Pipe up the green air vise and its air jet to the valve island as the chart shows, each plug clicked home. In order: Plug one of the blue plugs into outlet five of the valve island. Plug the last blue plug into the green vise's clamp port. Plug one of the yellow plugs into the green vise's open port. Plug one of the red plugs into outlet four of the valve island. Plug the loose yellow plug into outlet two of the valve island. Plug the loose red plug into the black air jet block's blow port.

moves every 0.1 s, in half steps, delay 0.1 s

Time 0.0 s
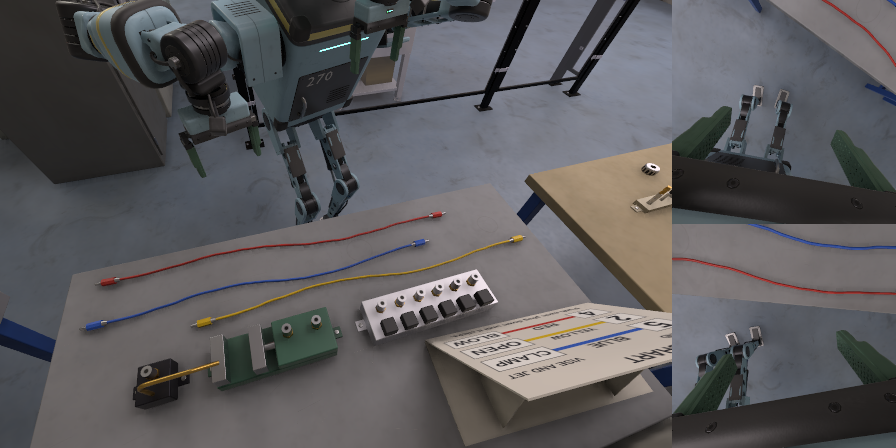C553 R448606369500600500418500442110e384562411 L525582429500600499418499443110e585558468

hold
B504499497
B513495490
B525491480
B537486471
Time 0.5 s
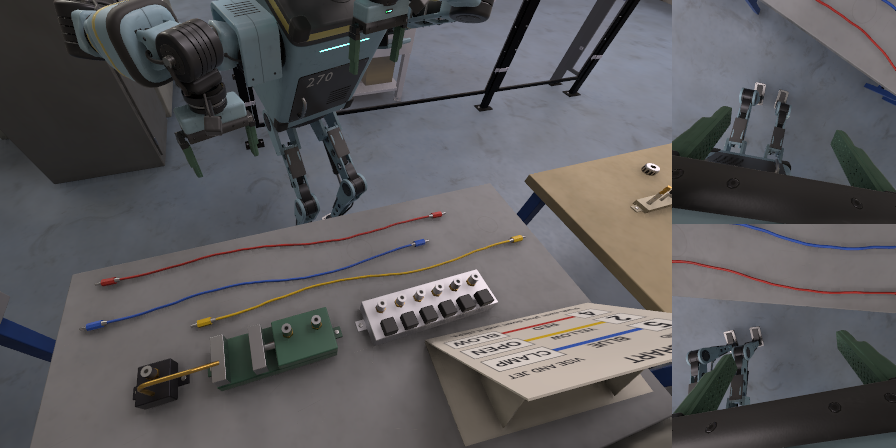C553 R445605366501600500417500445110e382562408 L524582424500600499416499445110e585557460

B547482463
B554479457
B557477454
B558477453
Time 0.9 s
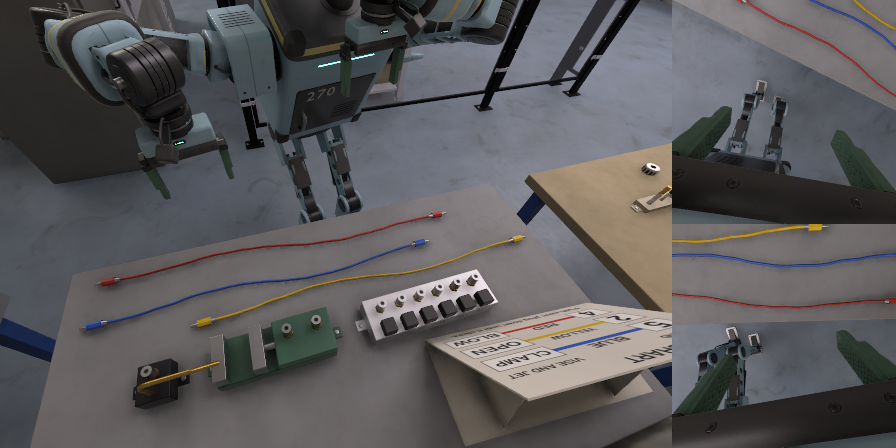C553 R432606347500600500410500455110e375562398 L518582395500600499410499456110e582558425

B556478455
B552480459
B544482465
B534486472
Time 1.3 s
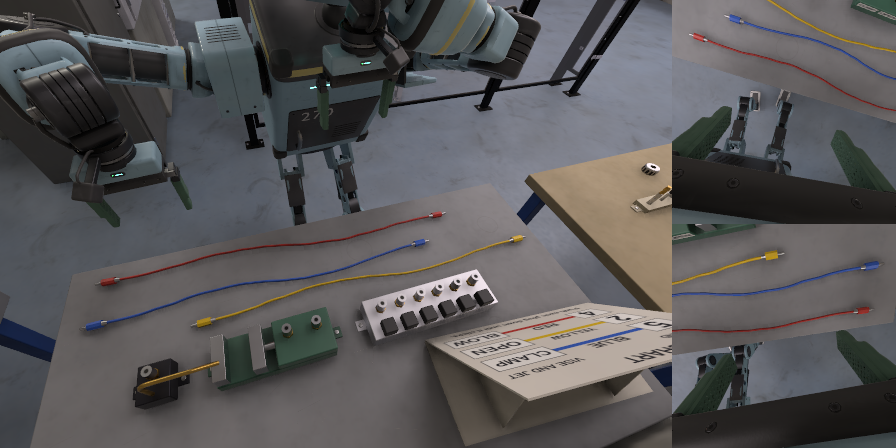C553 R417606331501600500406501467110e367562389 L508583368500600500405500467110e576558389

B523491481
B511497491
hold
hold
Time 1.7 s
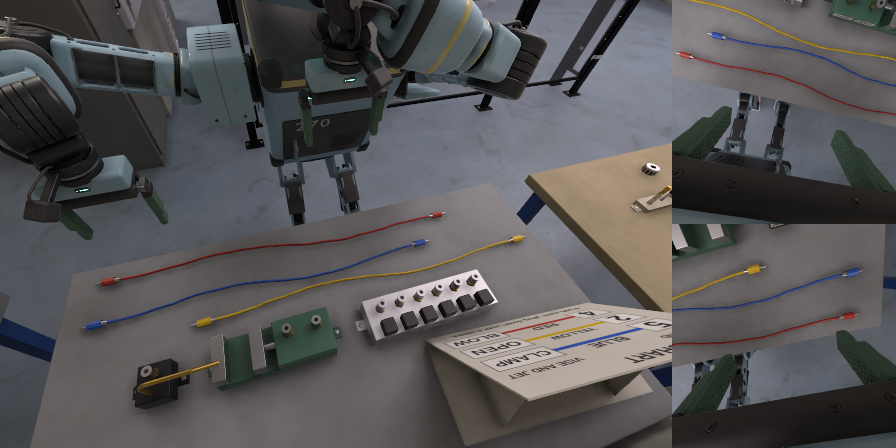C553 R412606327501600500404501470110e364562387 L504582361500600500404500471110e573558380

hold
hold
hold
hold
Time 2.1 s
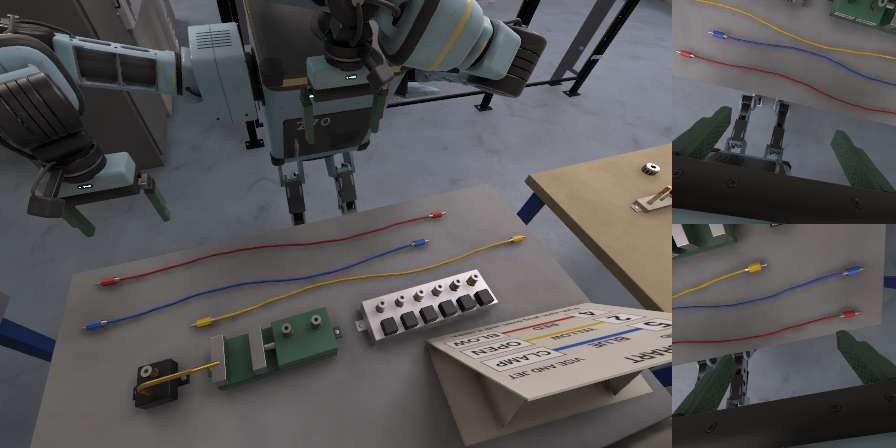C553 R413606328500600500405500470110e364562387 L504582361500600500404500471110e573558380

hold
hold
hold
E501500
E515500
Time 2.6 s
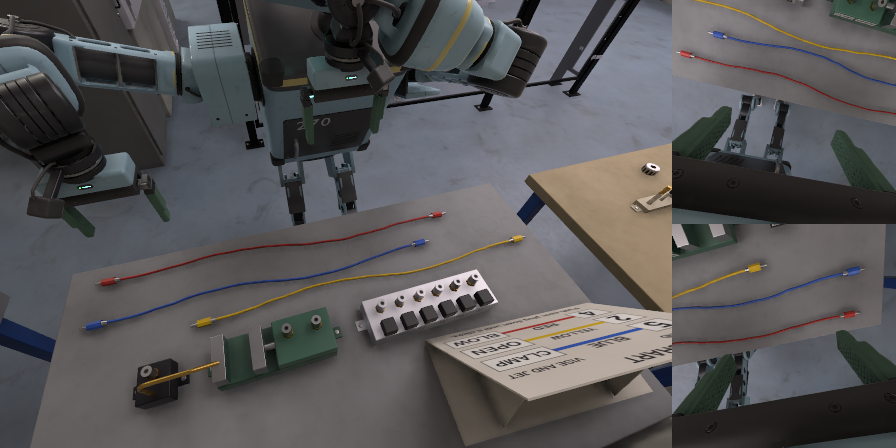C553 R413606328500600500405500470110e364562387 L505582361500600499404500471110e573558380

E542501
E573502
E593502
E592502
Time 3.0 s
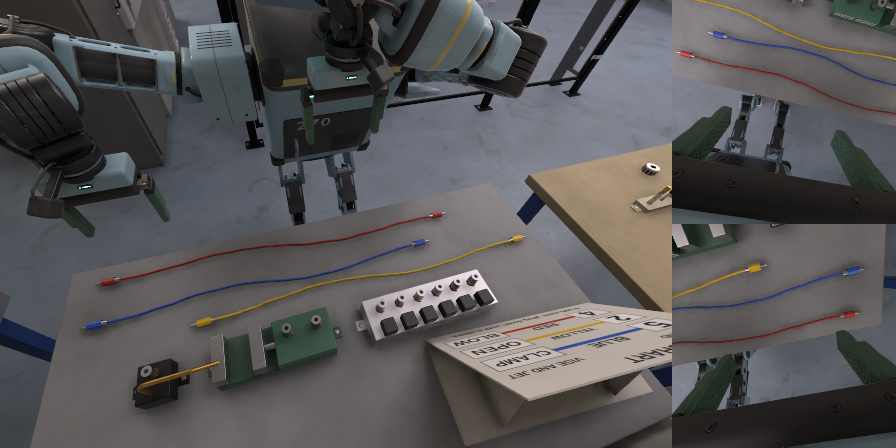C553 R413606328500600500405500470110e364562387 L505582361500600499404500471110e573558380

E569502
hold
hold
hold
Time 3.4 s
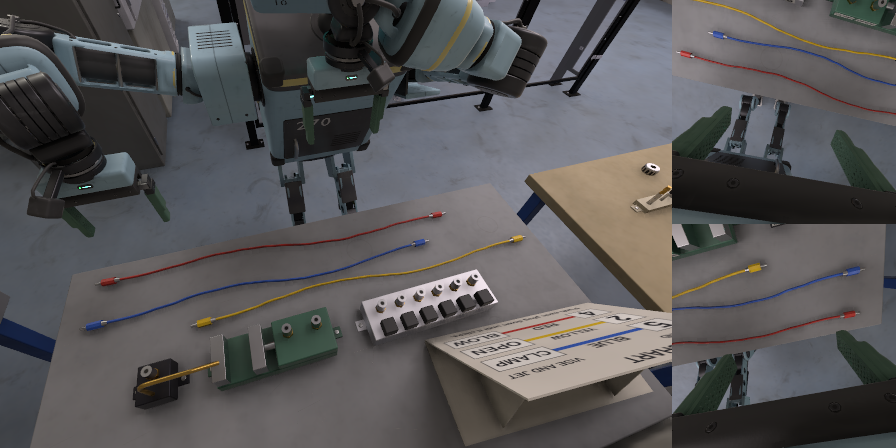C553 R413606328500600500405500470110e364562387 L505582361500600499404500471110e573558380

hold
hold
hold
R500500500500498500460 L500502500500502500460
R494506497502492504460 L504510502504508498460e504496502
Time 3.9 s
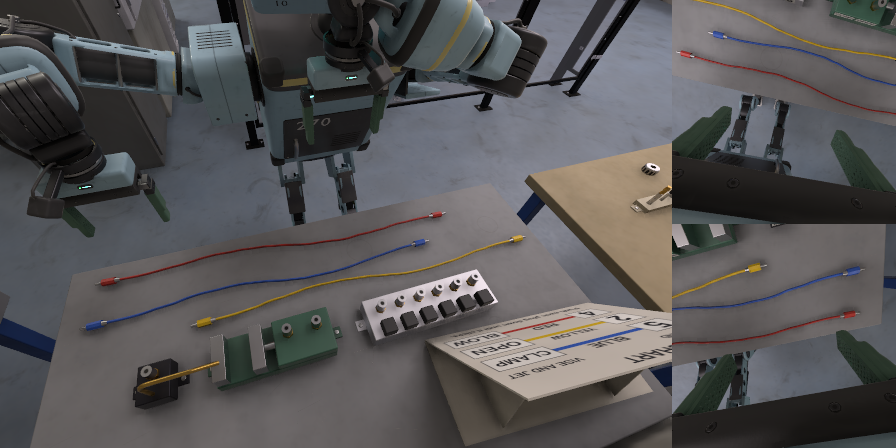C553 R413606328500600500405500470108e364562387 L505582361500600499404500471102e573558380

R486512495503484508460 L510522505507516495460e509490507
R477524490507476511460 L518542506511524493460e517492508
R467532485509470513461 L523562508515532493467e521498506
R464536482507466515500 L527570511515534491500e520502504
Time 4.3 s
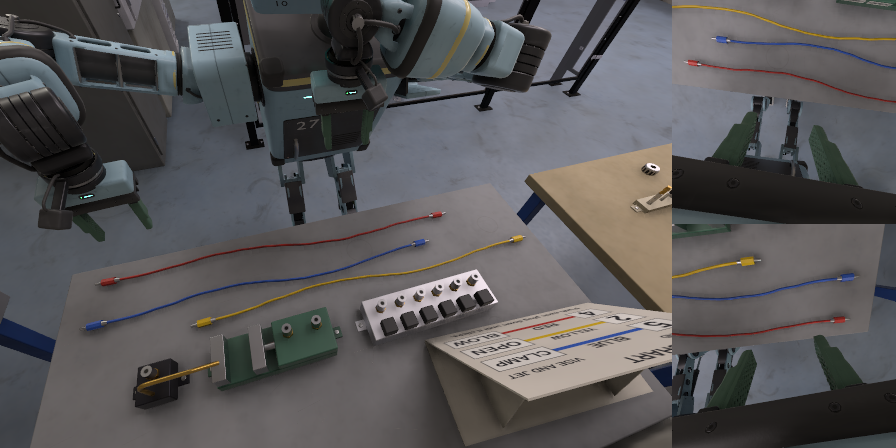C553 R408611325493600504411495454050e366561385 L508591363505600507401505488044e576556381

R464538482506466517500 L529570511515534491500e518498506
R464538482506466517500 L527568511515534491500e512496505
R464538482508466517500 L529570509515534491500e508508499
R462536482509466515500 L531568507515534491500e507526491
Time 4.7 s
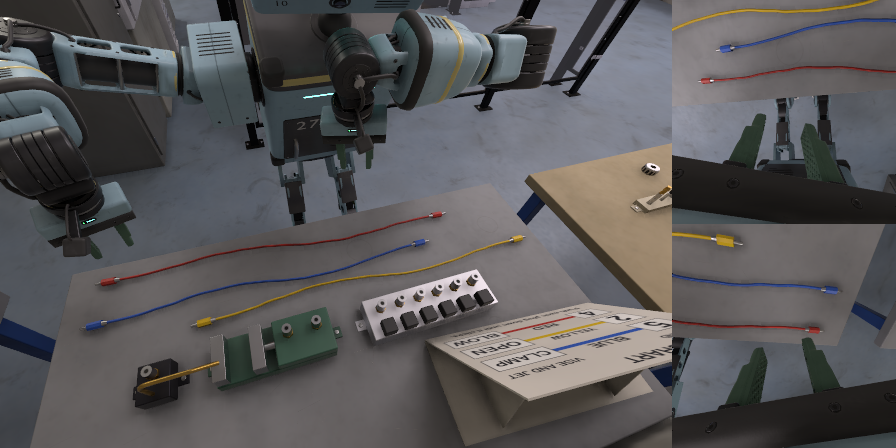C553 R400619322480598505427489433040e367561382 L514607365514598515402512515040e579557382

R462536482507466515500 L533568507515534491500e505532488
R464538482507468515500 L535568508515534491500e503522492
R464538480506468517500 L538564506515536491500e504514496
R464536480506466517500 L542560502515536491500
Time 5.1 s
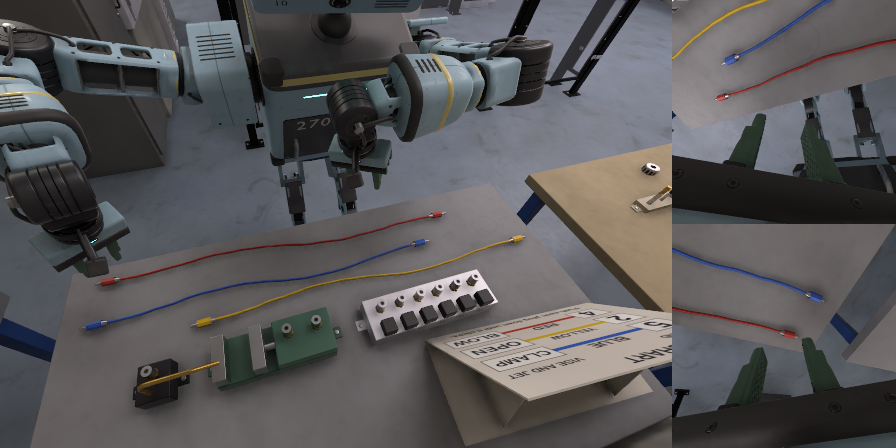C553 R392627317468594504447486416040e369561379 L522621367525594521410515542040e580562380

R466536480509466515500 L548560501515534491500
R466536480509466515500 L553556497515534491500e510512499
R466538480506466517500 L557552494513534491500e510500503
R466538480506466517500 L561542490513534491500e516512502
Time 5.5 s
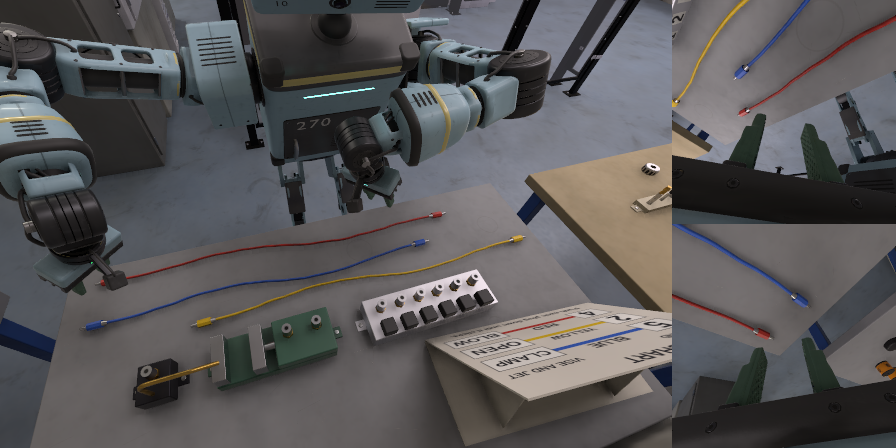C553 R384635313456590500472486405040e370562376 L533633366537590523425514565040e582566380

R466538480507466515500 L565538489515534491500e518508504
R466538478507466515500 L568534487515534491500e511490507
R468540481509466515500 L568536487515534491500e512498505
R470538481506466517500 L563538488513534491500
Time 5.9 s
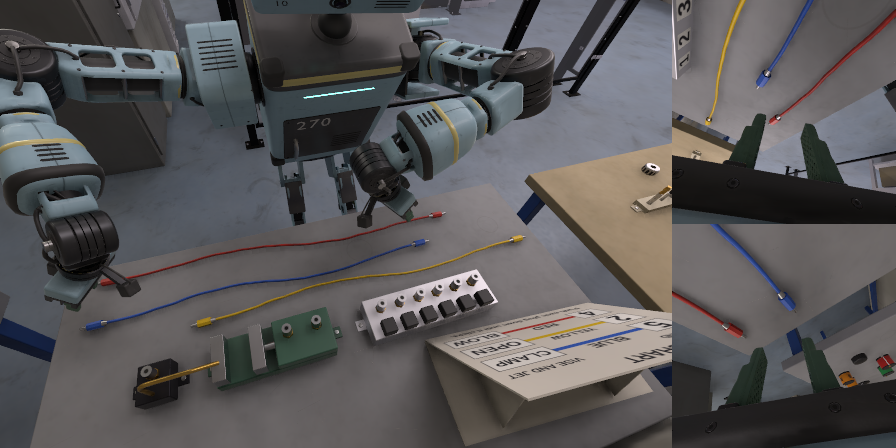C553 R377644309447585492499490400040e371564373 L547642363549584522445510583040e586567381

R470540481506466517500 L559544490513536491500
R474536481507466515500 L551546491515536491500
R479532486507468515500 L539544494515534491500
R487522491507474513500 L527530495511528493500
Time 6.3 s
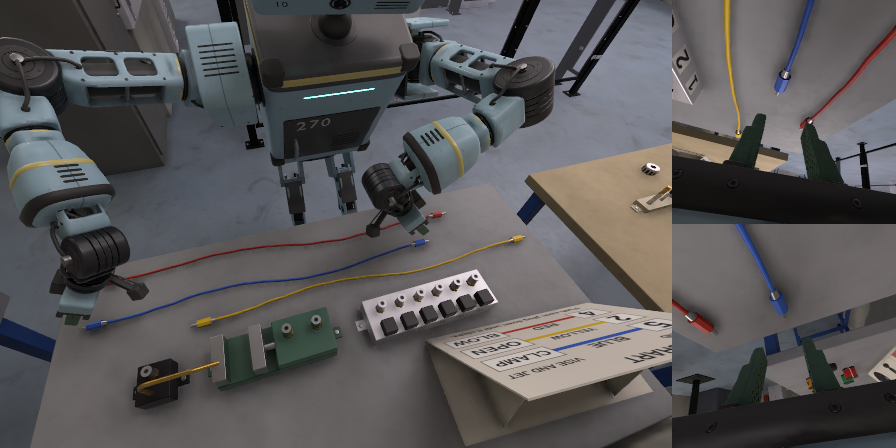C553 R371652305441579482524497403040e372566371 L559651362559579517469503595040e588572380

R493512493505480509500 L514518497509520495500
R496506498502488504500 L506508499504512496500
hold
R500500500 L500500500
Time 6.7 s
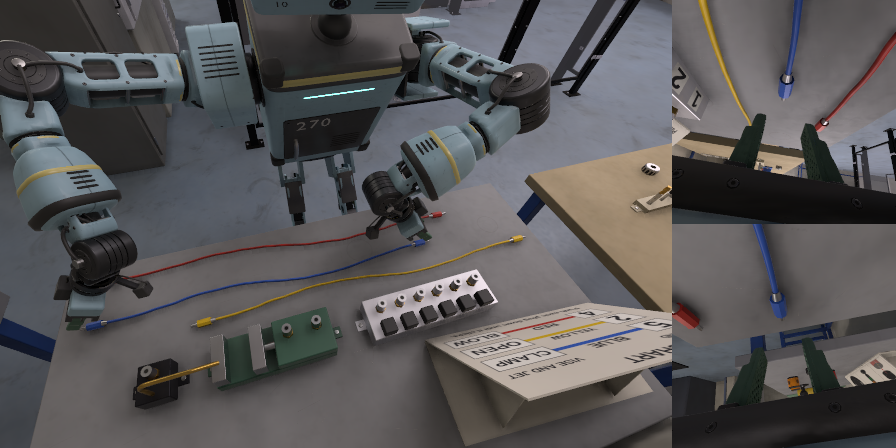C553 R370654304440577478534500406040e372566371 L561654361563577514479500598040e588574380

hold
R500500500500500500492 L500502500500498500492
R502508500 L500510498
R504518498500502500500 L500518498500496500500
R504528496 L500526496500494500500
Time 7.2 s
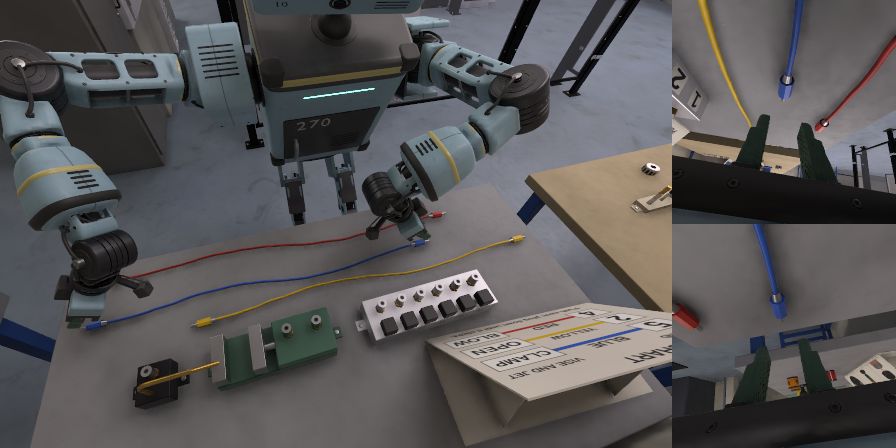C553 R371655304440577478534500406032e373567369 L561655361563576514478500598032e587575379

R506532497500502500500 L501532494500494500500
R506534499500504500500 L500536496500494500500
R504532500 L500534498500494502500e492518495
R502530500500502500500 L500528498498494500500
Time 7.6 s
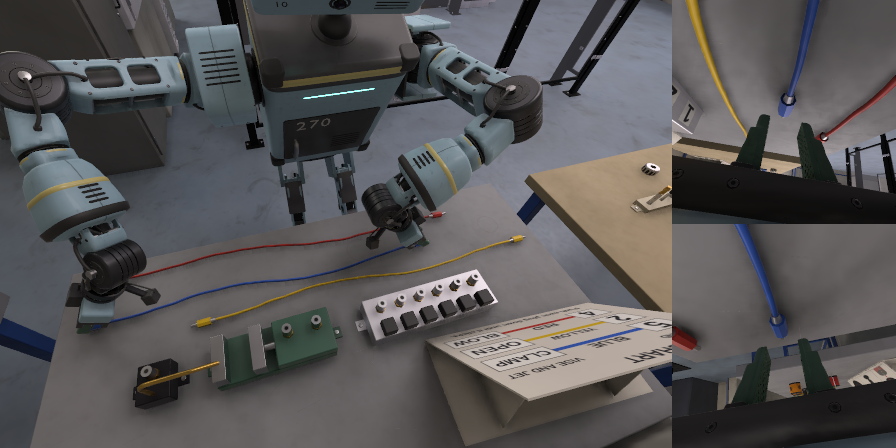C553 R372662304439577480531500405032e376569365 L561662360562577517473500596032e586580378

R502524500 L500522498498496500500
R500516500 L500518500
R500506498 L500508500
L500504500
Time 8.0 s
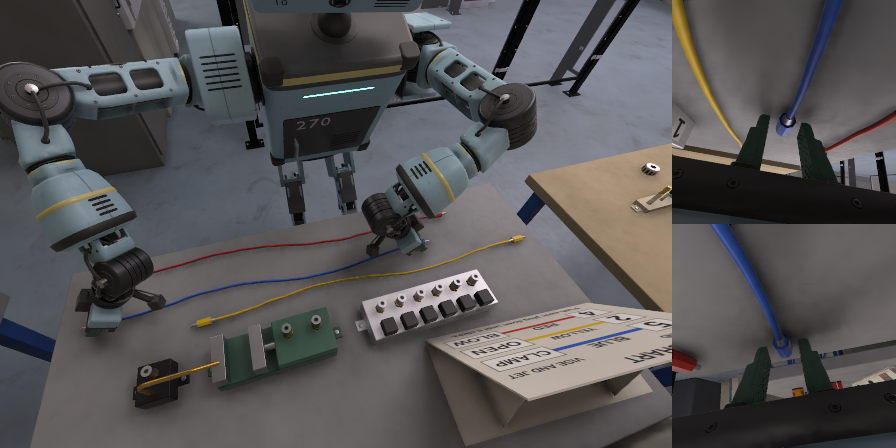C553 R372666304439577480531500405032e378570362 L561666360561577518471500596032e585582377

R500502500
hold
hold
R502500500500500500468 L500500500500500500468
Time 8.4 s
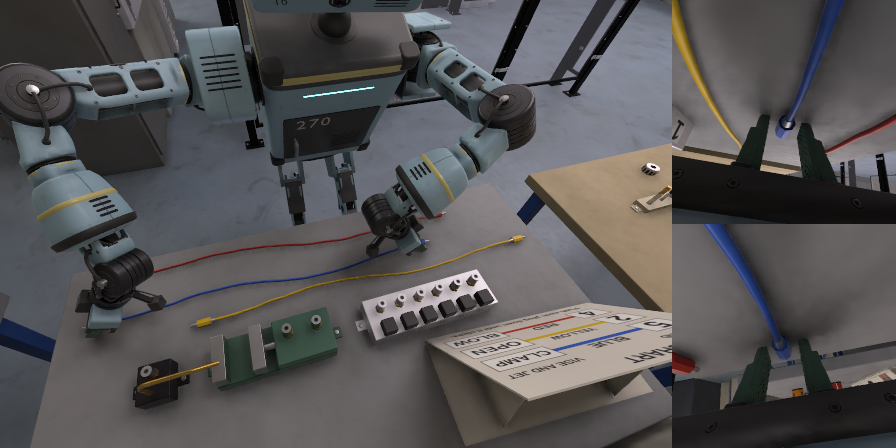C553 R372667304439577480531500405032e378570362 L561666360562577518471501596032e585582377

hold
R500500500
hold
hold
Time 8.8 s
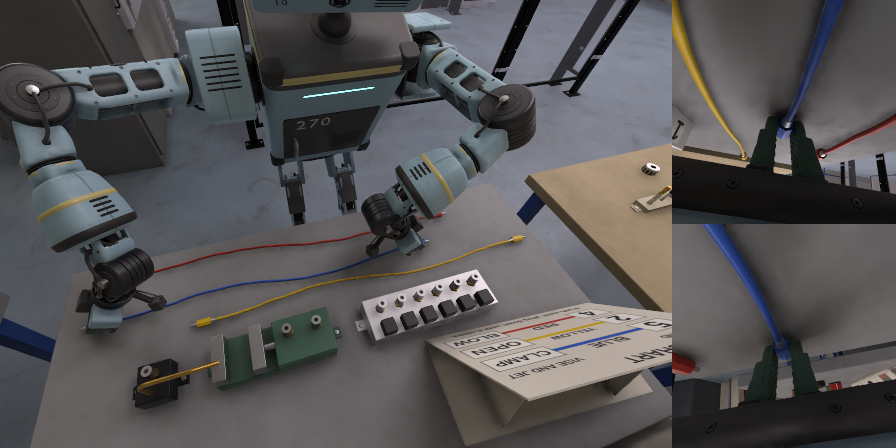C553 R372667304439577480531500405015e378570362 L561666360562577518471501596016e585582377

hold
R506486501503500494500 L500494500499500508500
R512468501503500486500 L498482498497500514500
R524440500506502479500 L496464496494500521500
R536418502509502475500 L495452493493500527500
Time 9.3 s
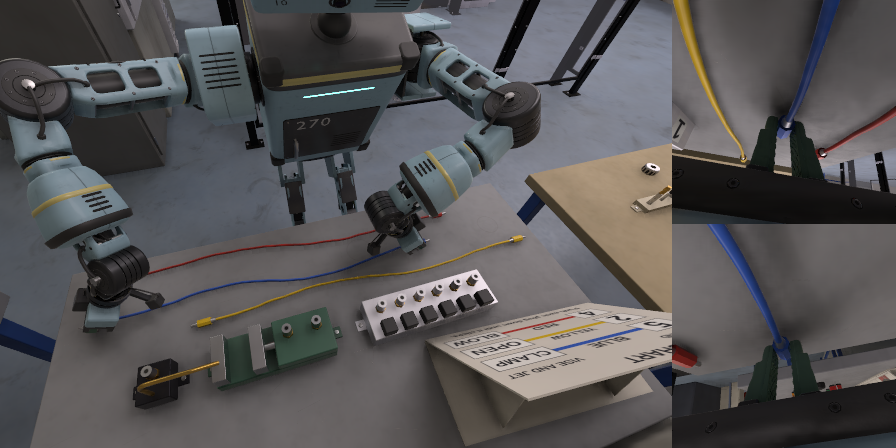C553 R374662304444581482531500405015e374568367 L561664359556581517471500596016e591579380

R550412501509500473500 L493448489491500529500
R560420500509500471500 L493448485491500527500
R573436497511502471500 L492450483491500527500e541472530
R583454496511502473500 L488452479493500529500e537478530
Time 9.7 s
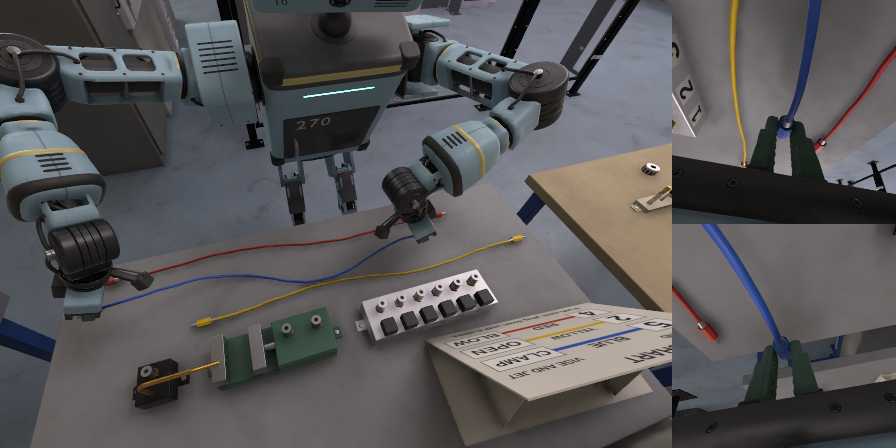C553 R386644304462592487531499405015e372563373 L559653357538592511471500596016e601572387

R591472497509500473500 L486458475493500529500e533484527
R595482498509500471500 L485462470491500529500e530496523
R595488497509500471500 L481468466491500529500e526504519
R595490498509500471500 L482474464491498527500e521506514
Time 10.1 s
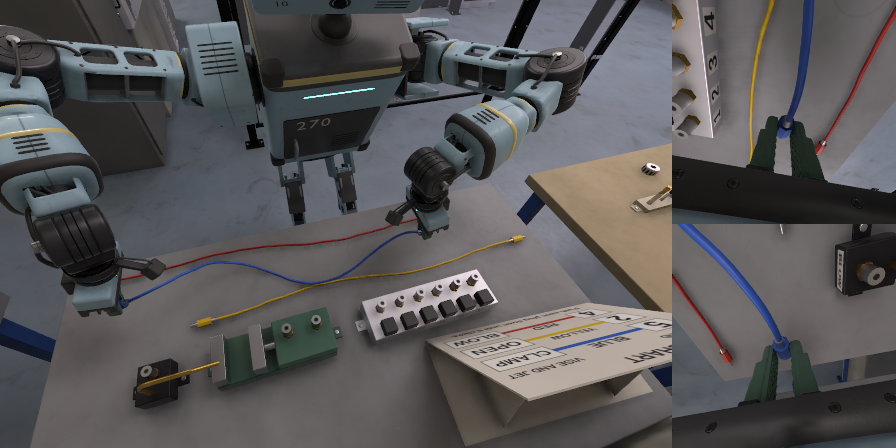C553 R405638303482598494530500405015e377560368 L556644351517598505472500596016e608571392

R595492498507500471500 L480480462491498527500e519510512
R595492498509502471500 L478484460491500529500e515512508
R595490497509502471500 L478486460491502529500
R595488496507500471500 L480486460491500529500
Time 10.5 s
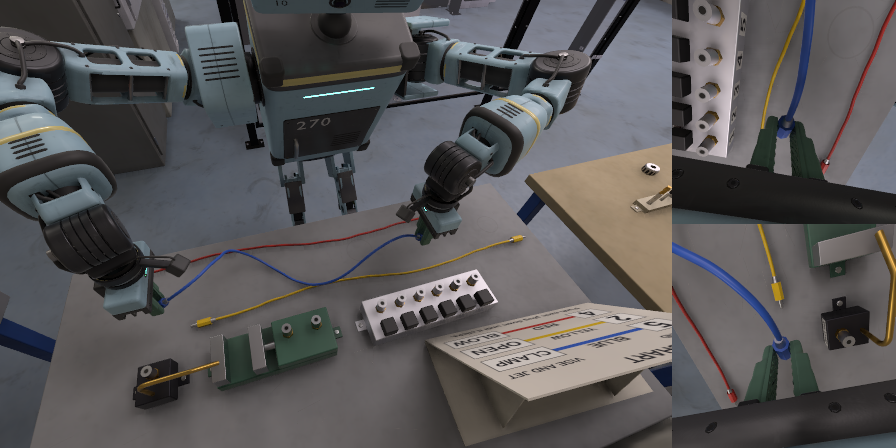C553 R426636303503600501529500404015e383559363 L552639343496600499471500596016e611573394

R593490497507500471500 L480490460493500529500
R593490497509500471500 L480490460491500529500
R593492497509500471500 L480490462491500529500
R593492497509500471500 L480490462491500529500
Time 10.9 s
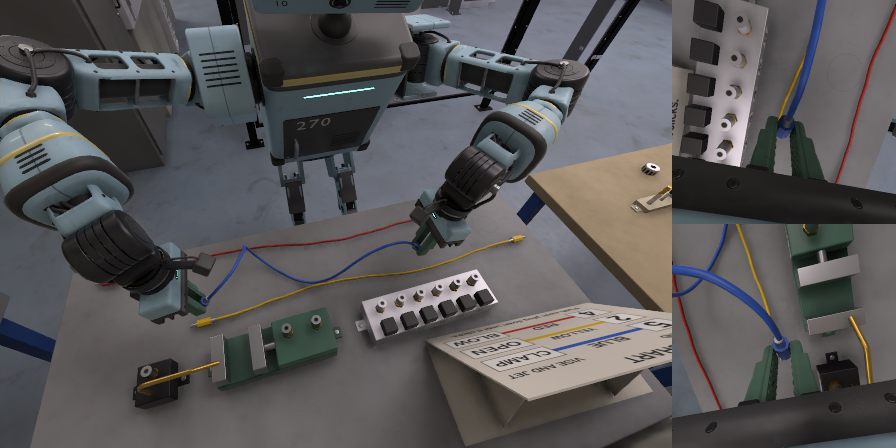C553 R446633303524597507529500404015e388561357 L547637334475597493471500596016e613579395

R593492497509500471500 L480492460491500529500
R593492497507500471500 L482494460491500529500
R593492497507502471500 L482494460491498529500
R591492497509502471500 L480496460491498529500e498528498
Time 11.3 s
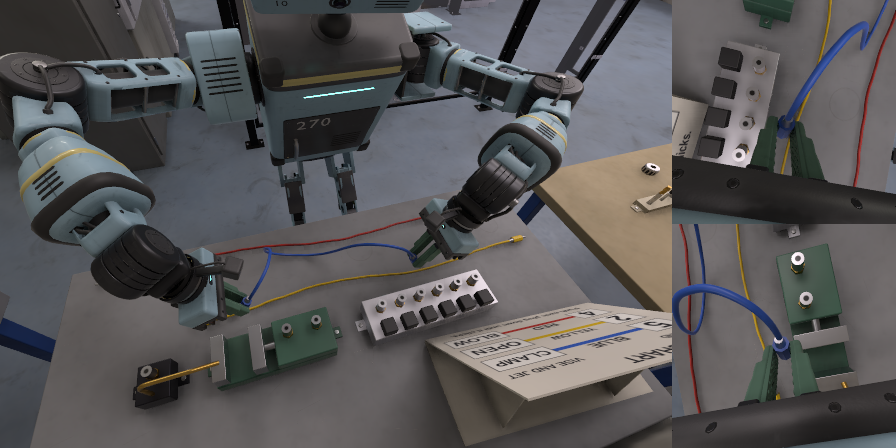C553 R466632302544589513529500404015e394564351 L543635326455588487472500596016e614586395

R591496497509500471500e529536471 L480498462491500529500
R591500495509500471500e527546473 L482502462491500527500
R581506496509500471500 L483506466493500527500
R569506497507500471500 L485504470491500529500
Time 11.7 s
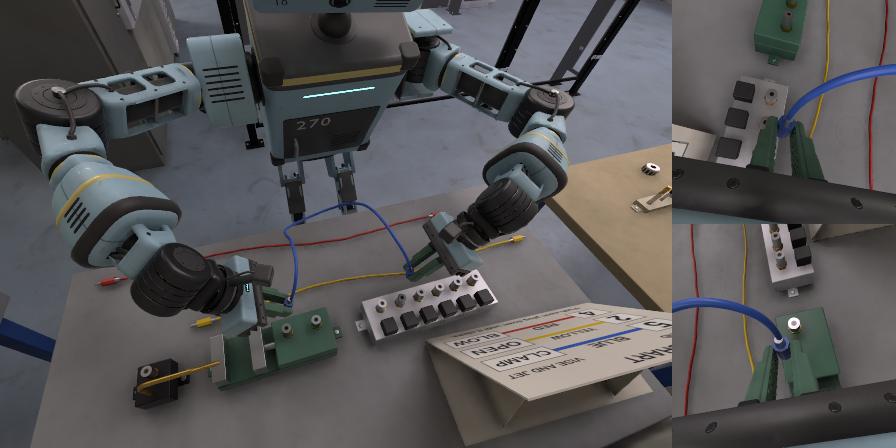C553 R486631302561576519529501404015e401572345 L539635317438576482472500596016e613594394

R546510499506500477500 L492506481494500523500
R526508499506502482500 L497504488494500518500
R512504499503502490500 L499500494497500510500
R502502500
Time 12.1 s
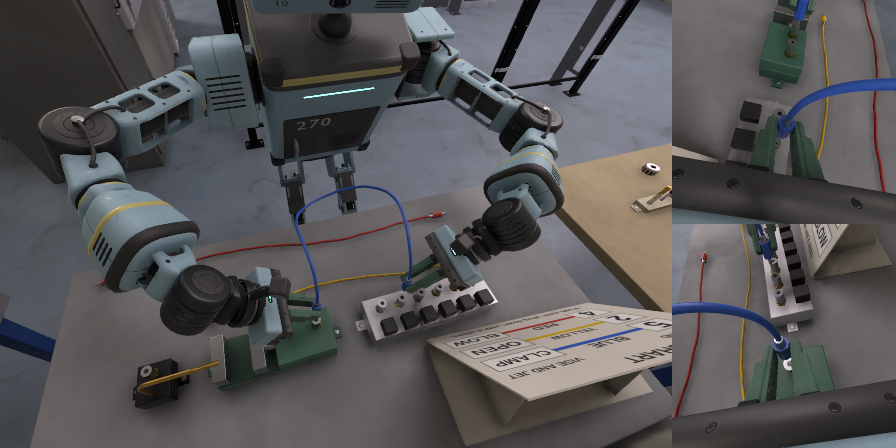C553 R495633301573565522529501404015e403579343 L538636313427565479472500596016e612601394

hold
hold
hold
hold
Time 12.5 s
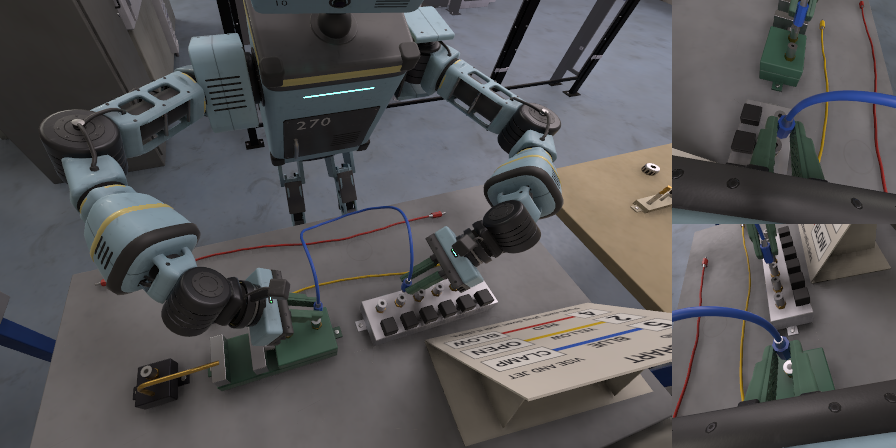C553 R495633301573565522528500404015e403579343 L538636313426564479472500596016e612601394

hold
hold
hold
hold
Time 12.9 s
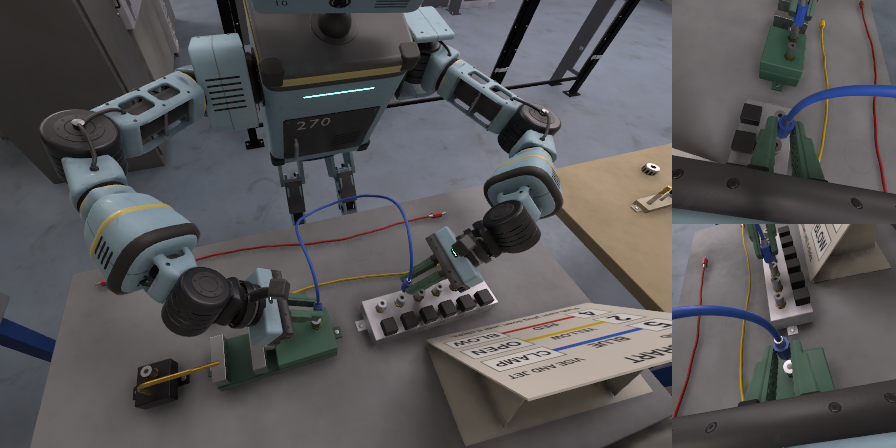C553 R495633301573565522528500404015e403579343 L538636313426564479472500596016e612601394

hold
hold
hold
hold
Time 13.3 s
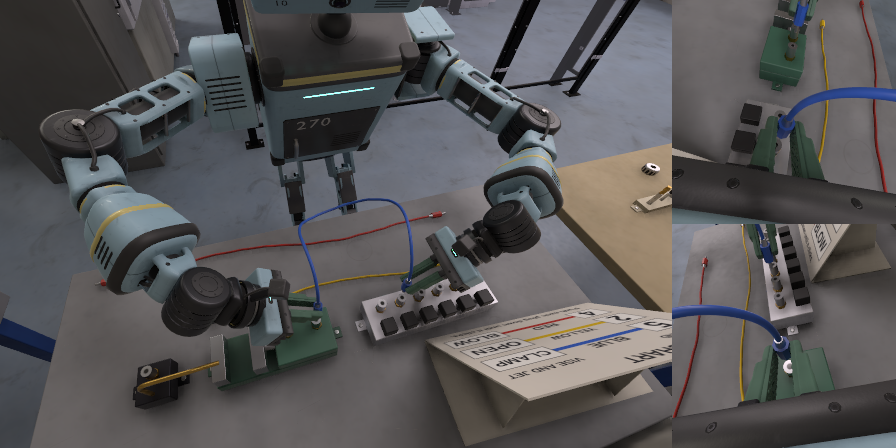C553 R495633301573565522528500404015e403579343 L538636313426564479472500596016e612601394

hold
hold
hold
hold
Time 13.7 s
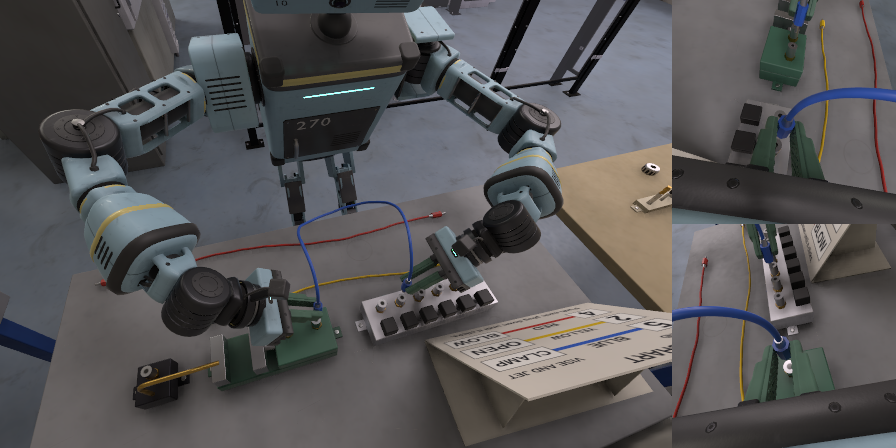C553 R495633301573565522528500404015e403579343 L538636313426564479472500596016e612601394

hold
hold
hold
hold
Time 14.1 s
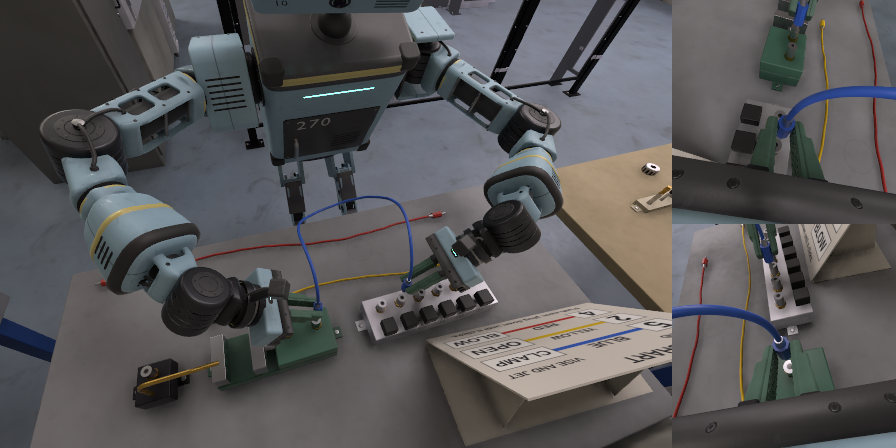C553 R495633301573565522528500404015e403579343 L538636313426564479472500596016e612601394

hold
hold
hold
R496508500 L504510500
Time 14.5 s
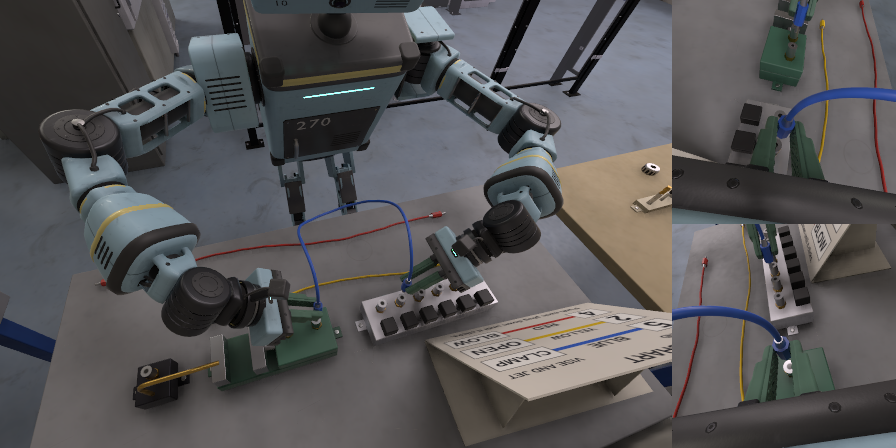C553 R495633301573565522528500404015e403579343 L538636313426564479472500596016e612601394

R492518501 L506522501
R492526501 L504530500
R496528500 L502530500
R500524500 L500524500
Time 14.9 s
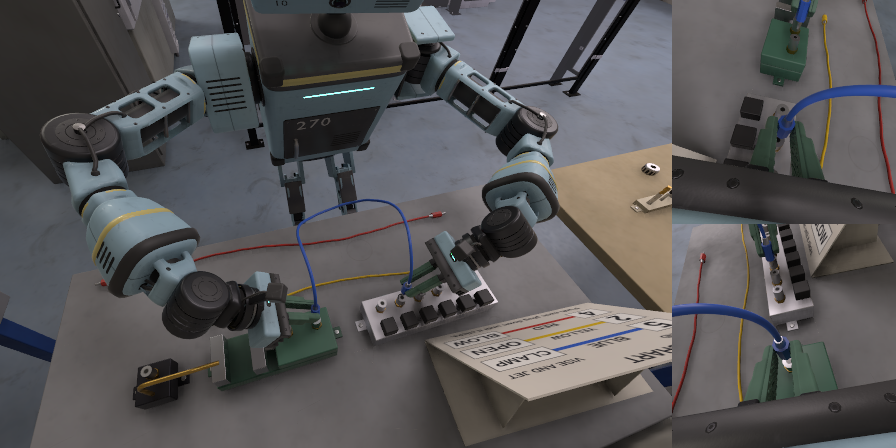C553 R493638301573565522528500404015e402581343 L539642313426564479472500596016e612604395

R500516500 L500516500
R500512500 L500512500e500500500
R500512500 L500510500e500498500
R500510500 L500508500
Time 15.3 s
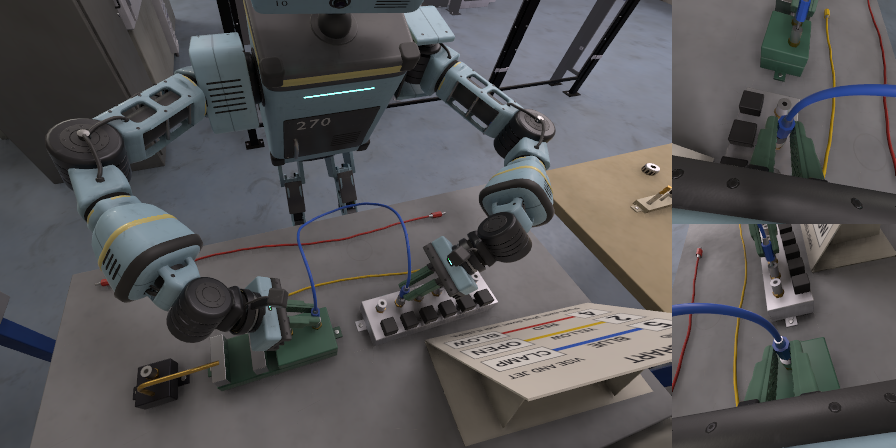C553 R494641301573565522528500404015e403583343 L539645313426564479472500596016e612605395

R500508500 L500510500
hold
L498506500500500500500
hold
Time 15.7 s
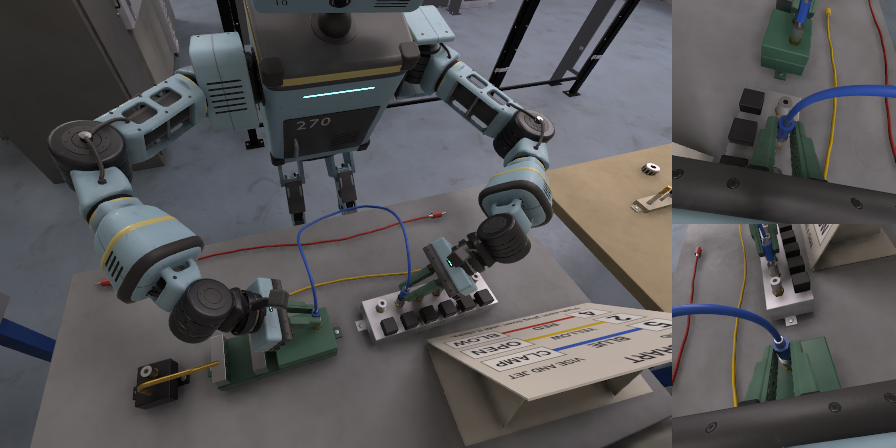C553 R494642301573564522528500404015e403583343 L539645313426564478472500596016e612605395

hold
R500512500 L500512500
R500518500 L500518500
R500522500 L500524500
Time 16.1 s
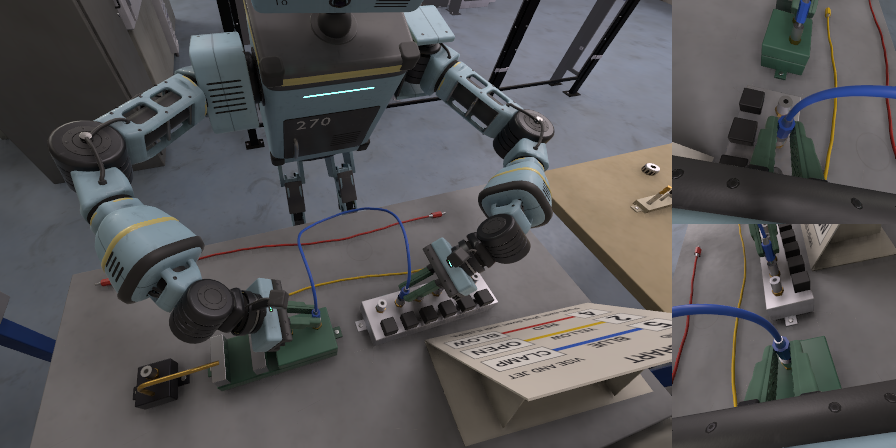C553 R494643301573564522528500404015e403584343 L539646314426564478472500596016e612606395

R500522500 L500524500
R500526500 L500528500
R500528500 L500530500
hold
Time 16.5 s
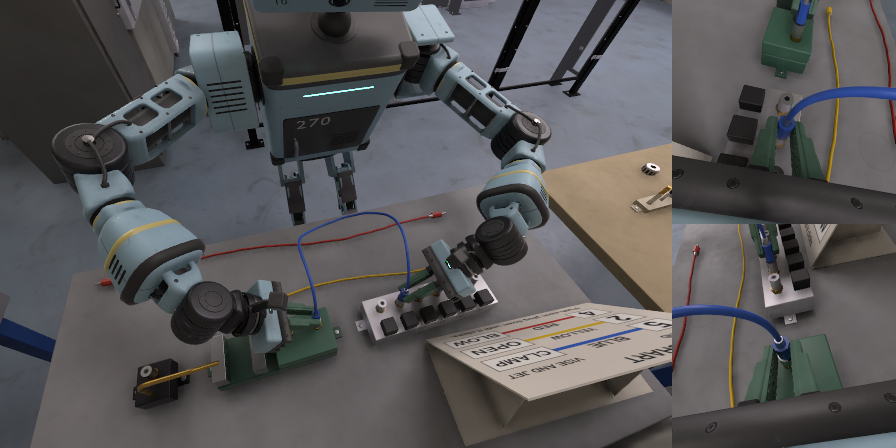C553 R494644301574563522528500404015e403585343 L539648314426563477472501596016e612608395

hold
R500512500 L500514500
R500504500 L500508500
R500498500 L500500500
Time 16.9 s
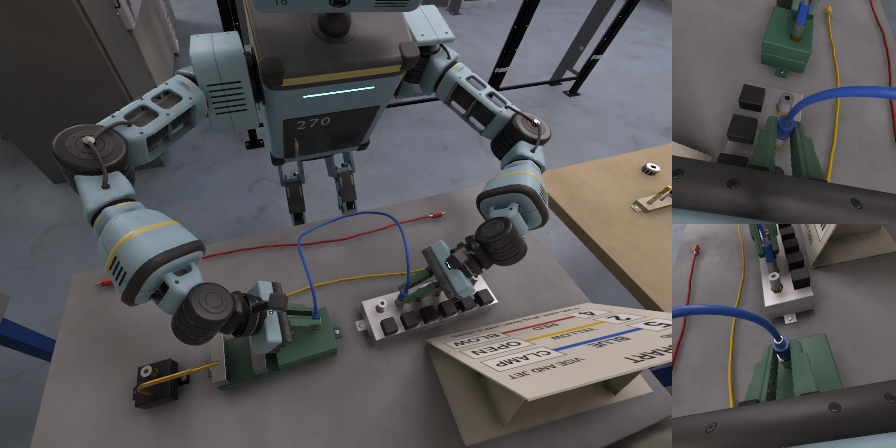C553 R494644301574564522528500404015e403585343 L539648314426563478472500596016e612608395

R500492500 L500496500
L500494500
hold
hold
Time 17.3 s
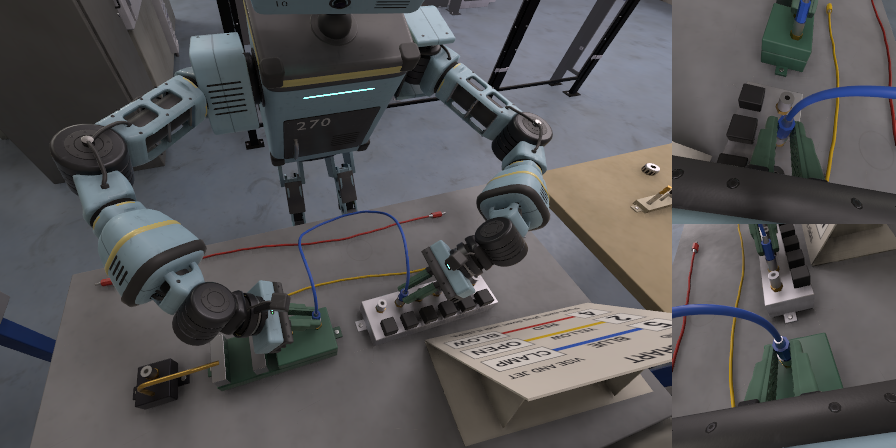C553 R494644301573565522528501404015e403584343 L539648313427564479472500596016e612607395

R500498502500500500500 L500498502
hold
hold
hold
R500500502500500500500 L500500502500500500500
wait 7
R500500500500500500515 L500500500500500500514
R500496500500500498509 L500498500500500500509
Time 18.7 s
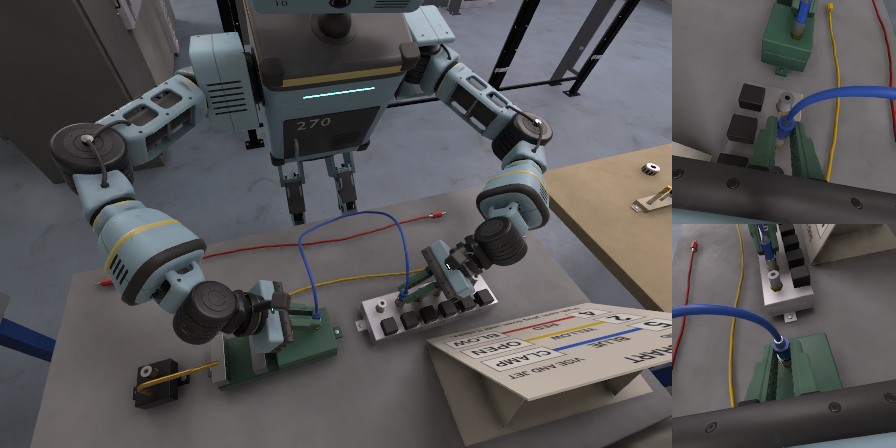C553 R494644301573565522528500404016e403584343 L539648313427564478472500596017e612607395

R500494500 L500496502
hold
L502500500
hold
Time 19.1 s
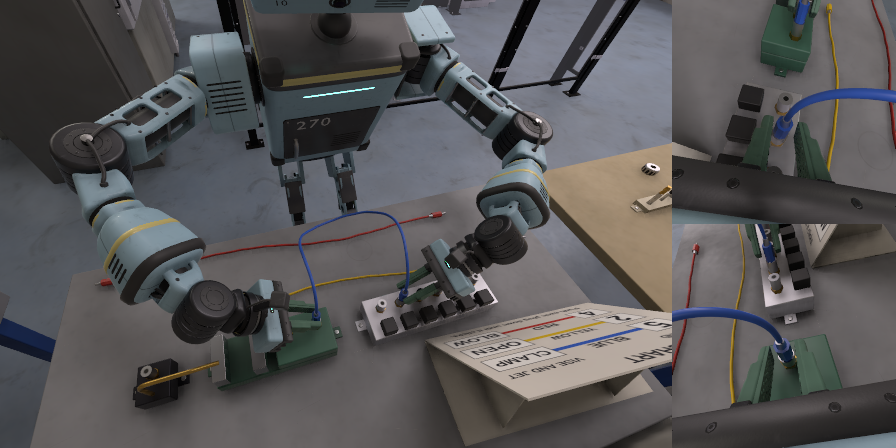C553 R494643301573565522528500404024e403584343 L539647314427564478472500596025e612607395

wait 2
R498500500
R496494498 L506494501
R490486497500498500500 L514486505
R478476496497498508500 L529476515503500494500
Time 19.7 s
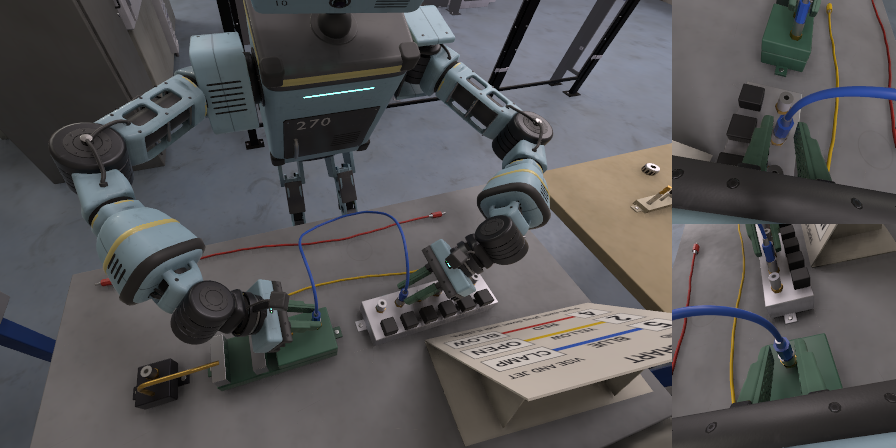C553 R493643301573565522528500404024e402584343 L540647314427564478472500596025e613606396

R467470493494500516516 L542474524506500484516
R456468494492498523500 L549476537507502475500
R450474493489498531500 L547486549507502467500e528444519
R448478497486498535500 L543494555510502463500e526442523
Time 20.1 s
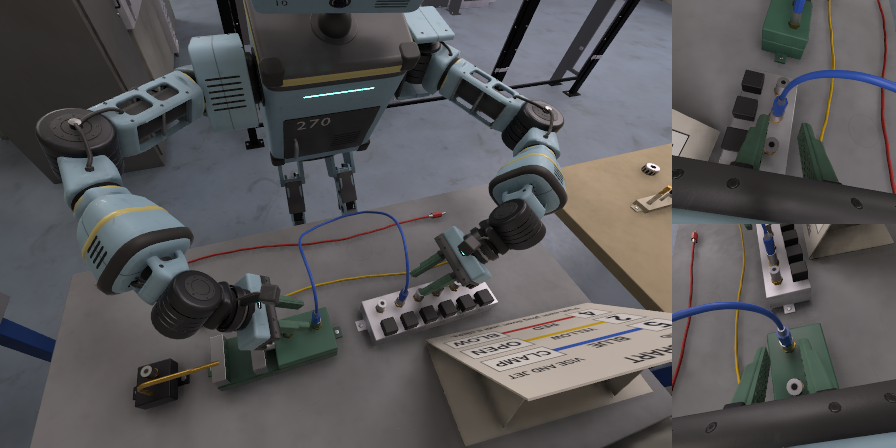C553 R485637300564575519530499405040e400575345 L549642320436575481472501596041e619597400

R444484500486496537500 L538500560510502463500
R441490502488496537500 L532506564510502463500
R439498504488498537500 L530512565510502463500
R439502506486498535500 L528512563510502463500
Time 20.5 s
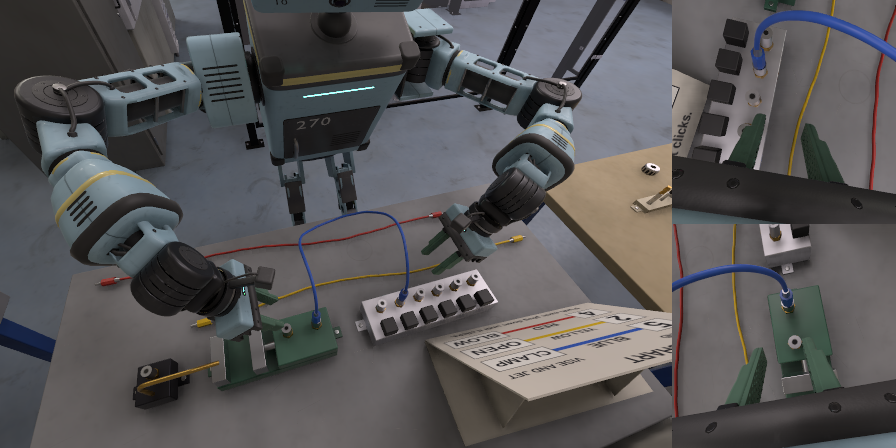C553 R473634300541590512532498405040e399564348 L556642333459590487473502596041e623588404

R439508508486496535500 L526512565510502463500
R441512510488496535500 L526510565510502463500e502468504
R443514510488498537500 L528510565510502463500e498464502
R445518511486498537500 L528512565510502463500
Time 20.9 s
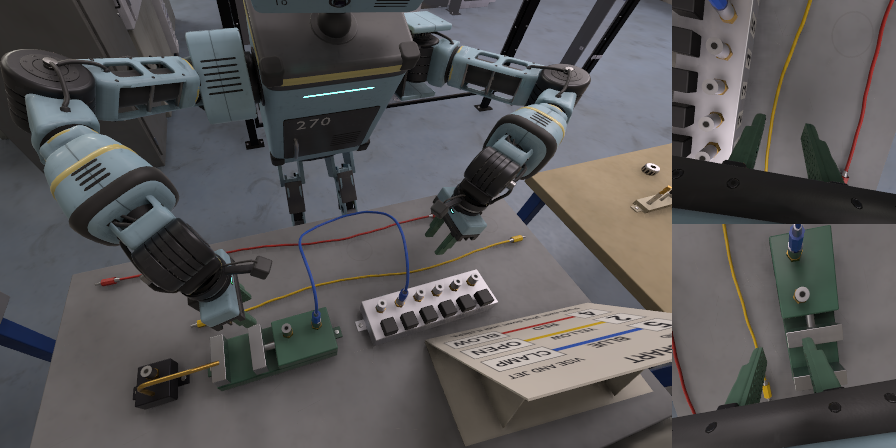C553 R460636302516599503535498406040e398558352 L562645347485599494475502597041e624581406

R445520510486496535500 L526512565510502465500
R445526511488496535500e504492502 L526514565512502465500
R449526507486498537500e504500498 L528514563512502463500
R451532507486498537500e505510492 L526516563510502463500
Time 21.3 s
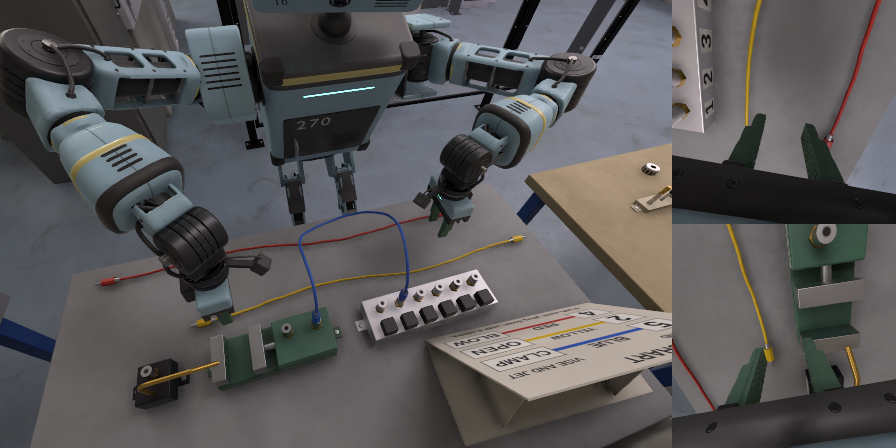C553 R448641304490599493538498407040e399555352 L568647362512599501476502597041e622578405

R453532507486498535500e507514489 L526516563510502463500
R455534508488498535500e510520485 L526516563510502463500
R457536506488496535500e510532481 L526518561510502463500
R463532504486496535500e512538479 L525518555510500463500
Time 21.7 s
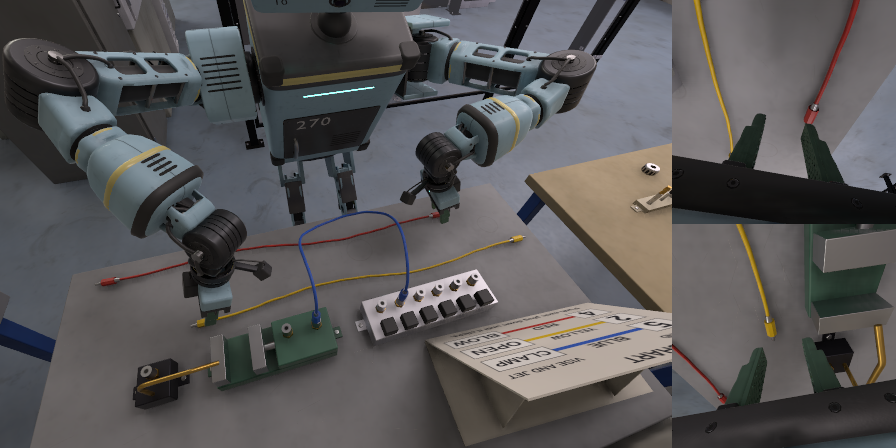C553 R438648305465592483540499408040e401560349 L573651375539592507478501598041e618576400

R467526505486498535500e512542479 L519514546510500463500
R478520504489498531500e514542479 L515508534509502469500
R486512501492498523500e510532485 L510504521506502477500
R494504499495498512500e505518492 L505502511503500488500
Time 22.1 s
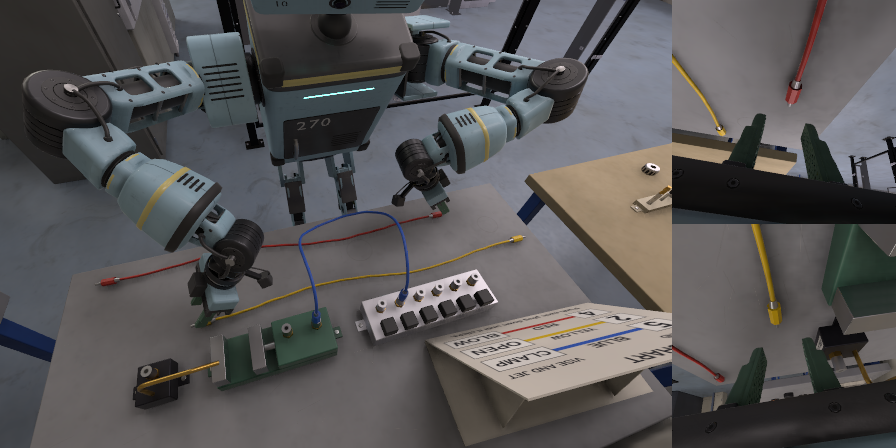C553 R432654306445579475542500409040e403568345 L577654384560579512479501598041e612578393

R498502500498500504500 L502502504
hold
L500500500500500500500
R500502500500500500492 L500502500500500500492
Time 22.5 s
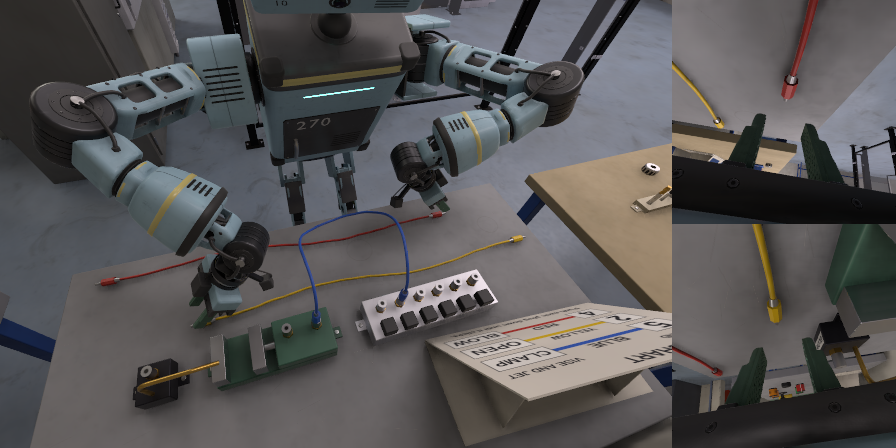C553 R431654306442577473542500409040e403569345 L578654385562577513479500598041e611578393

R498508500 L500508500
R498518502 L500516500500498500500
R498526502500502500500 L500526498
R498532502 L500532498502498500500
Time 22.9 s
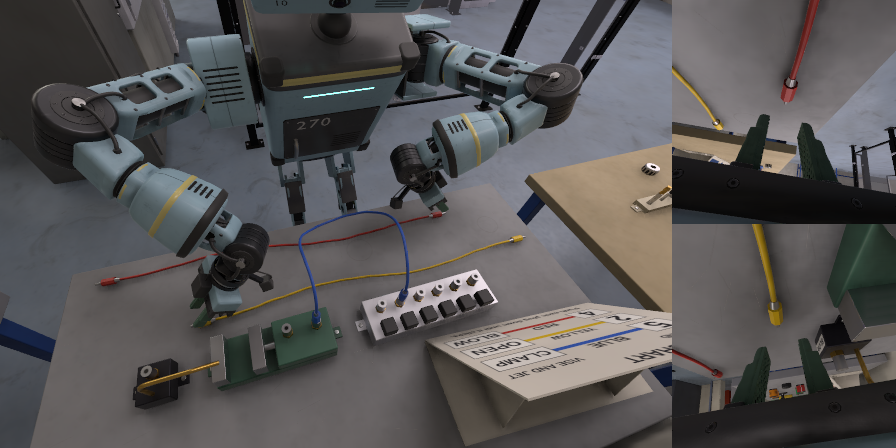C553 R431656306442577473542500409032e404571344 L578656385562577514478501598033e611580392

R498536502500504500500 L500534500502496498500
R498534502 L498532500
R498530502 L498528500500498500500
R500524502500502500500 L500522500
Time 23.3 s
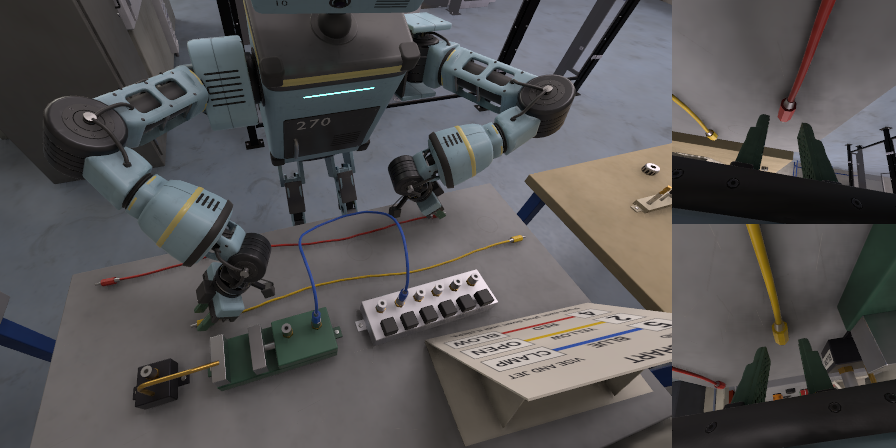C553 R430664306441577474540500408032e406574343 L578663385563576516476500597033e609585390

R500516500 L500516500500498500500
R500508500 L500510500
R500504500
hold
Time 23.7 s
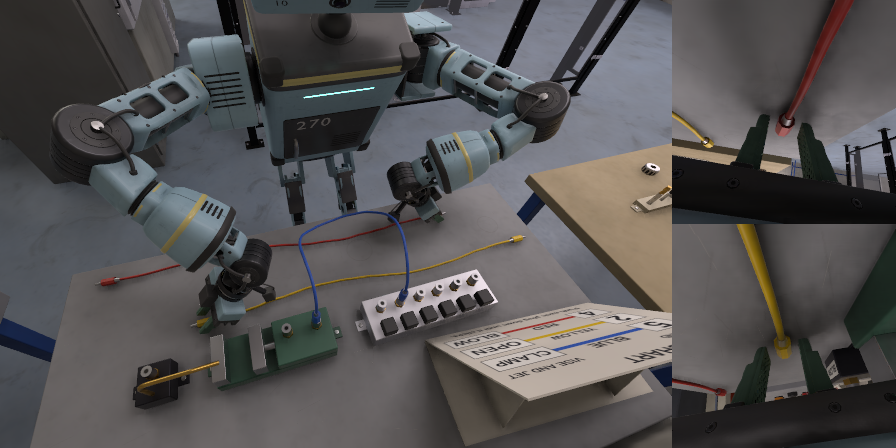C553 R430667306441577475539500408032e407576342 L578666385563576517475500597033e609587390

hold
R500500500500500500468 L500500500500500500468
hold
hold
hold
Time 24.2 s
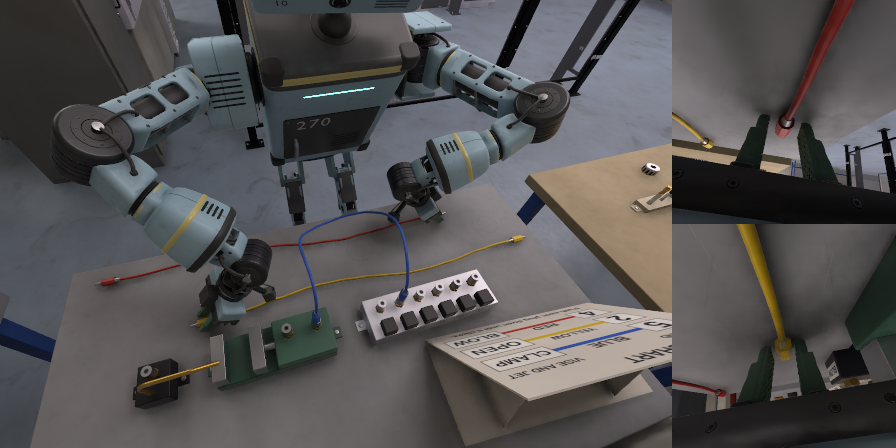C553 R430667306441577475539500408015e407576342 L578666385563576516475500597033e609587390

hold
hold
hold
hold
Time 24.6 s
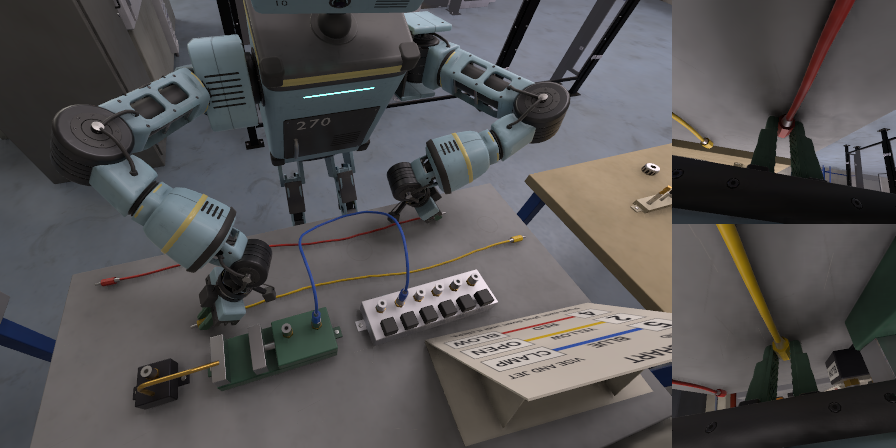C553 R430667306441577475539500408014e407576342 L578666385563576517475500597015e609587390

R502490500503500492500 L498488498497500510500
R504476498506500482500 L497472494494500519500e527470527
R508456499511502473500 L493446485491498527500
R510440499513502467500e436478538 L488428477491498533500
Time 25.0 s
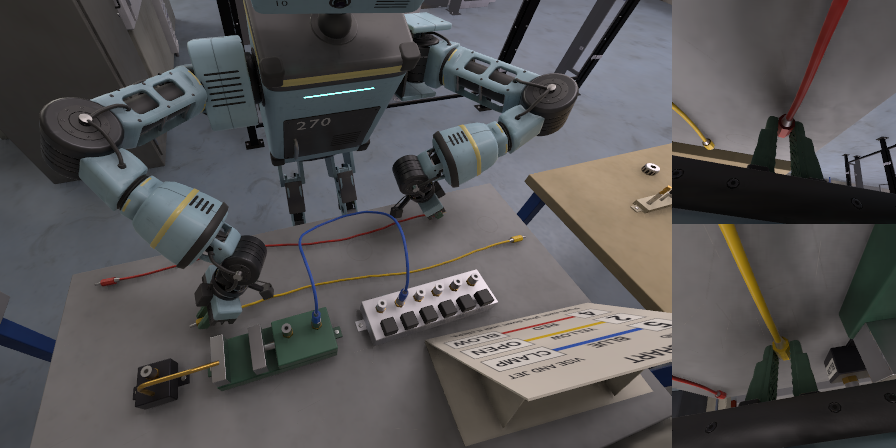C553 R431662306450584479539500408014e401573345 L577660383553584513475500597015e615581396

R514432499512502465500e440484538 L484426464490500535500
R518434498512502465500 L478434456490500535500
R529440495514502465500 L475446445490498537500
R535446491514502465500 L474458437490498537500
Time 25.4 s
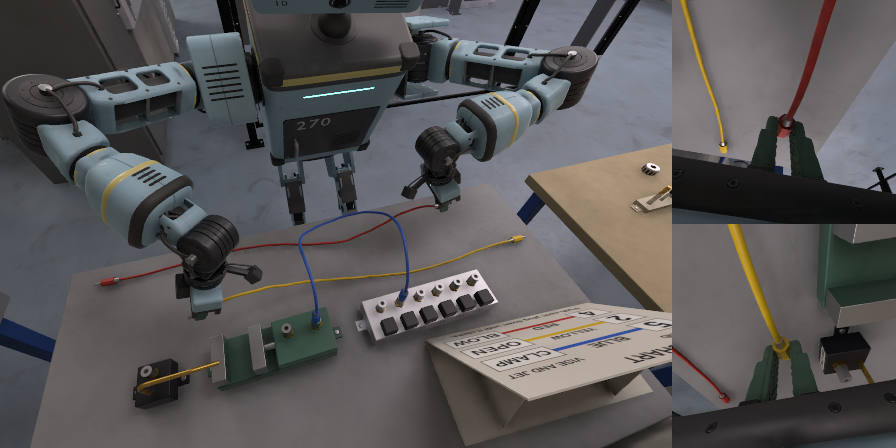C553 R436648306474596488537498407014e390569353 L572646374528596507474501597015e622575406

R543454492514502465500 L471472433490500537500
R549462491514502463500 L469482431490500537500e505504507
R553472489512504463500 L469486431490498537500e506512505
R555478490512504465500 L471486429488498537500e502516500
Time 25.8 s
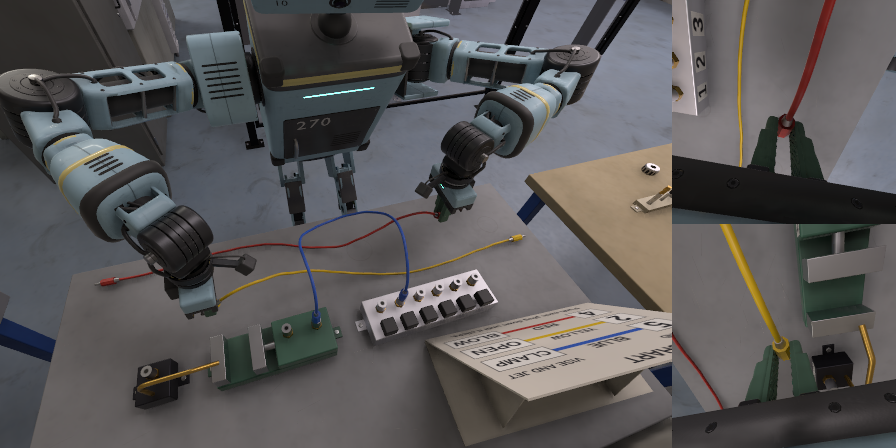C553 R446639304500600498535498406014e388569354 L566641359501600500473500596015e624576408

R555484491514502465500 L471490431488498537500e502522498
R557486490512502463500 L471488431488498537500
R555492489512502463500 L471490433490500537500
R556486488512502463500 L471486429488500537500
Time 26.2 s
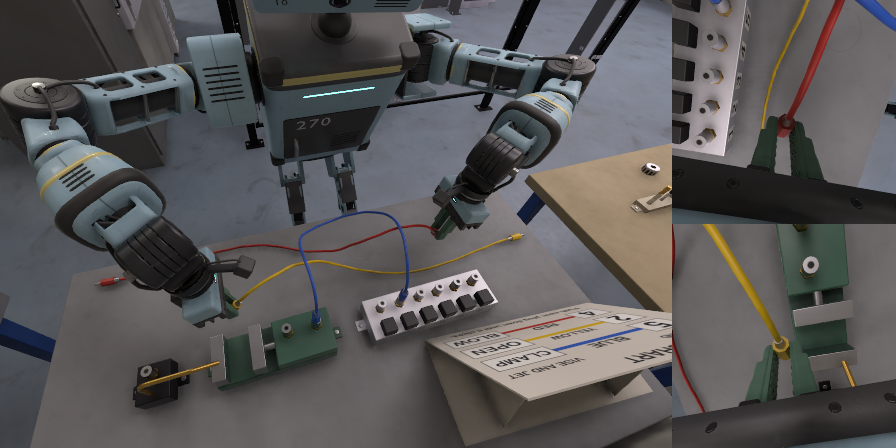C553 R458636302526596507533498406014e390572352 L560638344474596492473500596015e624581407

R555488490514502465500 L473490431488498537500
R555492489514502465500 L473492431490498537500
R555496489512502465500 L473494431490498537500
R553500489512502463500 L473498433488498537500
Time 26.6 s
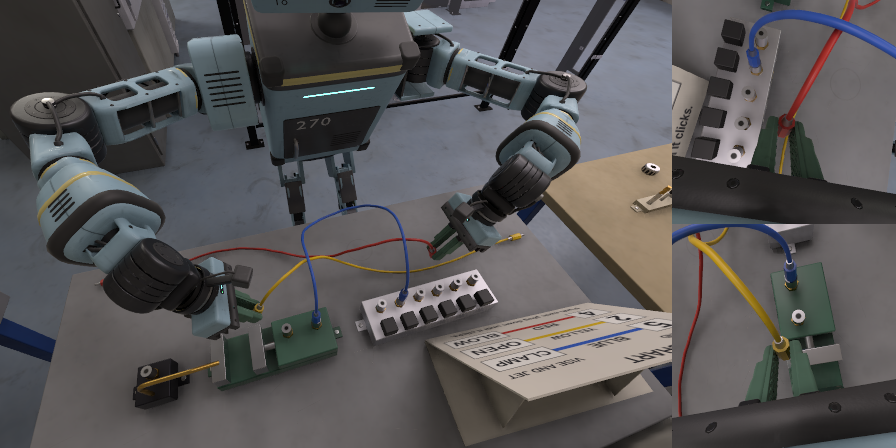C553 R470634299550585515531499405014e393577349 L554636329449585485472500596015e622590403

R549502491512502463500 L476504439488498537500e485542484
R539506492512502465500 L481508448490498535500
R527506495511502471500 L487506465491498529500
R515506495508502479500 L494506479494498521500
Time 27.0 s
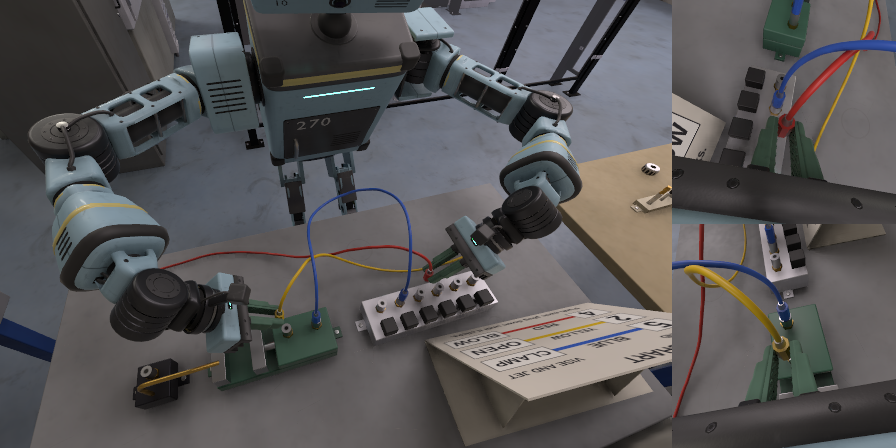C553 R479634297570569521529500404014e395585347 L550637318430568479471500596015e619599400

R506502499503502488500 L499502492497500514500
hold
hold
hold
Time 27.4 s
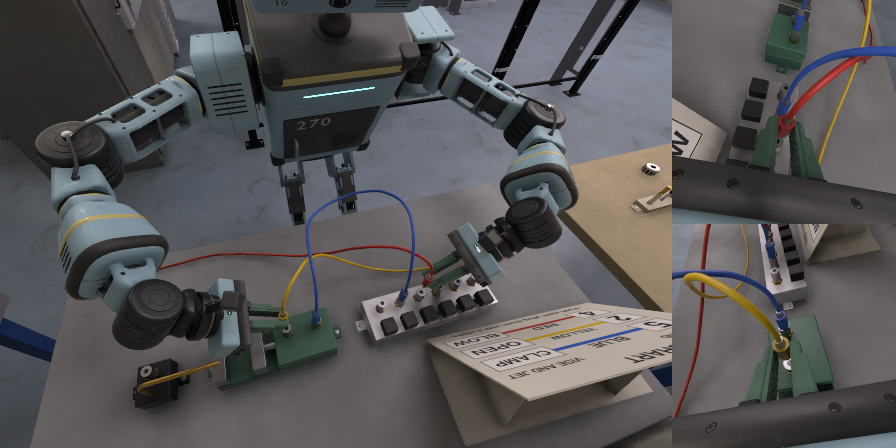C553 R480635297573565522529500404014e394586347 L550638317426564478471500596015e619602401

hold
hold
hold
hold
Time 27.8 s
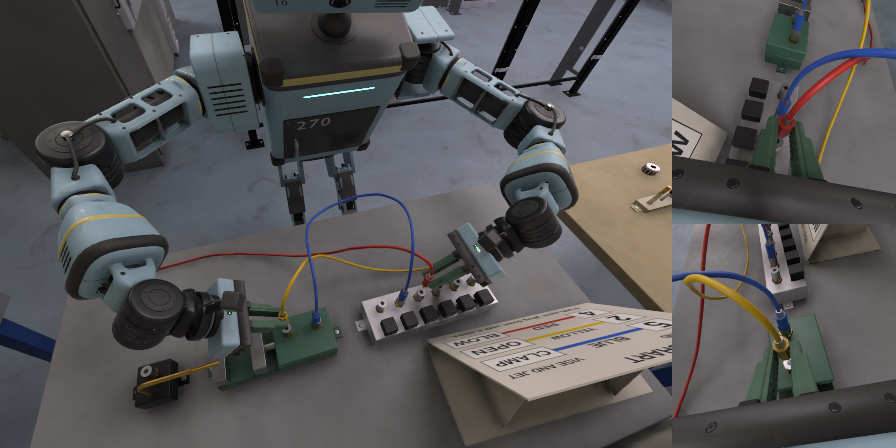C553 R479635297573565522529500404014e394586347 L550638317426564478471500596015e619602401

hold
hold
hold
R500508500 L500508500
R500514500 L500516500
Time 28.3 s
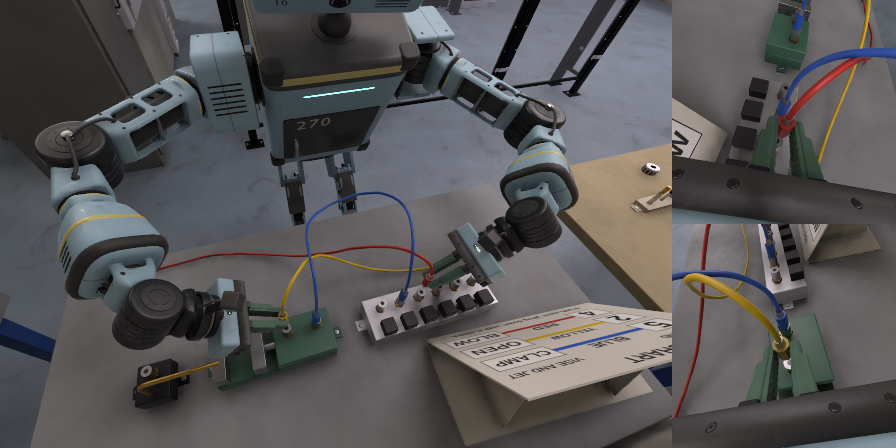C553 R479635297573565522529500404014e394586347 L550638317426564478471500596015e619602401

R500518500 L500522500
R500518500 L500520500
R500518500 L500518500
R500514500 L502516500
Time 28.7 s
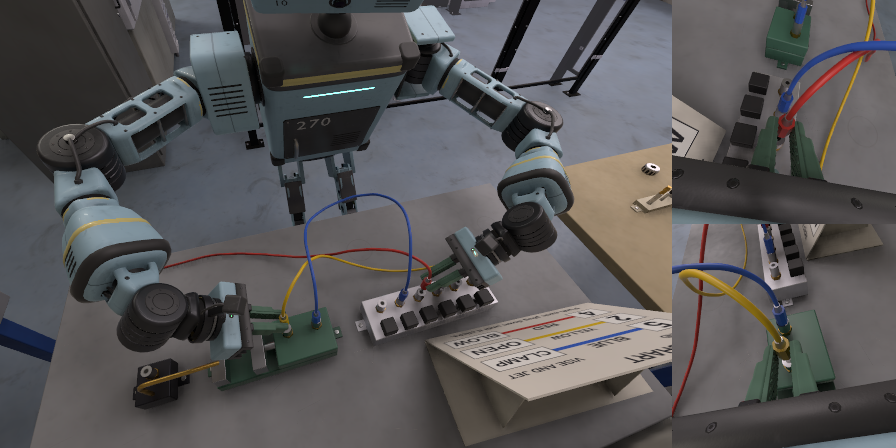C553 R479639297573565522529500404014e395588347 L550642317426564478471500596015e618604401

R500512500 L502512500
R500510500 L500510500
R500510500 L500510500
R500510500 L500510500
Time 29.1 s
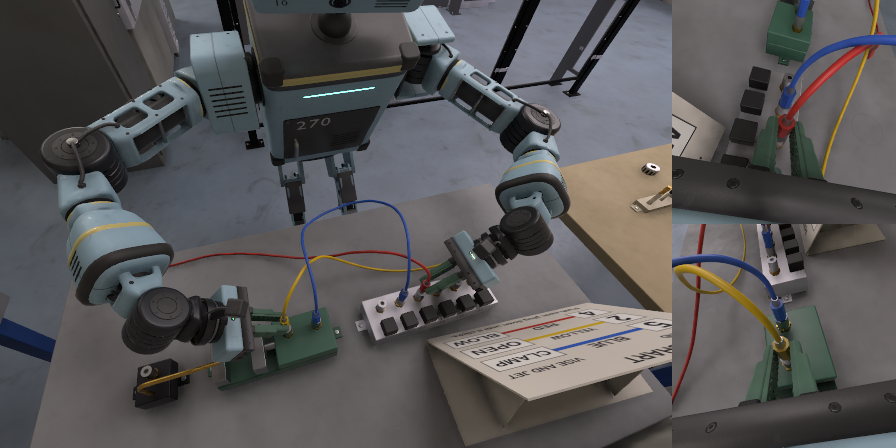C553 R479641297573565522528500404014e395589346 L550645317426564478471500596015e618606401

hold
hold
R500504500
hold
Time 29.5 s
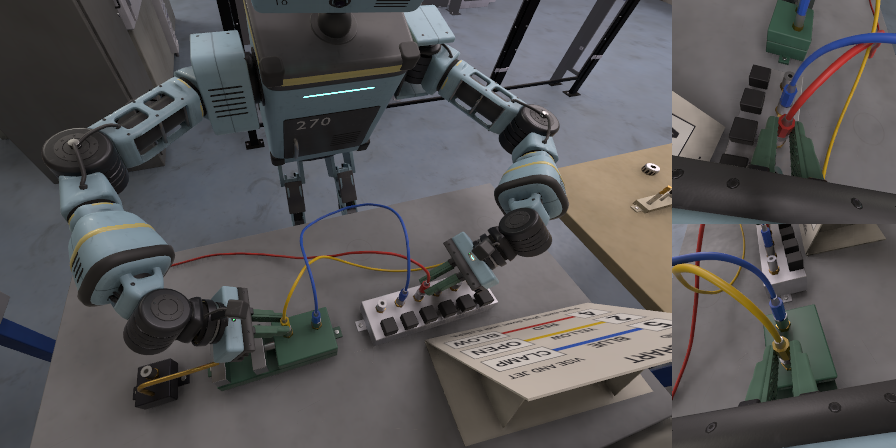C553 R479642297574564521528499404014e395589346 L550645317426564478471500596015e618606401

hold
R500510500 L498510500
R500518502 L498518500
R500522502 L500522500
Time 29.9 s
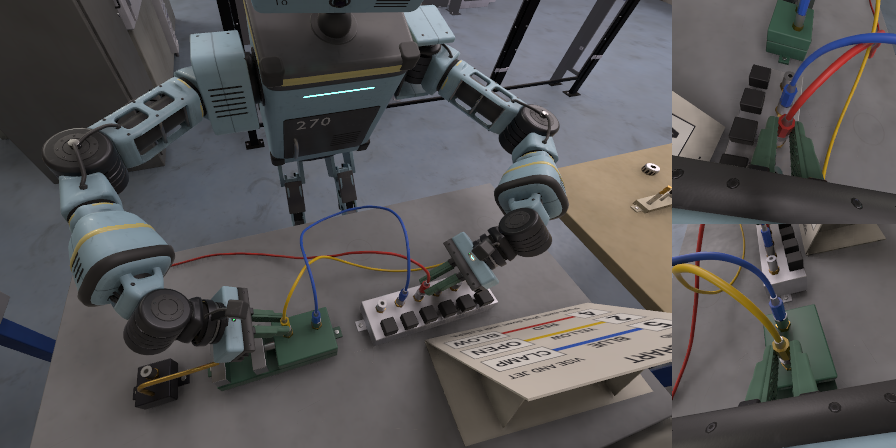C553 R479642297574564521528499404014e395590346 L550646317426564478471500596015e618607401

R500522502 L500522500
R500526500 L498526500
R500528500502498502500e509502495 L498528500
R500526500 L498528500
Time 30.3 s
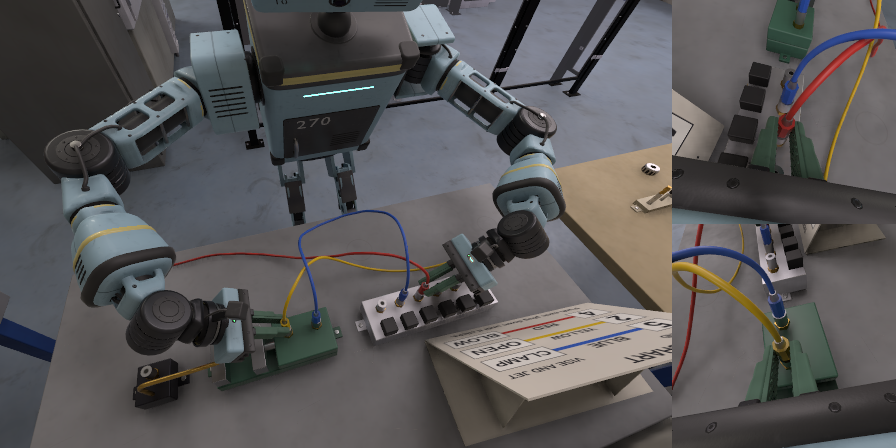C553 R479644297574564521528499404014e396591346 L550648317426563477471501596015e617608401

hold
R500514502 L498514500e500494498
R500508502 L498508500
R500500502 L498500500
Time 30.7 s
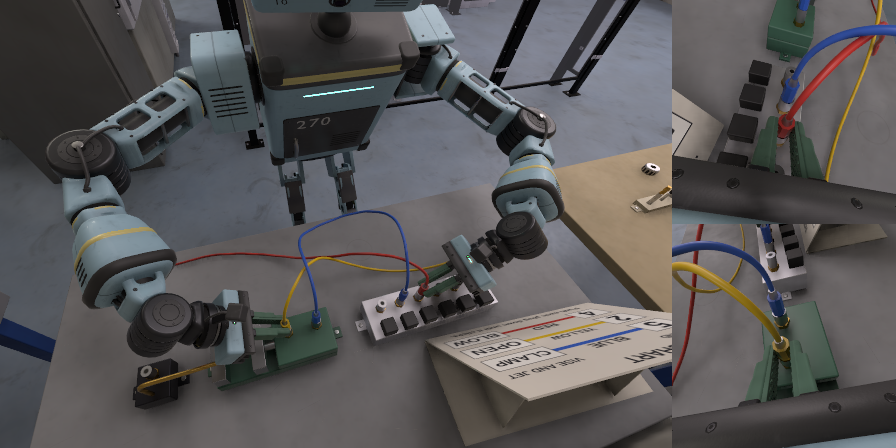C553 R479644297574563522529499404014e396590346 L550648317426563477471500596015e618607401

R500494502 L500494500
L500492500
R500492502
hold
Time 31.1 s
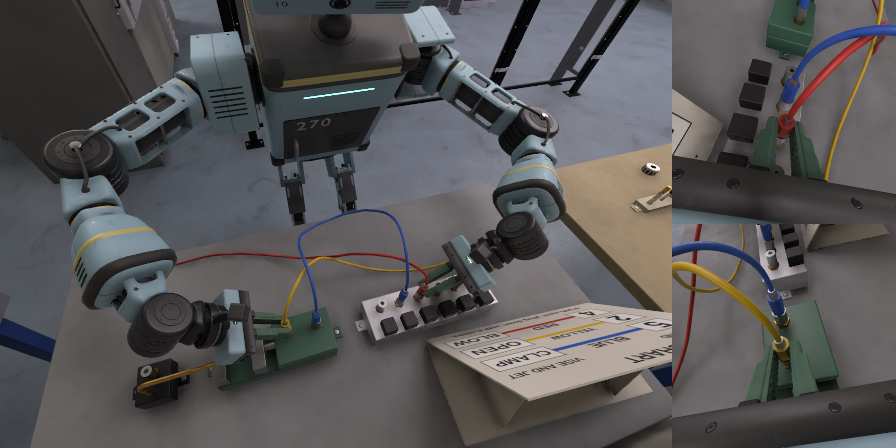C553 R479644297573564522529500404014e396589346 L550648317427564478471499596015e618606401

hold
R500498502500500500500 L500498502500500500500
hold
hold
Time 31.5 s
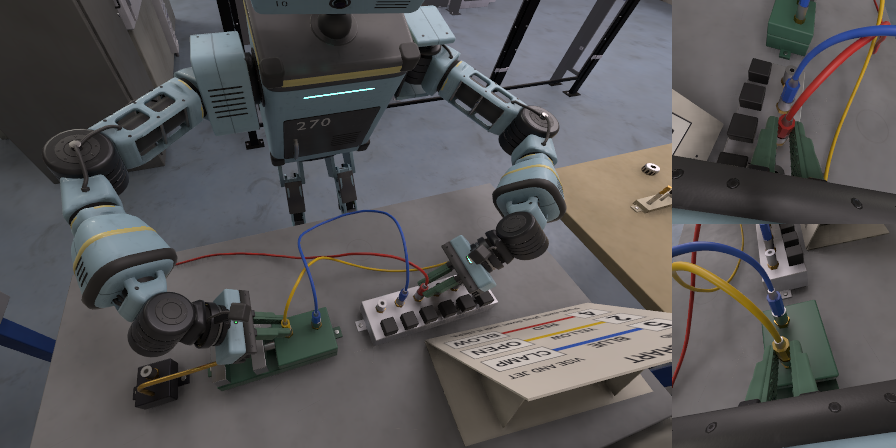C553 R480644297573565522529500404014e396589346 L550648317427565478471500596015e618606401

hold
L500500502500500500500
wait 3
R500498502500500500514 L500498502500500500515
R500498502500500500510 L500496500500500502510
R498498500
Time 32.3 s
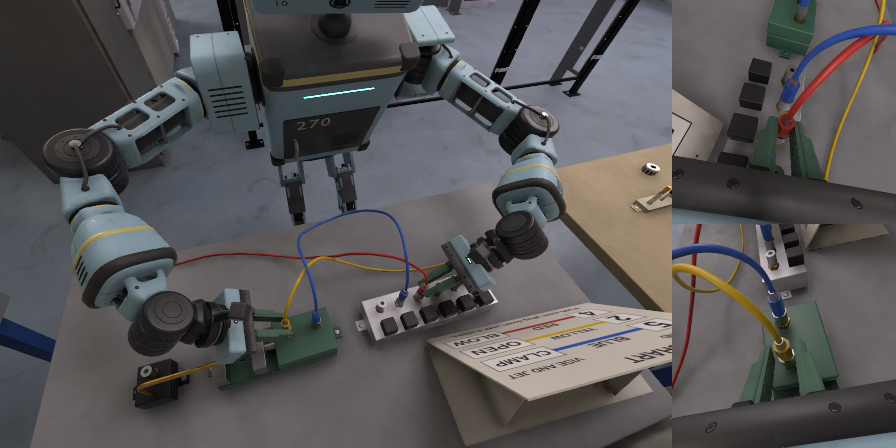C553 R480644297573565521529499404024e396589346 L550648317427565478471500596015e618606401

R498498500 L500494500498500502500
R500498500500500498500
hold
R500502500
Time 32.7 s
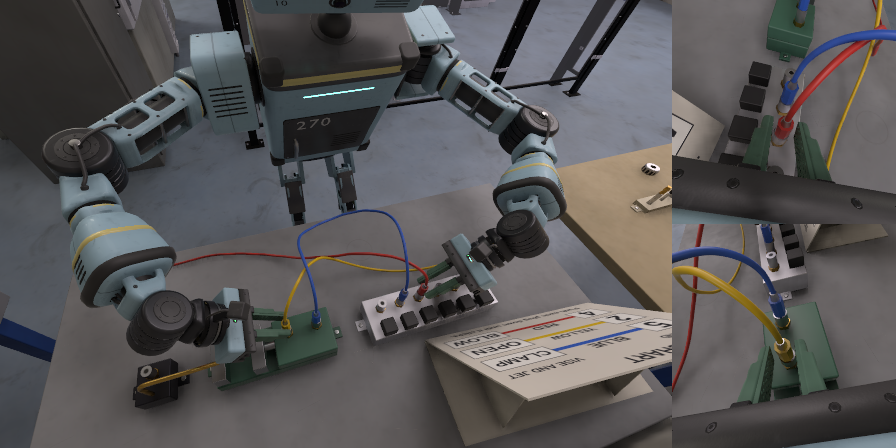C553 R480643297573564522529499404024e395589346 L550647317427564478471500596025e618606401

L500502500
R500502500 L500502500
hold
R498500500 L500500500
R490492497 L506494503
R478482496500500502500 L516486506
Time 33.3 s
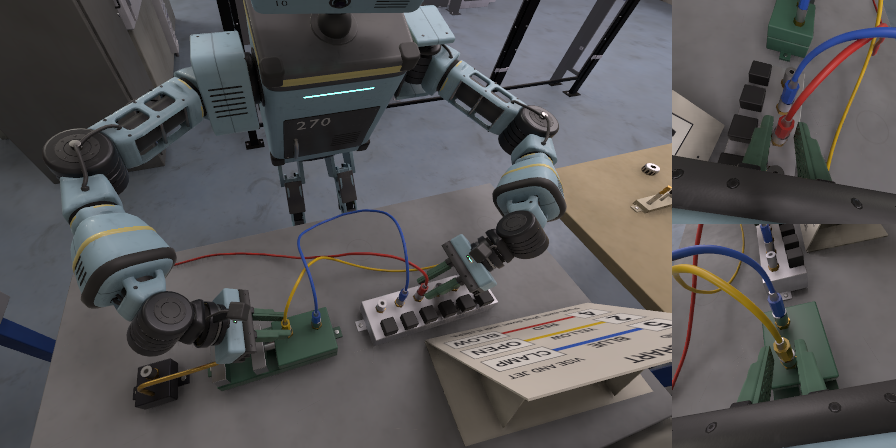C553 R479644297573564522529499404024e395589346 L550647317426564478471500596025e618606401

R454472495499500508500 L535476512503500492500
R428468499496500516516 L550472521506500484516
R411474507493500525500 L561476528509498475500
R406490517491500533500 L565486535511500467500e522448518
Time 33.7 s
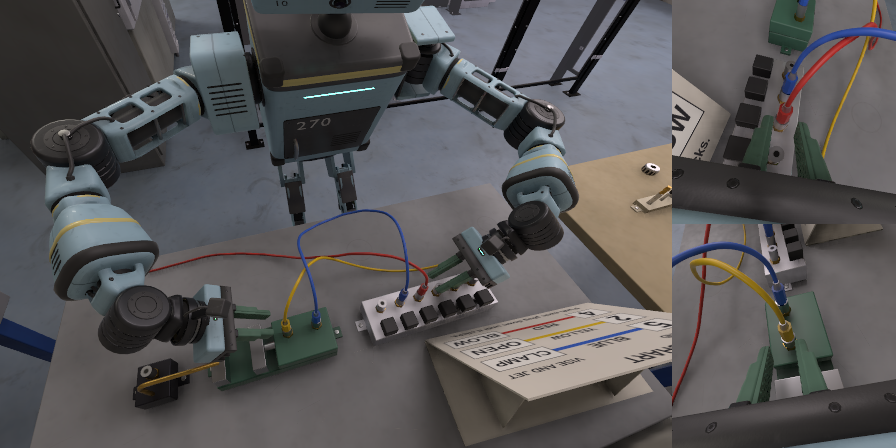C553 R467638296568571520529500404039e389583351 L559642320432570479471500596037e622600405

R405504525490500535500 L567494537512500465500e518448516
R406512531490500537500 L566500541512500465500
R408516533490500537500 L564506543512500463500
R408518533490500537500 L564510545512500463500
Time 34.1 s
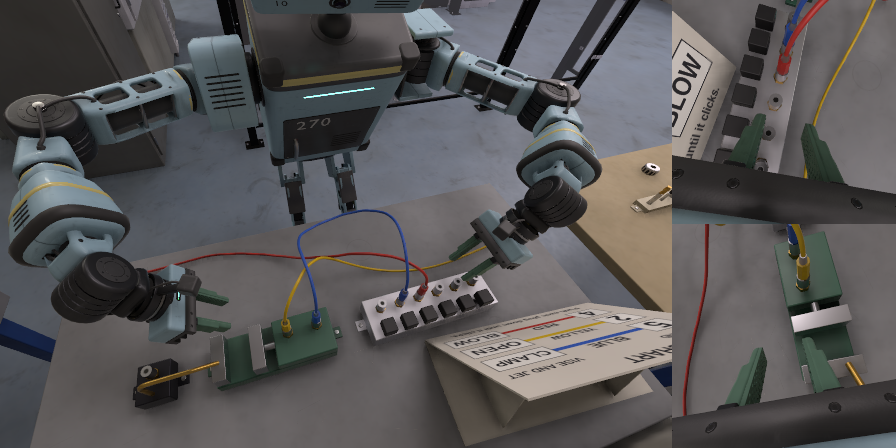C553 R447639302547587514529500404040e379579360 L573641329452587485470500595041e626591409

R408518535490500537500 L566512545512500463500
R408516535490498535500 L566512545512500463500e510474517
R408516535490498535500 L564512547512498465500e509472515
R408516535490500537500 L564510547512498465500
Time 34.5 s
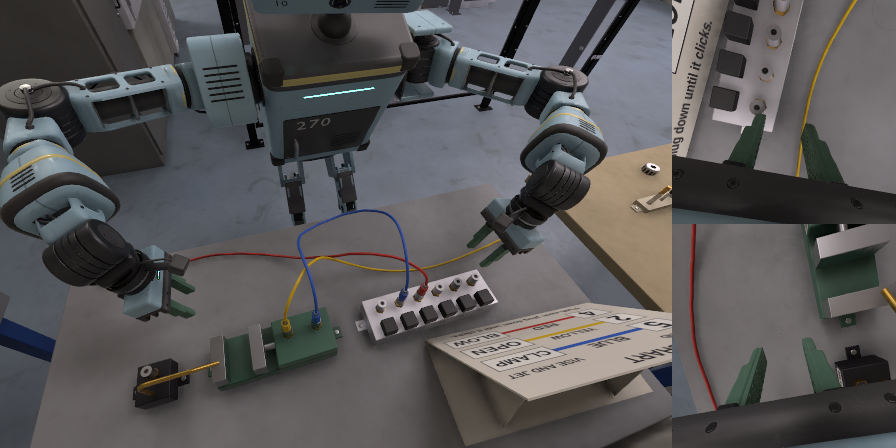C553 R427643309522597506529500404040e370580370 L587644338478597493469500595041e629585414

R408516535490500537500 L564512545512500463500
R408514533490500537500 L564512545514500463500
R408516533490500537500 L564514547514500463500
R408518535490500537500 L564514545512500463500
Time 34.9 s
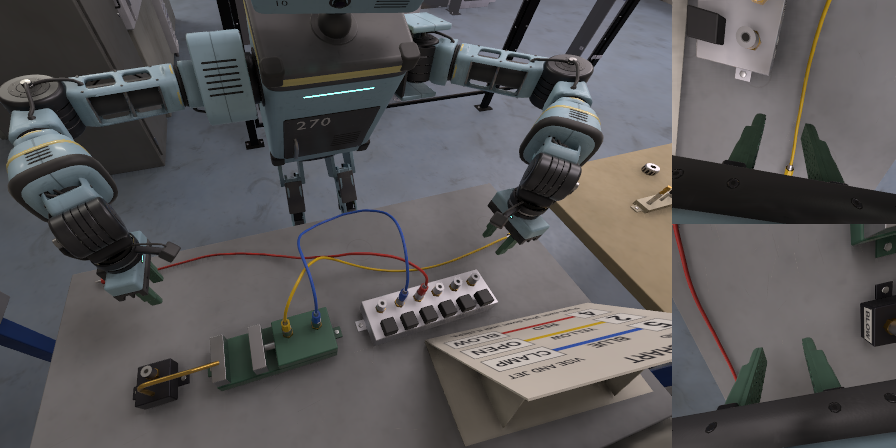C553 R407646317495600498529500404040e363584380 L601646349504600502468499595041e631583417

R408518535490500537500 L562516544512500465500e503490508
R408518535490500537500 L562516544512498465500
R410520535490500537500 L562518544512498463500
R410522535490500537500 L562520544512500463500
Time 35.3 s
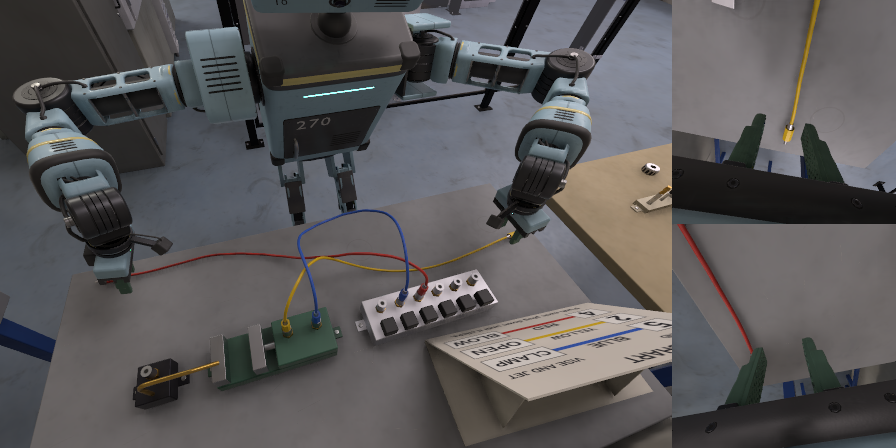C553 R387650324469594490529500404040e357593392 L614650358530595511467500594041e632582420

R419518530490500537500 L554518540512500465500
R429514527490500535500e490514539 L547514533512500465500
R448510519491500531500e496506524 L536510524511500469500
R467506511494500523500e497502512 L523506514508500477500
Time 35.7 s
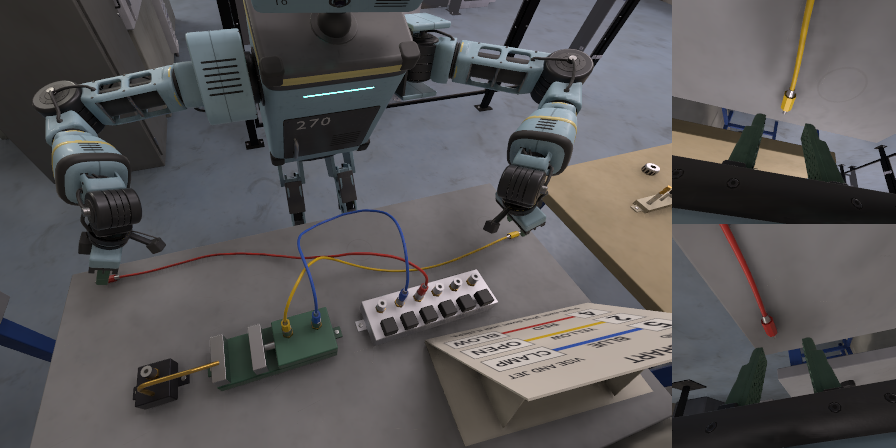C553 R370654330445582484529500404040e355598401 L626653366554582519467500594041e632584419

R486500503497500514500 L511502507503500486500
R494502501
hold
hold
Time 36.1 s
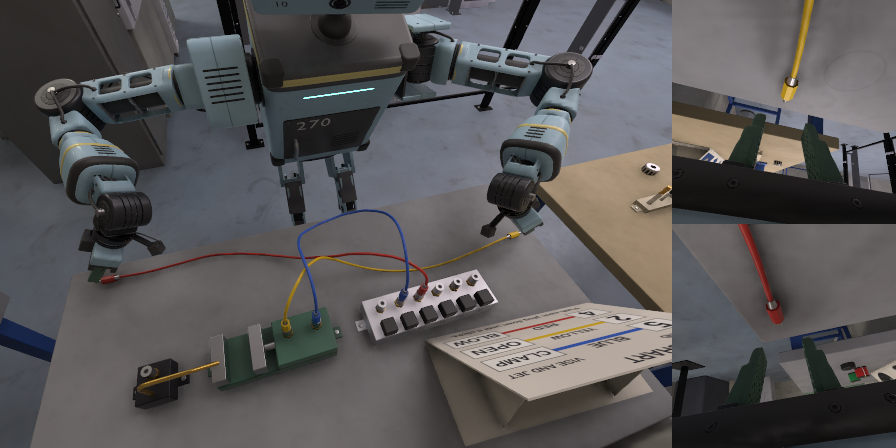C553 R367654331439577482529500404040e355597401 L628654368561577521467501594041e632584418

R500508502500500500492 L500510500500500500492e497500494
R500518502 L500520500e497502494
R498528502 L502528498
R498530502500498500500 L502532498502498500500
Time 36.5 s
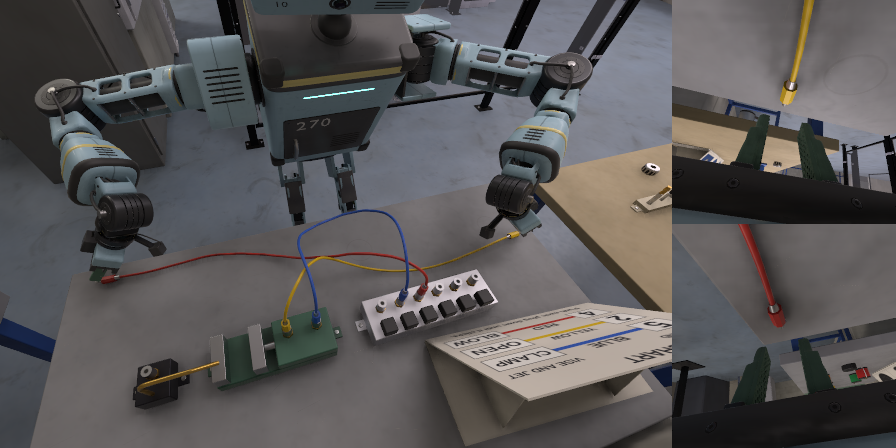C553 R367657331439577482529500404032e355597401 L628656368561577521467501594033e631585417

R500532502 L502534500
R500532502 L502532500
R500528502 L502530500
R500522500500498500500 L500524500
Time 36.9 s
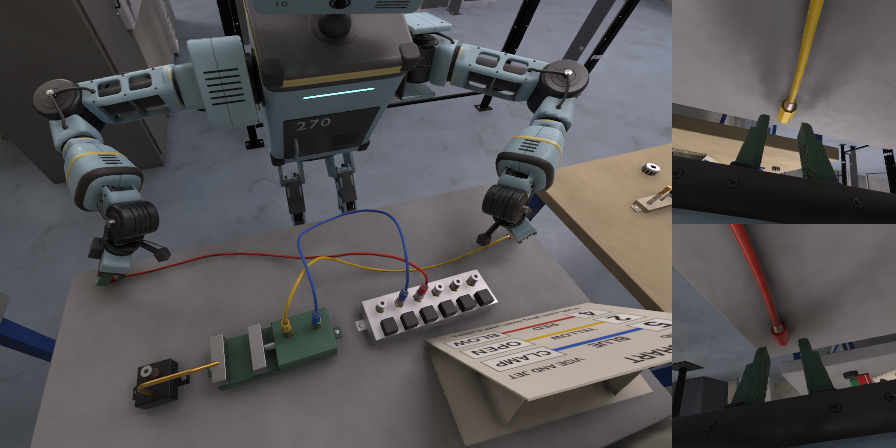C553 R367664332439577481529500404032e356597399 L629664368561576522466500594033e630589415

R500514500 L498514500
R500508500 L500508500
R500504500 L500504500
hold
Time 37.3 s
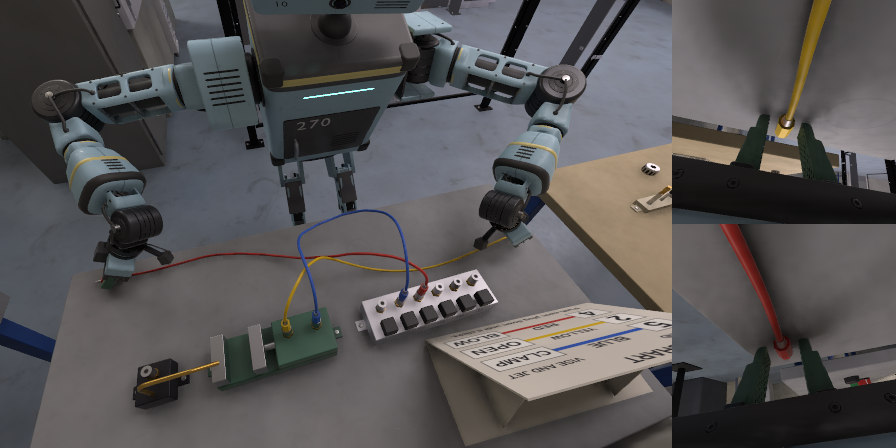C553 R367666332439577481530500405032e356597398 L628666368561577522466500594033e630590415

hold
R500500500500500500467 L500502500500500502468
hold
hold
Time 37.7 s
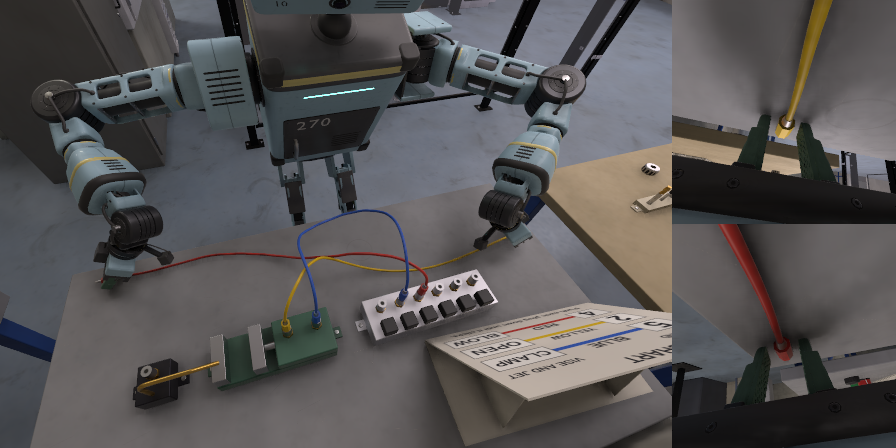C553 R367667332439577481530500405023e356597398 L628666367560577521466500594017e630590415

hold
hold
hold
R502488498499504492500 L498490500499500508500
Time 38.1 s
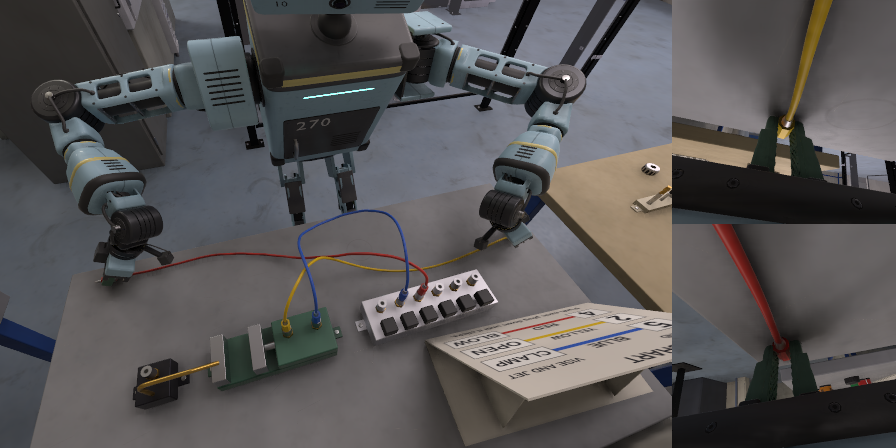C553 R367667332439577481530500405014e356597398 L628666368560577521466500594015e630590415

R507474495498508484500 L494476497496500516500
R513452489497510474500 L489452491492500523500
R518438482497512468500 L481434486489500529500e516464538
R523432474497514466500 L474428481489500533500
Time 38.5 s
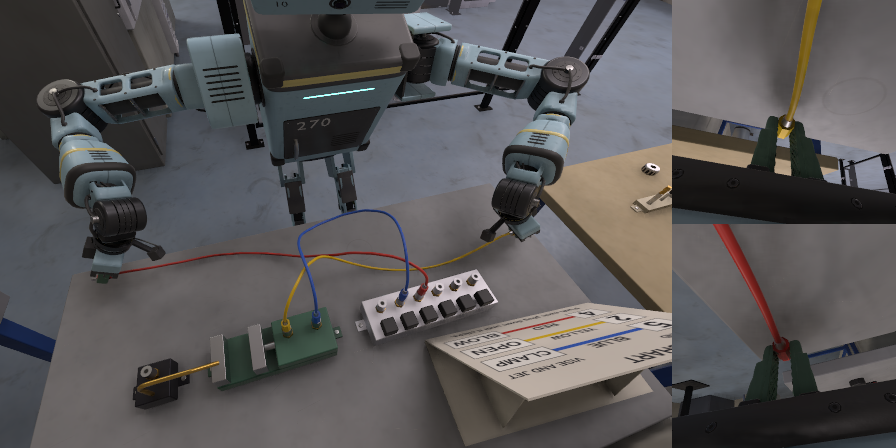C553 R370657329452586483523493403014e355599403 L626657366547587517467500594015e633585421

R527436469497514466500 L466436474491500533500
R536446461496514463500 L461448470491500533500
R541456456495514465500 L455456465491502533500
R545468452495514465500 L450466461489502533500
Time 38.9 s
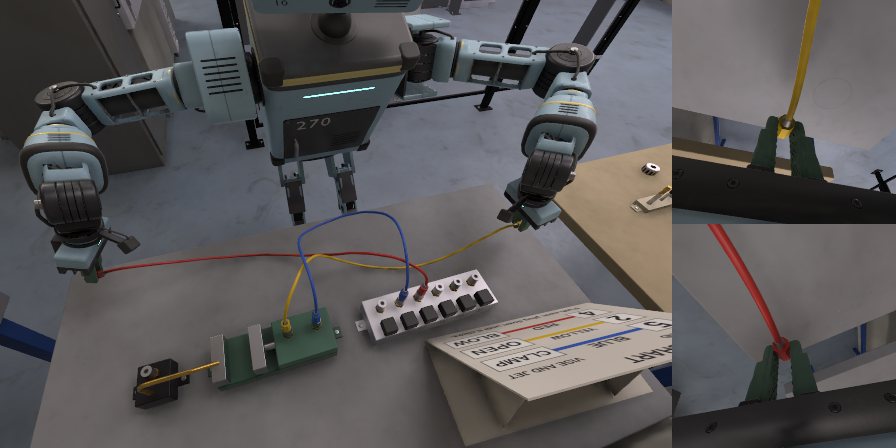C553 R377645321474595485510487401014e356597398 L618645360524597510468498595015e634581424

R547478450495514465500 L446476458489500533500
R547484450495514465500 L446484458491500533500
R547486450496514463500 L448488461491500533500e495498489
R547488448496514463500 L448490461489500533500
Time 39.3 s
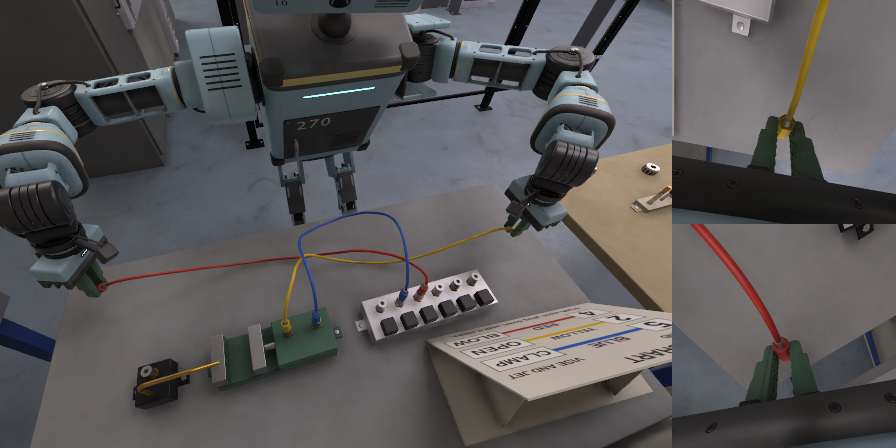C553 R387641311498599484495484401014e358591391 L606641351500600502468498595015e633581422

R547488448495512465500 L446488458489500533500
R547490450495512465500 L448490459489502533500
R545490450495514465500 L448488459489502533500
R543490450495514465500 L448490461489500533500
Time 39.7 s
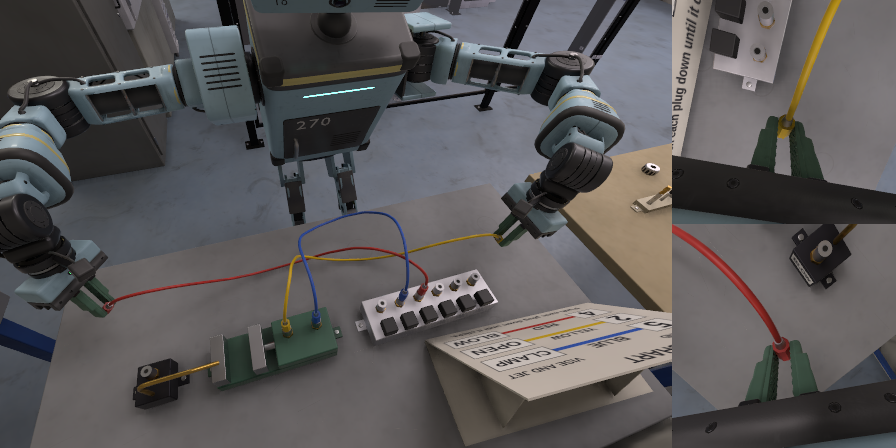C553 R398639300522596480481484403014e361586384 L595638342476597494470498595015e632584418

R545490452496514463500 L448490461489500533500
R545492452496514463500 L450490459489500533500
R545492450495514465500e515498473 L450492459489500533500e490518479
R543496452495514465500 L450496461489500533500
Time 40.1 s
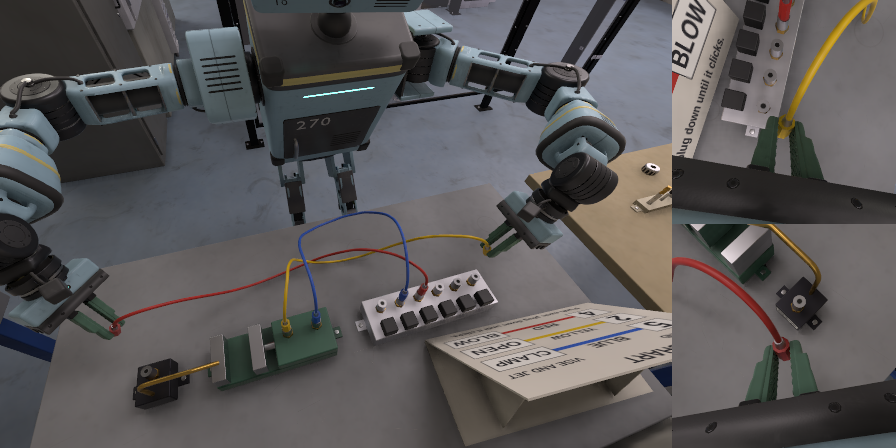C553 R407637289544586474467489406014e364583378 L584637333453587487470499596015e630588415

R543500454495514465500 L450498461489500533500
R538502458496514463500 L455502465489500533500
R532506463495512465500 L465508470491502533500
R521508474497510472500 L476508479491502527500
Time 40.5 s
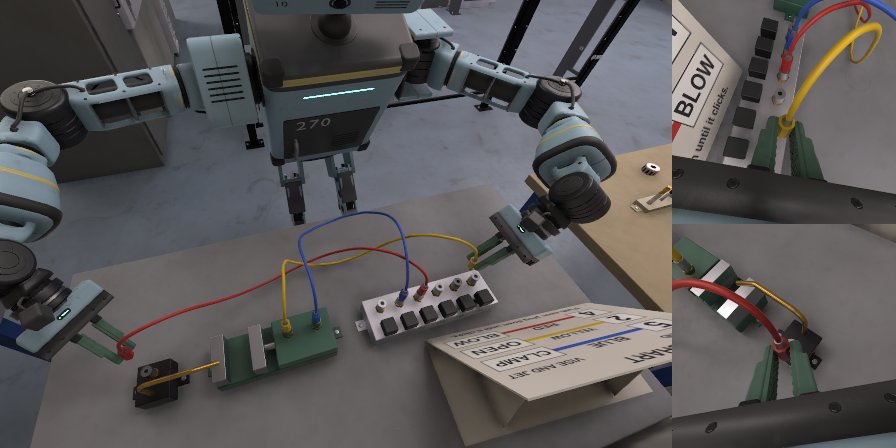C553 R416637280562571467456497410014e367584373 L574637325433572481472499596015e627596411

R512506485496508479500 L485506488494500521500
R505502494497506488500
L498502500498500504500
L500500500
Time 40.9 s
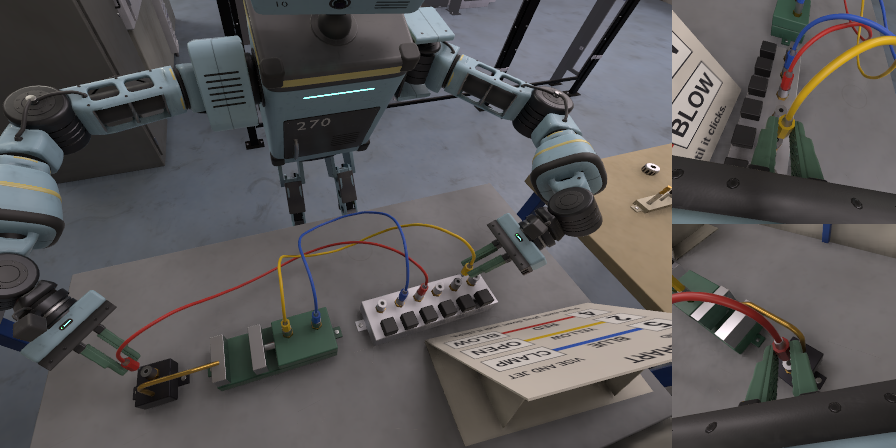C553 R417638278567564463452500412014e367586372 L572638324427565479472500596015e627600411

hold
hold
hold
hold
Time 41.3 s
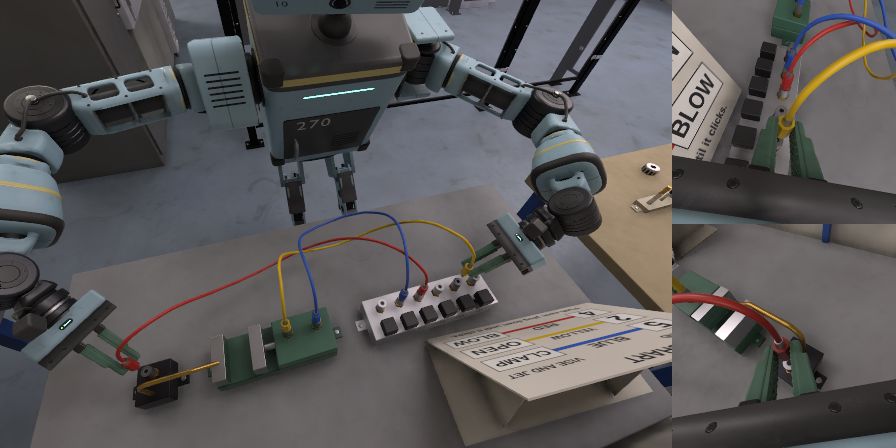C553 R417638278567565463452500412014e367586372 L572638324427565479472500596015e627600411

hold
hold
hold
hold
hold
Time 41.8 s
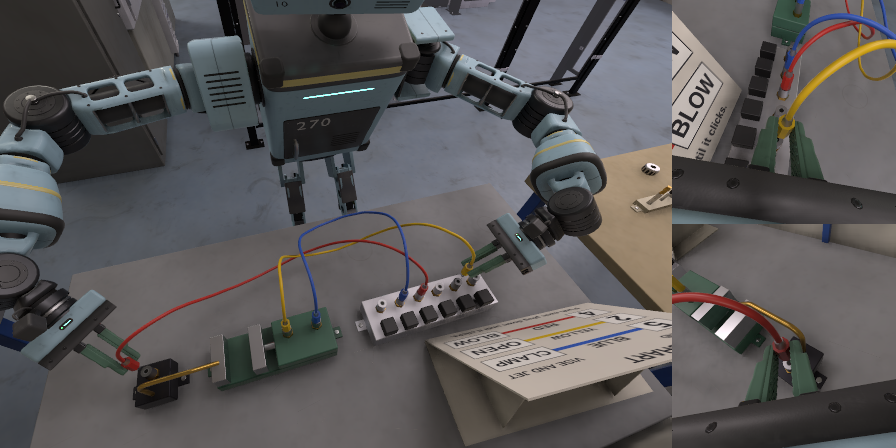C553 R417638278567565463452500412014e367586372 L572638324427565479472500596015e627600411

hold
hold
hold
R504508500498500496500 L500506498
R506514501497500492500 L498514498
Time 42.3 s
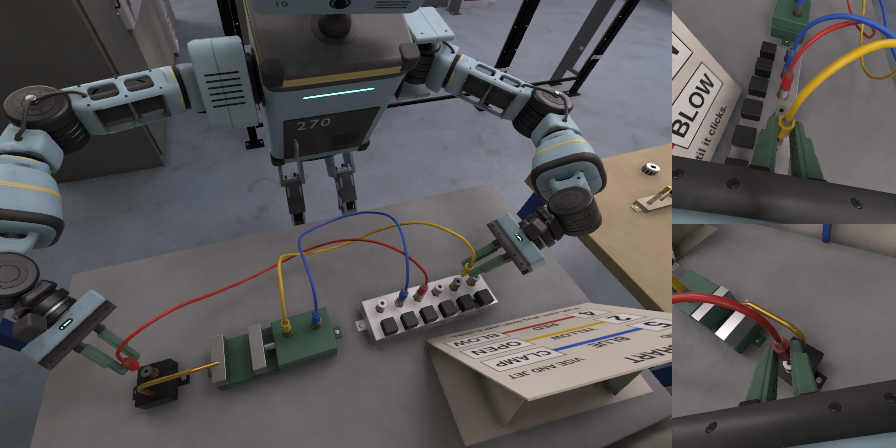C553 R417638278567564463452500412014e367586372 L572638324427565479472500596015e627600411

R504520500499500492500 L498520500
R500520498 L500520500e498502498
R500518498 L500518500
R500516500 L500514500
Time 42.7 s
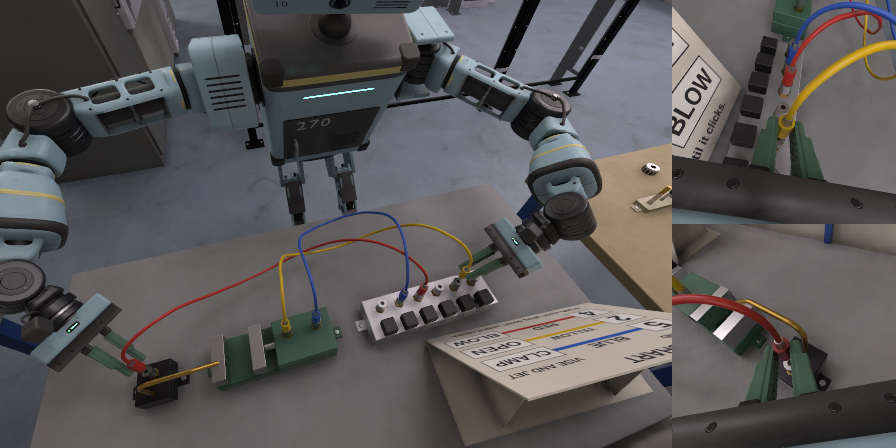C553 R418642278570561463452501412014e368587371 L572642324427565479472500596015e626601411

R500512502 L500512500
R500510500 L500510500
R500510500 L500510500
R500512500500500500500 L500510500
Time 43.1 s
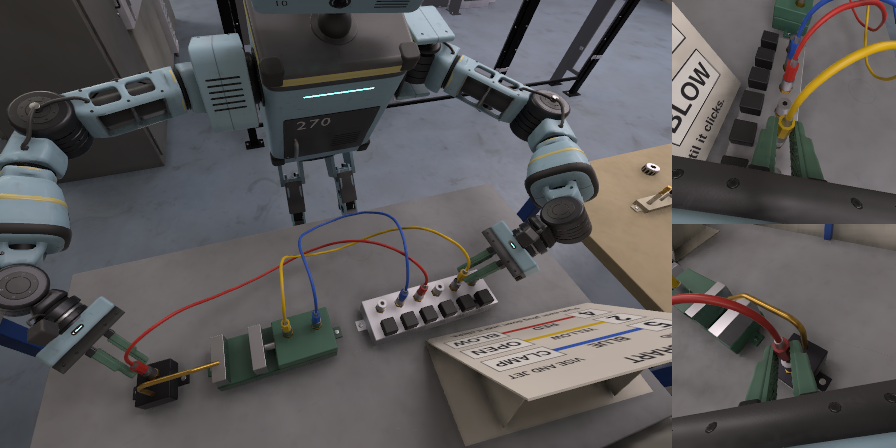C553 R418644278570561463452501412014e368588371 L572644324427564478472500596015e626602411

R500514500 L500508500502500500500
hold
hold
R502506498
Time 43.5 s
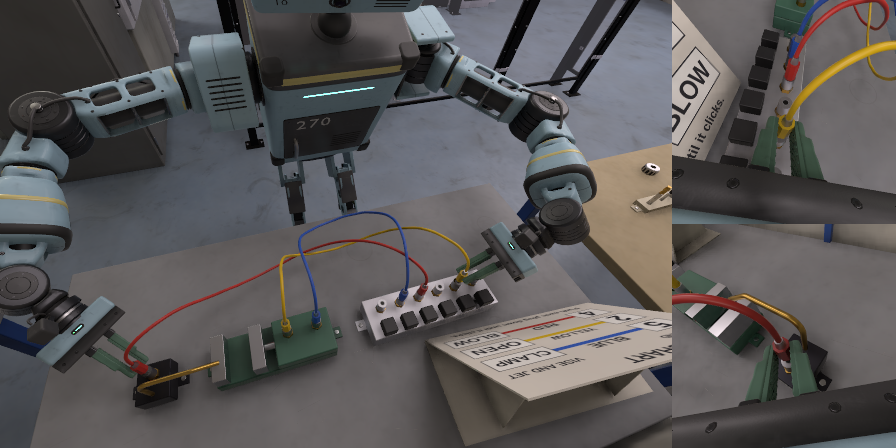C553 R418644278571560462452501412014e368588371 L572645324426564478472500596015e626603411

R504500498
R504498498
R506498497
R506504497
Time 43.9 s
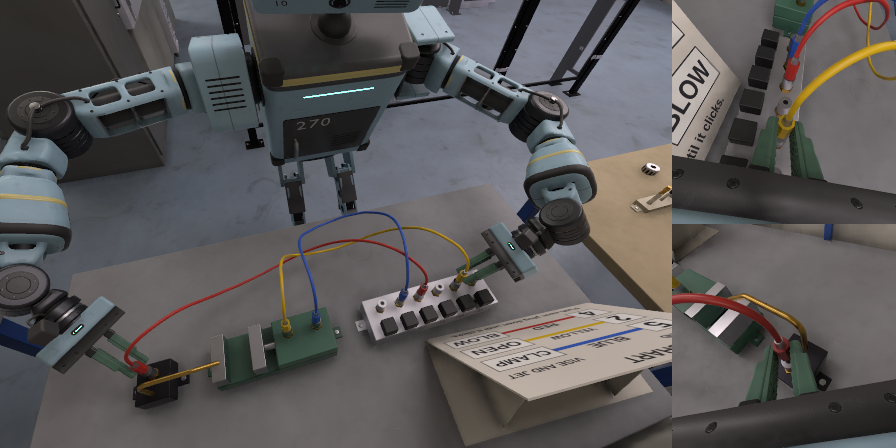C553 R418644278570561463452501412014e368588371 L572645323426564479472500596015e626603411

R502508498
R500510500
R500514500
hold
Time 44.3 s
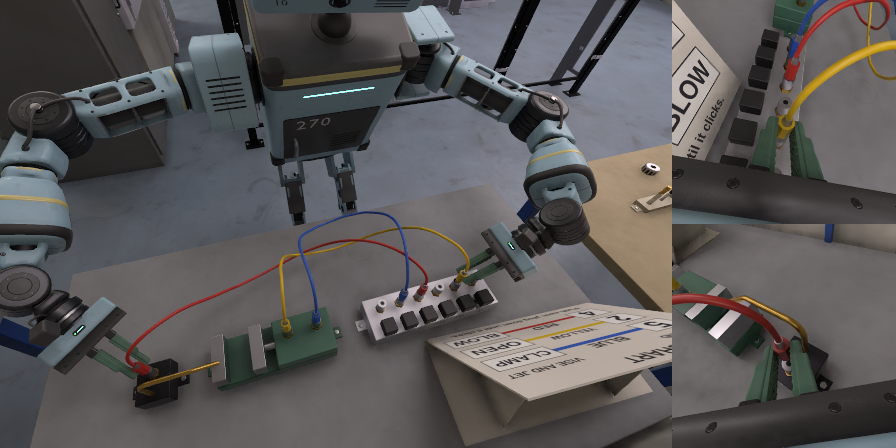C553 R419644277571560462452501412014e368588371 L572645323426564478472500596015e626603411

hold
R498504502
R496496502
R494494501
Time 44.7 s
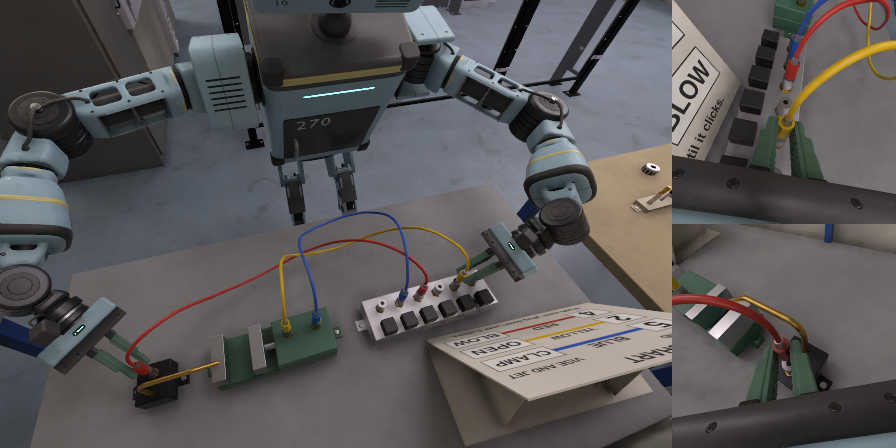C553 R418644278570561463452501412014e368588371 L572645323426564479472500596015e626603411

R494496501
R496504502
R498510502
R500510500
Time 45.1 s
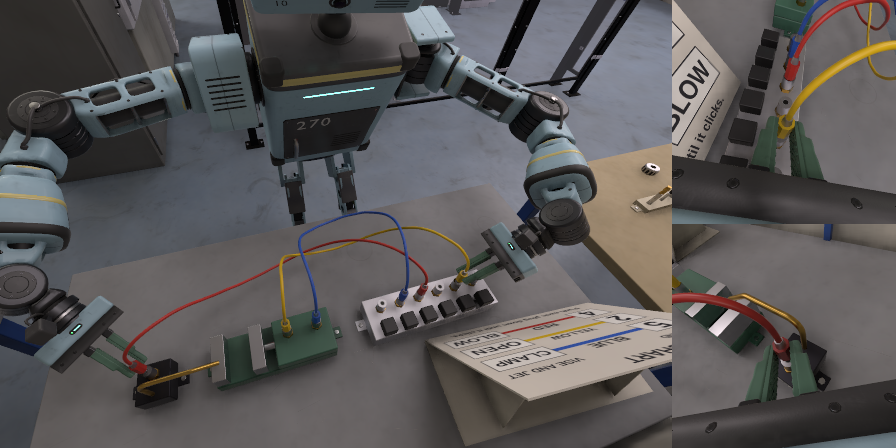C553 R417645278570561463452501412014e368588371 L572645323426564479472500596015e626603411

R500510500
hold
hold
hold
R500512500 L500512500
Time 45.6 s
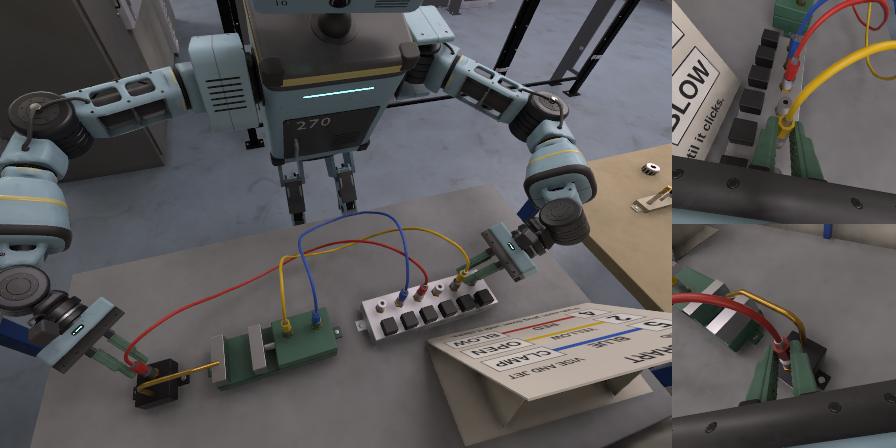C553 R417645278570560462452501412014e368588371 L572645323426564478472500596015e626603411

R500518502 L500518500
R500524502 L500522500
R500522502 L500522500
R500526502 L500526500
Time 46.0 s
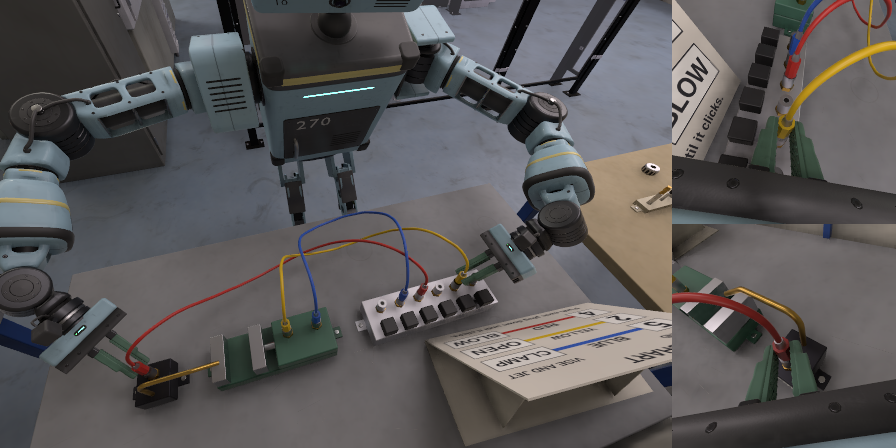C553 R417647278571559461452500412014e368589371 L572647324426563478472500596015e626604411

R500530502504498502500 L500530500
hold
hold
R500516502 L500514500
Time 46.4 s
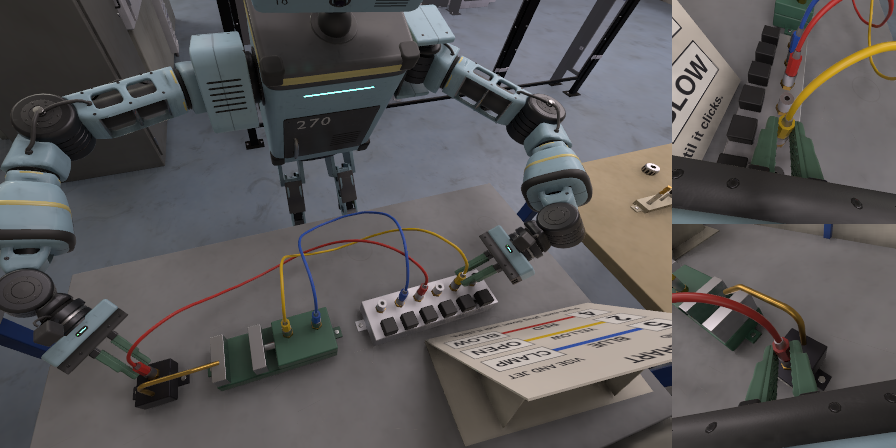C553 R417648278571559462452500412014e368589370 L572648324426563478472500596015e626605411

R500506502 L500506500
R500500502 L500500500
R500494502 L500494500
hold
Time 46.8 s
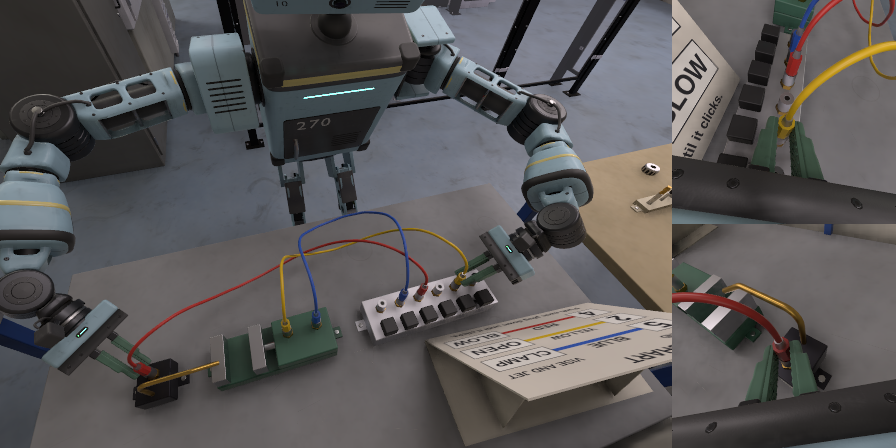C553 R417648278570561463452501412014e368589371 L572648323426564479472499596015e626604411

R500492502 L500494500
hold
hold
R500498502500500500500 L500498502
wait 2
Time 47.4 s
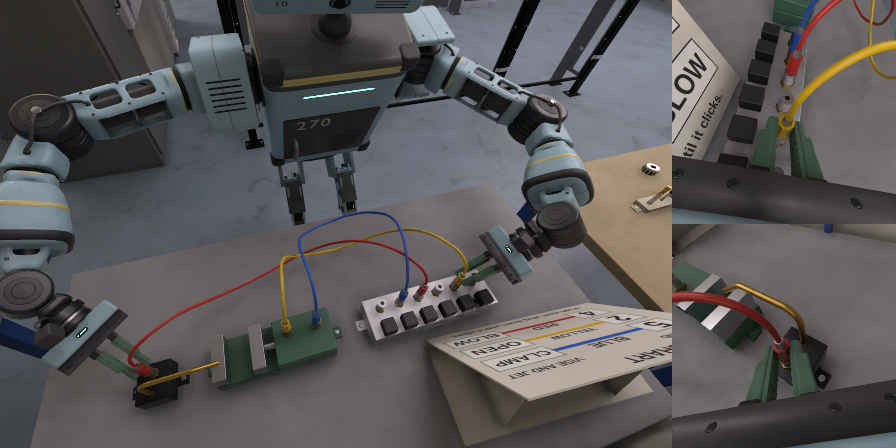C553 R417648278570561463452501412014e368588371 L572648323427565479472500596015e626604411

hold
R500500502500500500500 L500500500500500500500
hold
hold
hold
R500500500
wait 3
R500500500500500500514 L500500500500500500514
R500498502500500498510 L500498500500500500510
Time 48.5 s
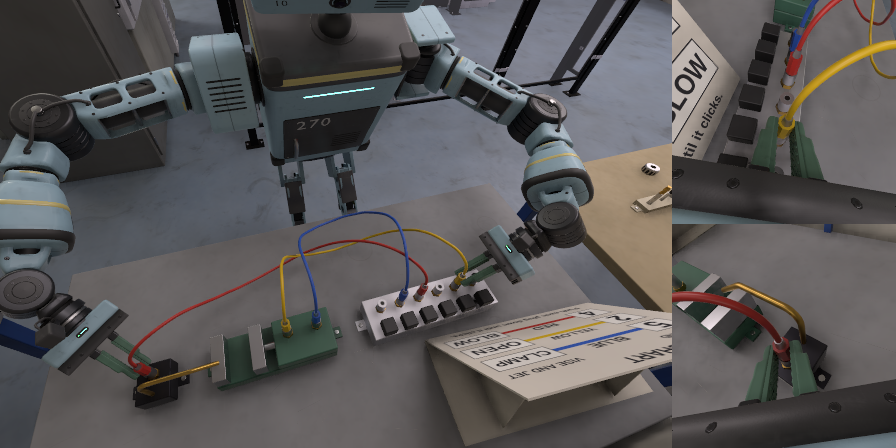C553 R417648278569562463452501412015e368588370 L572648323427565479472500596016e626604411

R500496502 L500496500
R498496502
hold
hold
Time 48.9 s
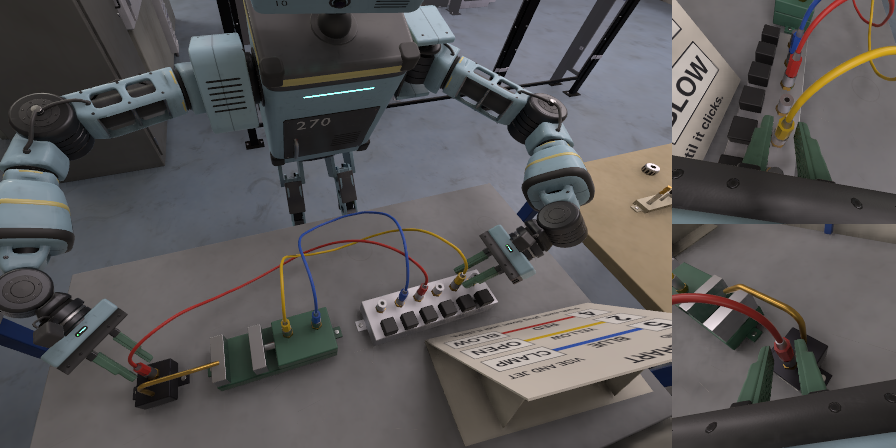C553 R417647278570561463452501412024e368588371 L572647323427565479472500596025e626604411

R500502500 L500502500
hold
R500500500 L502500500
R491490505 L510490503
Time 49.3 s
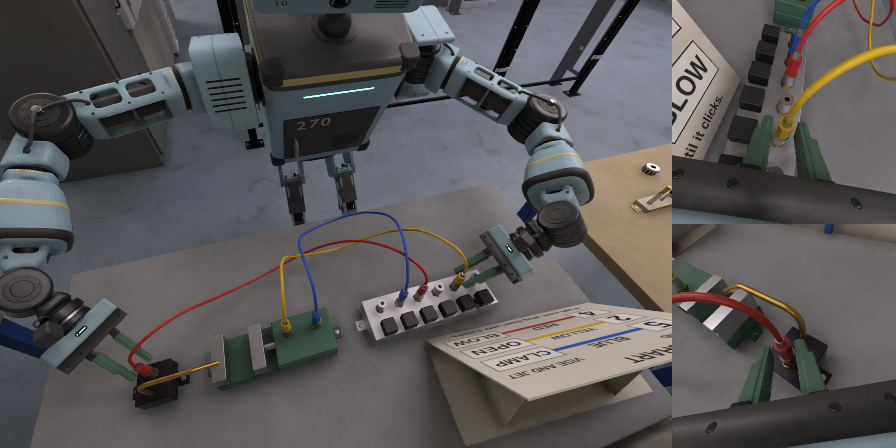C553 R417647278570561463452501412024e368588371 L572647323427565479472500596025e626604411

R479476512 L521478508
R459454526 L539456516
R444434541500500498516 L554436526500500500516
R437424548 L559422534
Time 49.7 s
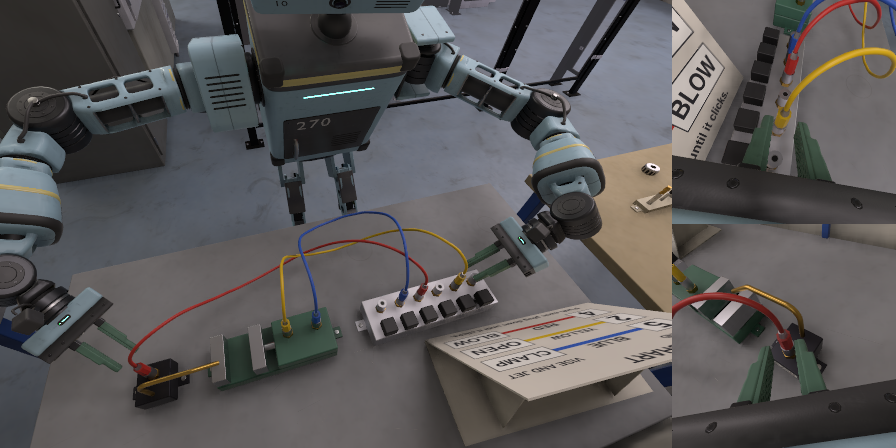C553 R409638283570561463452501412027e363588379 L580638327427565478472500596030e629600415

R441422550 L554420540e526462541
R449426547 L545424537e521464534
R458436542 L533434533e515472528
R471454529 L522452524e510480519
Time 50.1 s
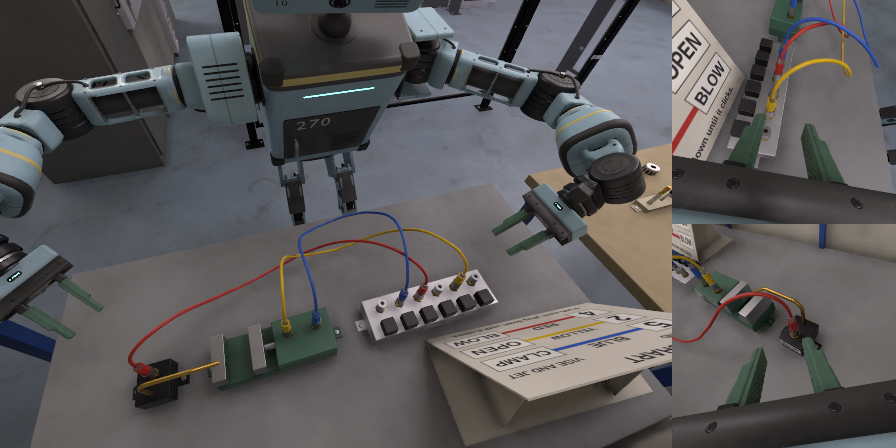C553 R397622293570560462452501412040e358591391 L590622335427565478471500596041e634593423

R484472518 L513472515
R493486509 L505488507
L502496502
hold
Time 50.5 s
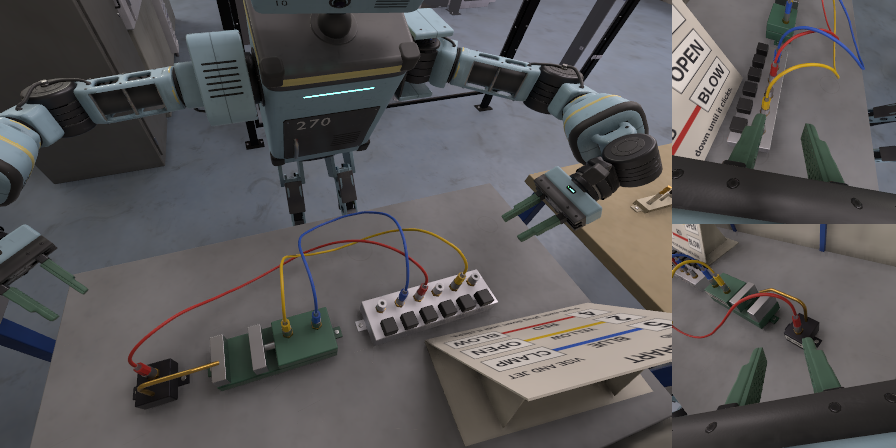C553 R395618296570561463452501412040e357592394 L591618337427565479472500596041e635592425

hold
hold
hold
hold
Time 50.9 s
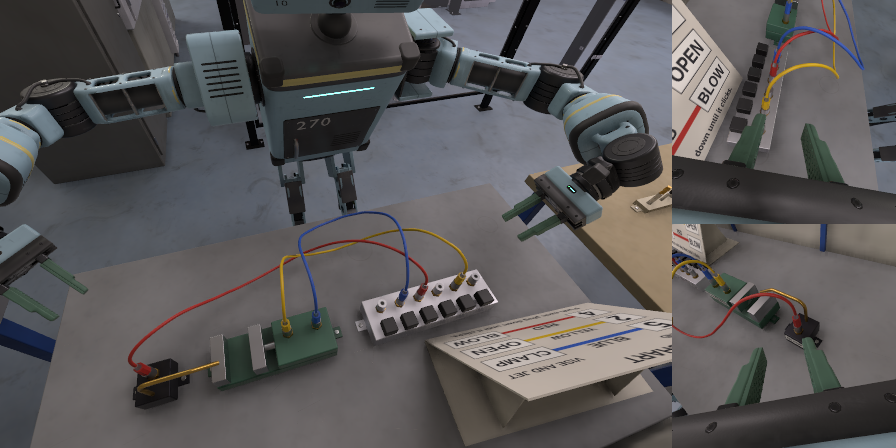C553 R395618296570561463452501412040e357592393 L591618337427565479472500596041e635592425

hold
hold
hold
hold
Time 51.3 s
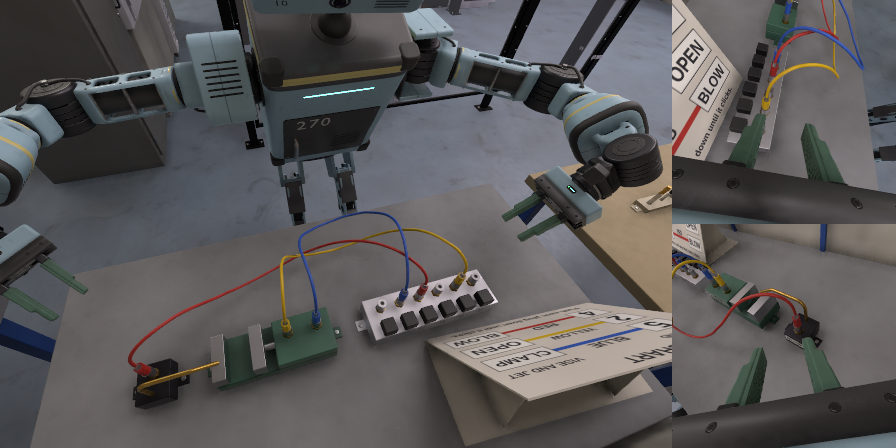C553 R395618296570561463452501412040e357592393 L591618337427565479472500596041e635592425

done
